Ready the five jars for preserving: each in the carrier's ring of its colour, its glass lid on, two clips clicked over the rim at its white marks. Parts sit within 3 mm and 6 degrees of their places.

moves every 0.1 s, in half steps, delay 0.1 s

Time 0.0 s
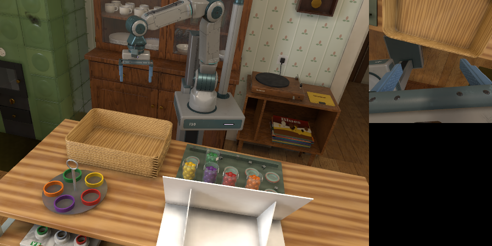C531 R460639552500600500401500485110e534565598

hold
B496500500
B486500500
B471500500
B457500501
B446500501
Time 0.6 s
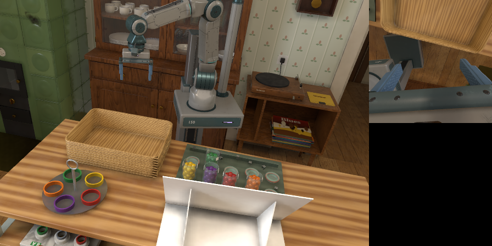C531 R459639559500600500401500485110e533565603

B439500501
B436500501
B436500501
B440500501
B448500501
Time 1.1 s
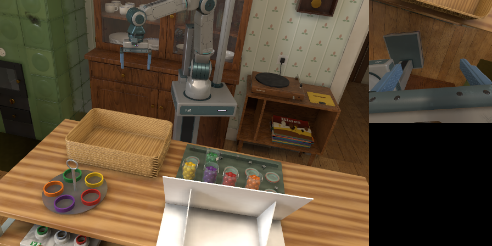C531 R454638591500600500401500484110e529565634

B459500501
B472500501
B486500500
B497500497
B503500490
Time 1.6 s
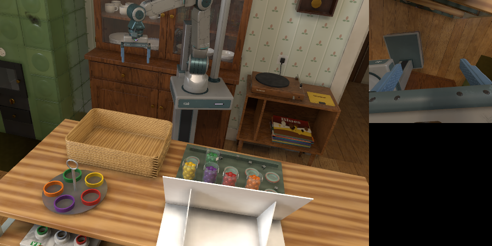C531 R452638607500600500401500484110e526565653

B505500480
B506500470
R498500502 B507500461
B508499453
B509499446
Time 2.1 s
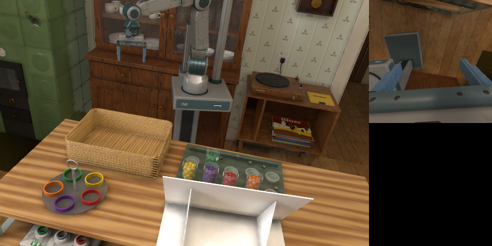C531 R445639611500600500400500493110e524565651

B511499440
B512499434
R500500500 B513499428
B514499423
B515499419
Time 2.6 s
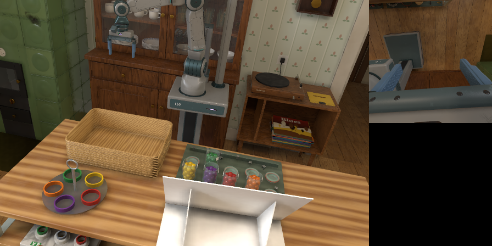C531 R430639627500600500401500516110e516565648

B516499416
B516498414
B516498413
B516498413
R500500502 B516498414
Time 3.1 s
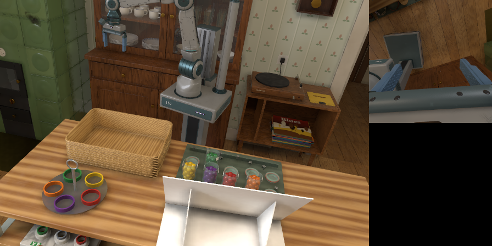C531 R417639653500600500411500545110e505565646

B515498416
B515498419
B514498423
B514498427
B512499432
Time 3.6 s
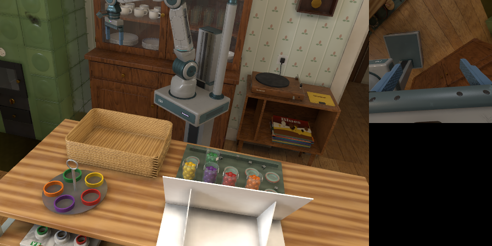C531 R412639680500600500428500569110e494565648

R500500500 B511499439
B510499445
B509499452
R498500498 B507499459
B505499468
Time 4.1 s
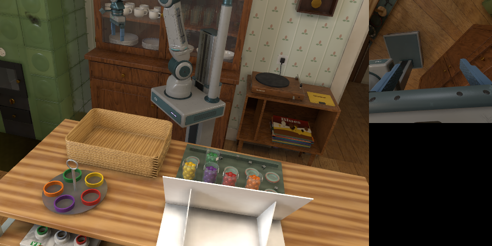C531 R413639699500600500444500583110e486565651

B504499476
B503499486
R500500498
B502499505
B505499516
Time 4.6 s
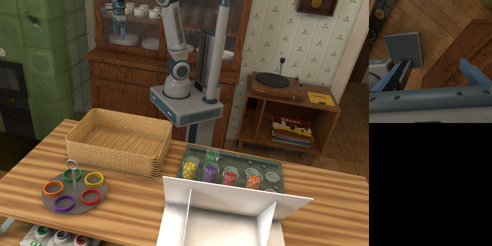C531 R414639704500600500449500586110e484565653

B510499529
B515500543
R498500496 B519500554
B522501564
B524501573
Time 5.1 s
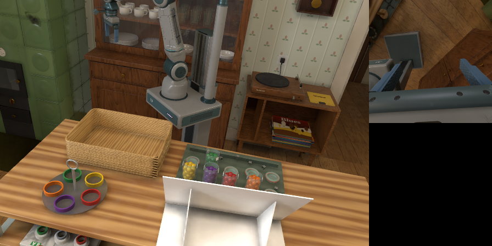C531 R404639688500600500439500579110e480565646

B527502581
B529502587
B531503591
R500500498 B531503593
B531503593
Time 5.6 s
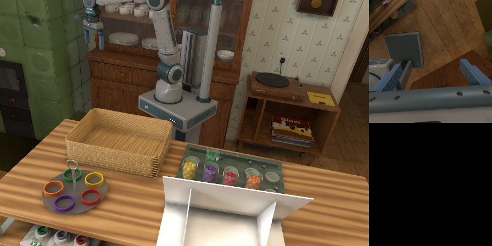C531 R389639647500600500420500560110e474565629

B531503590
B530503587
B529503582
B526503575
B524503566
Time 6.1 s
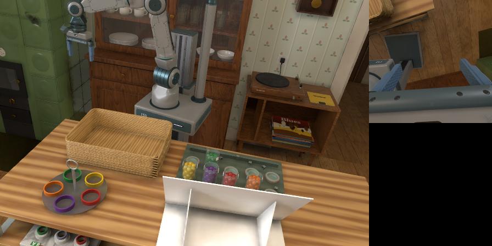C531 R387639601500600500406500534110e473565607

B520502556
R500498502 B517502545
B513502533
B509502522
R498500502 B504501509
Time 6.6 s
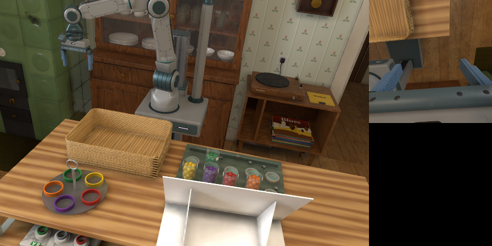C531 R392638573500600500402500518110e476565594

R498500504
hold
hold
hold
R530506483500498500460 B500500500
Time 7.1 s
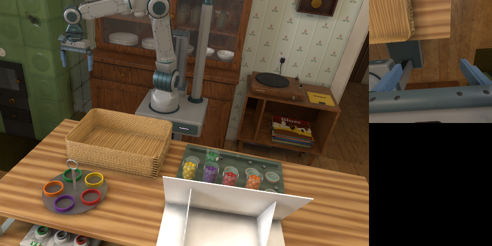C531 R392638573500600500401500517110e476565593

R565512463500496500460
R595518446500496500474
R607520438500496500500
R613524432500494500500
R615522432500494500500
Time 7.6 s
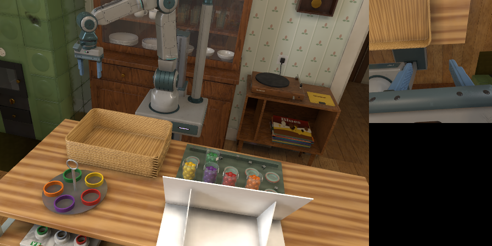C531 R412642561500600500401500514069e483563606

R615522432500494500500
R613522432500494498500
R613524434500494498500
R613524434498494498500
R615522434498494498500
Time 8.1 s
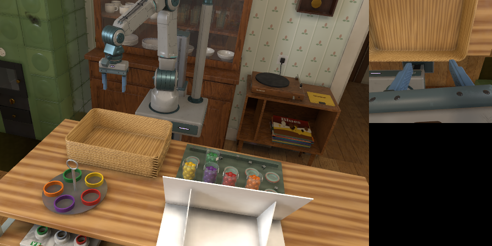C531 R441649544499600501400499508069e485563615

R615522432500494498500
R613524432500494500500
R613524432500494500500
R613524434498494498500
R613524432498494498500
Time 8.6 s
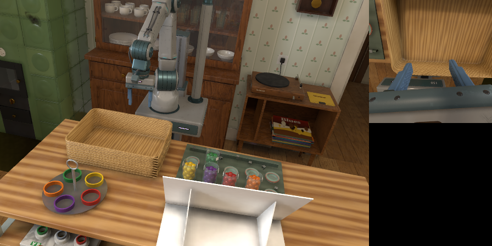C531 R471654527499600501400499503069e487562608

R613524430500494498500
R613524432500494500500
R613524432498494500500
R613524434498494498500
R613524432500494498500
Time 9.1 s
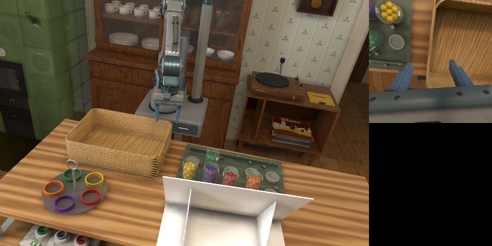C531 R500661509499600500400499498069e494564591

R613524432500494500500e553528425
R615526432500494500500
R615526434498494500500
R611526432498494498500
R611526432498494498500
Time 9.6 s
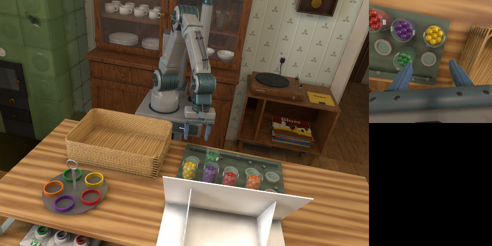C531 R530668492499600500400499492069e507572571

R611528434500494500500
R611528436500494500500
R597526442498494498500
R579524451498496498500
R557522465
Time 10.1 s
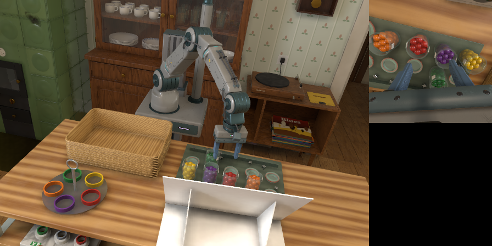C531 R558675476500600500401500487069e522587554

R538518477500498500500
R518510488
hold
R500500500
hold
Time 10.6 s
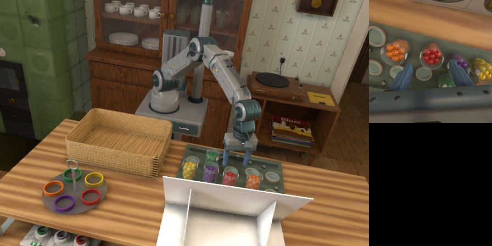C531 R564678472500600501401500486069e527595548

R500502500
R496514502
R494530506
R494538508498500500500
R496538508
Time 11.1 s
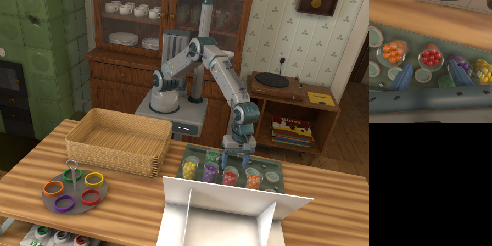C531 R564682473500600500401500486069e527595547

R498530504
R500524502
R500522500
R500524500
R498522500
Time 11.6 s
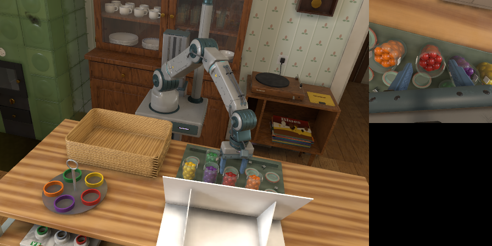C531 R564689473500600500401500486069e528596547

R498516500
R500506500
R500502500
R500500500500500500460
R500500500500500500460
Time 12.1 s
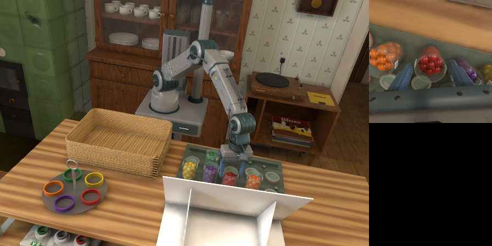C531 R564692473500600500401500486069e528597546

R500500500500500500460
R500500500500500500490
R500500500500500500490
R500500500500500500490
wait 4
R500466500
R500428500
R500390500
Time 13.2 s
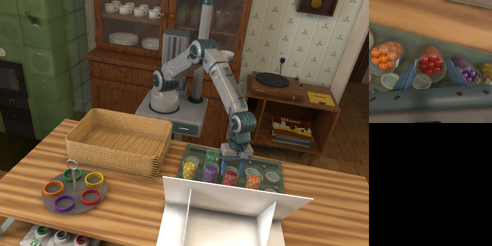C531 R564688473500600500401500486057e528597546

R490380500500496500500
R456398491500486500500
R414432485500474500500
R384466476500466500500
R374484474502464500500
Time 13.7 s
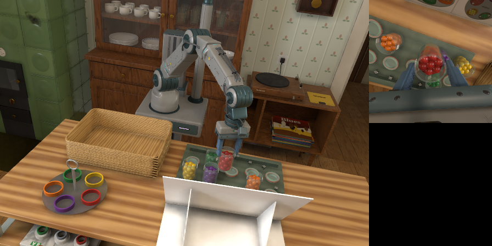C531 R552665471500600499404500473057e520588551

R374496474502466500500e446488493
R372500476500466500500
R374500476500466500500
R372498474500466502500
R372500474500466502500
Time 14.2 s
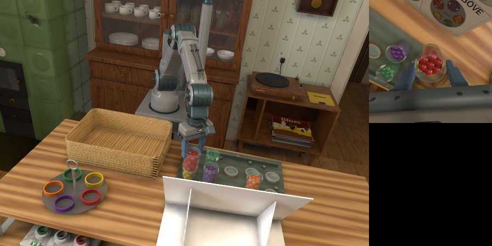C531 R520664465500600500416500445057e505585549

R372500476500464500500
R372498476500464500500
R372496474500466500500
R374496474500466500500
R374496474500466500500
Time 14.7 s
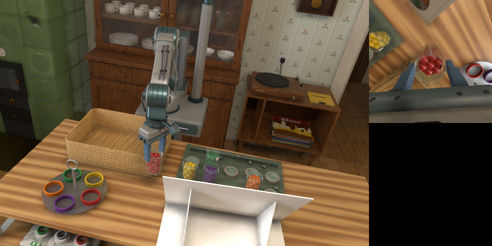C531 R487664458500600500437500422057e490588545

R372496474500466500500
R374496474498466502500
R372498476498466502500
R378500476500466500500
R392504478500470500500
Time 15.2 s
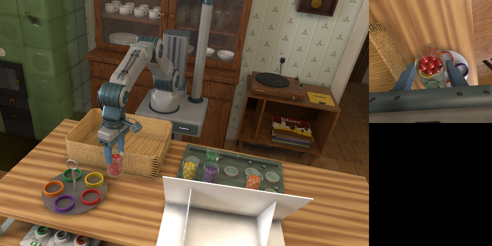C531 R454664451500600500464500407057e474597538

R412510483500474500500
R440516489500482500500
R462522491500488500500
R484516496500492502500
hold
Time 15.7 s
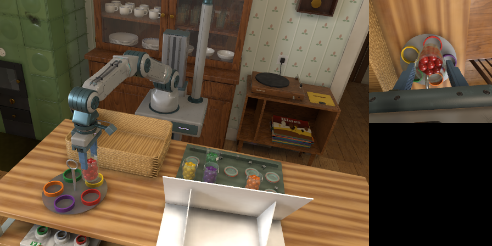C531 R436668447500600500481500402057e463610532

R500496502
hold
R498502498
R500512494
R500530490500500498500
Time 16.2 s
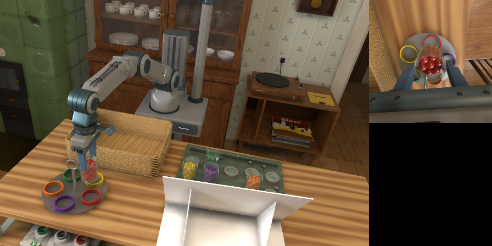C531 R436668447499600500482500402057e463611531

R500562492
R498586496
R500582500
R500562502
R500540502
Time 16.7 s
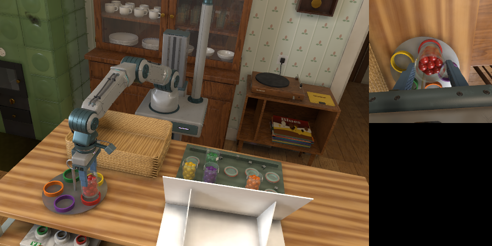C531 R436686445500600500482500402057e461615529

R500528502
R500520500
R500514500
R500506500
hold
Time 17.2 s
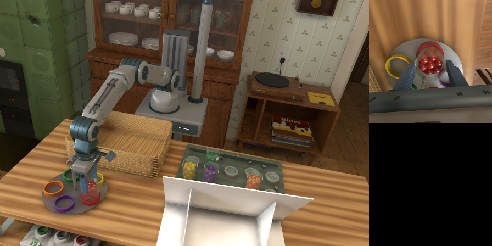C531 R436692446500600500482500402057e461617529

hold
R500504500500500500512
hold
hold
hold
R500482500500502500500
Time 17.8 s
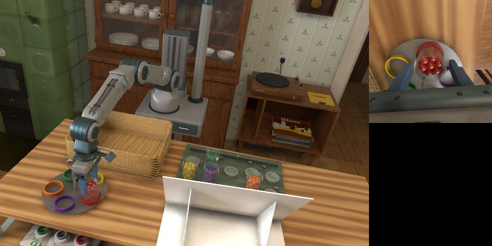C531 R436693446501600500482500402069e461617529

R502452500500504500500
R516432508500516500500
R540434519500534500500
R567452531500552500500
R593472540500562500500e567420535
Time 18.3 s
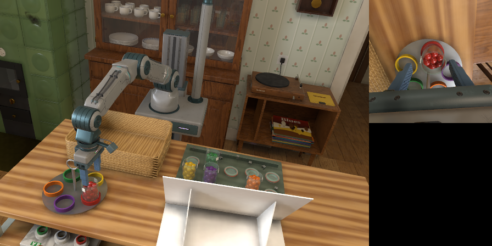C531 R439682447500600500470500405069e464610531

R607488548500566500500
R611494548500568500500
R609496550502568500500
R611498550502568500500
R613498550500568500500
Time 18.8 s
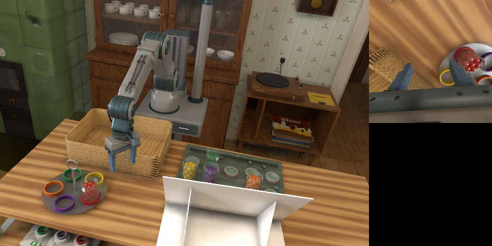C531 R466678459500600500423500437069e481592541

R611498548500570498500
R609498548500570498500
R611500548500568500500
R613502550500568500500
R611504550502568498500
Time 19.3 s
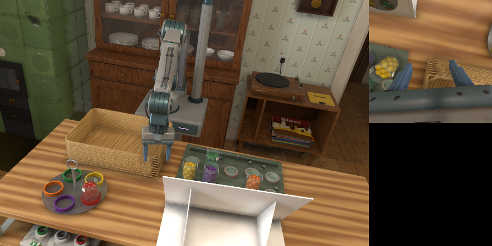C531 R494677471500600499400500493069e498582552

R603506546502566498500
R593508540500558500500
R575510533500548500500
R554514523500536500500
R530514515500524500500
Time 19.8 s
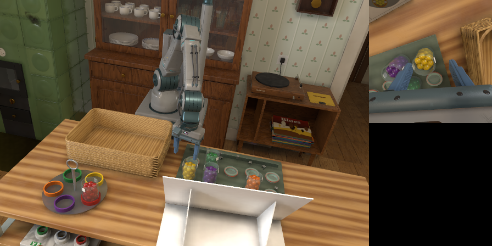C531 R520679483500600500411500545069e511579560

R514510506
hold
hold
hold
R502516500
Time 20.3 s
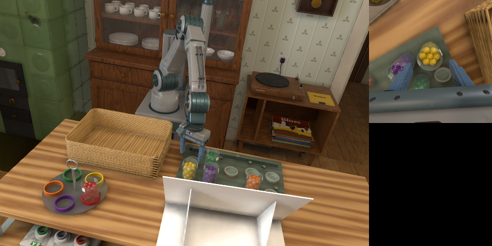C531 R524681484500600500416500554069e513579561

R502532498
R502534498502500498500
R500526498
R498522500500500500500
R498524502
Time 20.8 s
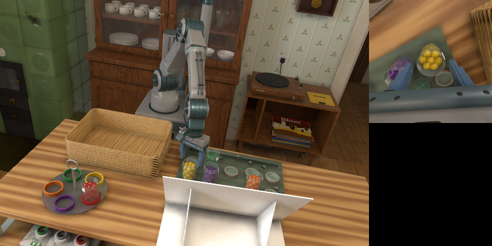C531 R524688484501600500416500554069e514581558

R500522500
R500516500
R500508500
hold
hold
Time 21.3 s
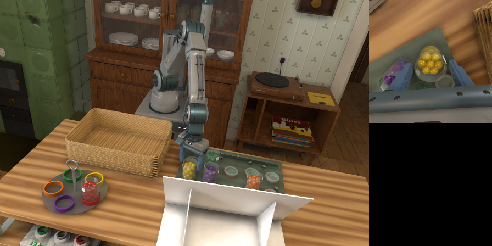C531 R524692484500600500416500554069e515583556

R500500500500500500460
R500500500500500500460
R500500500500500500460
R500500500500500500490
R500500500500500500490
R500500500500500500490
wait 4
R500468500500498500500
R496438498500492500500
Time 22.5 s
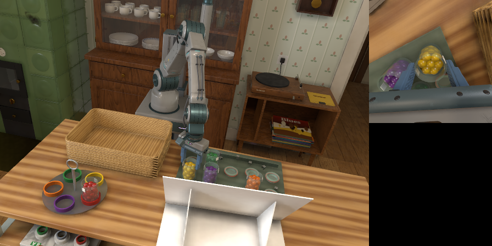C531 R524692484500600500416500554057e515583556

R482424486500474500500
R464434473500456500500
R447444457500442500500
R433450449500434500500
R425456443500432500500e465512469
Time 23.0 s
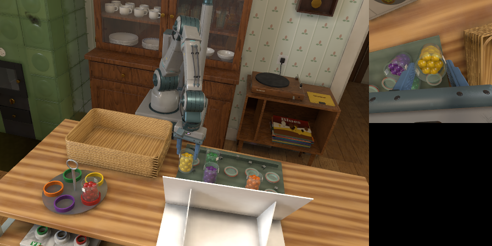C531 R518676479500600500404500528057e508579558

R423462441500432500500
R421466445500430500500
R417470451500430500500
R411474456498432500500
R407480462498432500500
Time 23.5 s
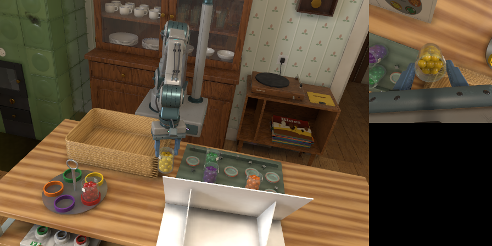C531 R498667465500600501405500468057e498584549

R402488472500430500500
R400494480500430500500
R400498492500432500500
R400496502500432500500
R398496512500432500500
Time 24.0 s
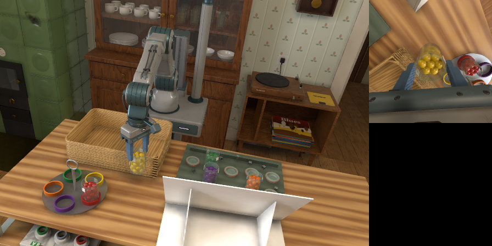C531 R473664458500600500441501419057e483589544

R400496520500432500500
R400496526500430500500
R403496530500430500500
R409502530500436500500
R420510527500442500500
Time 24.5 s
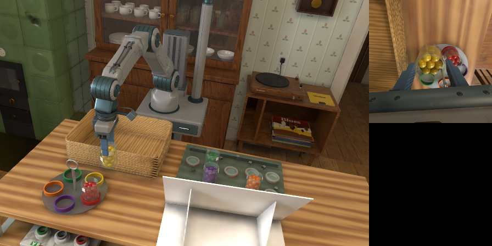C531 R447664463500600501499501400057e469589547

R440518521500452500500
R462524513500464500500
R482516506500480500500
hold
hold
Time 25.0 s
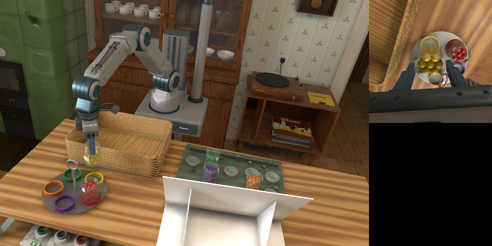C531 R433668468500600501536500407057e460590549

hold
hold
R502510502
R504528504498498500500
R504562504
R502584502
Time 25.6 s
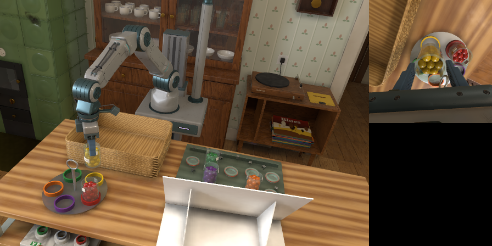C531 R433671468500600500536500407057e460590549

R500584500
R500562500
R500540502
R500530502e504510488
R502522500e506508490
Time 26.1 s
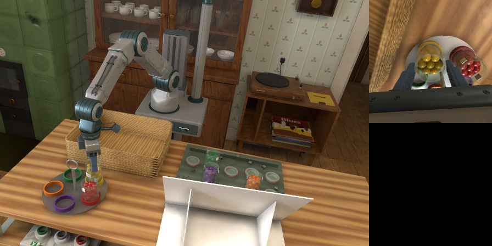C531 R433689468500600500537499407057e458595545

R502514500e502506494
R502506502
hold
hold
R502504500502500500512
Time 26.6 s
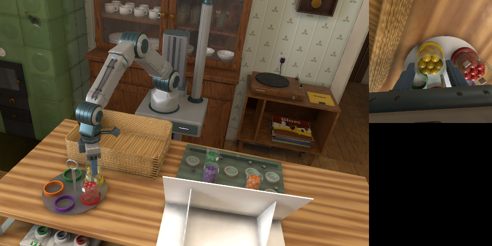C531 R433692468500600499537499407057e459596544

hold
hold
hold
R500492502
R500464500
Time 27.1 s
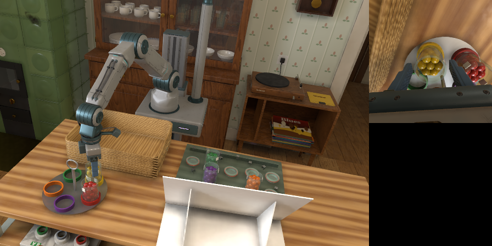C531 R434692468500600500537500407069e459596544

R508436502
R544430515
R586442527500502500500
R615464534
R623484536500504500500
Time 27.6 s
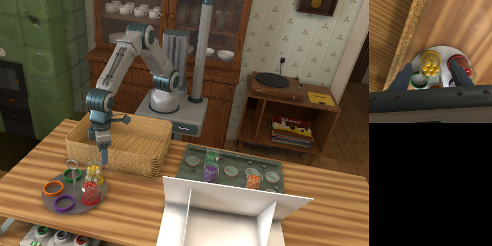C531 R445679472500600500536500407069e464588550

R625496538
R625498538500502500500
R625498538500502500500
R625500538
R625498538500502498500
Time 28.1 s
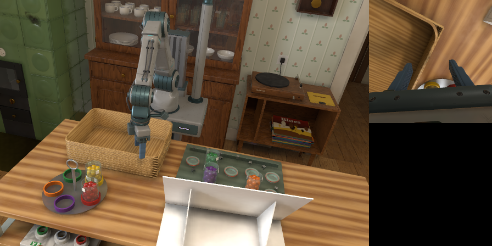C531 R478677481500600500534500406069e478578559

R625498538500502498500
R623498538500504500500
R623500538
R625500538
R625502538502502498500
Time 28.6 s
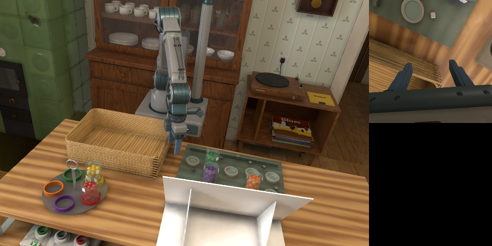C531 R510677492500600499532500405069e490573565

R625504538
R623506536500504500500
R607508532
R590510528
R564512519
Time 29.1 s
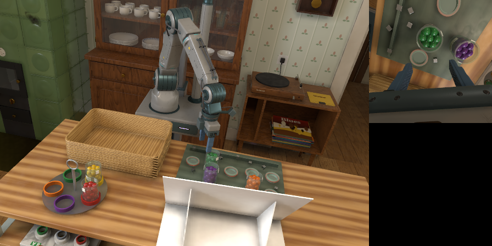C531 R540679501499600500529500404069e501574566

R544514513
R522510506500502498500
hold
hold
hold
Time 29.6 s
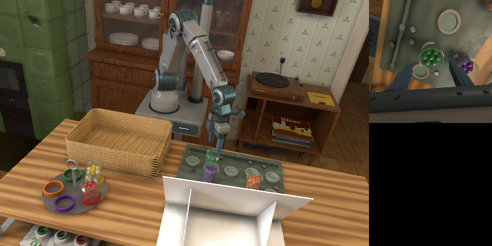C531 R548681503500600500529500404069e505575564

R498518498
R498534496
R498536496
R498526498
R498522500
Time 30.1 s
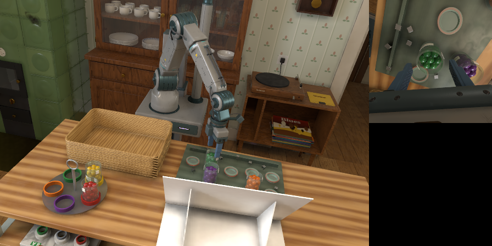C531 R548687502500600500529500404069e506577561

R500524500e512508492
R502522500
R502516502
R498508500
hold
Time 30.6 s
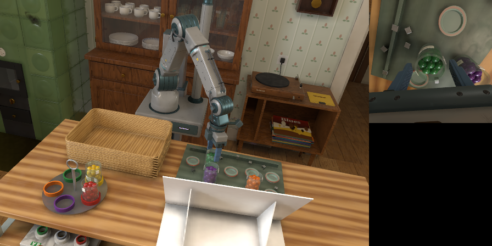C531 R548692503500600500529500404069e508578559

hold
R500498500500498500460
R500500500500498500460
R500500500500500500460
R500500500500502500490
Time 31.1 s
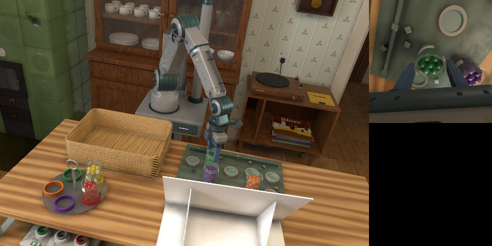C531 R548692503500600500529500404057e508579559

R500500500500500500490
R500500500500500500490
hold
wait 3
R498466500500502500500
R490434498500506500500
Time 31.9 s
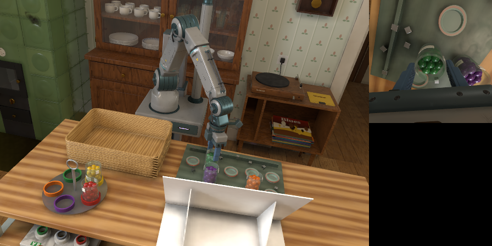C531 R548692503500600500529500404057e508579559

R460414491500520500500
R424416485500536500500
R398426476500544500500
R388436476500544500500
R384446474500544500500
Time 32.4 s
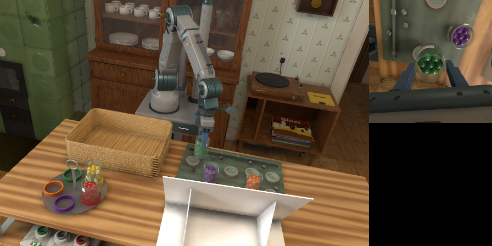C531 R532672499500600500503500400057e501572569

R380450474500544500500
R378456474500544500500
R378462474500546502500
R376470472500546502500
R376476472500544500500
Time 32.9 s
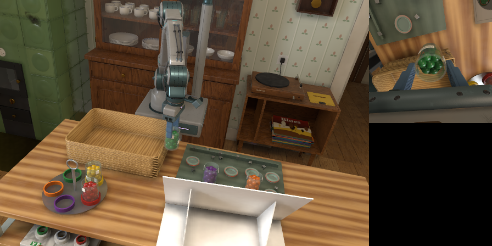C531 R501661492500600500464500407057e492569574

R374484472500544500500
R372492472500544500500
R372498472500544500500
R372502472500544502500
R372504472500546502500
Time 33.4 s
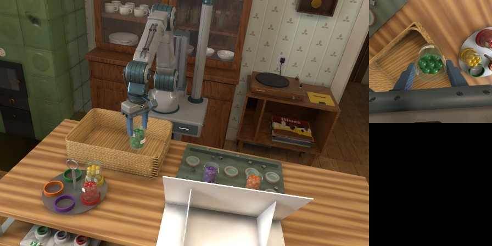C531 R468658485501600500431501428057e484572568

R374506472500546500500
R372508472498544500500
R372510472498544502500
R374512472500544502500
R378516474500542500500
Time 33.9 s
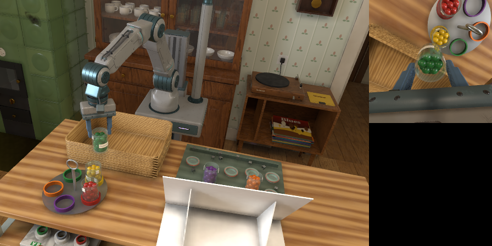C531 R435661477500600500408500461057e473581556

R394520476500538500500
R414522483500532500500
R442524487498524502500
R464526491498516502500
R484516496500508500500
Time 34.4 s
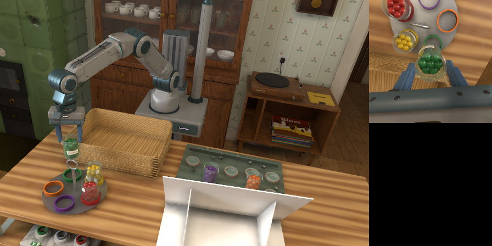C531 R413667472500600500401500489057e461594545

R496504500500504500500
hold
hold
R500498500
hold
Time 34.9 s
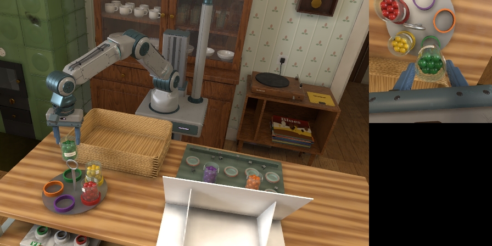C531 R411668472500600500400500492057e460595544

R500506500
R500522502
R500550502e504510488
R500576502
R500582500
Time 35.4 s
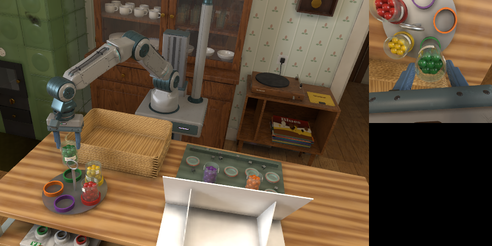C531 R411675472500600500400500492057e460596544

R500568500
R500550502
R502534502
R500524500
R500520498
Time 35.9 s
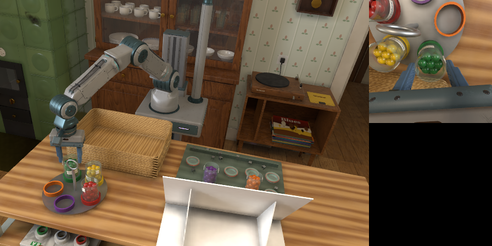C531 R411690472500600500400500492057e459601540

R500512500
hold
hold
R500504500500500500512
hold
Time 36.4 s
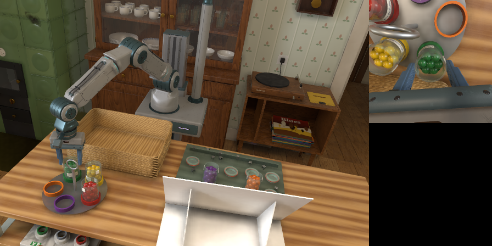C531 R411692472500600500400500492058e458601540

R500502500
R500498500
R500492500
R502464500
R510434500
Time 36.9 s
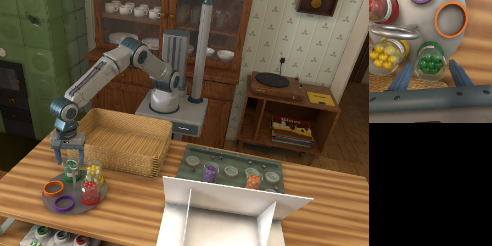C531 R411692472500600500400500492069e458601540

R548428503496504500500
R592446506492506500500
R622468506490508500500
R632486506490508500500
R632496506492508500500
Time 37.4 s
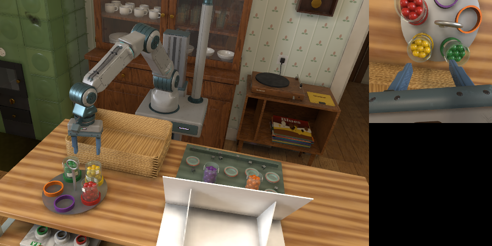C531 R431678473500600494400500497069e469589547

R634498508492508500500
R632498508490508500500
R632498508490506498500
R632500506490506498500
R632500506490508500500
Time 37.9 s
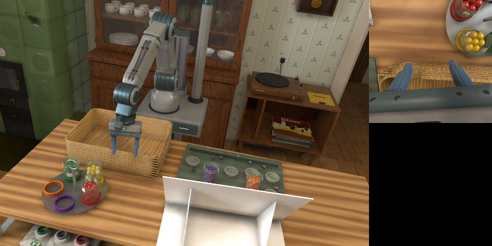C531 R465678475499599486400500503069e485578557

R634498508490508500500
R634498508492508500500
R632500508492508500500e562492523
R632500506492508502500
R632498506490506502500
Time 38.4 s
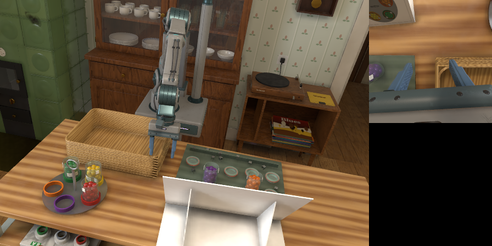C531 R499678477498597478401500511069e500574565

R632496506490506500500
R630496508490508500500
R628498508490508500500
R614500506492506502500
R592506504494506502500
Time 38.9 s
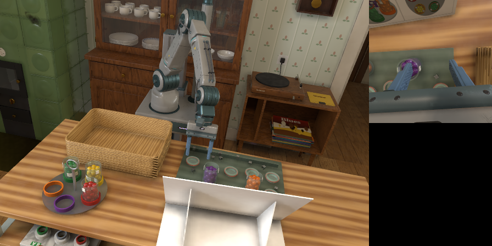C531 R533677479495595469401500517069e515575569

R562518503494504500500
R536526503496502500500
R514520500
hold
R500500500
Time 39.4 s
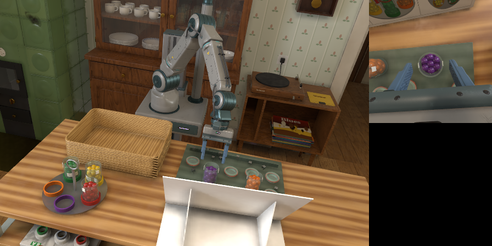C531 R545681479493594467402500520069e524578569

hold
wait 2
R500504500
R502512500500502500500
R502528500
R500540500
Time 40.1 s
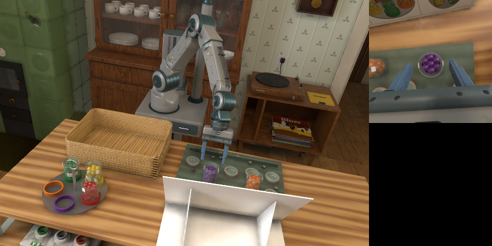C531 R545682480493594467402500520069e525579569

R498540500
R500532500
R500522500
R500516500
R500510500
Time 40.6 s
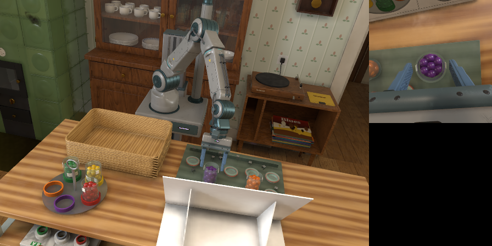C531 R545691479493594467402500520069e528582565

hold
hold
R498498500498500500460
R498498500498500500460
R500500502500500500460
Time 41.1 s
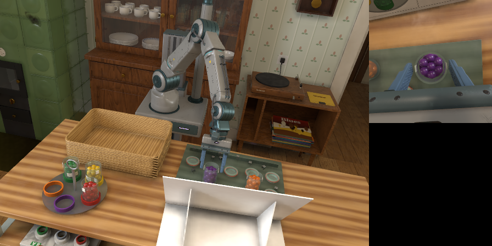C531 R545692479493594466402500520057e528582565

R500500500500500500490
R500500500500500500490
R500500500500500500490
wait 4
R498466500
R492432494
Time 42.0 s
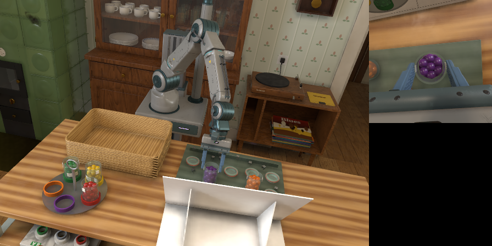C531 R545692479493594466402500520057e528582565

R464416471
R433424447
R411440429
R405450424
R403460424
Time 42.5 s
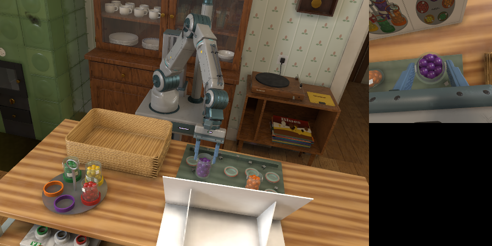C531 R534675470493594467402500520057e519578565

R401466424
R395470428
R393472432
R389476438
R385484442
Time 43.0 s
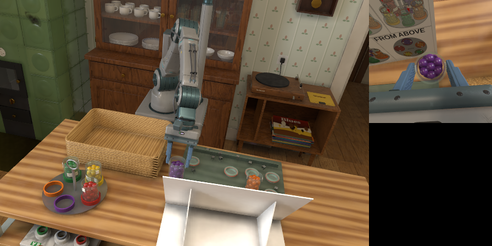C531 R507666451493594467402500520057e507582554

R383490450
R379494456
R377496466
R374496472
R372496480500498500500
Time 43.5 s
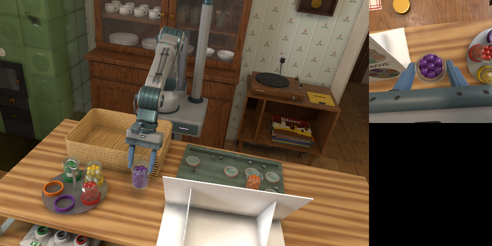C531 R477664439493594467402500520057e493589543

R372496486
R370496492
R372496498
R372498502
R376500502
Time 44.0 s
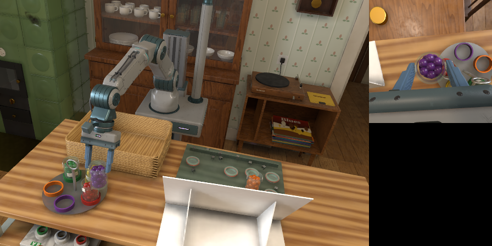C531 R444664435494594467402500519057e475597538

R390504502
R410510502
R440516503
R462520501
R484514500
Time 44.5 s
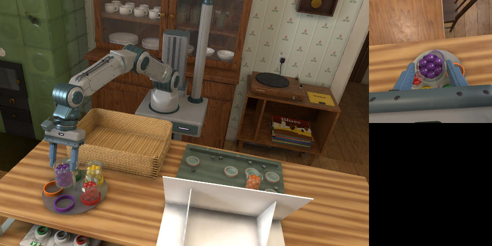C531 R418666436494594467402500519057e460607534

R494504500
hold
hold
R502514502
R502536504500502500500
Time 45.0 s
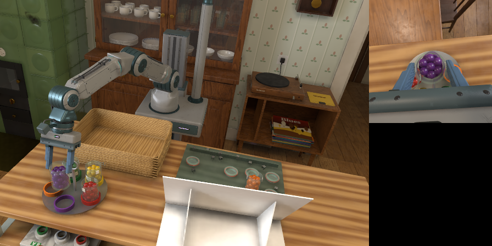C531 R415668435493594466402500519057e459609534

R502564502
R500582500e506516488
R500578500
R500560502
R502538502
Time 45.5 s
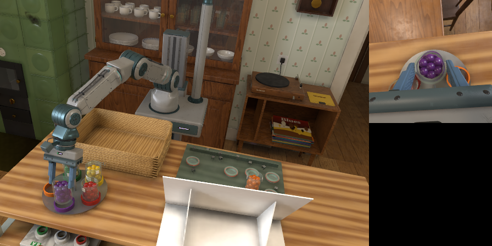C531 R416686436493594467402500520057e459612532

R500528502
R500520500
R500516500
hold
hold
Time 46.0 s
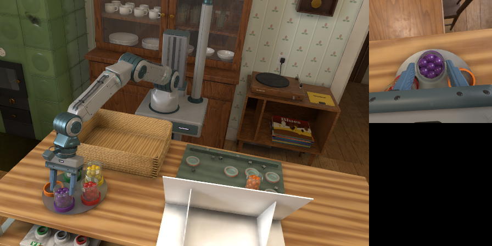C531 R416692436493594466402500520058e459614531

R500502502500500500511
hold
hold
hold
R500494500
R500464500
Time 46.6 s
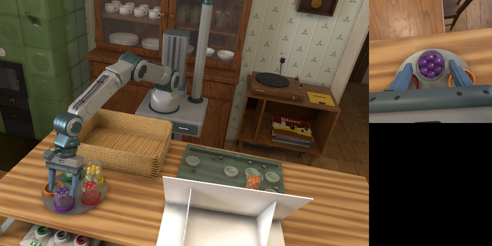C531 R416692436493594466402500520069e459614531

R506432500
R536422507500496500500
R572436515502494500500
R606460522504490500500
R624480526504490500500
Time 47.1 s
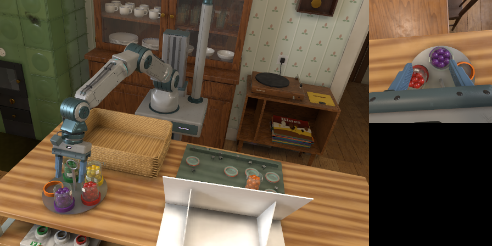C531 R425678438494594467402500517069e464605535

R632492526504488498500
R632496526504488498500
R632498528504488500500
R632498528506488500500
R634496526504488500500
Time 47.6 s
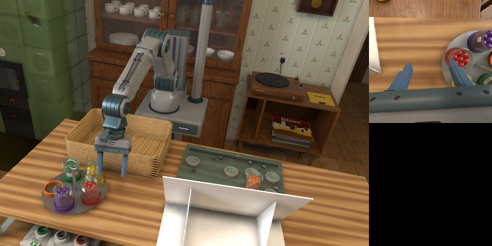C531 R459676445497595469400500507069e480591542

R632498526504488498500
R632500528504488500500
R632500528504488500500
R632500526506488500500
R632500526506490498500
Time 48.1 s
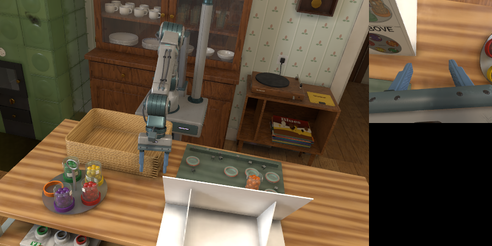C531 R493675452501596472400499496069e495584549

R630500526504490500500
R632502528504488500500
R632502528504488500500
R630502526504488500500
R630502526504488500500e558510507
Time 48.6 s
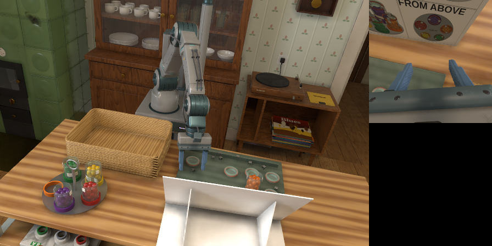C531 R527676459503597476401500486069e508584552

R632502526504488500500
R632504528504488500500
R632506526502488500500
R630506526502488500500
R628510526504490500500
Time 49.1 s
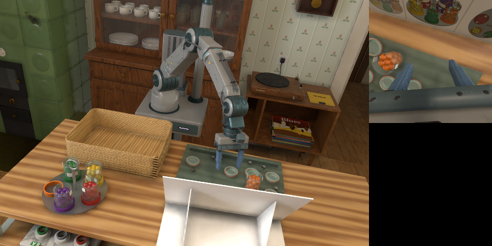C531 R561677466505598480403500476069e522588553

R612512524504490500500
R592514520502492500500
R566514513502494500500
R546516509502496500500
R522512504
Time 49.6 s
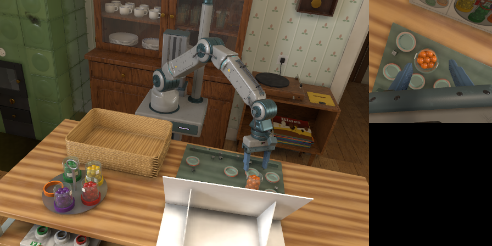C531 R585680471505598483405500469069e535596551

hold
hold
hold
R498518500
R498534500500498500500
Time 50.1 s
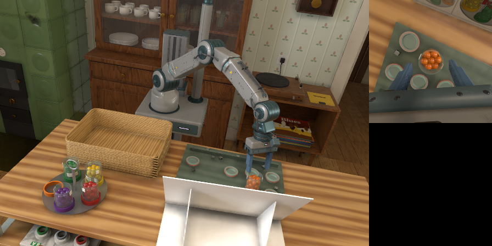C531 R587681471506598483405500469069e536598551

R498536500
R498526500
R500520500
R500522500
R500522500
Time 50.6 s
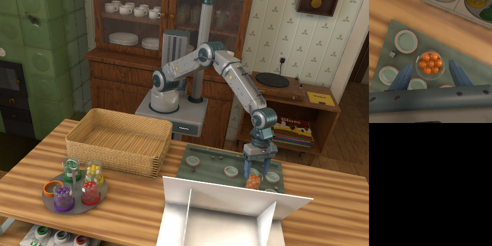C531 R587689471506598483405500468069e537600549

R500518500
hold
hold
hold
R498500502500500500460
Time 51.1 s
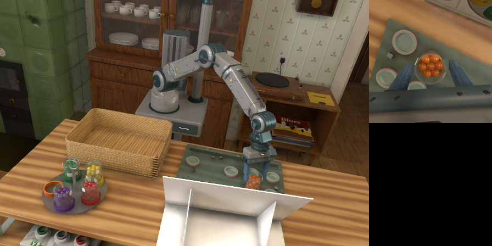C531 R587692471506598483405500468069e538601549

R498500502500500500460
R500500500500500500460
R500500500500500500490
R500500500500500500490
R500500500500500500490
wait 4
R498462500500502500500
R492424500500504500500
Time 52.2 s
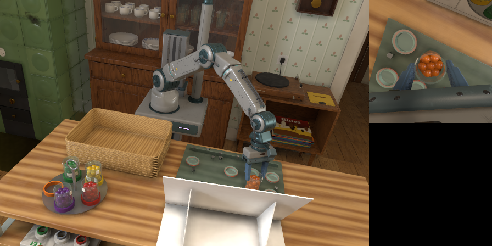C531 R587692472505598483405500468057e538601549

R470390497498512498500
R444382495498518500500
R426382491500522500500
R418388491500522500500
R412394491500522500500
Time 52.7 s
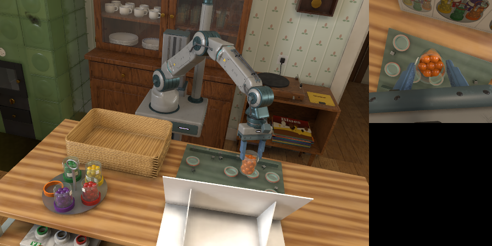C531 R575665470503598483402500481057e530590555

R406400490500520500500
R396414488500520500500
R386428488500522500500
R378442488500522500500
R374452488500522500500
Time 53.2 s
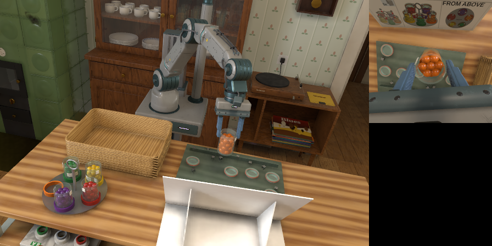C531 R549642467500598482400500500057e518581560

R370462488500522500500
R368468486500522500500
R366476488500520500500e466492501
R366480486500520502500
R366484488500522502500
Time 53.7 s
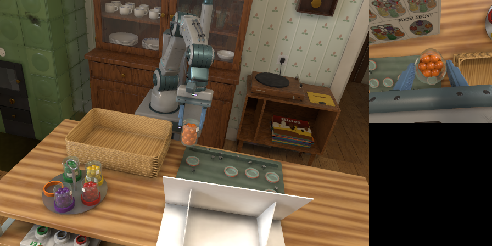C531 R515634464497598483402501518057e507577562

R364488486500522500500
R364492486500522500500
R364494486500522500500
R366496488500520502500
R364498488498520502500
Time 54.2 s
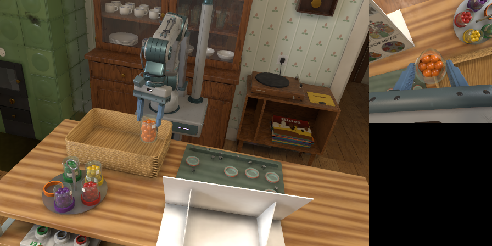C531 R480632460494598484407500537057e497578558

R364502488498522500500
R366506486500522500500
R366512486500522500500
R366516486500522500500
R366522488500522500500
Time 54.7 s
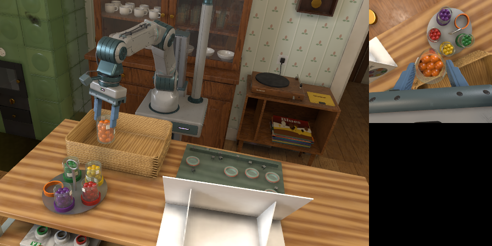C531 R445634456491598485416500554057e484585548

R370532488500520502500
R374544488500520502500
R380554488498522500500
R392574490500522500500
R408588490500520500500
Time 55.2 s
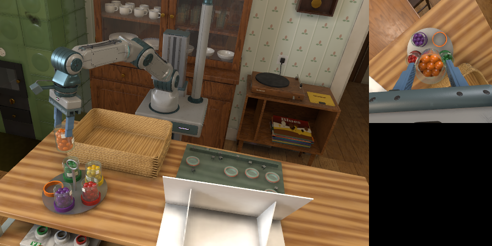C531 R413645453488598487428501569057e464601537

R438590493500518502500
R462582497498516502500
R484564500500512500500
R494546500500508500500
R498526500
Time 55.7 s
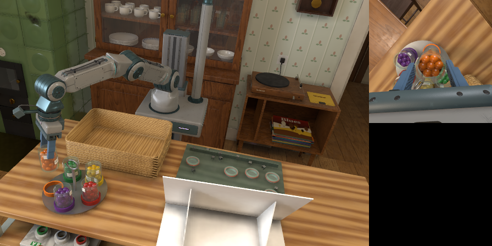C531 R400666452486598489438500579057e456613533

hold
hold
hold
R500514500
R500534500
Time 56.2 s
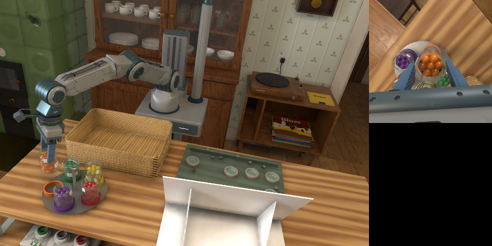C531 R400668452486598489439500579057e457613532

R500564500
R500582500
R502578502
R502558502
R500538502
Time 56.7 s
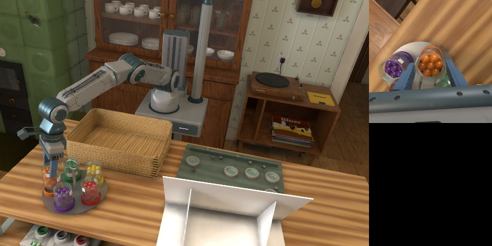C531 R400686452486598489439500579057e458615531

R500530500e504514490
R500520500
R500514500
R500504500
hold
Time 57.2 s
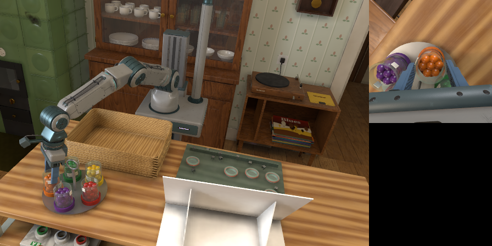C531 R400692452486598489439500579057e459618529

hold
R500502500500500500512
hold
hold
hold
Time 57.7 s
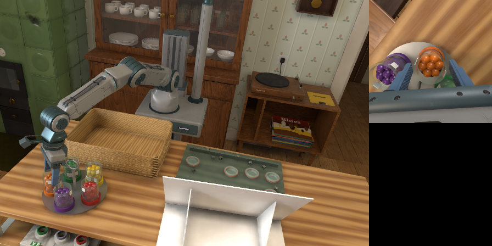C531 R400693452486598489439500579069e458618529

R500480500
R500446500
R508412504
R522392510500500498500
R550396521502498498500
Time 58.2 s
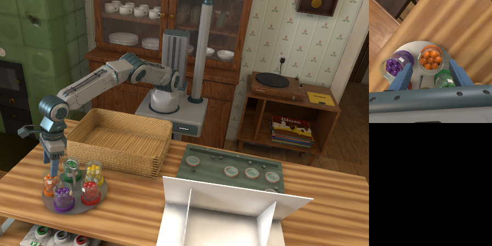C531 R401680453486598489439500579069e459615531

R579418535504496496500
R605444546504494496500
R617464550502494496500
R621478552504496496500
R621486554504496496500
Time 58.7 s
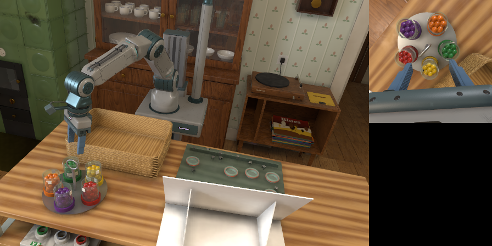C531 R424663463489599490436500577069e474593541

R621490552504494496500
R621494552504494496500
R621498552504496496500
R621502552504496496500
R621502554504496496500
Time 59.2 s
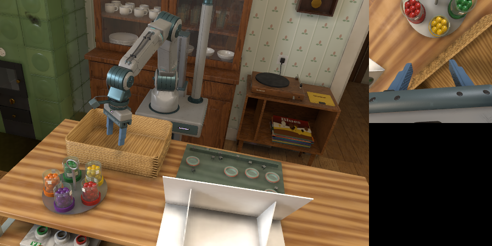C531 R456662476492599493433500574069e490578557

R621506554504496496500
R621510552504494496500
R621514550504494496500
R619520550504496496500
R619526552502496496500
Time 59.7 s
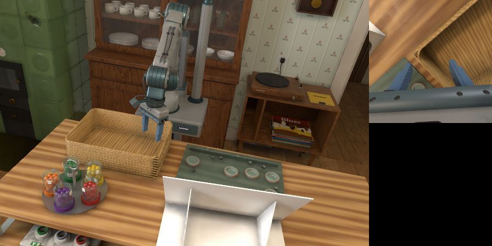C531 R487664490495600495430500571069e498571572

R617536550502494496500e530492526
R611548548504494496500
R603564544504496496500
R591582540504496496500
R577586535504496496500
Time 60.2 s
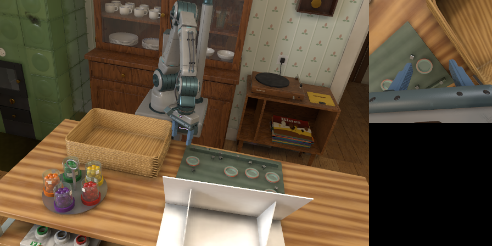C531 R516677502498600498427500568069e506569577

R562580527502496498500
R544566519502496498500
R526552512
R512534504
R504514502
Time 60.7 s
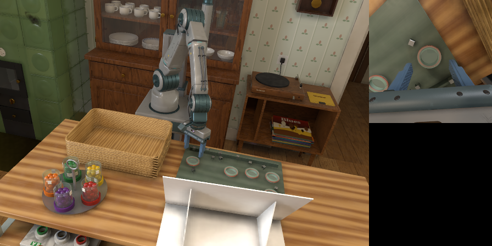C531 R528695508499600500425499566069e514574570

hold
hold
hold
R500528498
R502552496
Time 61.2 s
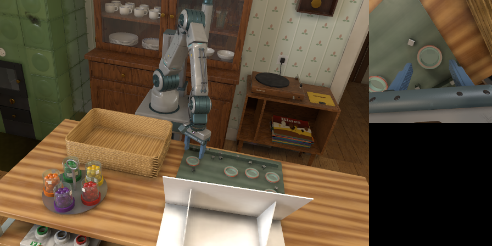C531 R528696508500600500425500566069e514575569

R502550496
R500530498
R498516502
R500514500
hold
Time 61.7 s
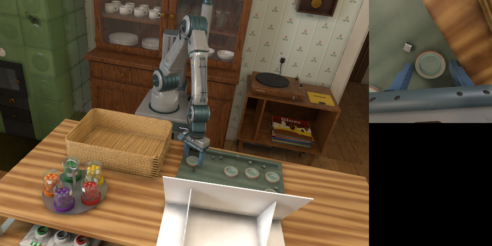C531 R529705507500600500425500566069e517579563

R500502500
hold
R498500500500500500460
R500500500500500500460
R500500500500500500460
R500500500500498500490
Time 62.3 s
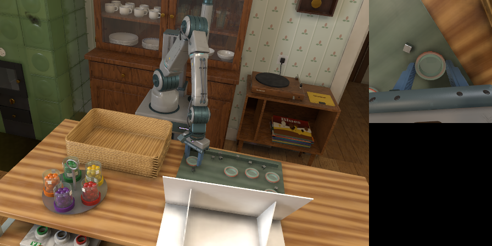C531 R529706507500600500425500566057e517579562

R500500500500498500490
R500500500500500500490
hold
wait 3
R494468498
R486436496
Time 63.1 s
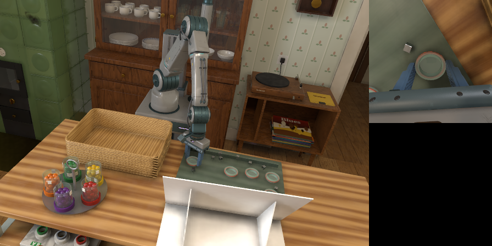C531 R529706507500600500425500566057e517579562

R468408487500502498500
R448400479500504500500
R430402471
R419412467500504500500
R407430462
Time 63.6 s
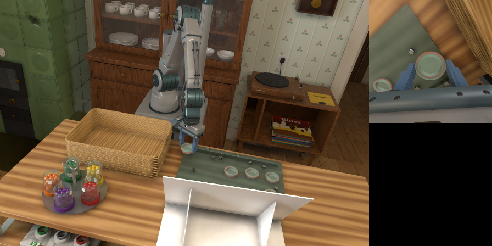C531 R519684503500600500426500567057e508572572

R397448458502504500500
R391464454
R387476452500502500500
R385484452500504502500
R383490452
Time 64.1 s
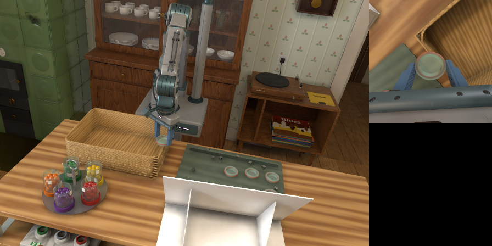C531 R493671492501600500427500569057e499572570

R385496452500504500500
R385500452
R383502452498502500500
R385506452498504502500
R385512452e457548439
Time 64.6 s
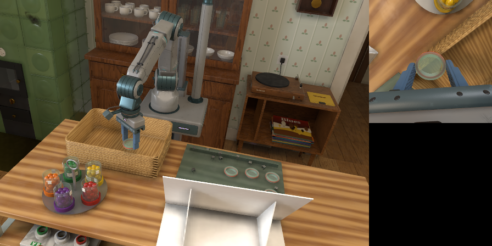C531 R463670480501600500429500571057e490579556

R389518454500504500500e453554439
R407524460
R426530471
R452534481
R474532490498502502500
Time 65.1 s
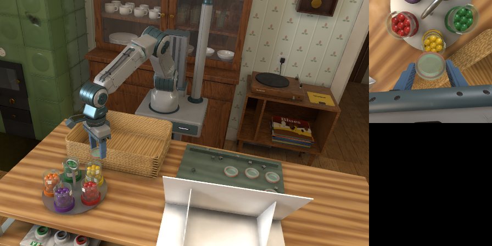C531 R437675469501600501431500573057e478591542

R490520494
R498508498
hold
hold
R502512502490500512500
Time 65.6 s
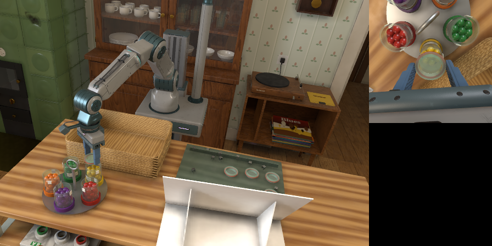C531 R433680467500600500432500573057e476594540

R502526504482500522500
R502528504484500518500
R500524502
R500516502
R504508502
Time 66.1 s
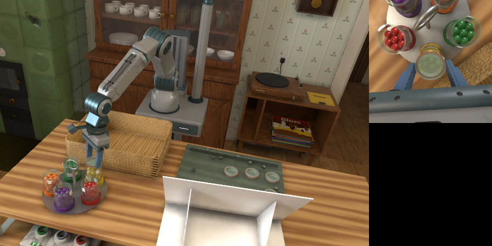C531 R433685468489599490432500573057e481591542

R504502502502500498500
R502506502504500494500
R498510500512500486500
R496512498516500480500
R496508496514500486500
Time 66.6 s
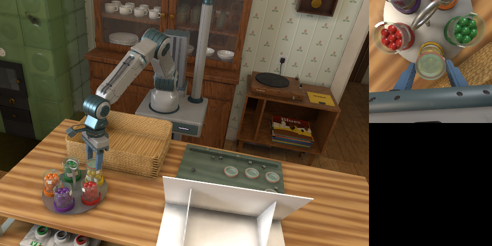C531 R434687468494600494432500573057e479593541

R500504500506498494500
R502502502
hold
hold
R500502500500502500512
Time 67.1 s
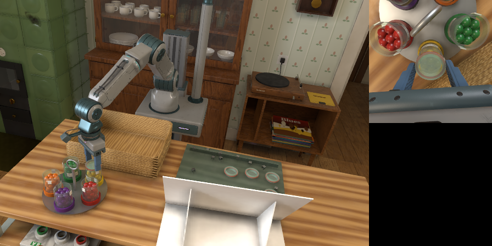C531 R433688468500600500431500573057e475596538

hold
hold
hold
R498486500
R500456500
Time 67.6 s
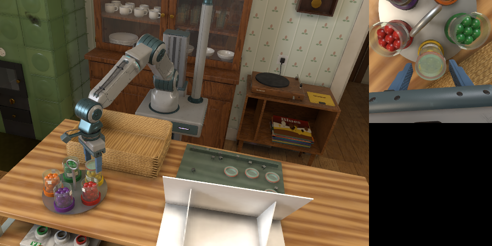C531 R433689468500600500432500573069e475597538

R516434504500498500500
R558438513500492500500
R598458518500486500500
R620478522500484500500
R624490524500484500500
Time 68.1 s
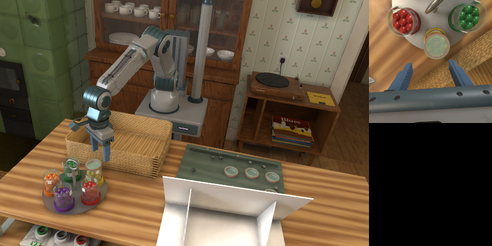C531 R444676470500600500428500570069e481589544

R626496526502484500500
R628496526502484500500
R630498526500484500500
R628498526500484500500
R626500526500484498500
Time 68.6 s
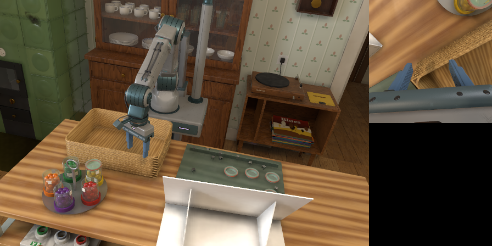C531 R476675477500600500419500559069e495580555

R626500524500484498500
R626502524500484500500
R628502524500484500500e548496521
R628506526502484500500
R626508526500484500500
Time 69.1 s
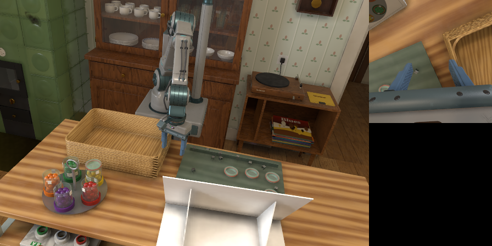C531 R509675483500600500411500547069e506576562

R626510524500484498500
R626514524500484498500
R626520524500484500500
R624528524500484500500
R618542524500484500500
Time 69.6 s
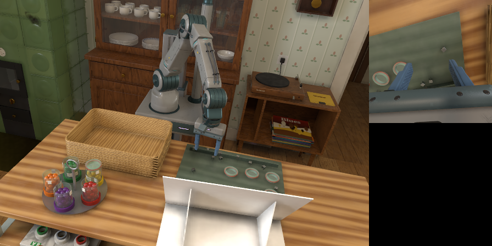C531 R542678490500600500406500533069e517578564

R606552522500484498500
R586554517500488498500
R562550513500490498500
R538546507500492500500
R520536502500494500500
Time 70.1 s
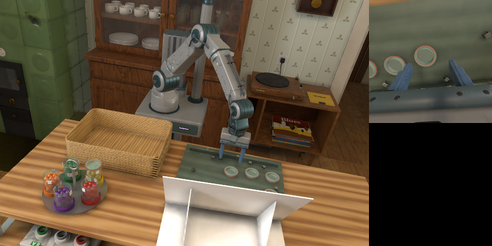C531 R567691495500600500402500522069e529586560

R508518502
hold
hold
hold
R498528498
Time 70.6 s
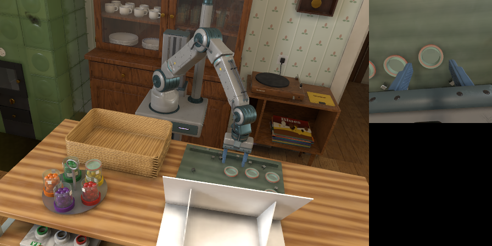C531 R569695495500600500402500519069e532588559

R496552498
R498552500
R500530500
R498516500
R498514500
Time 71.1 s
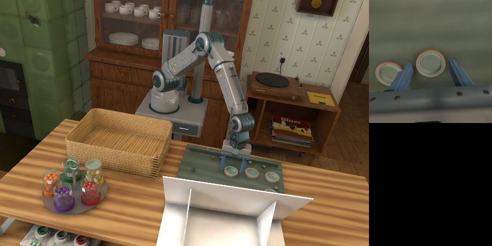C531 R569704495500600500402500519069e533592556

hold
R500502500
R500500500498500500460
R500500500500500500460
R500500500500500500460
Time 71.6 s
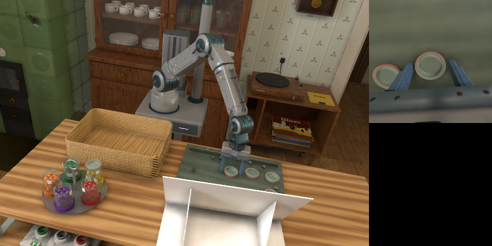C531 R569706495500600500402500519056e534593555

R500500500500500500490
R498500500500500500490
R500500500500500500490
hold
R500500500
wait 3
R486468498
R468438495
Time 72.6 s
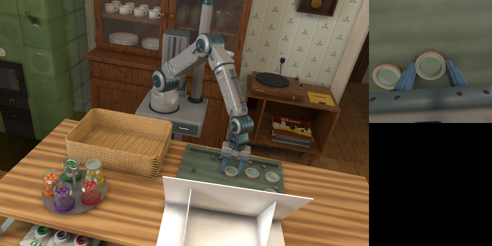C531 R569706495500600500402500519055e534593555

R434422491
R406428488500498500500
R388434484
R384438484500496500500
R382442484
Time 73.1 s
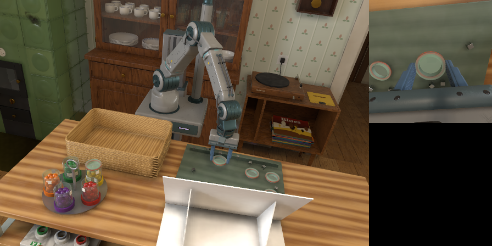C531 R551689492500600500402500518055e521582560

R382444482
R378448482502498502500
R376454482
R374462482500498500500
R372468482500498500500
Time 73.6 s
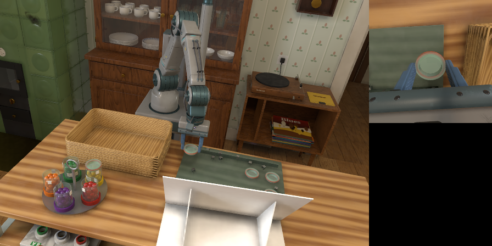C531 R520675488500600500401500516055e506575565

R370478482500498500500e464498495
R370486480500498500500
R370494482500498500500
R368498482500498502500
R368504482500498502500
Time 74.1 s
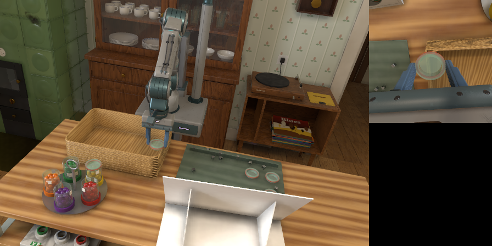C531 R487670483501600500401501514055e496575563

R370506480500498500500
R370508480500498500500
R368508482500496500500
R370510482
R370510482
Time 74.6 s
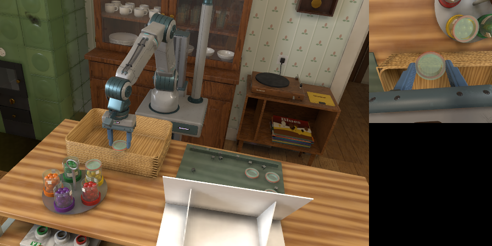C531 R453671478501600500401501511055e483581554

R370514480500498502500
R374516482
R390520484
R410522486498498500500
R438526491
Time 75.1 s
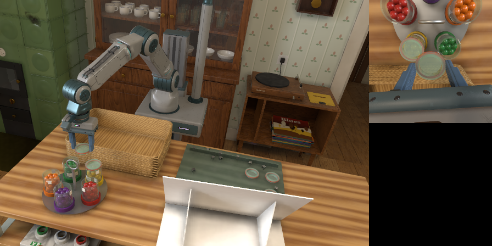C531 R421675473500600501400500510055e466592545

R460526493
R482516498
hold
hold
hold
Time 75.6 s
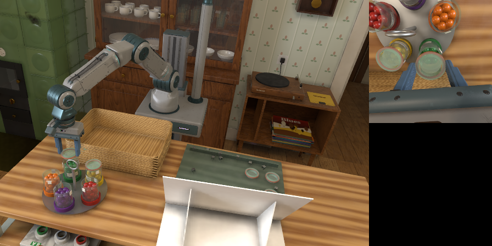C531 R411680472501600500400501509055e460598542

R502516498484500502500
R502528498472500504500
R502528502476500504500
R502522500
R500518500
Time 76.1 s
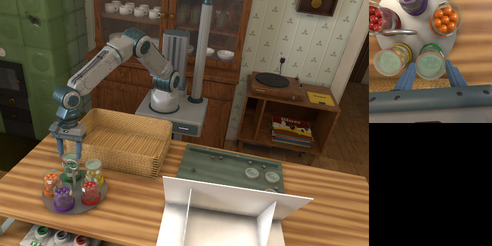C531 R411684472499599487400500509055e460593546

R500508504
R500504506502500500500
R502506502506500498500
R500510498518500498500
R500512496526500498500
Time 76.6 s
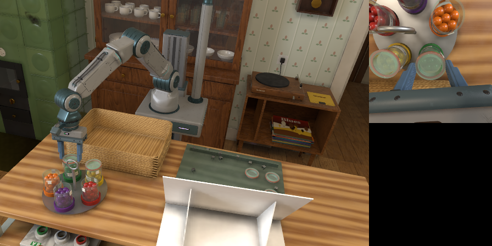C531 R412687472499599487400500509055e460594545

R500508496520500498500
hold
hold
hold
R500504498500500500514
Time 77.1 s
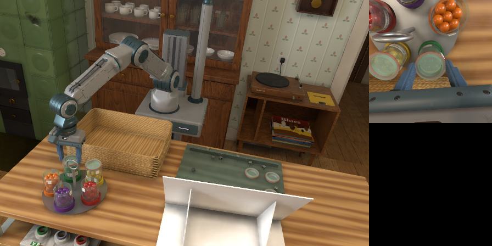C531 R411688472500600500400500509055e459601540

hold
R500502500
hold
R500492502
R500466500
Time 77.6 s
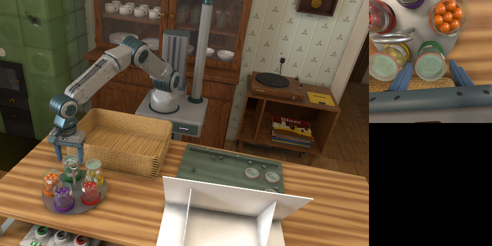C531 R411689472500600500400500509069e459601540

R508436500
R548434507500496500500
R592454512500494500500e562446525
R620476514500492500500
R628488516500492500500
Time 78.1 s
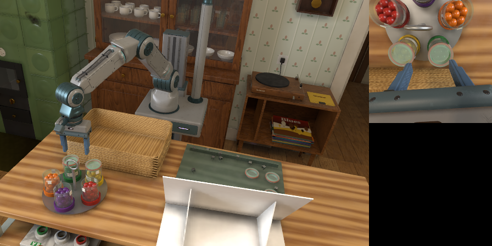C531 R420677473500600500400500507069e466593544

R628496518502492500500
R630496518502490500500
R630498516500490500500
R628498516500492500500
R628498516500492500500
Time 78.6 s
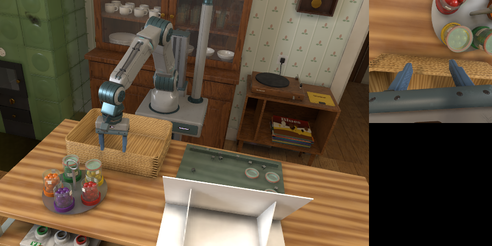C531 R454675477500600500400500499069e483581553

R630498516500492498500
R630498516500492498500
R628500516502492500500
R630502516502492500500
R630502516500492500500
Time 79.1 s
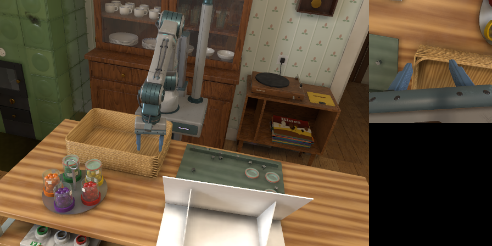C531 R487675481500600500400500492069e495576560

R628502516500490498500
R630502516500490498500
R630504516500492500500
R630506516500492500500
R628508516500492500500e554512499
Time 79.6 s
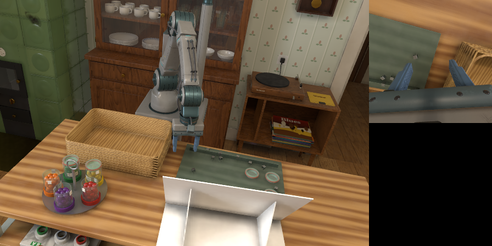C531 R521676486500600500401500484069e506576562

R628510516500492500500
R630512516500492498500
R628514518500492498500
R626520516500492500500
R626526516500490500500
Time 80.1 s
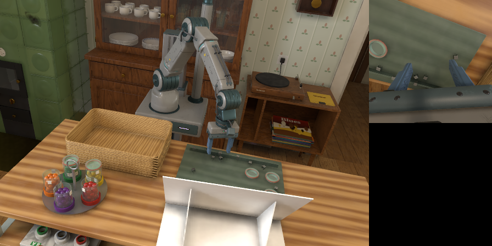C531 R554678490500600500403500477069e519581561

R624538516500490500500
R614546514500492498500
R596550514500494498500
R576548509498494498500
R550542507
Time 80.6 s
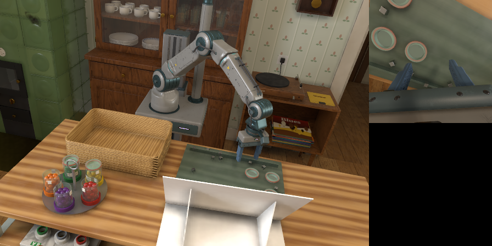C531 R584688494500600501405500470069e535592557

R530536503500496500500
R512520502500498500500
R502508500
hold
hold
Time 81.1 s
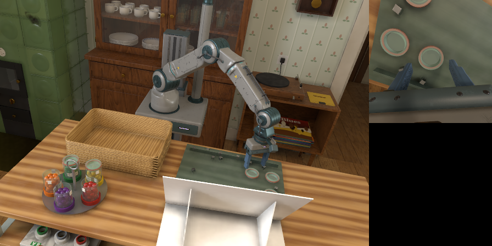C531 R592696495500600500405500467069e540597555

hold
hold
R498522502
R498542502
R500546500
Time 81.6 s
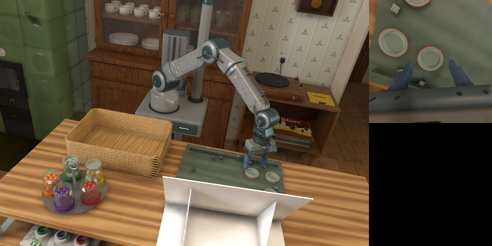C531 R591699495500600500405500468069e540598554

R500532500
R500522500
R498516502
R500510500
hold
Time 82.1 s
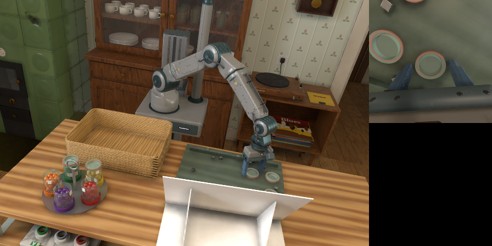C531 R591706495500600500405500468069e542601552

hold
R498498500500500500460
R498498500500500500460
R500500500500500500460
R500500500500500500490
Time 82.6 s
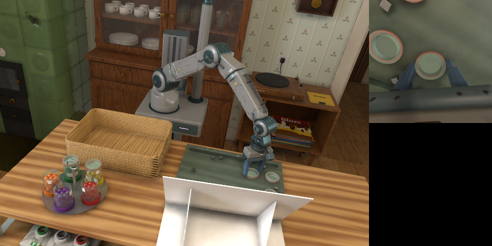C531 R591706495500600500405500468057e542601552

R500500500500500500490
R500500500500500500490
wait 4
R486470498
R468442491500498500500
R432428479
R403436468500496500500
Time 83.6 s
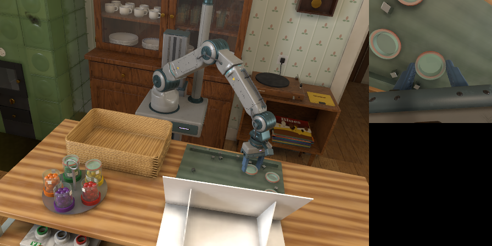C531 R587699494500600500406500467057e539598553

R385444462500496500500
R383448464502494500500
R383452464502494500500
R381456462
R377462462500496500500
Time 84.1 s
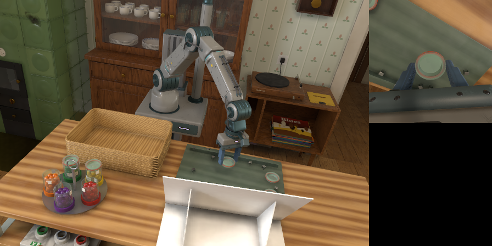C531 R558685485500600500407501463057e522587554

R377464462500496502500e450482501
R377470460500494502500e454488497
R377478460
R375486460500496500500
R373490460500496500500
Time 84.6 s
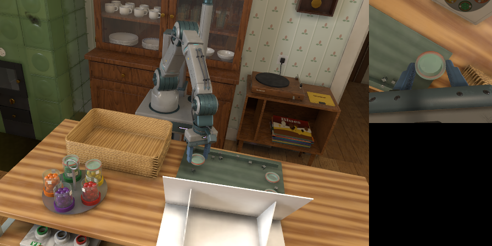C531 R526677474500600500409500459057e509583553

R375494460500494500500
R375498460
R373500460500496500500
R373498460500496500500
R373498460500494500500
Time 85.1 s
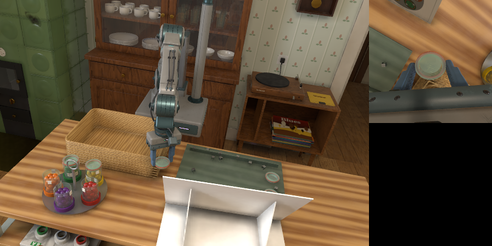C531 R493676464500600501411501455057e495586547

R373498460
R373498460498496502500
R375498460498496502500
R375498460500494500500
R377502460500496500500
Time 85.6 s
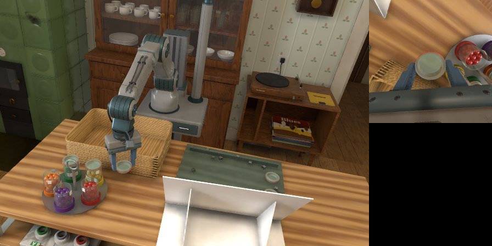C531 R461675453500600500413500451057e480595538

R391508464500496500500
R412512473
R438518481498498502500
R460522487498498502500
R482516494
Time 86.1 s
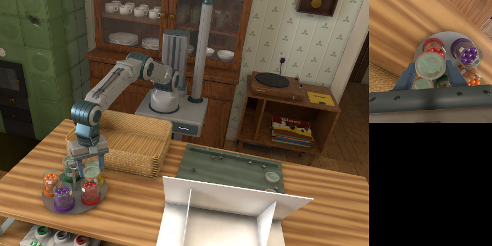C531 R437679446500600500414500449057e466612530

hold
hold
hold
R502514500488500492500
R502528500476500484500
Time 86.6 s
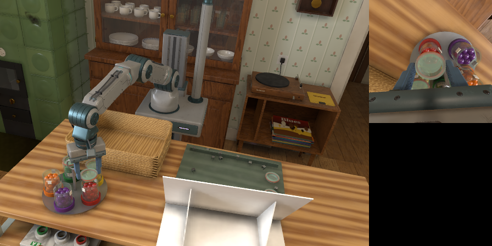C531 R436680445500600499414500448057e465614529

R500528504478500486500
R500522502
R500516502
R500508504
R498504506502500502500
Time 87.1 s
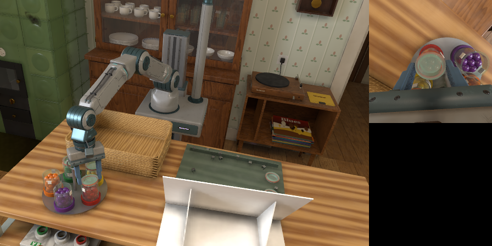C531 R436686446508599488414500448057e461608534

R500506502506500504500
R502510496516500510500
R502512496522500512500
R502508496518500510500
hold
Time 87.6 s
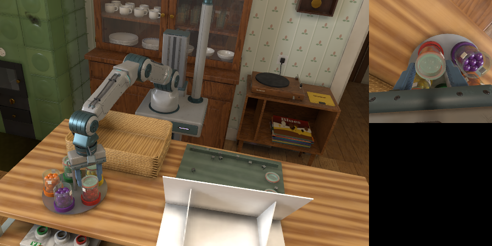C531 R436688446501600499414500448057e464613529

hold
hold
R500502500500500500512
hold
hold
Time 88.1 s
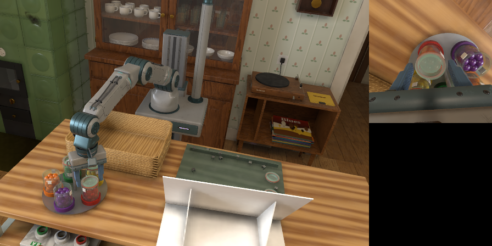C531 R436688446500600500414500448069e464616528

hold
R500480500
R500448500
R524432504498502500500
R566444509496502498500
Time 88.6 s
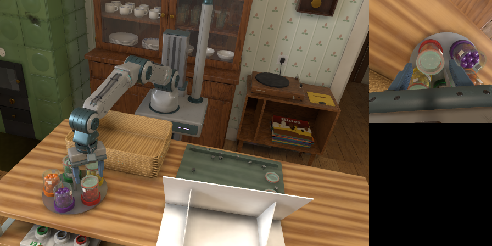C531 R436682446500600500414500448069e465615528

R606468512496504496500
R624486512496504496500
R628498512494504498500
R628504514494504498500e568452527
R628508516494506496500
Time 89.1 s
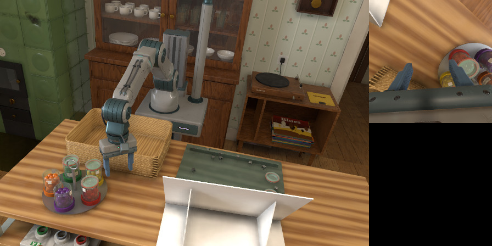C531 R465676449502600495413500451069e477599535

R628510514496506496500
R628510514494504496500
R630510514494504496500
R630510514494504496500
R628512512494504498500
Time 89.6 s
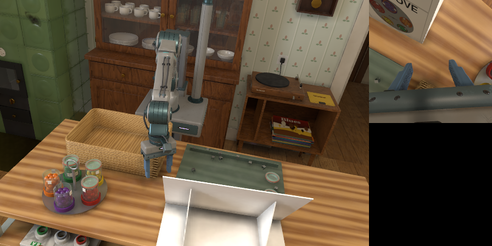C531 R498679453505599490411500455069e492591541

R628512512494504498500
R628512514494504496500
R626512514494504496500
R626514514494504498500
R628514514494504498500
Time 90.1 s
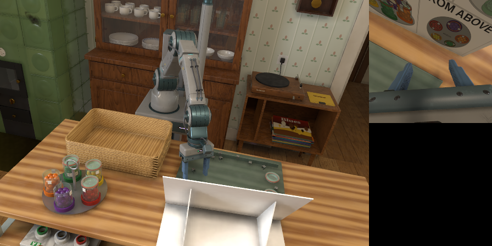C531 R531682456507599485409500459069e507590544

R628514514494504496500
R628514512494504496500
R628516512494504498500
R628516514494504498500
R626516514494506498500
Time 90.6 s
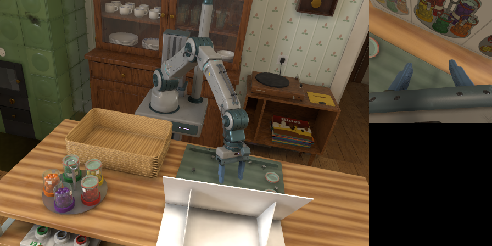C531 R564686460508598480407500462069e523595545

R624518514494506496500
R626520512494504496500
R616520512494504498500
R598520510494502498500
R574520509494502498500
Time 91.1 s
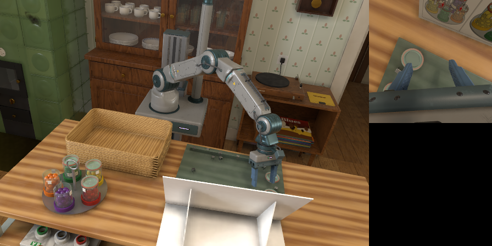C531 R595691463509596475406500467069e540606547

R552520505496502498500
R530514503
R512508500
hold
hold
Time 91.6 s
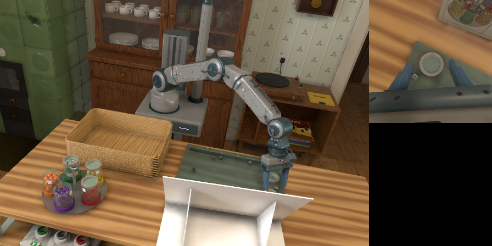C531 R605695464509596472405500467069e548613547

hold
R498504500
R498510502
R498528502
R500542500e512518498
R500542500
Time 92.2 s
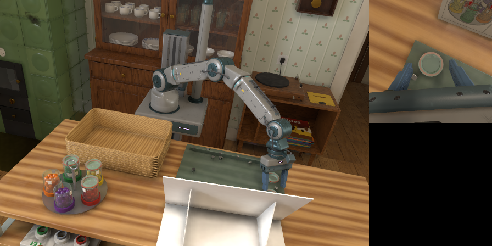C531 R605697464510596472405500467069e548614547

R500530500
R500522502
R500516500
R500508500
R500502500
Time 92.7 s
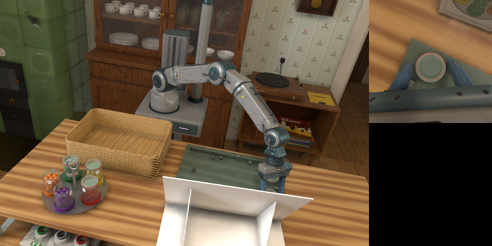C531 R605705464509596473405500467069e550618546

hold
R500500500500500500460
R500498500500500500460
R500498500500500500460
R500498500500500500490
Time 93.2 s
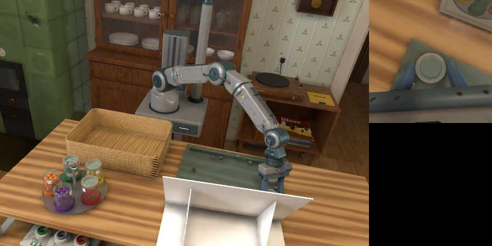C531 R605706464510596472405500467056e550618546

R498500500500500500490
R498500500500500500490
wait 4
R486470500500502500500
R466442495500504500500
R428430489498506498500
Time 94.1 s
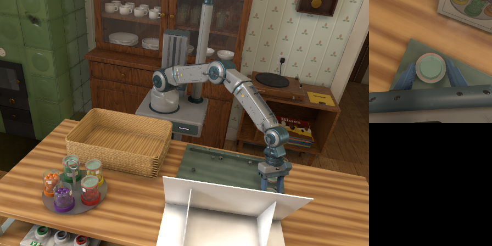C531 R603702464509596472405500468056e549617546

R396442484500508500500
R378450482500510500500
R374454482502512500500
R374458482500512500500
R374460480500510502500
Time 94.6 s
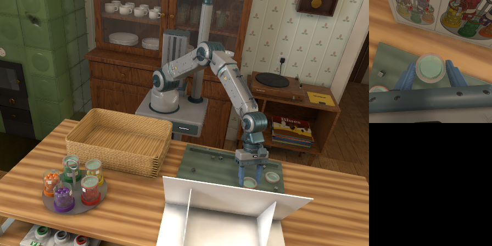C531 R576688460508596471403501476056e535599548

R374462482500510502500
R372466482502510500500
R370470482500510500500
R370474480500510500500
R370478480500510500500
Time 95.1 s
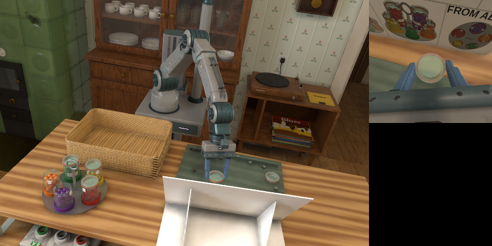C531 R543679455505595471401500485056e519589550

R370482480500510500500
R368490482500510502500
R370492482500510502500
R368496480500510500500
R368498480500510500500
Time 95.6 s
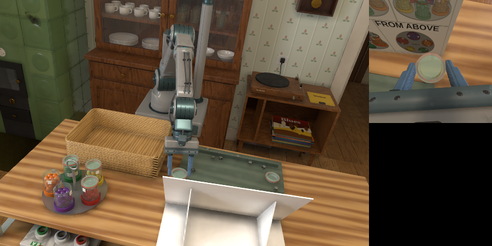C531 R509676450502596470400500494056e504586548

R368500480500510500500e452510481
R370500482500510500500
R368498482500512500500
R366498482500512502500
R368498480500510502500
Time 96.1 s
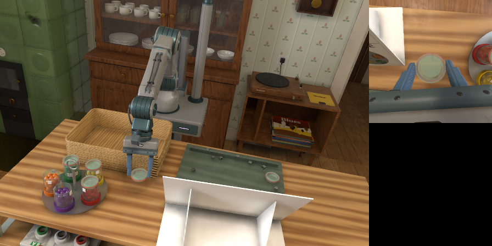C531 R475676444499596471400500503056e491588544

R370498480500510500500
R368498480500510500500
R368498480500510500500
R370500480498510500500
R374504482498510500500
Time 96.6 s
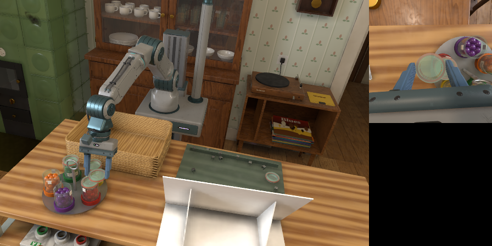C531 R441675439497596471401500512056e475597537

R388508484500510500500
R408512486500508502500
R436518489
R458520495498504502500
R480514498500502500500
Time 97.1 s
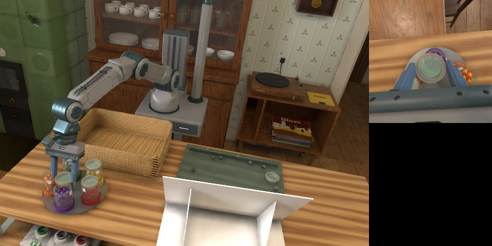C531 R417679436494596471402500518056e460612531

hold
R502500500500500500500
hold
R500498500
hold
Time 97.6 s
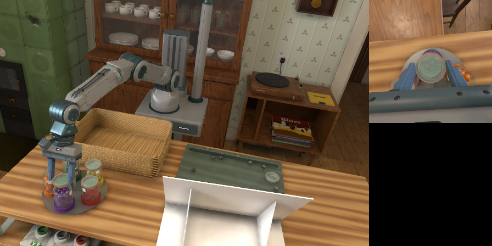C531 R416680436494596471402500519056e459614531

hold
R500514498484500502500
R500526498472500506500
R500528504476500506500
R500522502
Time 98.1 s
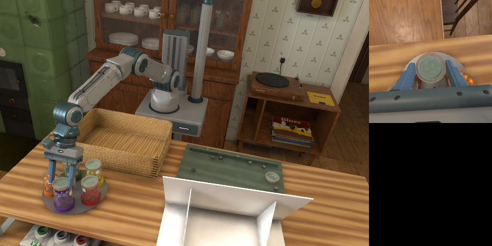C531 R416683435492591460402500519056e459609534

R500516502
R500508504
R502502506502500498500
R500504502506500498500
R498510496518500496500
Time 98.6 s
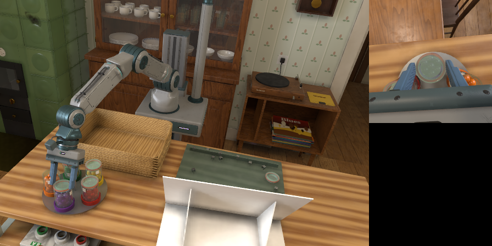C531 R416686436492591459402500519056e459606535

R498512494526500494500
R500510496520500496500
hold
hold
hold
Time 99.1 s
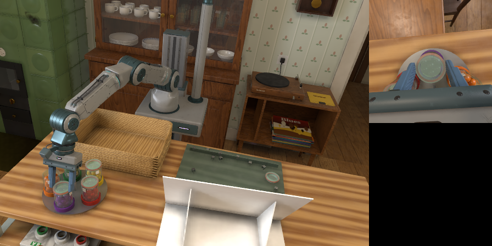C531 R416688435494596471402500519056e458617530

hold
R500502500500500500513
R500500500
hold
hold
R500486500
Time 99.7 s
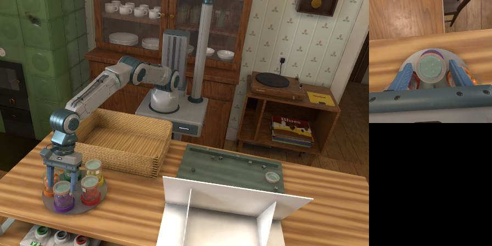C531 R416688435495596471402500519069e458617530

R500454500
R516432504
R560440517
R604464528
R625484536
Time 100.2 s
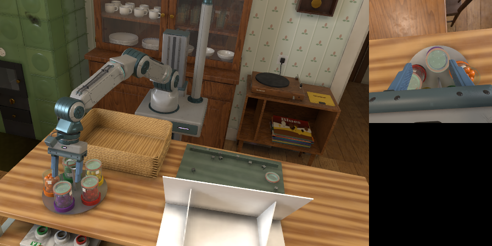C531 R423677437495596471402500519069e462610532

R627496538e583426537
R627502536
R629504534
R629506536
R627508536
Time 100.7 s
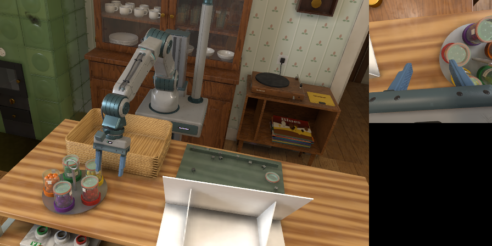C531 R457676447494596471402500519069e482591542

R627510536
R629510536
R629510536
R627508536
R627510536
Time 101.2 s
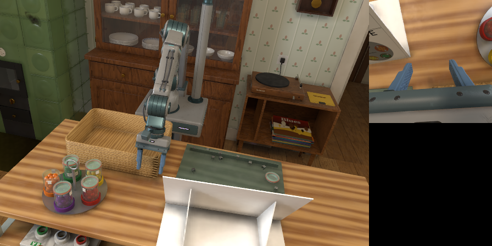C531 R490679456494596471402500519069e498583551

R627510534
R627512534
R627512534
R627512536
R629512536
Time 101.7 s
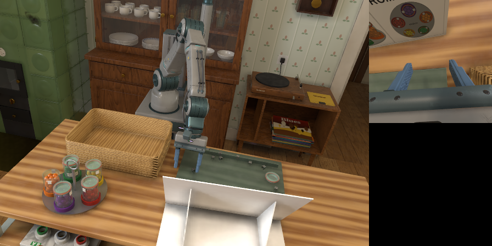C531 R523682465494596471402500519069e514581557

R627514536
R627512534e568516521
R627512536
R629514536
R627514536
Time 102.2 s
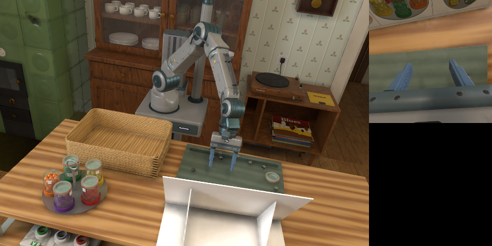C531 R556685475494596471402500519069e530585563

R627514534
R627516534
R627518534
R625518536
R619518534
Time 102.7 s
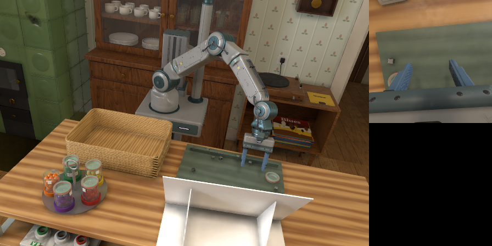C531 R589689484494596472402500519069e547594566

R604518530
R582520521
R556520515
R536516511
R516508504
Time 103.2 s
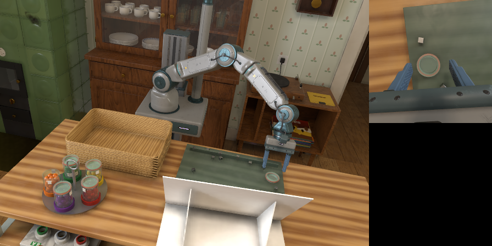C531 R611694490494596472402500519069e559605568

hold
hold
R498500500
hold
R498502500
R498522500
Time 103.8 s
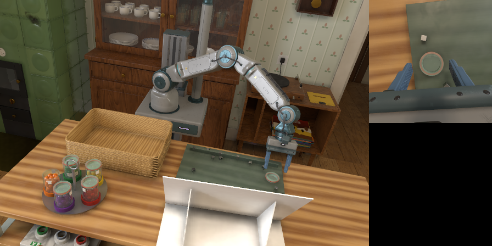C531 R612695490494596472402500519069e560607568

R498548500498500500500
R498552500
R498534500
R498518500
R500516500
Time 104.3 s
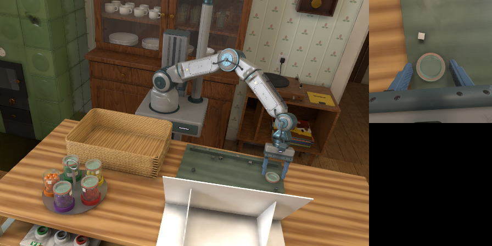C531 R612704490494595471402500519069e562610567

hold
hold
R498498500500500500460
R498500500500500500460
R500500500500500500460
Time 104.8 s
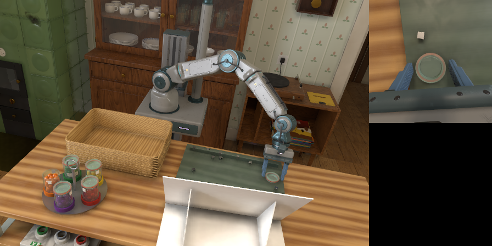C531 R612706490494595471402500519057e562611566

R500500500500500500490
R500500500500500500490
R500500500500500500490
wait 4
R490466500500502500500
R478428498500504500500
R454398491500508500500
R434394489500510500500
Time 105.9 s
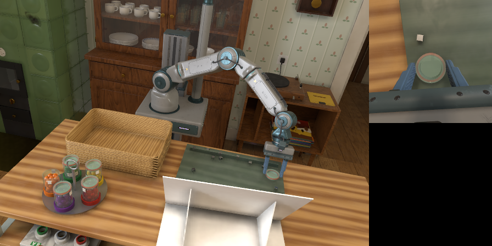C531 R610699490494595471402500521057e560607568

R422392487500510500500
R418392487500510500500
R414396485502512500500
R410404484502512500500
R400414482500512500500
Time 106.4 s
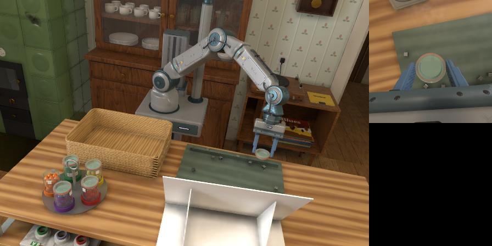C531 R591671487492595471404501529057e546590571

R390424480500512502500
R382438478500512502500e448462513
R378450478500510500500
R374458480500510500500
R372464478500512500500
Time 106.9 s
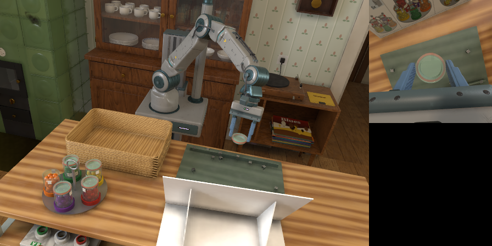C531 R563653481489596472408501539057e531578575

R370472476500512502500
R370476476500512502500
R370480478500510500500
R368484478500510500500
R368488476500512500500
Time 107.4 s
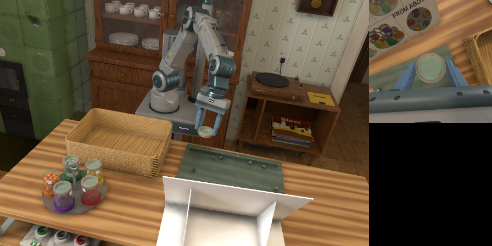C531 R529646475486595474412500548057e517573575

R368490476500512500500
R368492476500512500500
R368494478500510502500
R368498476500510502500e475510468
R368500476500512500500e475514464
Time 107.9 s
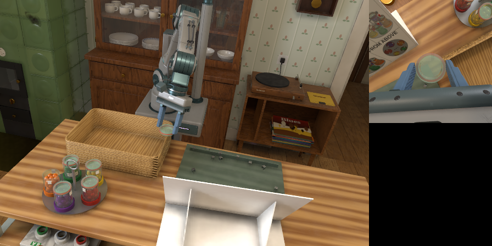C531 R495644469484596476417500556057e508572570

R368502476500512500500
R368504476500512500500
R368506478500510500500
R368510478500510500500
R368514478498512500500
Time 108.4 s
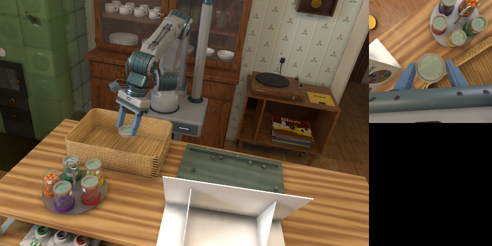C531 R461644463481596478423500564057e499577559

R370520476498512502500
R372526476500510502500
R372534478500510502500
R374544478500512500500
R382556478498512500500
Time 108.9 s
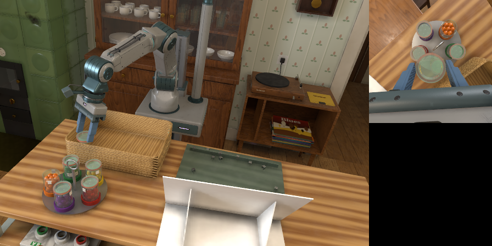C531 R428650457479596480430500571057e484588545

R394572480498510500500
R408586484498510502500
R434588489500510502500
R460580493500508500500
R482562496500506500500
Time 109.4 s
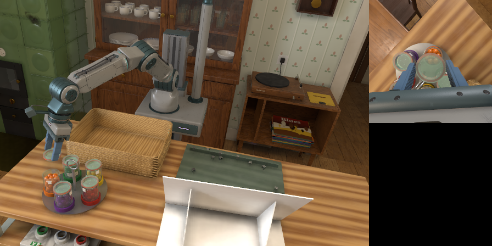C531 R402669452477596482437500578057e467604534

R492546500e502520486
R498526500
hold
hold
hold
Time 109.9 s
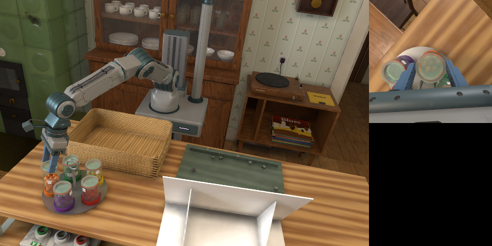C531 R399680452477596482439500580057e466609531

R502512498490502514500
R502526498482502524500
R506528502486500520500
R502522502
R500514502
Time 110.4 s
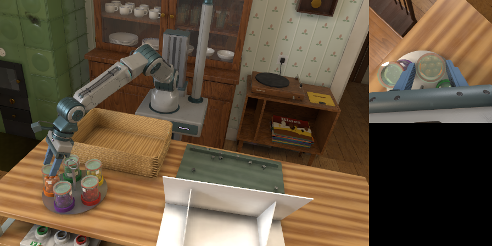C531 R400684452466591475440500580057e473605532

R504508504
R506504502500500498500
R502506500502500494500
R498510498510500486500
R496512496516500480500
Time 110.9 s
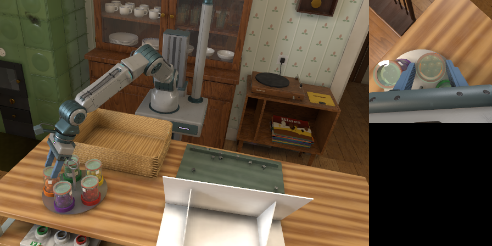C531 R400686452467591475440500580057e473606531

R496508498512500484500
R498504500
hold
hold
R500502500500500498512
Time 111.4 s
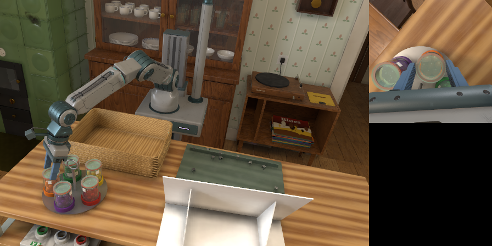C531 R400688452476595482440500580057e467611530

hold
hold
hold
R500492500
R500466500
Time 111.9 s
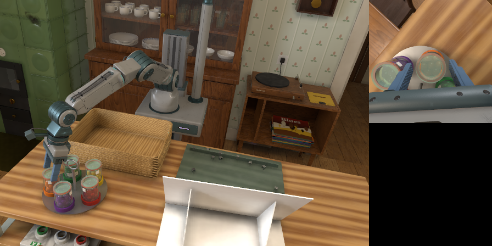C531 R400688452477596482440501580069e467611530

R502434502502498500461
R522408508504490496500
R548404515508480492500
R582418523510474490500
R605442532510472488500
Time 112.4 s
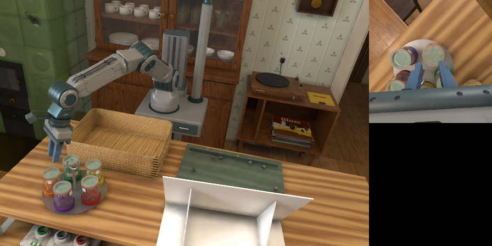C531 R406669454482597483433500574030e468604534

R621464538512470488500
R623476540514470490500
R623486540514470490500
R625492540514472490500
R623496540514472490500e551466535
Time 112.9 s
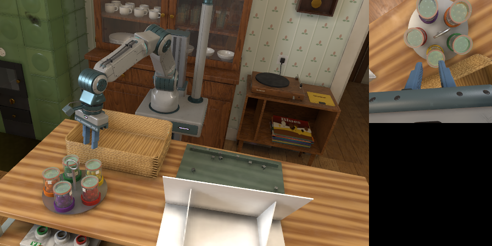C531 R437661463494599491416500554030e481589544

R625498540516470492500
R625500540516470492500
R623502542516470494500
R621506542516472494500
R621510540516472494500
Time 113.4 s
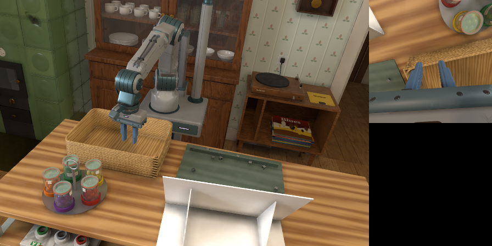C531 R469661474501600503404500530030e493581553

R619516540516472496500
R619520540516470498500
R617526540516470498500
R615534540516472498500
R607548538516472498500
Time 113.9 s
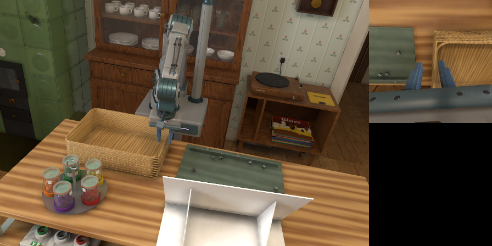C531 R500666485500598518400499504030e502579557

R601562536518472500500
R590578530518470502500
R578588525516472502539e551540465
R560584521512476500500e547540469
R544572517510480500500e536536473
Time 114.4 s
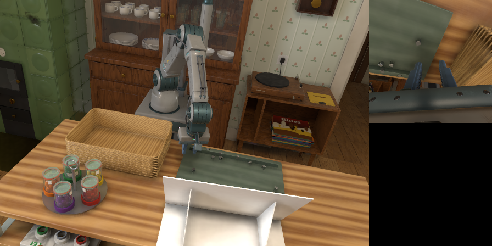C531 R524685493493595531402500479048e513585551

R528556512508484502467e522532476
R516542506506490502500e516524482
R508522502502494500500
hold
hold
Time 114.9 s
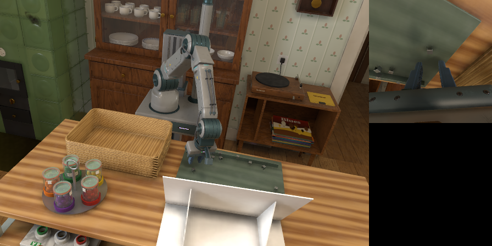C531 R529696495488593535405500468030e520593546

hold
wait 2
R500522500500502500500
R500542500500504500500
R498546500502504500500
R498532500
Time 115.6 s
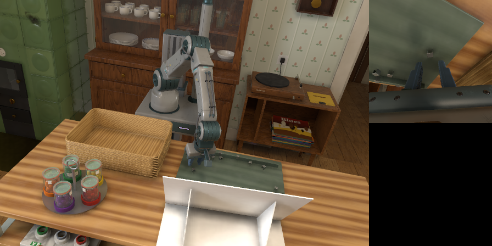C531 R529700495489593535405500470030e520594544

R500522500
R500516500
R500510500
hold
hold
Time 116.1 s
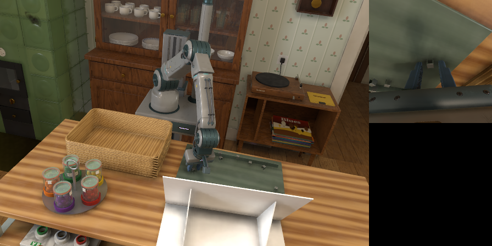C531 R529706495489593536404500470030e521597542

R500498500500500500470
hold
hold
hold
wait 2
R496468500500498500500
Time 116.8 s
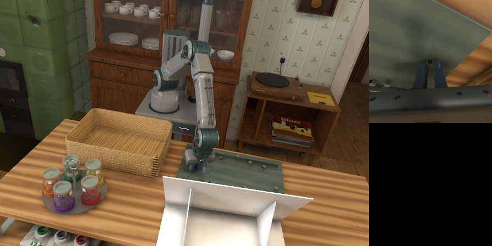C531 R529706495489593536404500470011e521597542

R488432496500494500500
R466406485498486500500
R442402473500478500500
R419410463500474500500
R405424456500474502500
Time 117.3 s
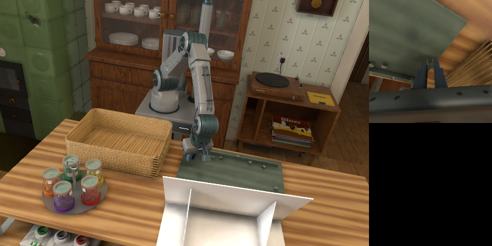C531 R523689492486593534408500462011e516590547

R395444452500474502500
R389462446502474500500
R383476444502474500500
R381484444500474502500
R381492446498474502500
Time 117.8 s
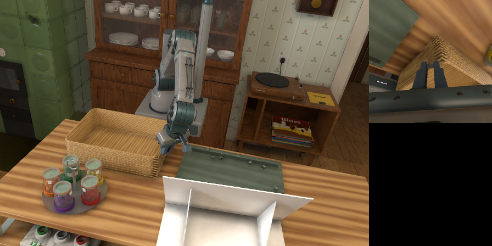C531 R496676479479593531419501441011e505590544

R381496446498474500500
R381500444500474500500
R381500442500474500500
R383502444500474502500
R385504446498476502500
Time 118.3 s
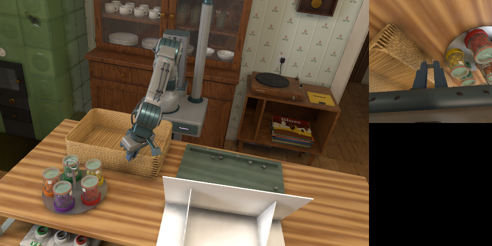C531 R465675465472593525435501424011e492598535

R399508452498478500500
R417510459500482500500
R441514469500486500500
R460516479498490502500
R480512492498494502500
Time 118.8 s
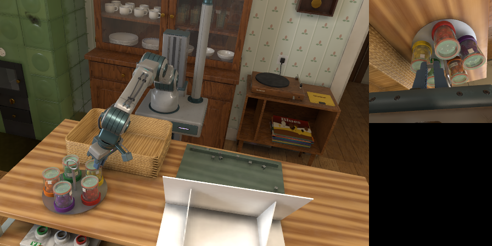C531 R441677453468593519449501414011e479611527

R492504498
hold
hold
R502516498
R502532496
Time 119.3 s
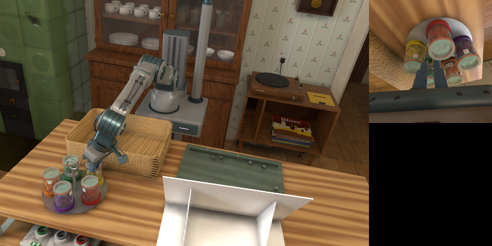C531 R438678452467593518451499413011e478612527

R502538496
R500530498
R500520502
R500516500
R500512500
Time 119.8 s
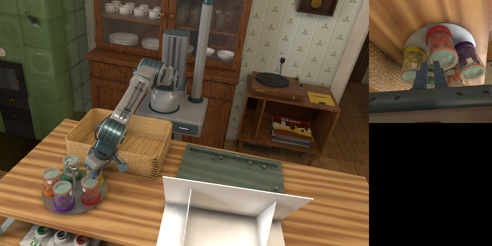C531 R438686452467593518451500413011e478615525

R500514500
R500524500
R500538500502500498500
R500542500
hold
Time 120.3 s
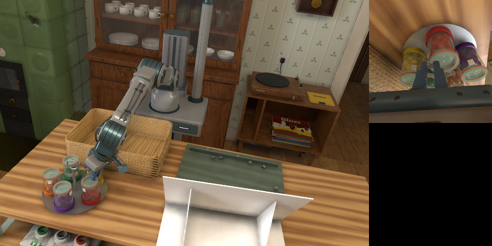C531 R438688452466593518451499413012e478616525

hold
R502536498
R502518498
R502500498
R502490498
R500482500
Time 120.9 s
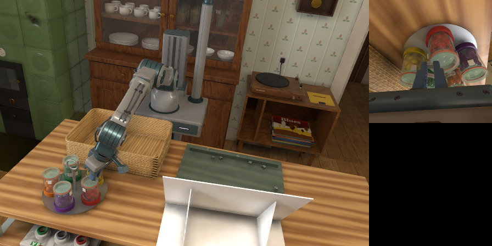C531 R438688452467593519451500413011e478616525

hold
R502490500
hold
hold
R502506500e508502498
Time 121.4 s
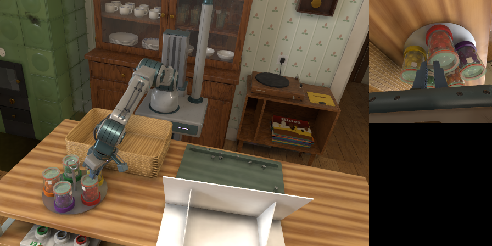C531 R438686452468593519451501413011e478615525

R502514500498500500510
R502512500498500500508
hold
hold
R502496502
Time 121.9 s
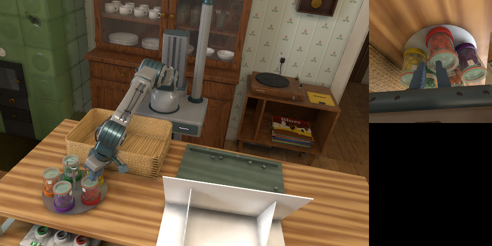C531 R439687452467593518451500413019e479615525

R512468510500498500500
R528438524500496500511
R557436551500494500500
R583456571502492500500
R599472584502492500500
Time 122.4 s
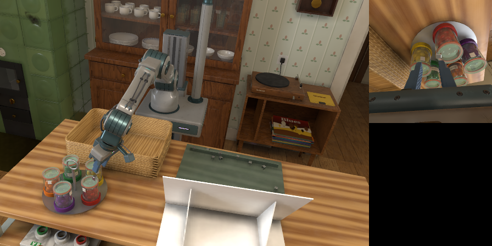C531 R444678457467593517453500411030e483604531

R601478586500492500500
R599484586500492498500
R599486586500492498500
R601490586502492500500
R601494586502492500500
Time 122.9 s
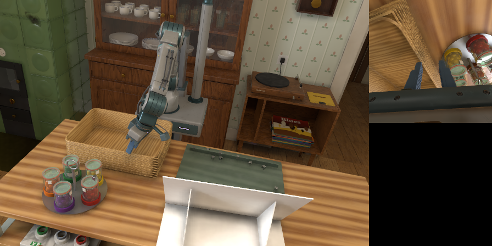C531 R470673478466593514460500408030e496583551

R601500586502492500500
R599506584500492500500
R599516584500492500500
R599526584502492498500
R597534582502492498500
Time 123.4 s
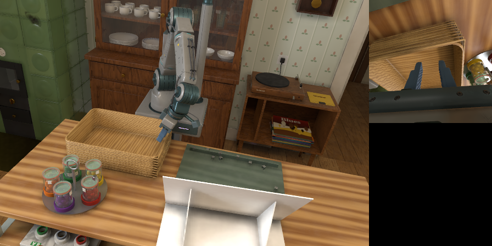C531 R496673501464593511468499405030e503573568

R595542580502492500500
R595548580500490500500
R591552576500492498489
R577552565500492498500
R561548553502494500505
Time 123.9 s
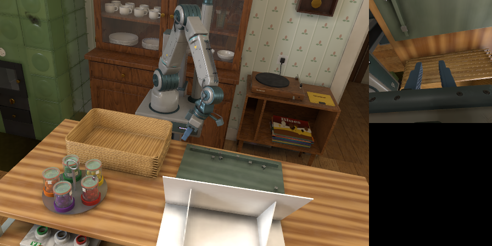C531 R520684521464593509475500403025e510571574

R541544535502496500500
R526538520
R510522510500498498500
hold
hold
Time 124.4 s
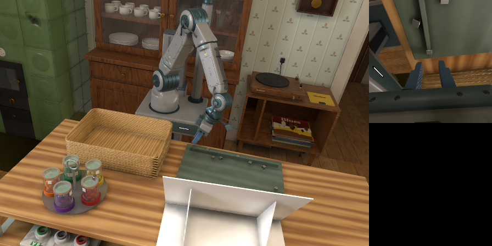C531 R530695530464593508479500402030e516574572

hold
hold
hold
R498524500
R498546500e526518478
R498546500
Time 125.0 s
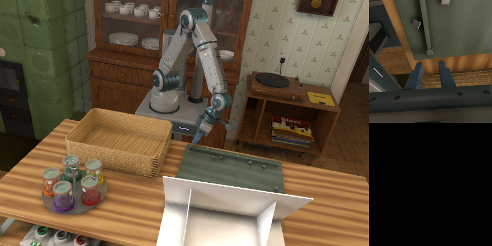C531 R530696530464593508479500402030e517574571

R500530502
R498520502
R500516500
hold
R500502500
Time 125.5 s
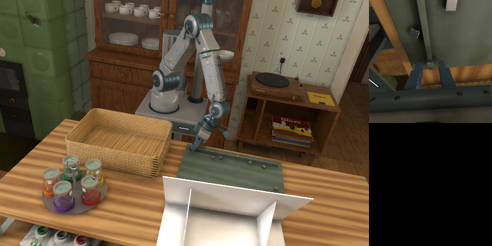C531 R530704530464593508479500402030e521578567

hold
R500500500500500500470
hold
R500500500
hold
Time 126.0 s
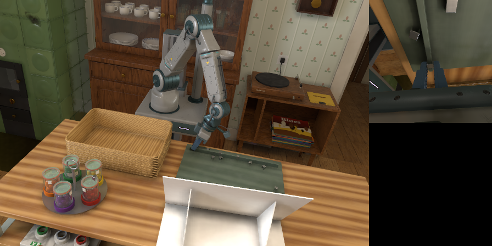C531 R530705530464593508479500402011e521578567

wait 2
R498464498500498500500
R494428494500492500500
R476400484500484500500
R453396469500476502500
R429408449500472502500
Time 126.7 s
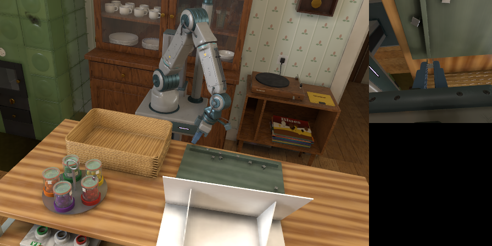C531 R528692529464593506485500401011e515573574

R411430436500470500500
R399454426500472500500
R393470424500472502500
R391482422500472502500
R391490422498470500500
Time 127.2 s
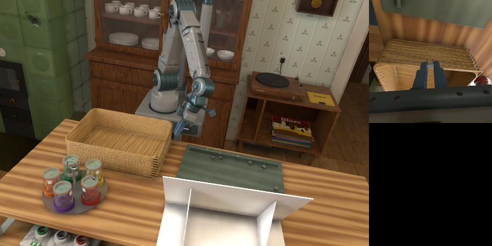C531 R505676512463593497510501400011e503568580

R391496422498470500500
R391498422498470500500
R391500422500470500500
R391500422500472500500
R391500422500472500500
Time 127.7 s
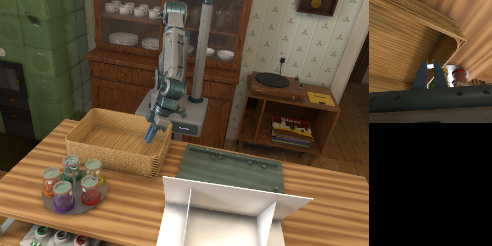C531 R477674492466593487535500407011e495570572

R391500420498470502500
R391498420498470502500
R395498424498472500500
R407502432500474500500
R423508445500478500500
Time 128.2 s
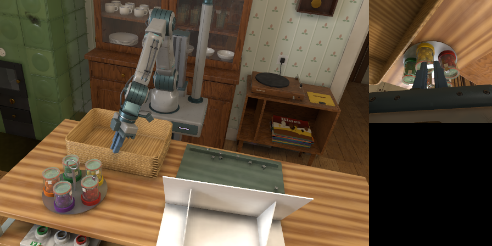C531 R449674472470593479558500418011e482576560

R451518461498484500500
R472524478498488500500
R488518490
hold
hold
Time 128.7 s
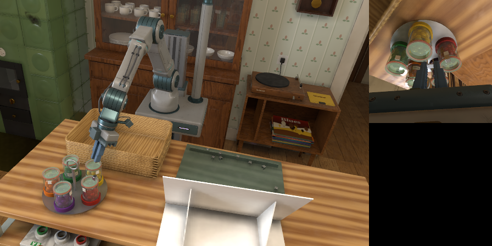C531 R437678463473593475568500427011e473583553

R502500500
hold
hold
R502516500
R502534500
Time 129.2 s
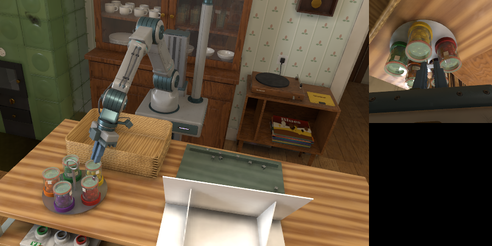C531 R437678463473593475568500427011e473583553

R502538500
R500530500
R500520500e506508490
R500516500
R502512500
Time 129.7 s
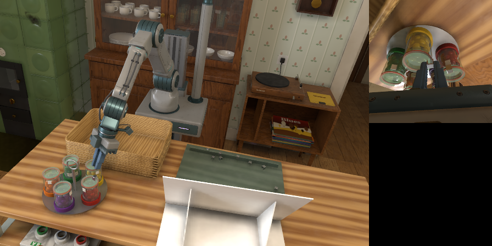C531 R437686463473593475568500427011e473585550

R500512500
R500526502
R500542502
R498544502
R500540502
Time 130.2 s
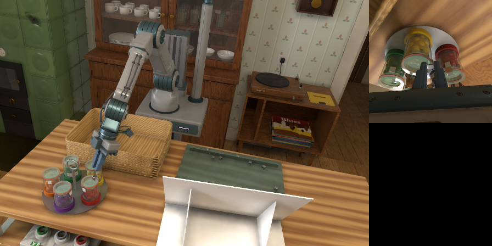C531 R437688463472592472568499427012e474586549

hold
R500536502
R500520502
R500502502
R500490502
R500484500
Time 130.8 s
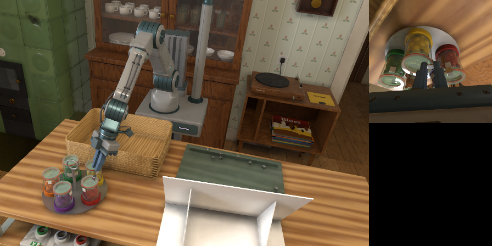C531 R437688463472592474568500427011e474586550

R500482500
hold
hold
hold
R502506502
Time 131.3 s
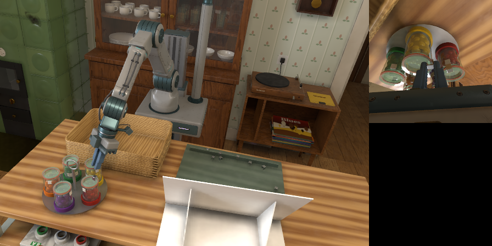C531 R437686463473593475568500427011e473585550

R502514502500500500510
R500514502502500500508
hold
R500502500
R504494500
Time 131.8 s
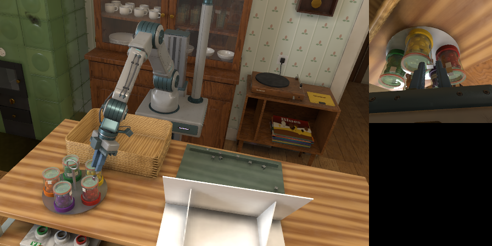C531 R437688463473593475568501427019e473586549

R518466506500504500500
R538438517498508500511
R573440531498514500500
R605460544500520500500
R623476548502524500500
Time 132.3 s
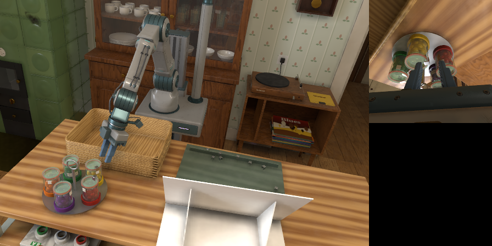C531 R448678467471593476563500422030e479580555

R623482550502524500500
R623486550500524500500
R623488550500524500500
R625490550500522500500
R623492550502522498500
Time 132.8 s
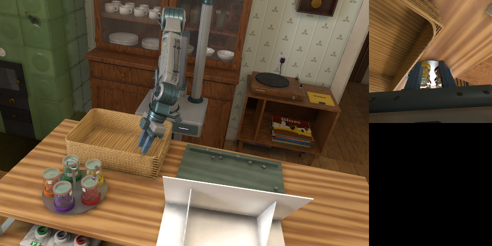C531 R480673480466593483545500411030e495574565

R623492550500524498500e548494521
R625496550500524500500
R627500550500524500500
R625506550502524500500
R623512550502522498500
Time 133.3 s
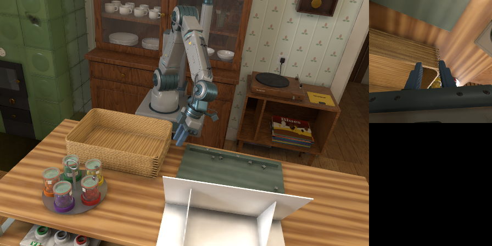C531 R512672493464593490525500403030e507572570

R623518550500522500500
R623524550500524500500
R623530548500524500500
R621534548500522498500
R619538548500522498500
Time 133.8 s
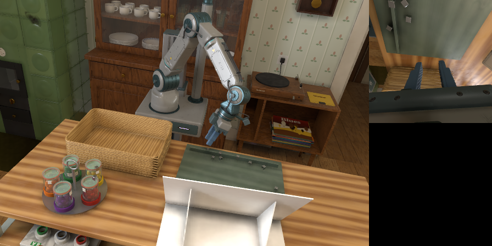C531 R544678506462593498505500400030e520577568

R617542548500522498500e572540489
R615546546500522500489
R601546542500520500500
R581544533500518498500
R554540521500514498511
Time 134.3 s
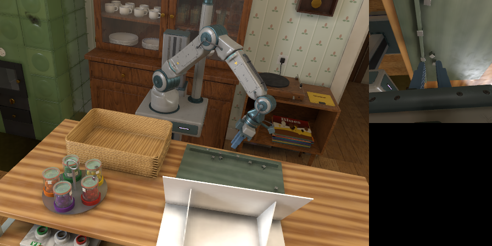C531 R573689518463593505486500401019e537587566

R534534515500508500500
R514520506500504500500
R504508502
hold
hold
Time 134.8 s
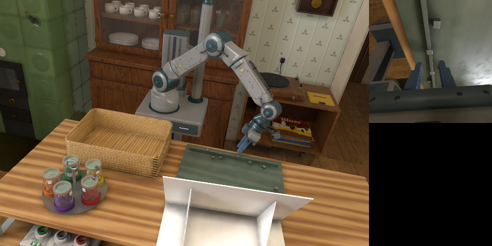C531 R579695521463593507480500402030e544593564

hold
hold
R500520500
R498538500
R498542500
R498532500
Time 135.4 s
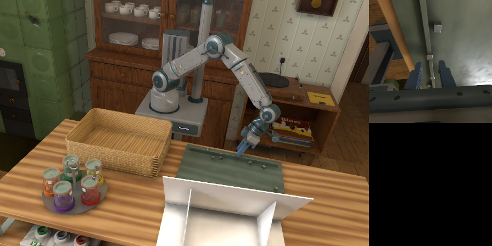C531 R579700520463593507480500402030e545594563

R500522502
R500516502
R500510500
hold
hold
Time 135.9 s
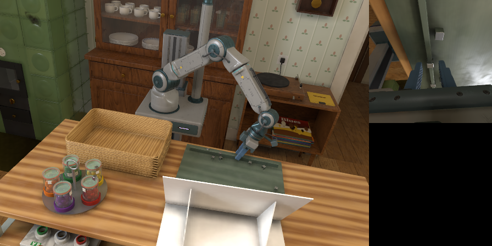C531 R579705521463593507480500402030e546597562

R500498500500500500470
hold
hold
hold
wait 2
R498464500
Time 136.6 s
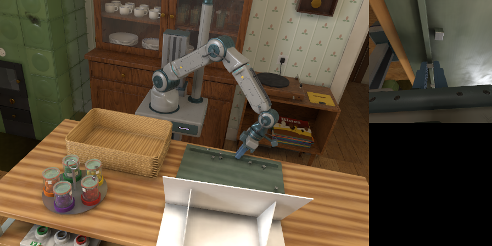C531 R579704521463593507480500402011e546597562

R494428500
R472402492500494498500
R444402483502486500500
R412418471502480500500
R391440464500478500500
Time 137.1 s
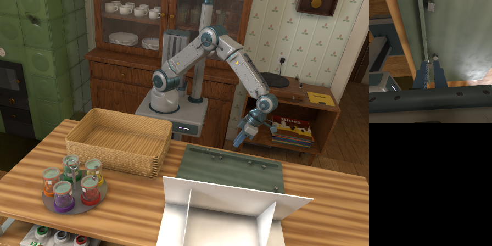C531 R571685518464593505487500401011e538587566

R377460460500478500500
R375472460500478502500
R375480460500478502500
R373486460500478502500e446472519
R371490460500478500500
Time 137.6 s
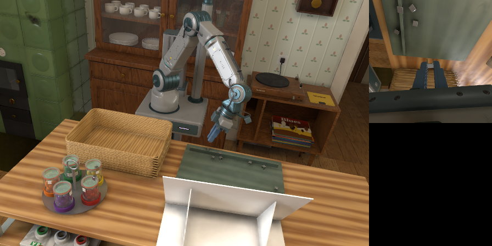C531 R540676508463593498507500400011e520576570

R373492460500478500500
R373494460500478500500
R373496460500478500500
R373498458498478500500
R373498458498478502500
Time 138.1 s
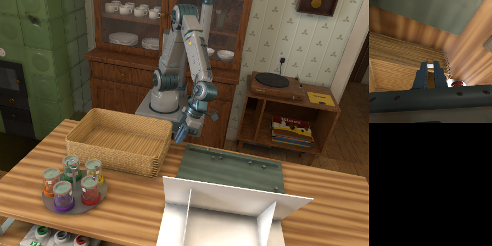C531 R507675497465593491526501404011e507571573

R373498460500478502500
R373498460500478500500
R373500460500476500500
R373502460500476500500
R375502458500478500500
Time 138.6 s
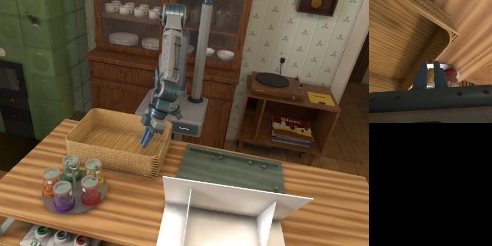C531 R474675487467593484545501411011e495571570

R375502458498478500500
R373502460498478500500
R375504462500478502500
R391508466500480502500
R410510470500482500500
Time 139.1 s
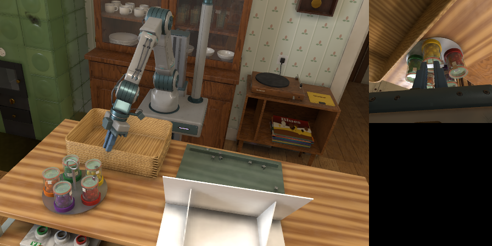C531 R441676476471593478562501421011e481575563

R434512479498488500500e464520479
R454512485498492500500
R478508492
R494502498500498500500
hold
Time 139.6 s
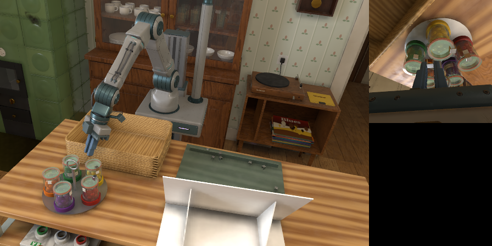C531 R428678472473593475568500427011e472580558

hold
R502518500
R502534502
R500538502
R500528502
R500518500
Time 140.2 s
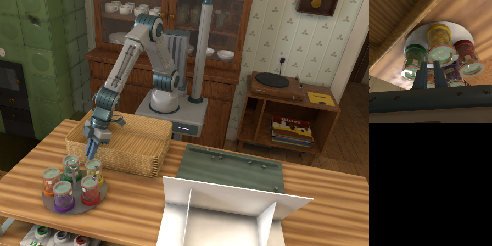C531 R429684472473593475568500427011e471581556

R500516500
R500514500
R502514500
R502528500
R502544500
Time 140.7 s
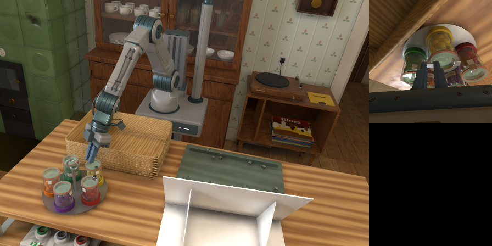C531 R428687472473593474568500427011e471582555

R502546500
hold
hold
R502536500
R502520500
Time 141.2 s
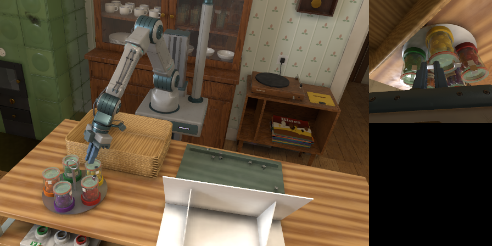C531 R428688472472592473568499427011e471583554

R502500500
R502490500
R500482500
hold
hold
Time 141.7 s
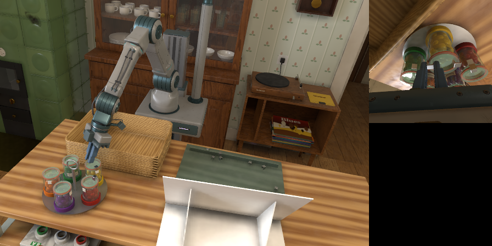C531 R428686472473593475568500427011e471582555

hold
R502506502
R502514502500500500510
R502512500500500500508
hold
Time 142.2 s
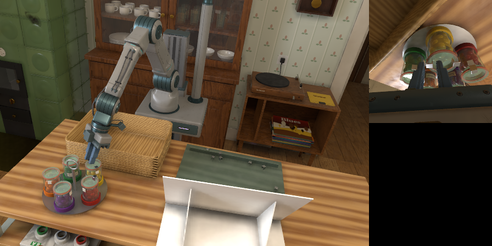C531 R429688472473593475568500427020e471582554

hold
R502496502
R520468500500498500500
R544440501500496500511
R584440501500494500500
R616462502502494498500
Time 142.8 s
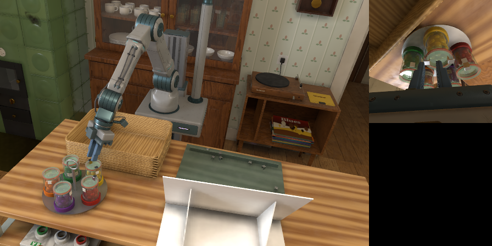C531 R433682472473593474569500428030e473580557

R634480500502492498500
R636484500502492498500e558484517
R634486502502492498500
R636488500502492498500
R636490500502492498500
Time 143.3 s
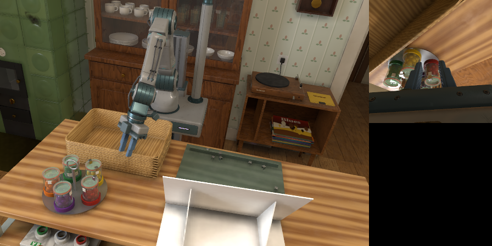C531 R465675472476593474574500432030e487574563

R636490500500492500500
R636492500500492500500
R636494500502492498500
R636496500502492498500
R636498500502492498500
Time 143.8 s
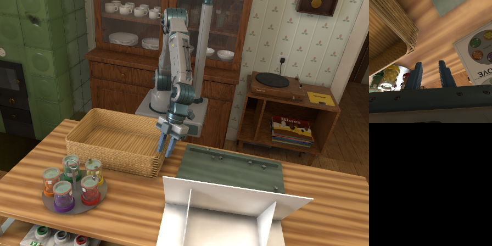C531 R501672473478594473578500438030e498574564

R636502502502492498500
R634504502502492498500e556520483
R636508500500492498500
R636512500500492500500
R634520502502492500500
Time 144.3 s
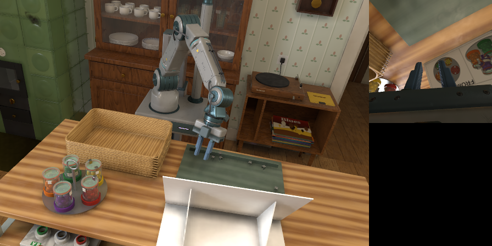C531 R536673473481595473582500443030e511579560

R634524502502492498500
R634528502500492498500
R632530500500492498500
R632534500502492498500
R630538500502492498489
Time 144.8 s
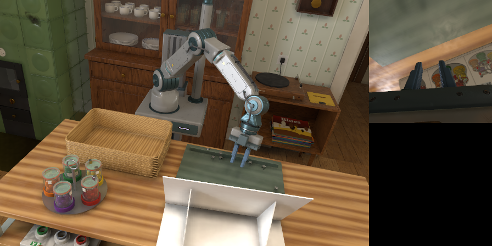C531 R571679474484595473586500449030e528591553

R630542502500490498500
R626544502500490498500
R608544502
R588542499500494500511
R562536501
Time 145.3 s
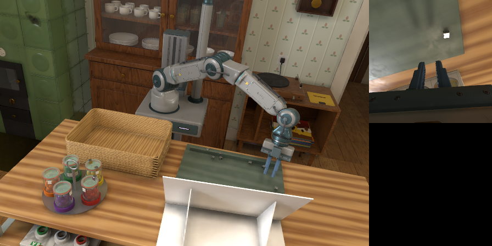C531 R603690474486595474590500455019e547613547

R538532501500496498500
R516518500
hold
R500500500
R500500500
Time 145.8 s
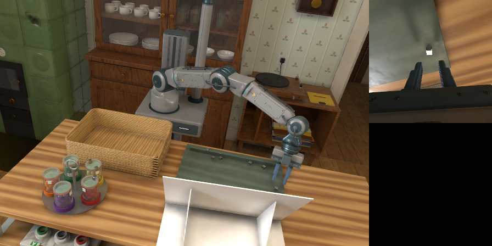C531 R612696474488596473591500458030e553624546

hold
R500502500
R498520502500502500500
R498538502
R500542502
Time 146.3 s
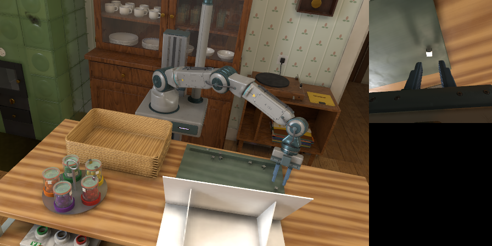C531 R612699474487596473590500457030e553624546

R500532500
R500522500
R498516500
hold
R500502500
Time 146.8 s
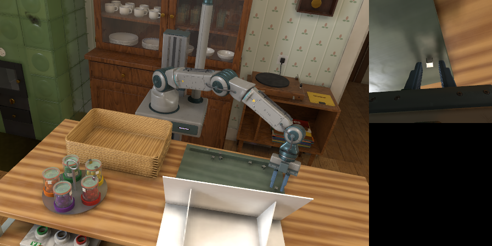C531 R612706474487596473590500457030e554627545

R500500500
R500500500500500500470
hold
hold
hold
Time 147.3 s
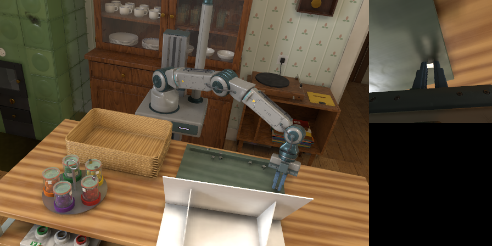C531 R612706474487596473590500457011e554627545

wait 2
R488468500500506500500
R470436501500514500500
R430424501500526500500
R394436500500538500500
R372446498500544500500
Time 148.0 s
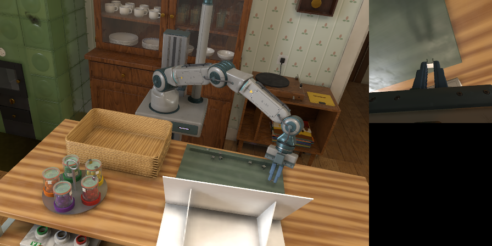C531 R603695474484595475584500446011e550618546

R368450502502544500500e442418515
R366456502502544502500
R366458502502544502500
R366462502500544500500
R366464502500544500500
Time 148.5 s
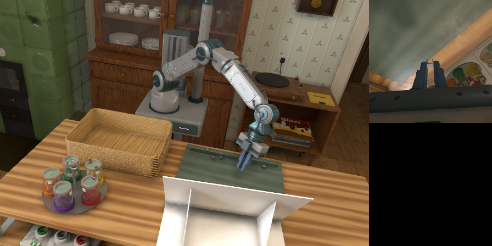C531 R569683474476596483557500418011e534598550

R366470502500544500500
R366474502502544500500
R364478502502544502500
R364480502500544502500
R364488502500544502500
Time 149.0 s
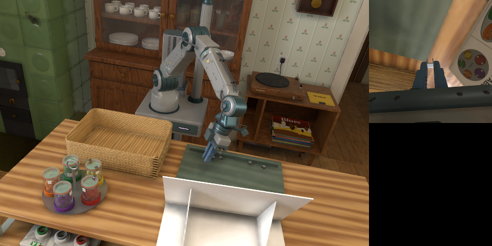C531 R534676475471596494520500402011e519587553

R364492502500544500500
R364496502500544500500
R364498502500544500500e460496493
R364500504500544500500e462500487
R364498502500544500500
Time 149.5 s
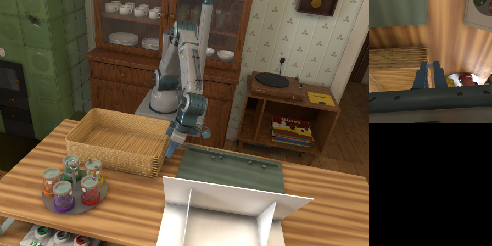C531 R499674475471596506481500402011e507583552

R366498502500542500500
R366498502500542500500
R366498502500544502500
R366498500500544502500
R366498500500544500500
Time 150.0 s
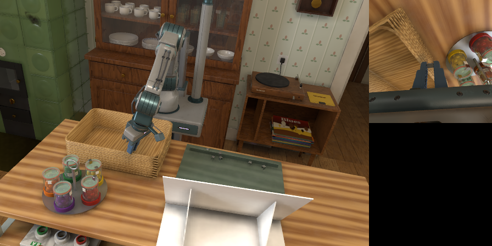C531 R464674476475595516445500417011e495585547

R366498500500542500500
R366500502500542500500
R370504502500542502500
R384508500500538502500
R406512500500532500500
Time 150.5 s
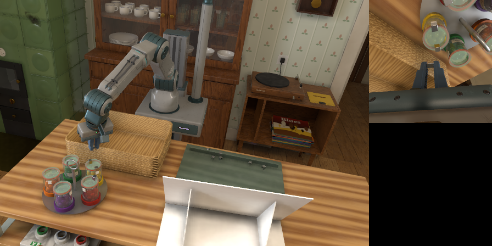C531 R430674476483595525417500444011e478595539

R434518501500524500500
R458520501498516500500
R480514500500508502500
hold
R500500500500500500500
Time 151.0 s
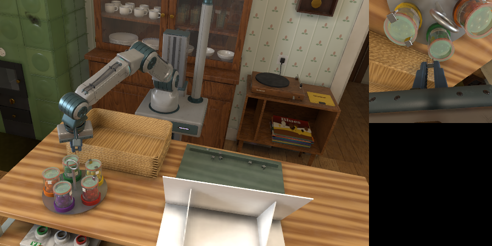C531 R416678476487595527409500458011e468604534

hold
R500502502e506502496
R500518500
R502532500
R500536500
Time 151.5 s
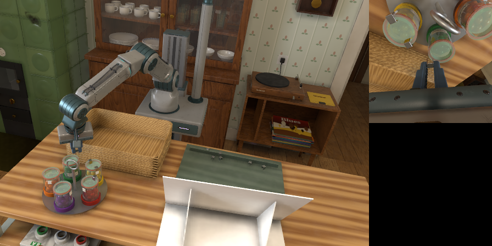C531 R417680476487595527409500458011e469604533

R500530502
R500522500
R500516500
R500512500
R500514500
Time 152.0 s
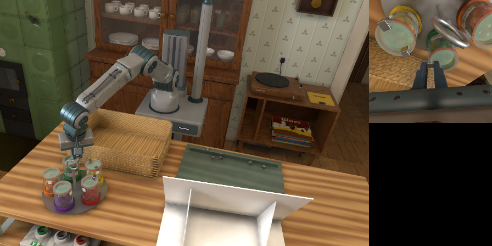C531 R417687476487595527409500457011e469606532

R500524500
R498540500
R498542500
hold
R500540500
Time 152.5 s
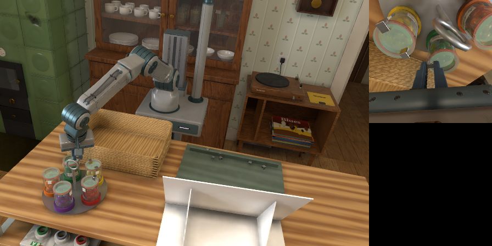C531 R417688476486595527410499457011e469607531

R500536500
R500520500
R500502500
R500490502
R500484502
R500482502
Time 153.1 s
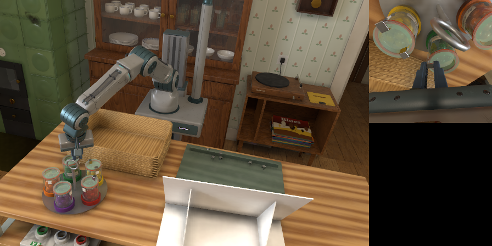C531 R416687476487595527409500458011e469607532

hold
hold
hold
R502508500
R502514500500500500510
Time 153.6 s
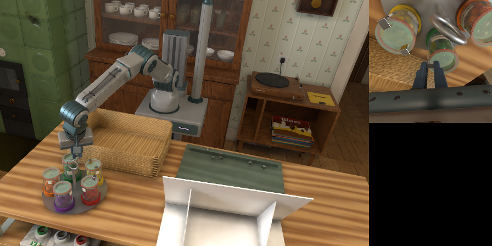C531 R416685476487595527409500458011e468606532

R502512500500500500508
hold
hold
R502496502
R514468506500504500500
R532440511500506500511
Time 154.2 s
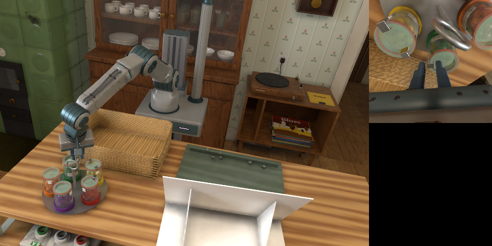C531 R417687476487595527409500457019e469606532

R568440521500510500500
R599460532502516500500
R619474538502518500500
R621480538502518500500
R621484538502518500500e565456539
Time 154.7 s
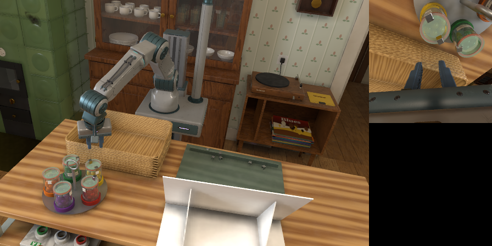C531 R436676482490595528405500467030e480593540

R621486538504518500500e563462539
R623488538504518500500
R621490540502518500500
R619494538502518498500
R621496538502518498500
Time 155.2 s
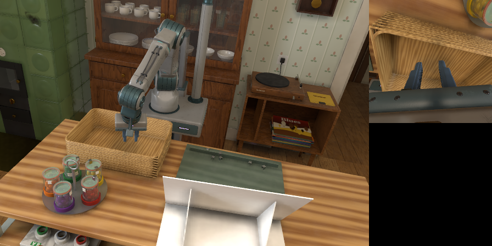C531 R467672492494595531401499483030e495582551

R621502538504518498500
R621506538502518500500
R621512536502518500500
R621518538502518500500
R617526536502518498500
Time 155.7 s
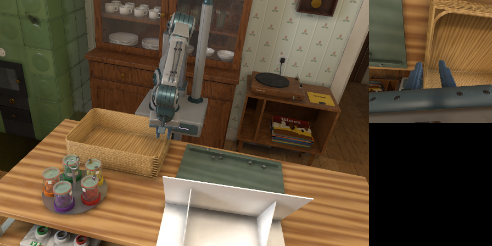C531 R499673502499594534400500499030e505577560

R615532536502518498500e542502513
R615538536502518498500
R615544536502518500489
R611548534502518500500
R605550532502516498500
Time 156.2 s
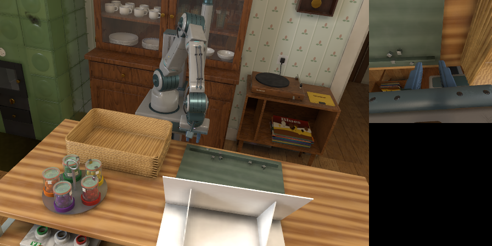C531 R529682512505594535401500515020e515578564

R592548528502514498500
R572544523502512498511
R548538515500510498500
R530532509500508498500
R514520504
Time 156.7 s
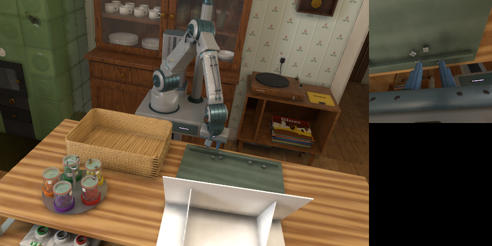C531 R550694518510593536404500527030e524582562

hold
hold
hold
hold
hold
R500500500500500500490
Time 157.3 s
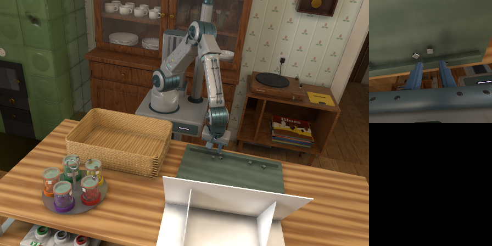C531 R552696519511593535404500529030e525583561

hold
hold
hold
R498510498
R498532496
R498544496
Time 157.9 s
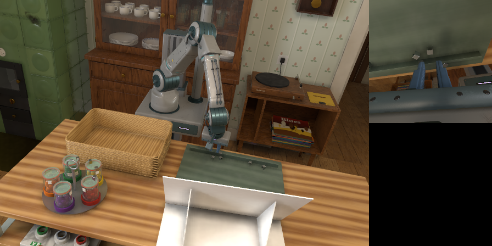C531 R552698518511593535404500529020e525584560

R498538498
R498524500
R500516502
R500512500
R500506500
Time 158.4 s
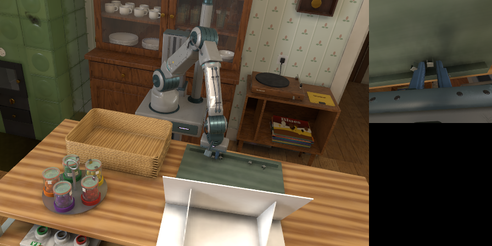C531 R552705518511593536404500529020e527587556

hold
R500498502500500500480
hold
R500500500
hold
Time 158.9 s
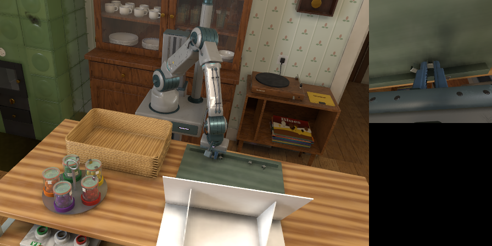C531 R552706518511593536404500529011e527588556

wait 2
R496470500500504500500
R488438496500512500500e485470532
R464418487500528500500
R438418479500544500500
R414422471500552500500
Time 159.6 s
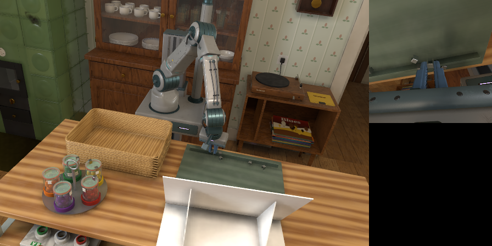C531 R549696517514593534407500538011e524583561

R403428468500554500500
R395444466502556500500
R387458462502556500500
R383472458500554500500
R381478458500554502500
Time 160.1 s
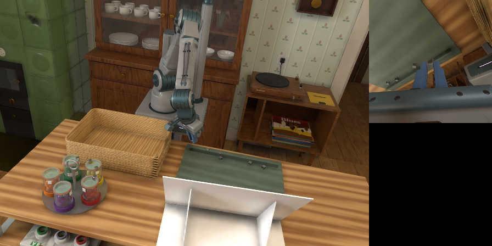C531 R524679508529593524436500577011e509574567

R381484460500556502500
R379488458500556500500
R377492458500554500500
R379494458500554500500e473514470
R379496458500556502500e475518468
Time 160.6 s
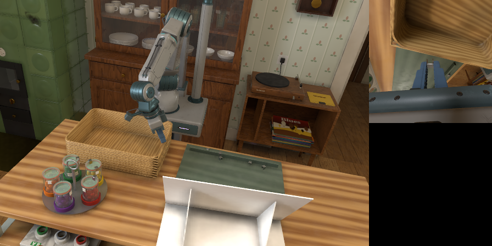C531 R492675498537593508480500598011e499575563

R377496458498556502500e469520463
R375498458498554500500
R375500458500554500500
R375502458500556502500
R377502458500556502500
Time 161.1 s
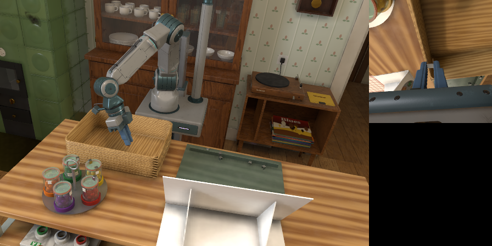C531 R460674487536593490529499596011e490581553

R375502460498556500500
R375502460498556500500
R373504460498554502500e453548459
R377506460500552502500
R393508464500548500500
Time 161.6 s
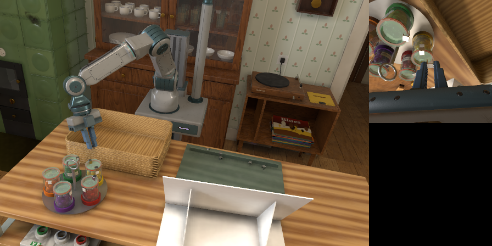C531 R428675476526593474571500570011e478591543

R410508472500540500500
R436510479498530502500
R458514485498520502500
R478510492500512502500
R492504498500504500500
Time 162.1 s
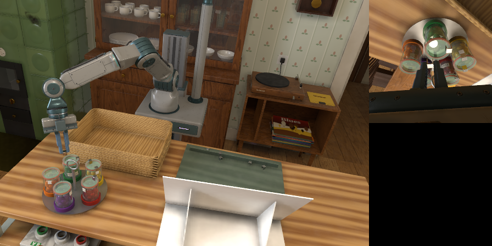C531 R407678469516593467590500544011e468601536

R500500500
hold
R500502500
R502516500
R502532500
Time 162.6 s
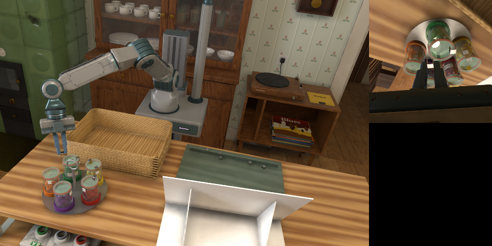C531 R406678469516593466591500542011e467601536

R502536500
R500530500
R500522502
R500518502
R498512500
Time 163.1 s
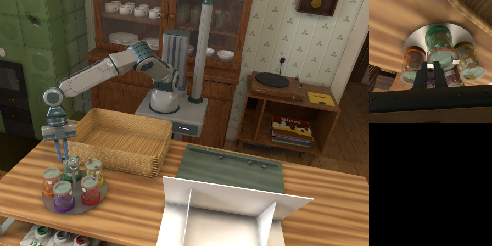C531 R406686469516593466591500542011e467604535

R500514500
R500526500
R502542500
R502544500
hold
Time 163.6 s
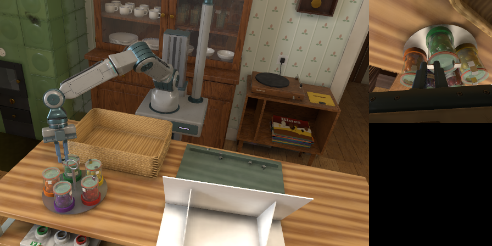C531 R406688469516592464591501542012e466604534

R502538500
R502534500
R502516500e508510490
R502498500
R502488500
R500480500
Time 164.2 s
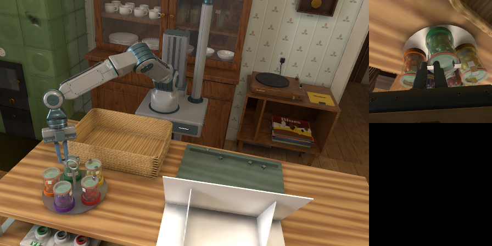C531 R406688469516593466591500542011e467605534

R500480500
hold
hold
hold
R500508502
R500516502500500500510
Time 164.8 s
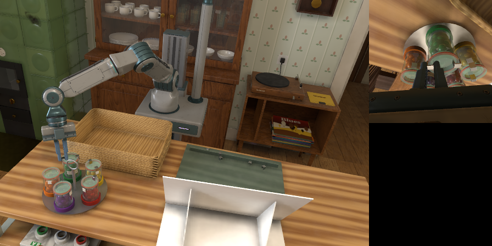C531 R406685469516593467591500542011e467604534

R500514500500500500508
hold
hold
R504496502
R518466506500496500500
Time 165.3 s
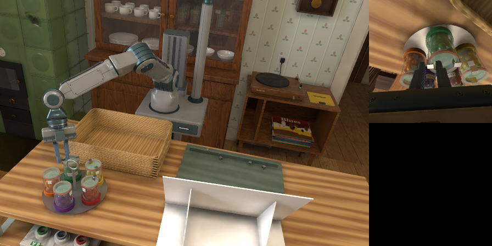C531 R406688469516593466591500543019e467605534

R538438515500492500511
R576440527502486500500
R607462538502482500500
R625478542502480502500e583434547
R627482544502480502500e581440553
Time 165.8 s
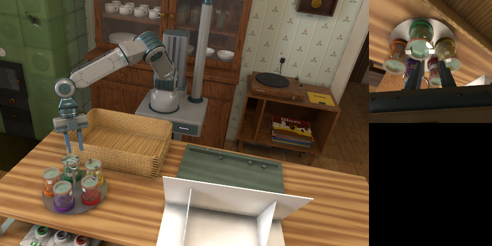C531 R420677474518593468586500550030e477593541

R625486544502478500500e571444559
R625488544504478500500
R625488544504478500500
R627490544502478500500
R627494544502478500500
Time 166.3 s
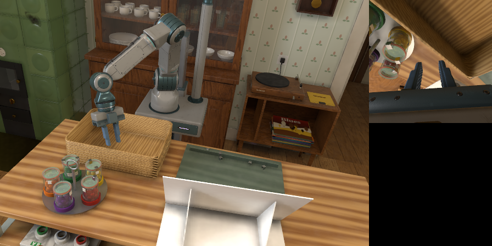C531 R452673485522594474576500566030e495578557

R625496546502480500500
R625498544502480502500
R625498544502478502500
R625504544502478500500
R623510544502478500500
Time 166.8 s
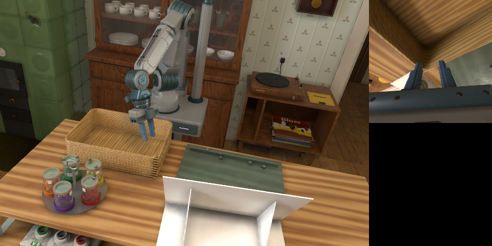C531 R485672497525594479562501579030e502569576

R623514544502478500500e517490540
R623518544502480502500
R623524544502480502500
R621530542500478500500
R619532542500478500500
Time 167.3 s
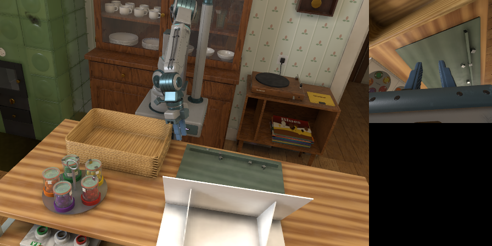C531 R517676508527595485546500589030e506566586

R619536542502480500489
R619540542502480502500
R615544540500480502500
R599542536500482500500
R580538529500484500511
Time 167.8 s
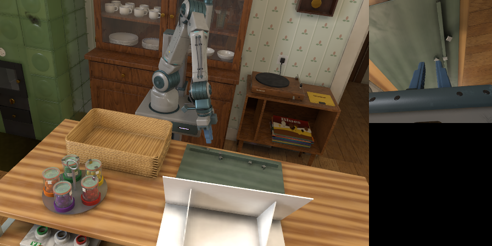C531 R548686519528596491529500596019e516569586

R552536519500488500500
R532532511500492500500
R514520504
R504506502
hold
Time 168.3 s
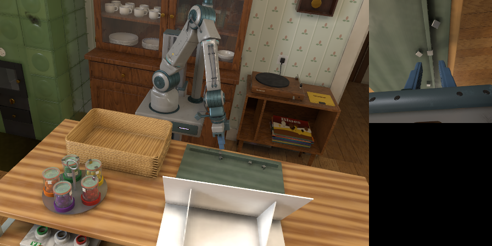C531 R561695524528596494520500598030e525573582

hold
R500500500500498500490
hold
R500500500500500500500
hold
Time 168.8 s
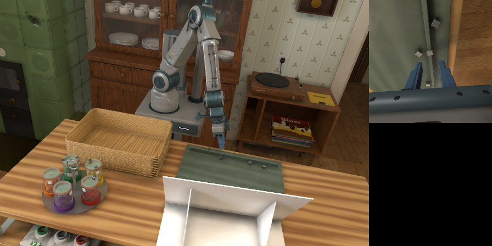C531 R561695524529596494519500598030e525573582

hold
hold
R498502500
R498520500
R498538500500498500500e520516478
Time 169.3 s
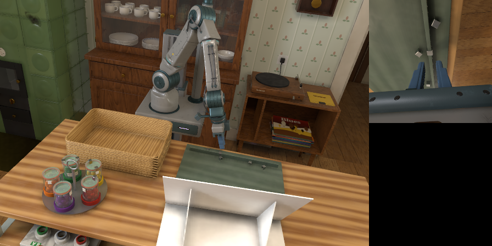C531 R561695524529596494519500598020e525573582

R500542500
R500532500
R498522500
R500516500
hold
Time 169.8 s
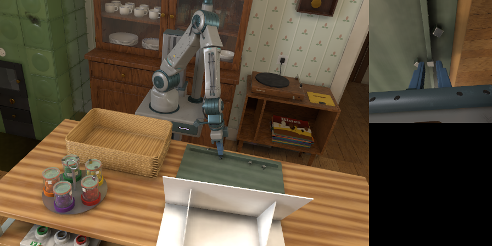C531 R561704524529596495519500598020e528576577

R500502500
hold
R498500500500500500480
R500500500
hold
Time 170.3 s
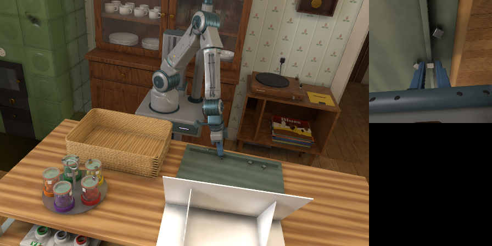C531 R561704524529596495518500598012e529577576

hold
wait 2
R500466500
R496430498500502498500
R478406488500512498500
R454406471500522500500
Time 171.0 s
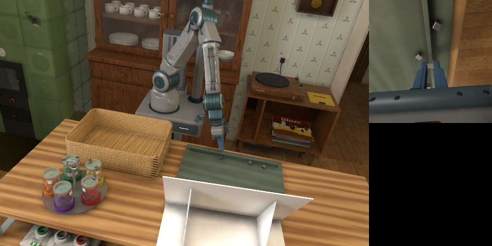C531 R560695524529595494520500598011e526574581

R431420453500528502500
R411438440500532502500
R399458432500534500500
R393472428500534500500
R393482428500534500500
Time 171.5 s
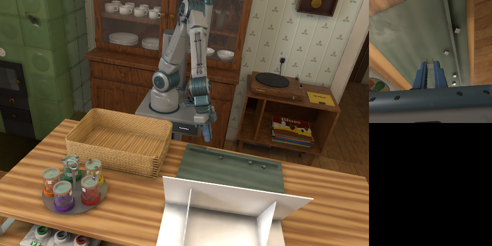C531 R540678510527595487545500589011e514568587

R391486430500534500500e503510466
R391488428500536500500
R391492430500534502500
R391494428500534502500
R391496428500534500500
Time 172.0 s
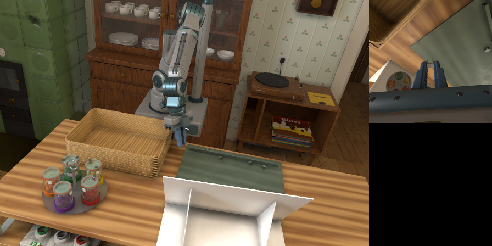C531 R512675491521596480570500571011e514571577

R391496428500536500500
R389498430498534500500
R389498430498534500500
R389498430498534500500
R391500428500534502500
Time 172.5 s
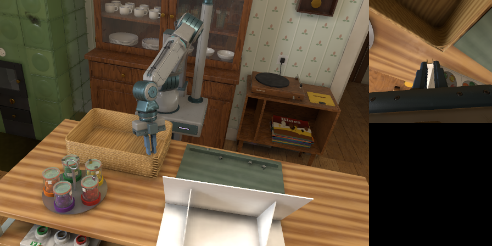C531 R483674473514596474589499547011e512579560

R391500430500534502500
R391500430500536500500
R389500430498536500500
R389502430498534502500
R389504430498534502500e445572433
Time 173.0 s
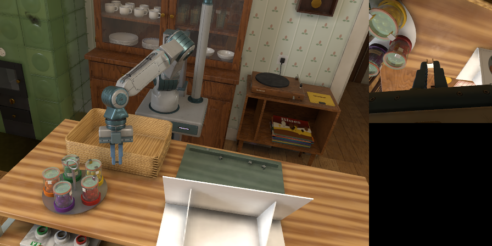C531 R455674455505596472599500517011e503592541

R391504430498534500500e435580435
R395506432498532500500
R407506442498528500500
R423508453498524500500
R445510465498518502500
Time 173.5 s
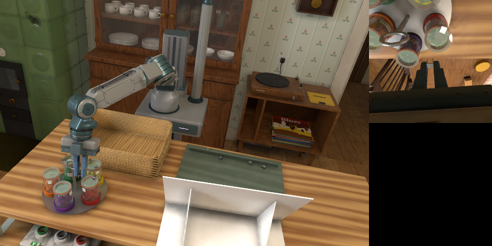C531 R429676438497596471599500489011e485612526

R462512475500514502500
R482508488
R494504496
hold
hold
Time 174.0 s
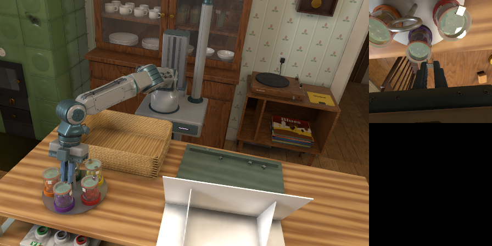C531 R422678434494596471598500481011e476621523

hold
R500516502
R500534504
R500538502
R498528500
R498520502
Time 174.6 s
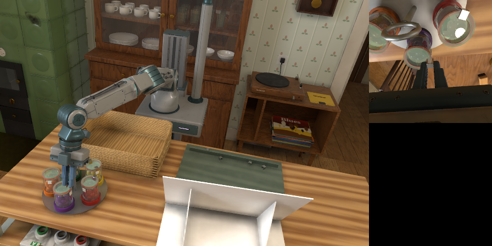C531 R422683434494596471598500481011e477622522

R498516500
R500512500
R500514500
R500524500
R498540500
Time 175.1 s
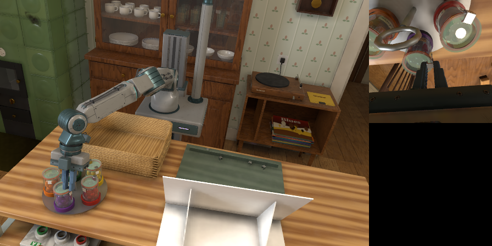C531 R422687434494595471598500481011e477623522

R498544500
hold
hold
R500536502
R500520502
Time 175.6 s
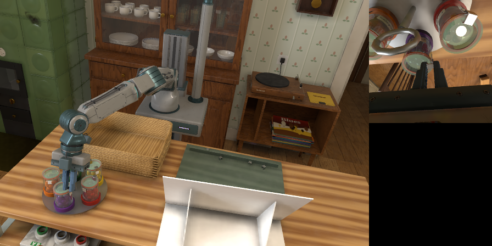C531 R422688434493595469598501481011e478623522

R500500502
R500490500
R500484500502500498500
R500484502
R500488502
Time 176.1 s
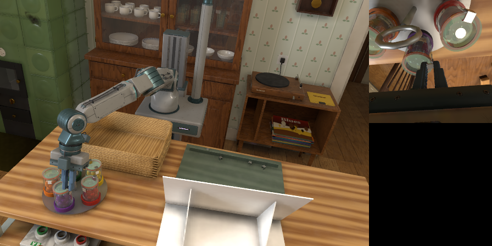C531 R421686434494596471598500481011e477623522

hold
hold
R500506500
R502514500500500500510
R502514500500500500508
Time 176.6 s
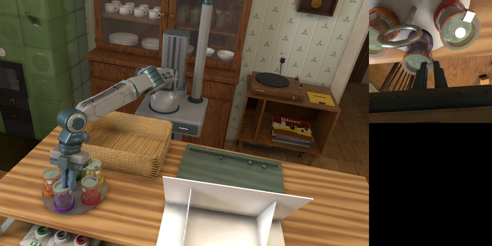C531 R421687434495595471598500481011e477622522

hold
hold
R500496502
R508472504500492500500
R522448508500480500511
R548452519500460500500e526456516
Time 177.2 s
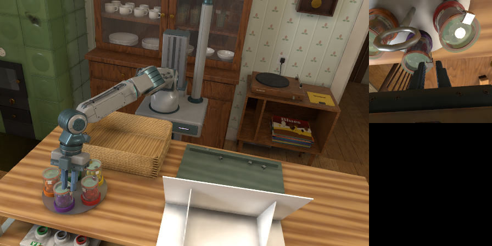C531 R422686434495595471599500483019e477622522

R572474527500444500500e540450519
R586490529502434500500
R589492534502432500500
R587496535500430500500
R589498536500430500500
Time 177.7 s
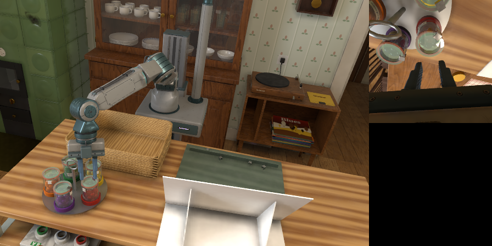C531 R440678441509596472595500531030e486609528

R589498536502430500500
R589498536502430498500
R589500538502430498500
R587500537500430500500e528478516
R585500537500430500500
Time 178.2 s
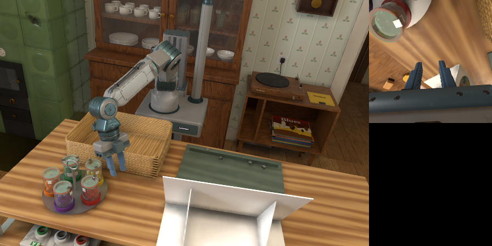C531 R463678450524596483559500581030e492600534

R585500537500430500500
R583500537502430500500
R585498537502430500500
R585500537502430500500
R583500537500432500500
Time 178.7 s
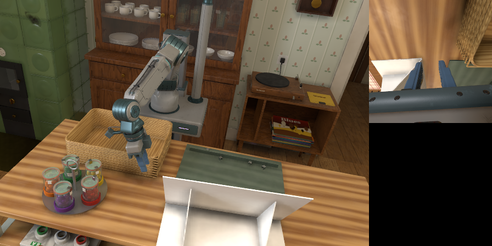C531 R485678460529596500500500600030e499595538

R581500537500432498500
R581498537500430498500
R581500537502430500500e538496511
R575500535502436500500e540498511
R550500523500458500500e524498508
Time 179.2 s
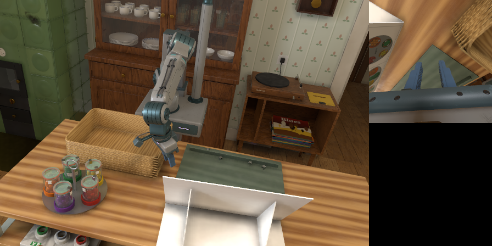C531 R506678470524595517442500581030e506593541

hold
hold
hold
R532500515500474500500
R564500529500446500500
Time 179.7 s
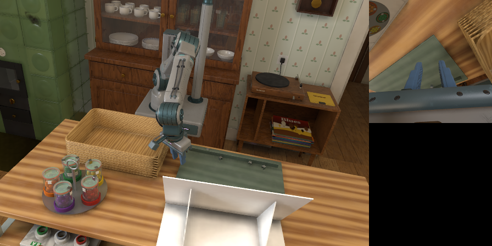C531 R513678472521596521428500569030e509592543

R583502535500430500500
R581502533500430502500
R579504533500430500500
R579504533500430500500
R579506533500430500500
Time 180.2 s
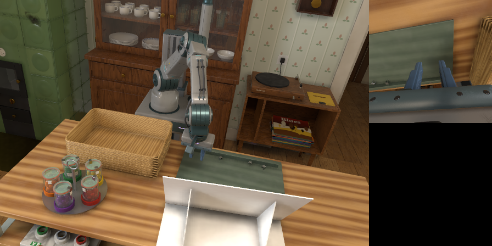C531 R531679481506596529402500520030e518592546

R577508531500430500500
R577510531500432500500
R579510531500432500500
R579512531500430500500e548510519
R580512529500430500489
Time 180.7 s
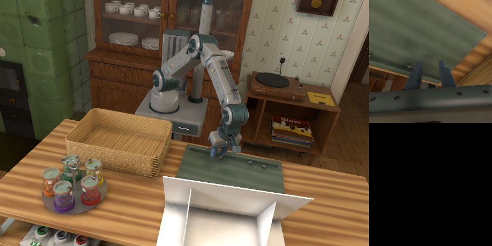C531 R552681489488596527409500459030e528593550

R578514527500432502500
R578514527500432500500
R580516527500430500500
R582516527500430500500
R582518527500432500500
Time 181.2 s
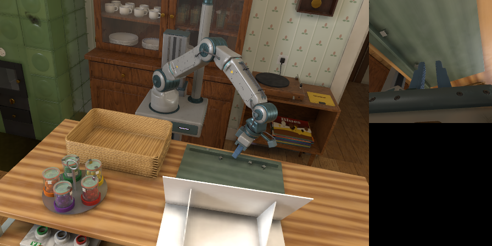C531 R572684496474596515451500413019e539596554

R580518527500432500500
R580520527500432500500
R582522527500432500500
R580526523500432500500
R572528521500436500511
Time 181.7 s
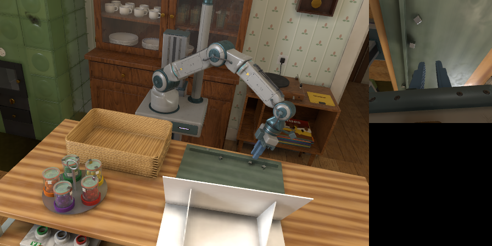C531 R593689503470595497510500401019e548601559

R556528517500448498500
R536526513500462498500
R518516506500480500500
R506508502
hold
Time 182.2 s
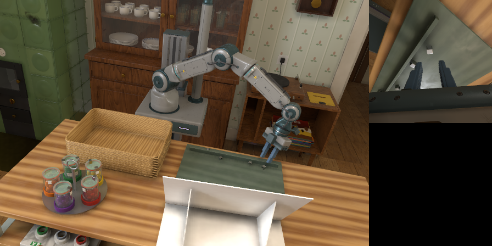C531 R606696507474596486549500413030e554605561

R498500500500500498500
R498498500
hold
hold
R500500500
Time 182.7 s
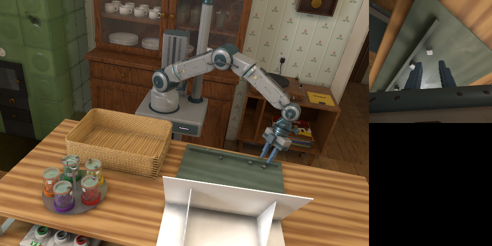C531 R606696507475596486550500413030e553605561

hold
R500504500500500500494
R500522500
R500540502498502500500
R500542502
R500532500
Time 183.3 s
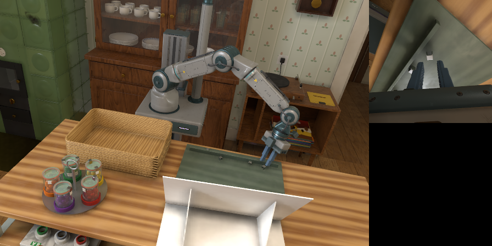C531 R606702507474596485549500413024e554607560

R500522498500500500500
R498516500
R500508500
hold
R500500500500500500476
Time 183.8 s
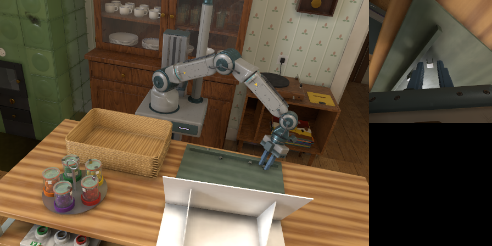C531 R606706507474595485549500413024e556609559

hold
hold
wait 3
R496462500
R488426500500502500500e482460516
R460400495500504500500e462438519
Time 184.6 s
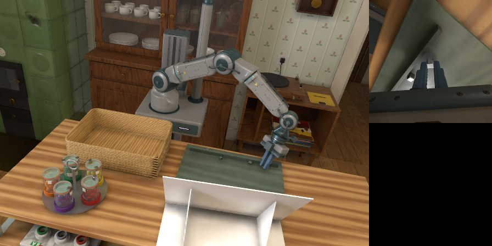C531 R606704507474595485549500413011e555608560

R428404493500506500500e444426519
R398420486500506500500
R382438486502506500500
R374456484502508502500
R370466482500508502500
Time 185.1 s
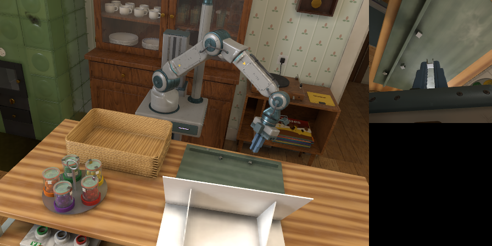C531 R587682505474596486545499411011e540590564

R368474484500506502500
R366478484500506500500
R366486484500508500500
R366490484500508500500
R366492484500506500500
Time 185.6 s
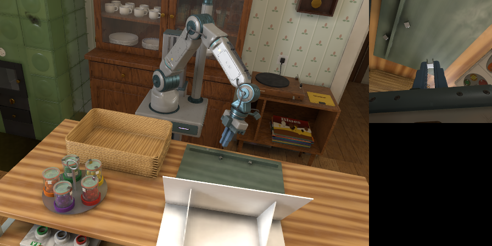C531 R553676500473596488539499408011e521577569

R366494482500506500500
R366496482500506502500
R366498484502508502500e462486507
R366498484500508500500
R368500482500506500500
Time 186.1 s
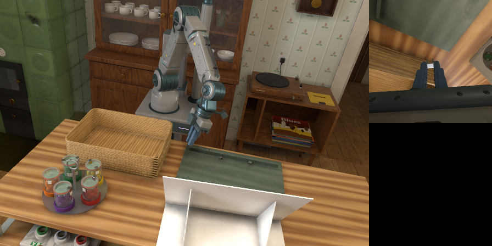C531 R518674496472595490534500406011e508572572

R366500480500506500500
R366500480500506502500
R366498480500508502500
R368498478500508500500
R366500476500506500500
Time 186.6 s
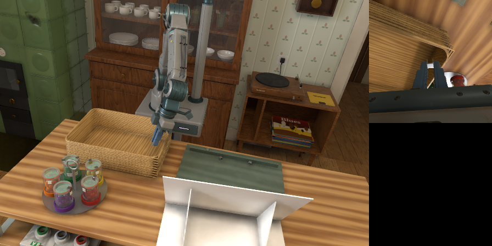C531 R484674491471596492528500404011e498571570

R366500474500506500500
R368498472500506500500
R370498470498506500500
R371498466498506502500e459528457
R371498462500508502500
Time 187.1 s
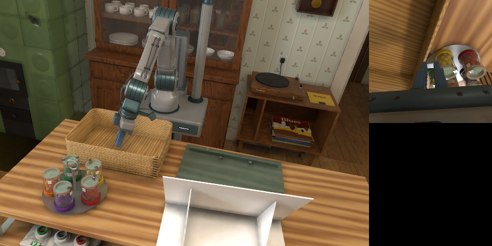C531 R450674484472596494522500403011e486575562

R375498456500508502500
R375498448500506500500
R381498438498506500500
R389500430498506502500
R407506434498506502500
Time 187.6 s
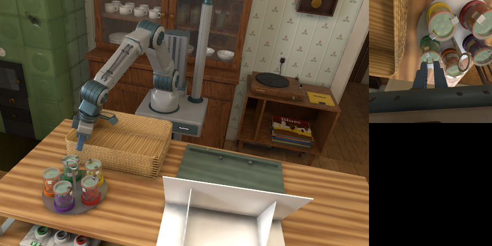C531 R417674472471596496516500401011e472587548

R425512445
R449518461500504500500
R468522475
R486516488
hold
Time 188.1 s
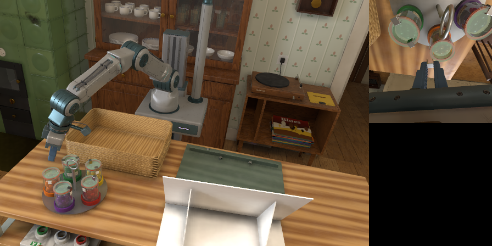C531 R400677459471596497512500401011e459605536

hold
hold
R502516500
R502532500
R500538500
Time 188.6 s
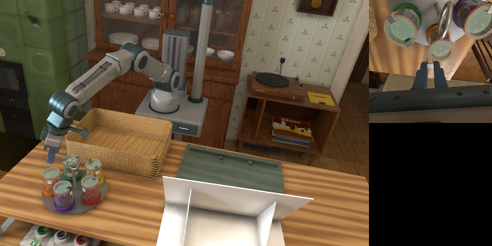C531 R399679459471596496512500401011e459606536

R500530500
R500522500
R500516500
R500514500
R500514502
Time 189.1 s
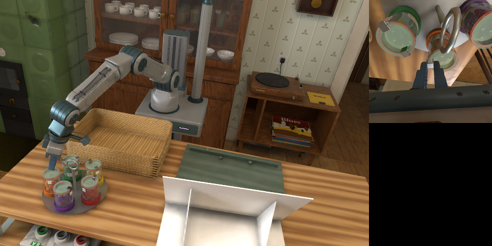C531 R399686458471596496512500401011e459608535

R502526500
R502540500500500500500
R502544500
hold
hold
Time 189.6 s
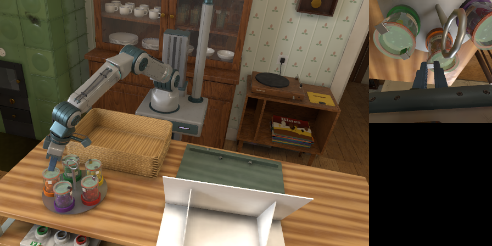C531 R399688459469595495512498401011e459608534

R502536498
R502520500
R502502500
R500490500
R500484500
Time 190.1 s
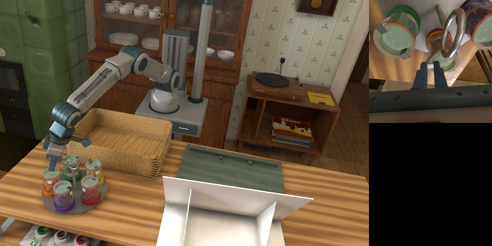C531 R399687459470595496512500401011e459608535

R500484500
hold
hold
hold
R502506500
R502514500500500500510
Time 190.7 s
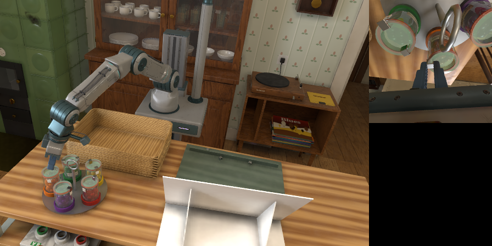C531 R399686458470595496512500401011e459608535

R502512502500500498508
R502504502
hold
R502496502
R514470512500496500500e520472512
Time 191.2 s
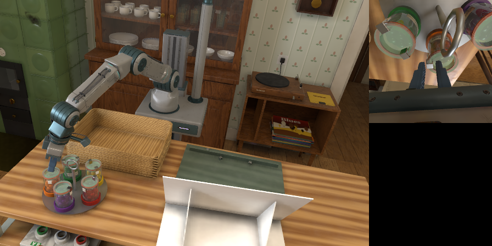C531 R399687459471596496512500401019e458608535

R530442528500494500511e533440531
R557442555500488502500e547410555
R579464577500484500500e555398573
R593482590500482500500
R595484590500482500500
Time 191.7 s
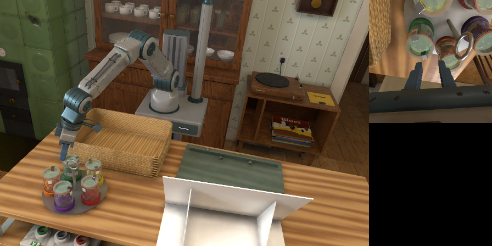C531 R409678469471595494520500402030e467592545

R597488590502482500500
R595490590502482498500
R597492588502482498500
R599492586502482500500
R603492582502480500500
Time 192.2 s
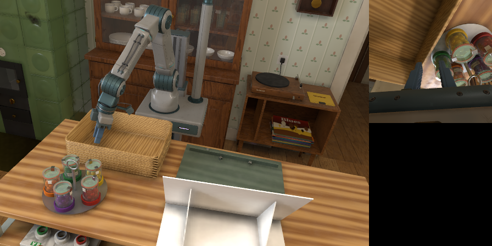C531 R434674492472595489536499407030e480573567

R605492578502480498500
R607494572502482498500
R611496566500482500500
R617496560500482500500
R619496556502482500500
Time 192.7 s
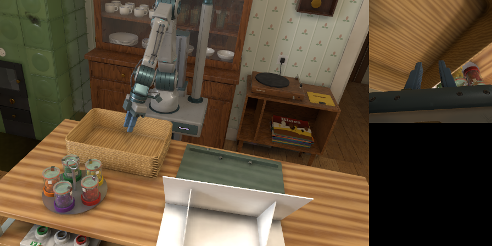C531 R461673511474595484551500414030e489564590

R621498548502482498500
R625500538502482498500
R628504530500482498500
R630508522500482500500
R632512512502482500500
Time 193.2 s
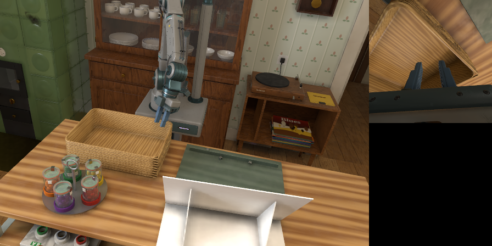C531 R493672523477595480565500424030e492562603

R632514504502482498500
R632518498502482498500
R630520494500480498500
R630524488500480500500
R628526484500482500500
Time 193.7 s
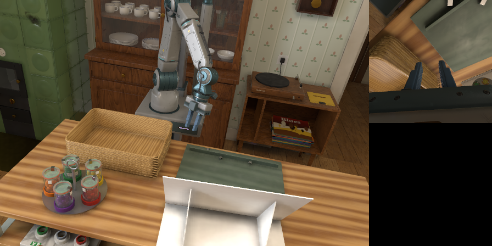C531 R526676525480595477576500436030e499564594

R628528478500482498500
R626530474500482498489
R624532474500480498500e571540437
R626534472500480500500
R624534472498482500500
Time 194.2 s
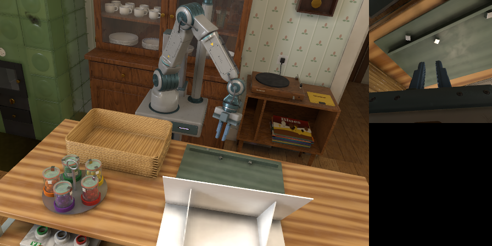C531 R559684519484596475586501449019e514572576

R618536472498482498500
R600536478500484498500
R580534481500486498511
R556532487500490500500
R536528491498492500500
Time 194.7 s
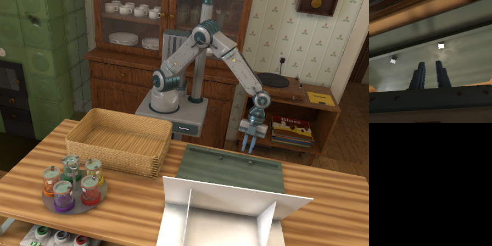C531 R587693514488596473593501462025e531585563

R518516496
hold
R500498500500500498500
hold
hold
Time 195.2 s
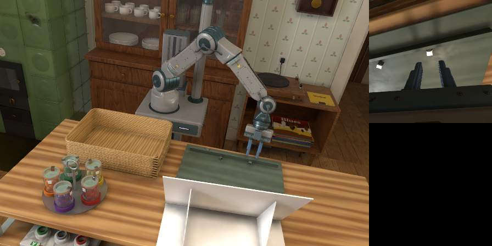C531 R592697512489595472594500465030e535588561

hold
R498500500500500500490
hold
hold
hold
R500510500500502500500
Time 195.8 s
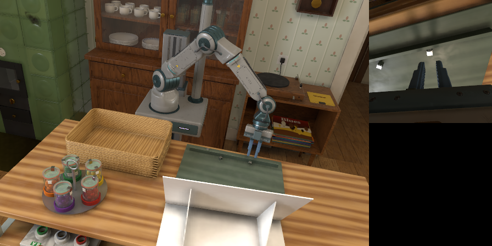C531 R592697512490595472594500465020e535588561

R498528498500504500500
R498538498
R498536500
R500526502
R500520500
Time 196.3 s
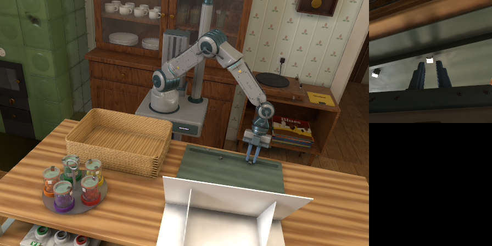C531 R592704512489595472593500464020e537591559

R500512500
hold
hold
R500500500500502500480
hold
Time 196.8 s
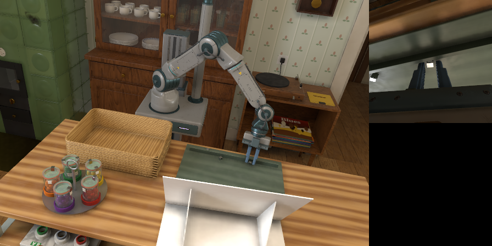C531 R592706512489595472593500464015e538593559

hold
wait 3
R496464498500502500500
R490426494500504500500
R466402479500510500500
R439404465500516500500
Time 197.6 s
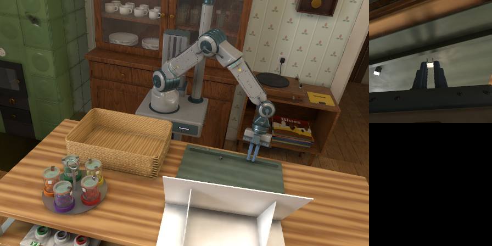C531 R591699512489595472592500462011e535589560

R415420447502518500500
R399436438502518500500
R391456432500518500500
R389466432500520500500
R387476432500520500500
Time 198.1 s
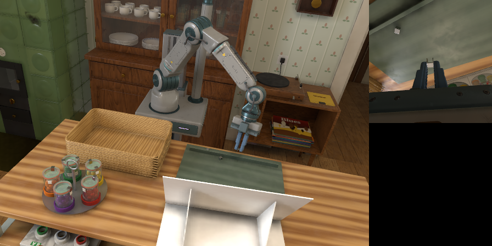C531 R570680498485596475586500449011e520580562

R387480428500518502500
R385486428500518502500
R387490430500518500500
R385492428498518500500
R385494428498518500500
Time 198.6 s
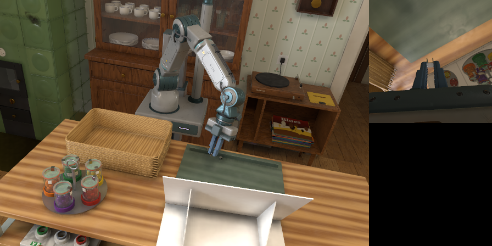C531 R541675480481596478576500435011e508579558

R385498430500518500500
R385500430500518500500
R385498430500518502500
R385498432500518502500
R383500434498518500500
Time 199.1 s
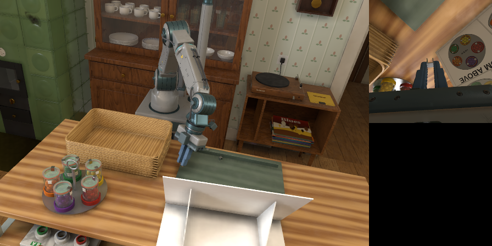C531 R511674462477596481564500423011e498584550

R381500436498518500500
R379498438498518500500
R379500440500518500500
R379500444500518500500
R377500448500518500500
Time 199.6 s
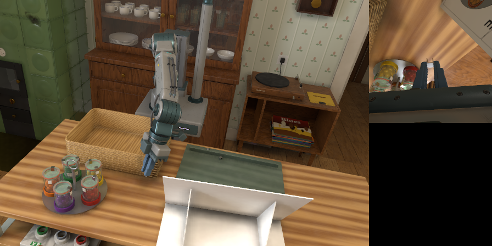C531 R480674445475596485551500414011e487594539

R375498454498518502500
R373498460498518502500
R370498470498518500500
R368498482500520500500
R366498500500520500500
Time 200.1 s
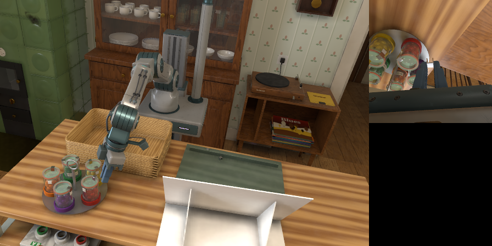C531 R448674434473596489536500407011e474611528

R370498518500518502500
R371498538500518502500
R377500548500518500500
R393506546500516500500
R415512539500512500500
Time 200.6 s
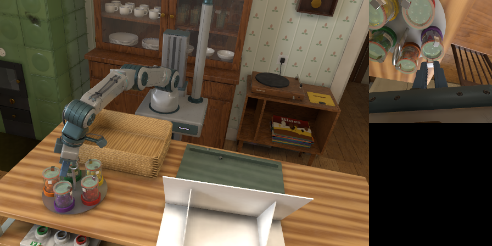C531 R414674440471596494520500402011e459622527

R442518527500508502500
R462520517500506502500
R482514508500504500500
hold
hold
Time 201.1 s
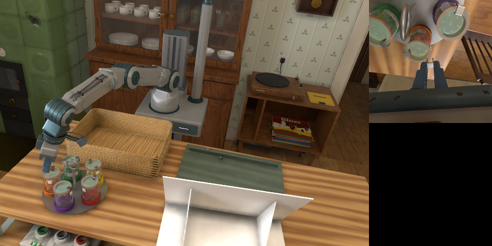C531 R400678446471595497513500401011e452623529

hold
hold
R502520502
R504536504
R502538504
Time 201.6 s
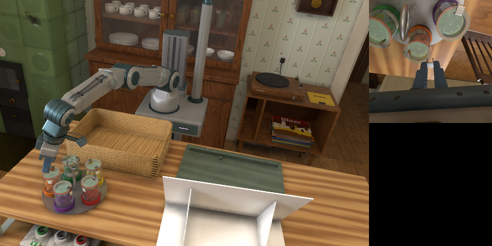C531 R400679446471596496512500401011e452623529

R500528502
R500522500
R500518500
R500514498
R500512498
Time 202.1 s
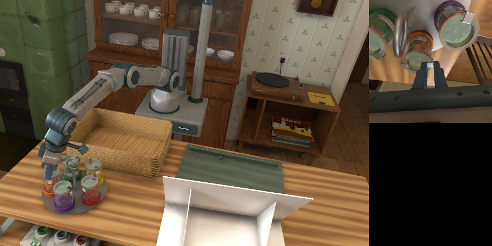C531 R400687447471596497512500401011e452623530

R500526500
R500542500
R500546500
hold
hold
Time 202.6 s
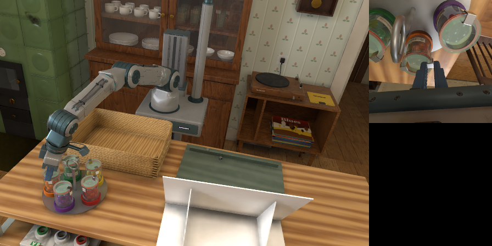C531 R400688446469595495512499401012e452622529

R500538500
R500520500
R500502500
R500492500
R500484500
R500482500
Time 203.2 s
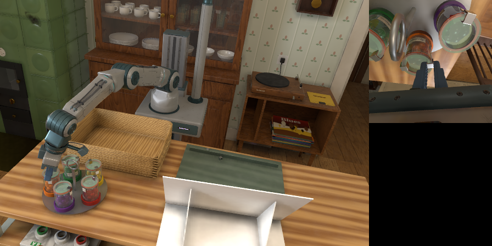C531 R400687446471596496512500401011e452623529

hold
hold
hold
R500506502
R500514502500500500510
R500512502500500500508
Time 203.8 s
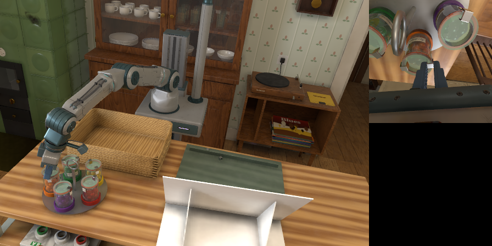C531 R400686446471596496513500401011e452623529

R500498500
R500458500
R508418502500502500511
R538404517500510496500
R571418533500516490500
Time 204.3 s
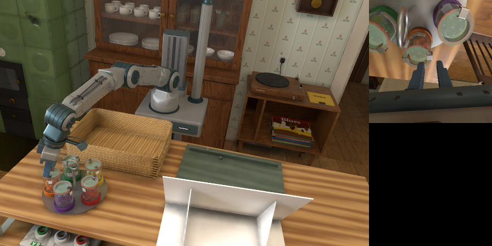C531 R400679446471595496512500401030e452621530

R597440546500520488500
R611458554500522488500
R619472554500524488500
R621476554500524486500
R619478554500522486500
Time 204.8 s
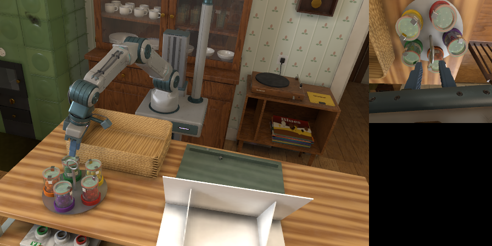C531 R425664458479598500494499400030e463597541

R619480554500522486500
R621484554498522486500
R621486554498524486500
R621488554498524488500
R621492552496522488500
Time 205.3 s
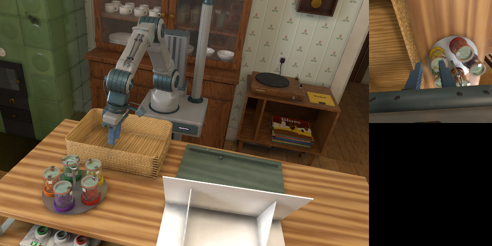C531 R456660472491600502474499403030e475581555

R623496552496522488500
R621498552496522488500
R621504552496522488500
R621512552494522488500
R619522552494522488500
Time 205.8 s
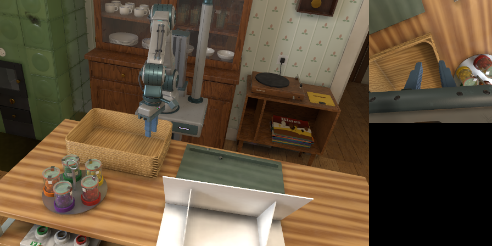C531 R487659485501600499455499411030e485571569

R615530550494522488500
R613538548494524488500
R613544548492524488500
R611548546492522490500
R609554546492522490500
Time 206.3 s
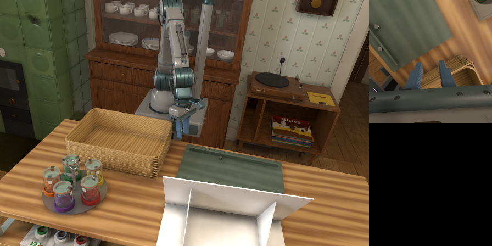C531 R517667498510599492438500422030e492567579

R605558544492522490500
R603562544490522490500
R603564544490522492500
R599566542490522492489
R583560535492520492500
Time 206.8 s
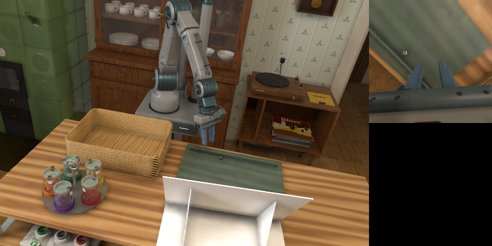C531 R545682510515597481423499436030e501568578

R566554527494516494500
R544544519494512496511
R528534510496508496500
R512520506498504498500
hold
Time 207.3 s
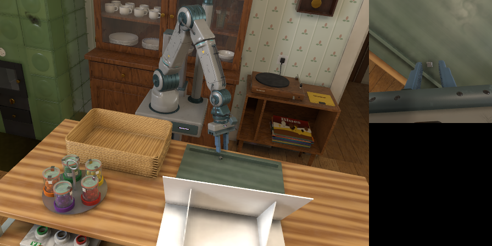C531 R560696516517595474416500446030e514572575

hold
hold
hold
hold
R500500500500500500490
hold
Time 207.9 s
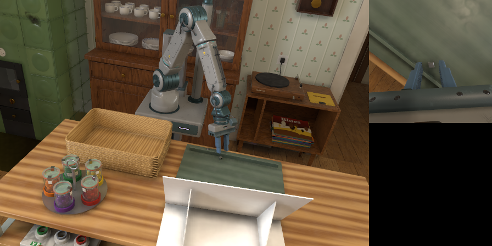C531 R561697517517595474415500447030e515572575

hold
hold
R500510500
R498528500
R498538500
R500534498
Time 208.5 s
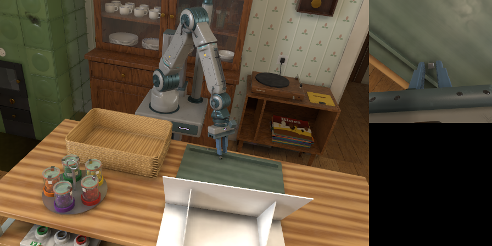C531 R560700517516595474415500447020e516573573

R500526500
R500520500
R498512500
R500504500
R500500500
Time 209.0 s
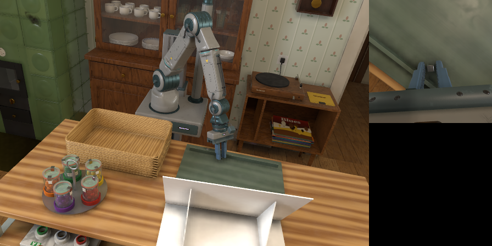C531 R561706516516595474415500447020e520576570

R500500500500502500480
hold
hold
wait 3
R500466500
R496430498
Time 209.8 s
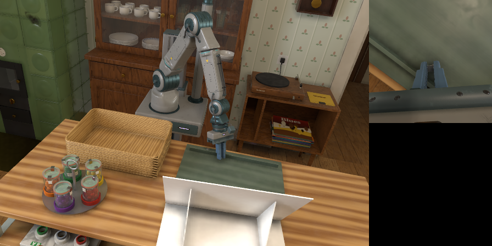C531 R561706516516595473415500447011e521576570

R476406490500504500500
R452406475500508500500
R427416461500514500500
R409426452500516500500
R401438448500516500500
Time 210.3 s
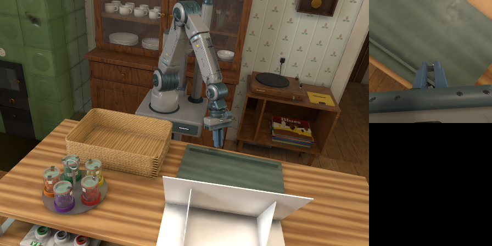C531 R552685512515595472412500452011e506568580

R399444444500514500500
R397448444500514500500
R395448444500516500500
R393454444500516502500
R391460442500516502500
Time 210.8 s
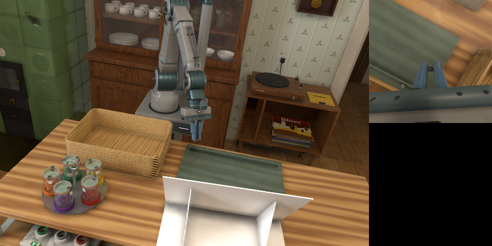C531 R526670498512595471407500464011e496566585

R389466442500516500500
R389470442500516500500
R387478440500514500500e487510466
R389484440498514502500
R387494440498516502500
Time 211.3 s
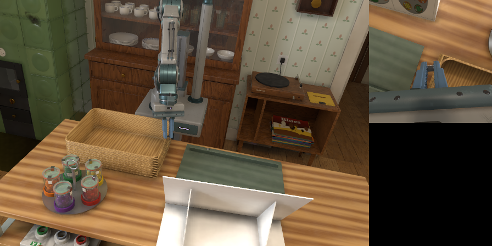C531 R497661483507595470403500477011e491567580

R385498440500516500500
R385504438500516500500
R387508440500516500500
R387512442498516500500
R387514440498514500500
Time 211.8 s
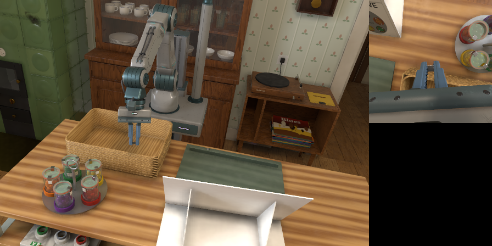C531 R468661467503595469400500491011e484573565

R387518440500514500500
R389520440500516502500
R389522442498516502500
R389526442498516500500
R389528442498516500500
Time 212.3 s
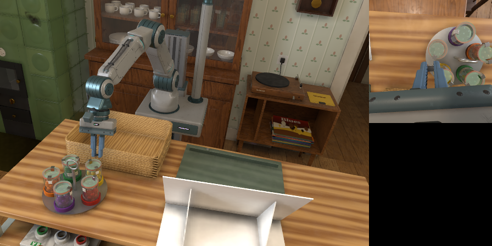C531 R439666452499595469400500505011e473587549

R393532442500514502500
R409532450500512502500
R427532461498510500500
R450528475498508500500
R468526485498506500500
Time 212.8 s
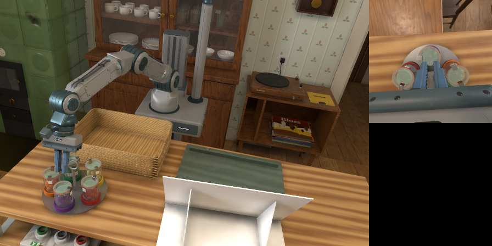C531 R414674439495595469401500516011e458609534

R486516492
hold
hold
hold
R502516498500502502500
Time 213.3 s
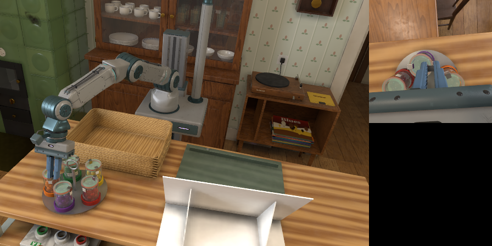C531 R410678437494595469402500519011e455615532

R502532498500504502500
R502538500
R500530500
R500522500
R500516500
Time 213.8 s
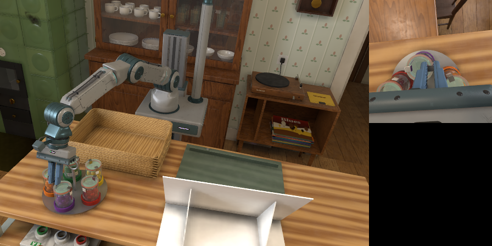C531 R410684436493595469402499521011e456615531

R500514500
R500514500
R502526500
R502540500
R502542500
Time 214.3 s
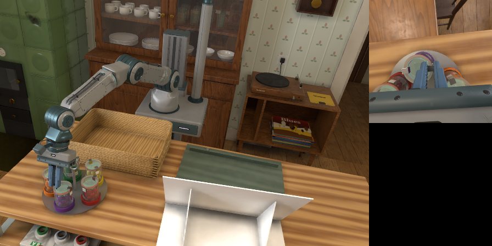C531 R410687436492594468402499521011e456616531

hold
hold
R502536500
R502518500
R502500500
R502490500
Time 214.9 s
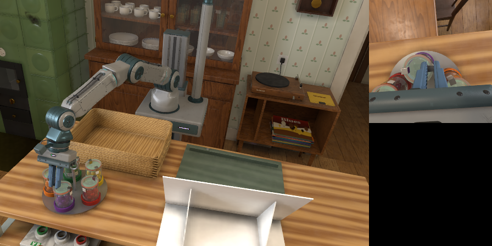C531 R410687436492594467402499521011e456616531

R502482500502500498500
R500482500
hold
R500496500
hold
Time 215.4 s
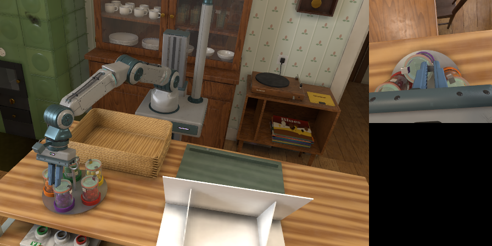C531 R410685436493595469402500521011e455616531

hold
hold
R500506500
R500514500500500500510
R500514502500500500508
hold
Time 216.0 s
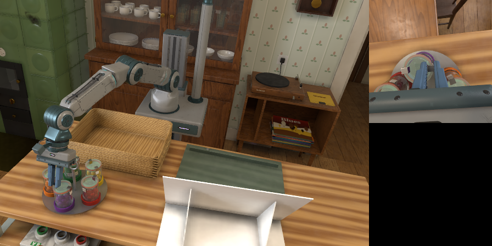C531 R410687436493595469402500521021e455617531

hold
R504494500
R516466504
R536436513502500500511
R572432525504500498500
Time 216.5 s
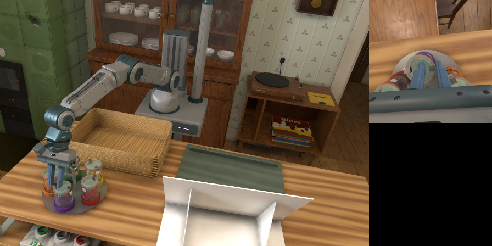C531 R411685437493595469402500521019e456615531

R603450534506498498500
R619464536508498498500
R623468540508500498500
R621470540508500498500
R621472544508500498500
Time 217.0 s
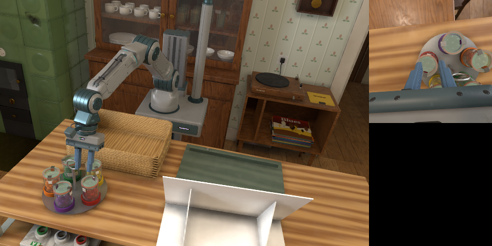C531 R436672445495596474402500520030e472596539

R619476546508500498500e571450541
R619480550508500498500e567454543
R619482552506500498500
R617486558506500498500
R613490562508500498500
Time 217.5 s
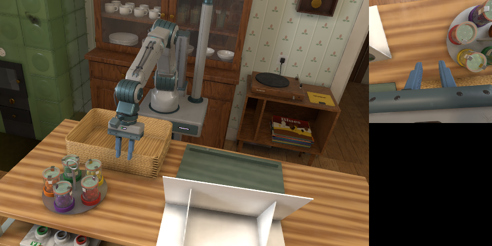C531 R467666457496598479402500520030e489582551

R613494568508500498500
R609500572508500498500
R605506578508500498500
R601514580508500498500
R599522584506500498500
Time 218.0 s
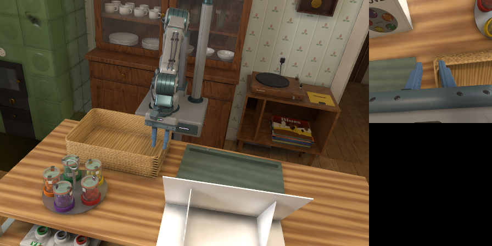C531 R496665475497599485402500520030e499574565

R595530588506500498500
R591536590508500498500
R585542589508500498500
R580546591508500498500
R578550593508500498500
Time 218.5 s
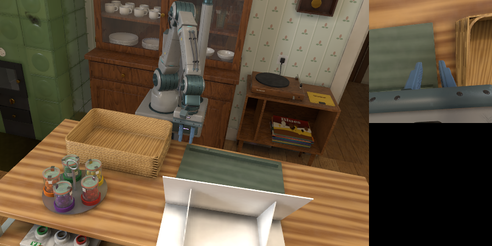C531 R520673497498600491402500520030e504569576

R576554591506500498489
R574558591506498498500
R571558589506500498500
R561554577506500498500
R547550561506500498511
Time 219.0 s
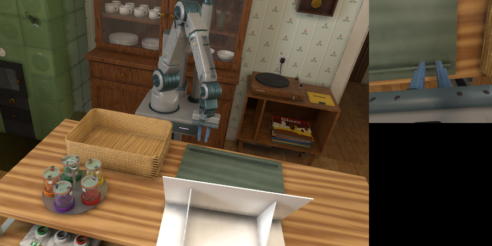C531 R539687521499600496402500520019e510569581

R533542541
R520534524504500498500
R510520512
hold
hold
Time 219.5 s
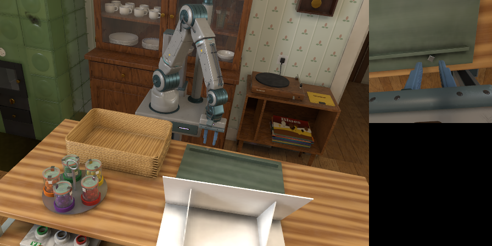C531 R547697531500600500402500520030e515571578

hold
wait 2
R498522502
R496544502500498502500
R498546502
R498532500
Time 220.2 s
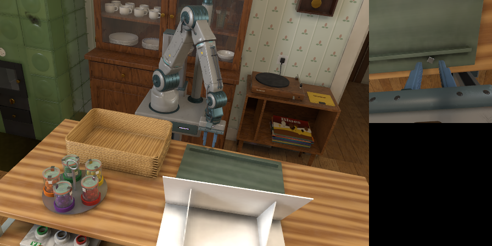C531 R547702531500600500402500520030e517573575

R498520502
R498514500
R500508500
hold
hold
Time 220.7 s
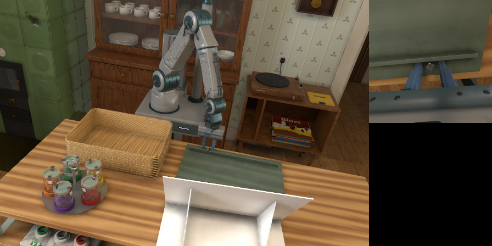C531 R547707531499600500402499519030e520575572

R500500500500500498470
hold
hold
hold
hold
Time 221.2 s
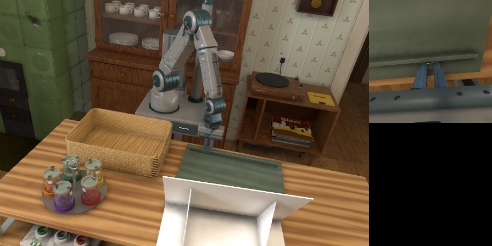C531 R546707531500600500402500519011e520575572

hold
R500476500
R498454494
R490452472
R483468448
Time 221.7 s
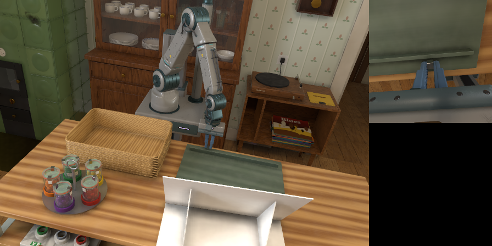C531 R546701531500600500402500519011e517573575

R481486436
R481500444
R487514466
R494526484
R500532496
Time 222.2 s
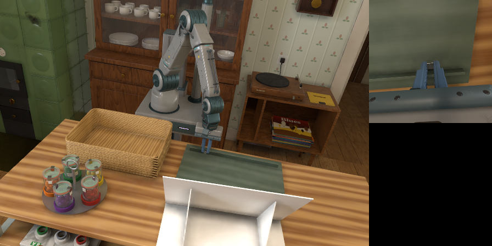C531 R542700518500600501402500519011e515574570

R500532500
R500526500
R500518500
R500510500
hold
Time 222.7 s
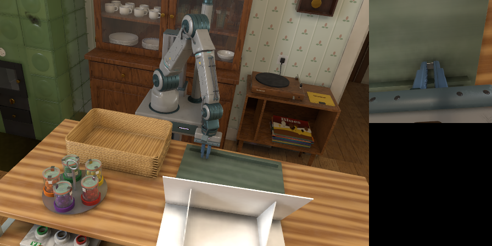C531 R542707518500600500402500519011e518578565

hold
hold
R500500500500500502514
hold
hold
hold
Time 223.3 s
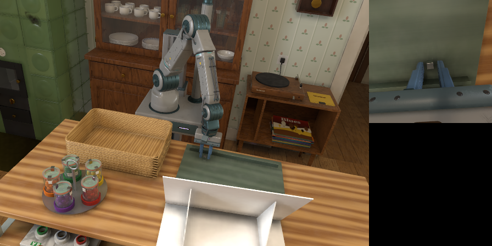C531 R542707518499600500402499519025e519578565

R500488500500502498500
R500470500500506498500
R500464502502520498505
R500474502506538498500
R500488502510552496500
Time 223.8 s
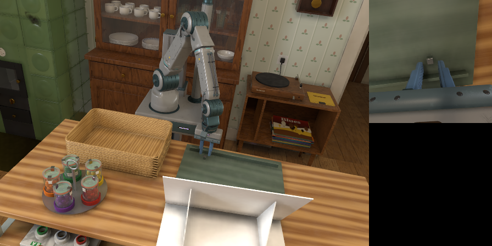C531 R542702518501600501404500529030e517576568

R500492500512560494500
R500490502510564494500e502500504
R502490500510566492500e502498506
R502490500508566490500
R500490498506566490500
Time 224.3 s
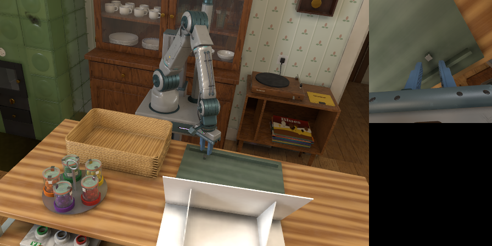C531 R543700518509599508434500575030e517576569

R500490500506566490500
R504492500504566488500
R502492496502564486500
R500490496502564486500
R500490496502560488500
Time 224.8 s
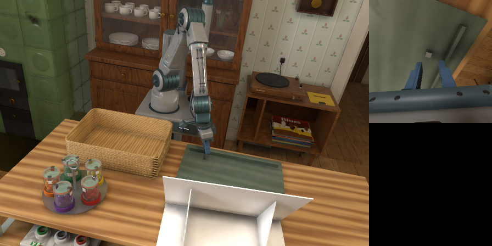C531 R543697518523597503487500599030e514574571

R500492496500552490500
R500496496498536494500
hold
R500500500500504500500
hold
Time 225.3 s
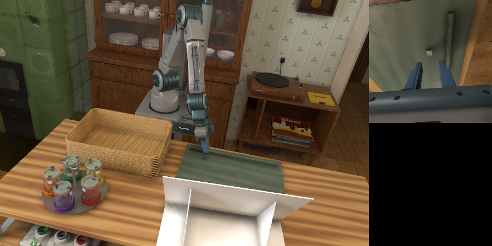C531 R543696517528596494519500598030e512572574

hold
R500522498
R500542498500498498500
R500544498
R500530500
R500520502
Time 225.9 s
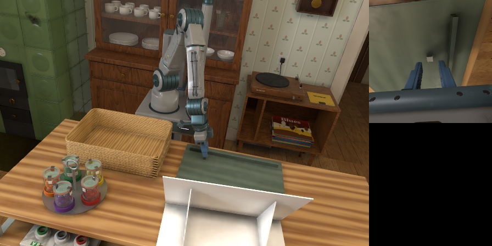C531 R543702516529596495519500598030e513574569

R500516500
hold
R500502500
hold
R500500500500500500470
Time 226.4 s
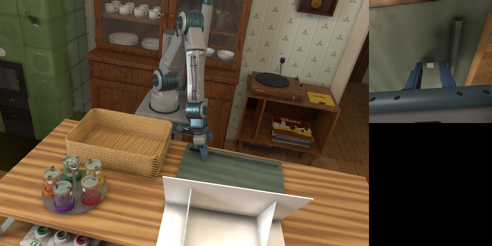C531 R543706517529596495519500598030e513576566

hold
hold
hold
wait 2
R494466496
R482434488500502500500
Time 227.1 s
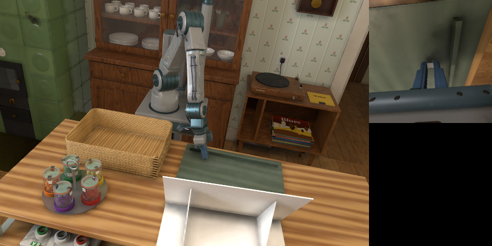C531 R543705517529596495519500598011e513576566

R453420469500506500500
R425428449500508500500
R407434432500508500500
R401440430500508500500
R401446430500508502500
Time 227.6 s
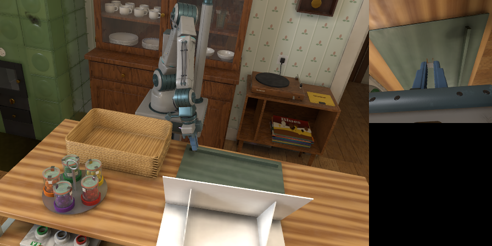C531 R527687505529595493524500597011e506571574

R399452428500508502500
R397460428500508500500
R393466426500508500500
R393476424500508500500
R393484424500508500500
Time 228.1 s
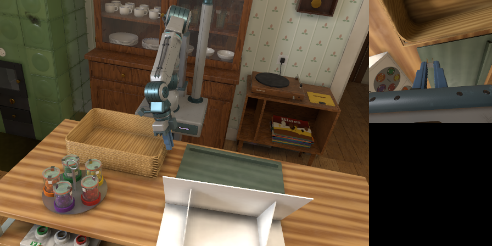C531 R500675487528596491531500595011e500573567

R393492424498508500500
R391496422498508500500
R391498422500508500500
R391500424500508500500
R391498424498508502500
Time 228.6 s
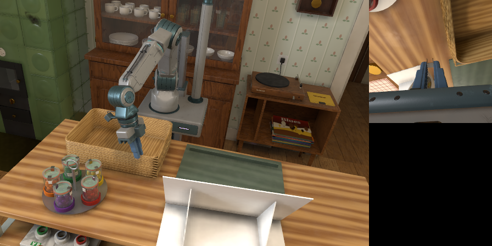C531 R473674467528596490538499593011e491583549

R391498424498508502500
R391498422498508500500
R393502424498508500500
R405504432498508500500
R423510445500506500500
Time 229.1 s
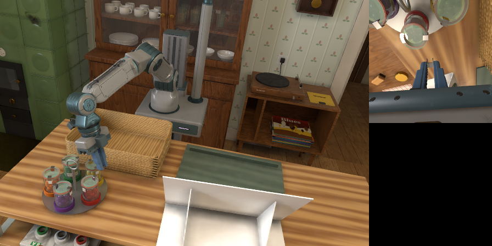C531 R445674447526596487544500590011e474604533

R449518461498506500500
R468524475498504500500
R486512488
hold
R500500498
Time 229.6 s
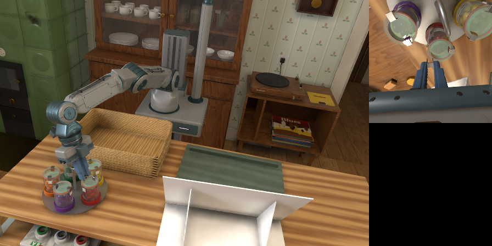C531 R434678440526595486547500588011e460623526

hold
R502502500
R500516500
R500532498
R500538498
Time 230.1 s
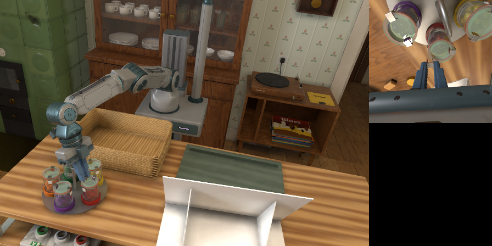C531 R434680440526595486547500588011e461623526

R500532500
R500520502
R500516500
R500512498
R500514500
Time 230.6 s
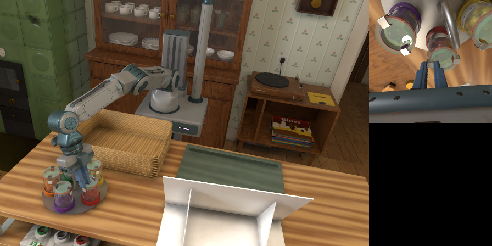C531 R434687440526595486547500588011e461624525

R500526500
R500542502
R500544502
hold
hold
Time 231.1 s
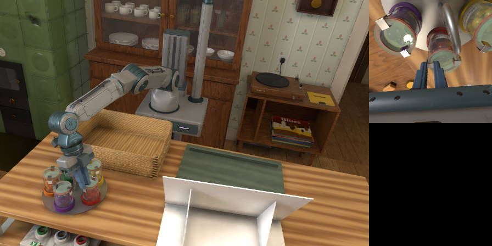C531 R434687440526595484547502588011e461624525

R500536502
R500520502
R500502500
R500490500
R500484500502502502500
R500482502
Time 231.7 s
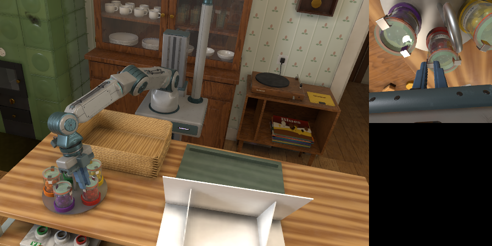C531 R434687439526596486547500588011e461625525

R500490502500502500500
hold
hold
hold
R500506502
R500514500500500500510
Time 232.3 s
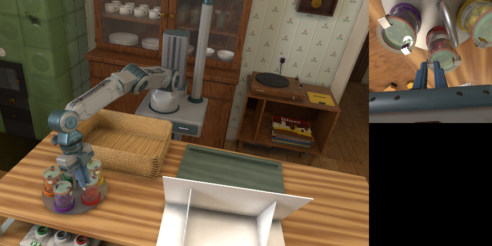C531 R434685440526596486548500588011e461624525

R500512500500500500508
R500498500
R500458502
R500418502
R500410502
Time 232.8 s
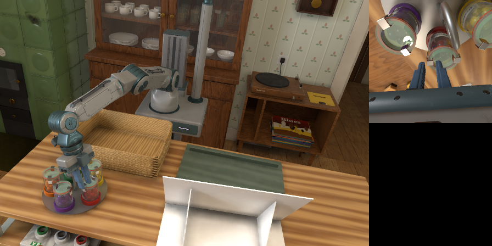C531 R434684440526596486548500588019e461623525

R500424500
R500436498
R500440500e456564495
R502458504e458566495
R502482504e476538498
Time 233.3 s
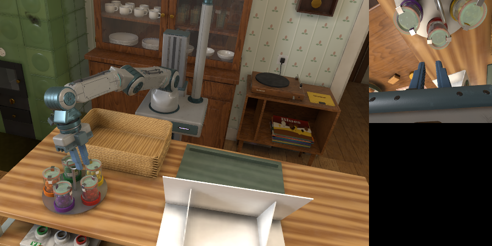C531 R434664440525596486548501588019e455628526

Re492510500
hold
hold
hold
R494494506500500500540e528444510
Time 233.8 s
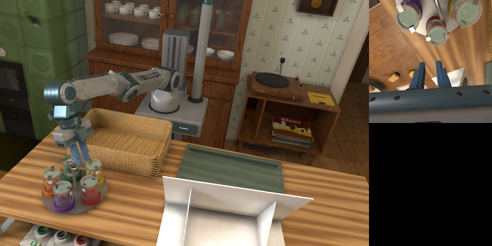C531 R435662440526596486548500588019e452633526

R490490520500500500540e550398517
R493486530500500500540
R491488530500500500540
R488492526500500500540
R479482546500500500540
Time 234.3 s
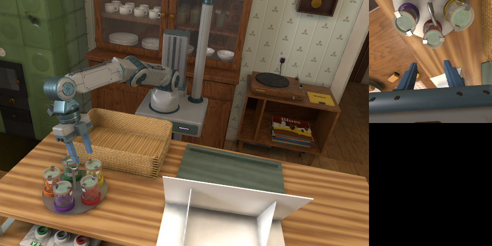C531 R433660445526596486548500588059e460616529

R469466577500500500539
R462458595
R464462589
R473474566
R481480550
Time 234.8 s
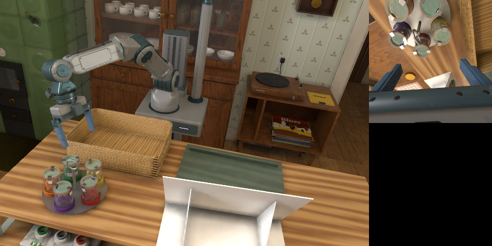C531 R425652463526595485548501588110e464597541

R487488532
R494494514
hold
hold
hold
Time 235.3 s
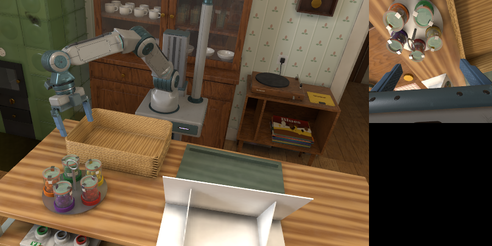C531 R422650470526595486548500588110e465592545

hold
hold
hold
hold
hold
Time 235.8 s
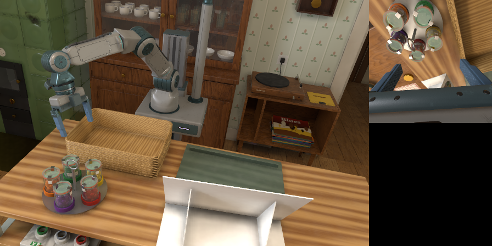C531 R422650470526596486548500588110e465592545

hold
hold
hold
hold
hold
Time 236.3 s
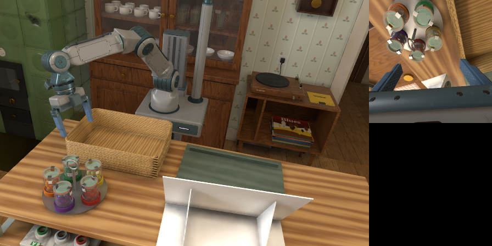C531 R422650470526596486548500588110e465592545

done
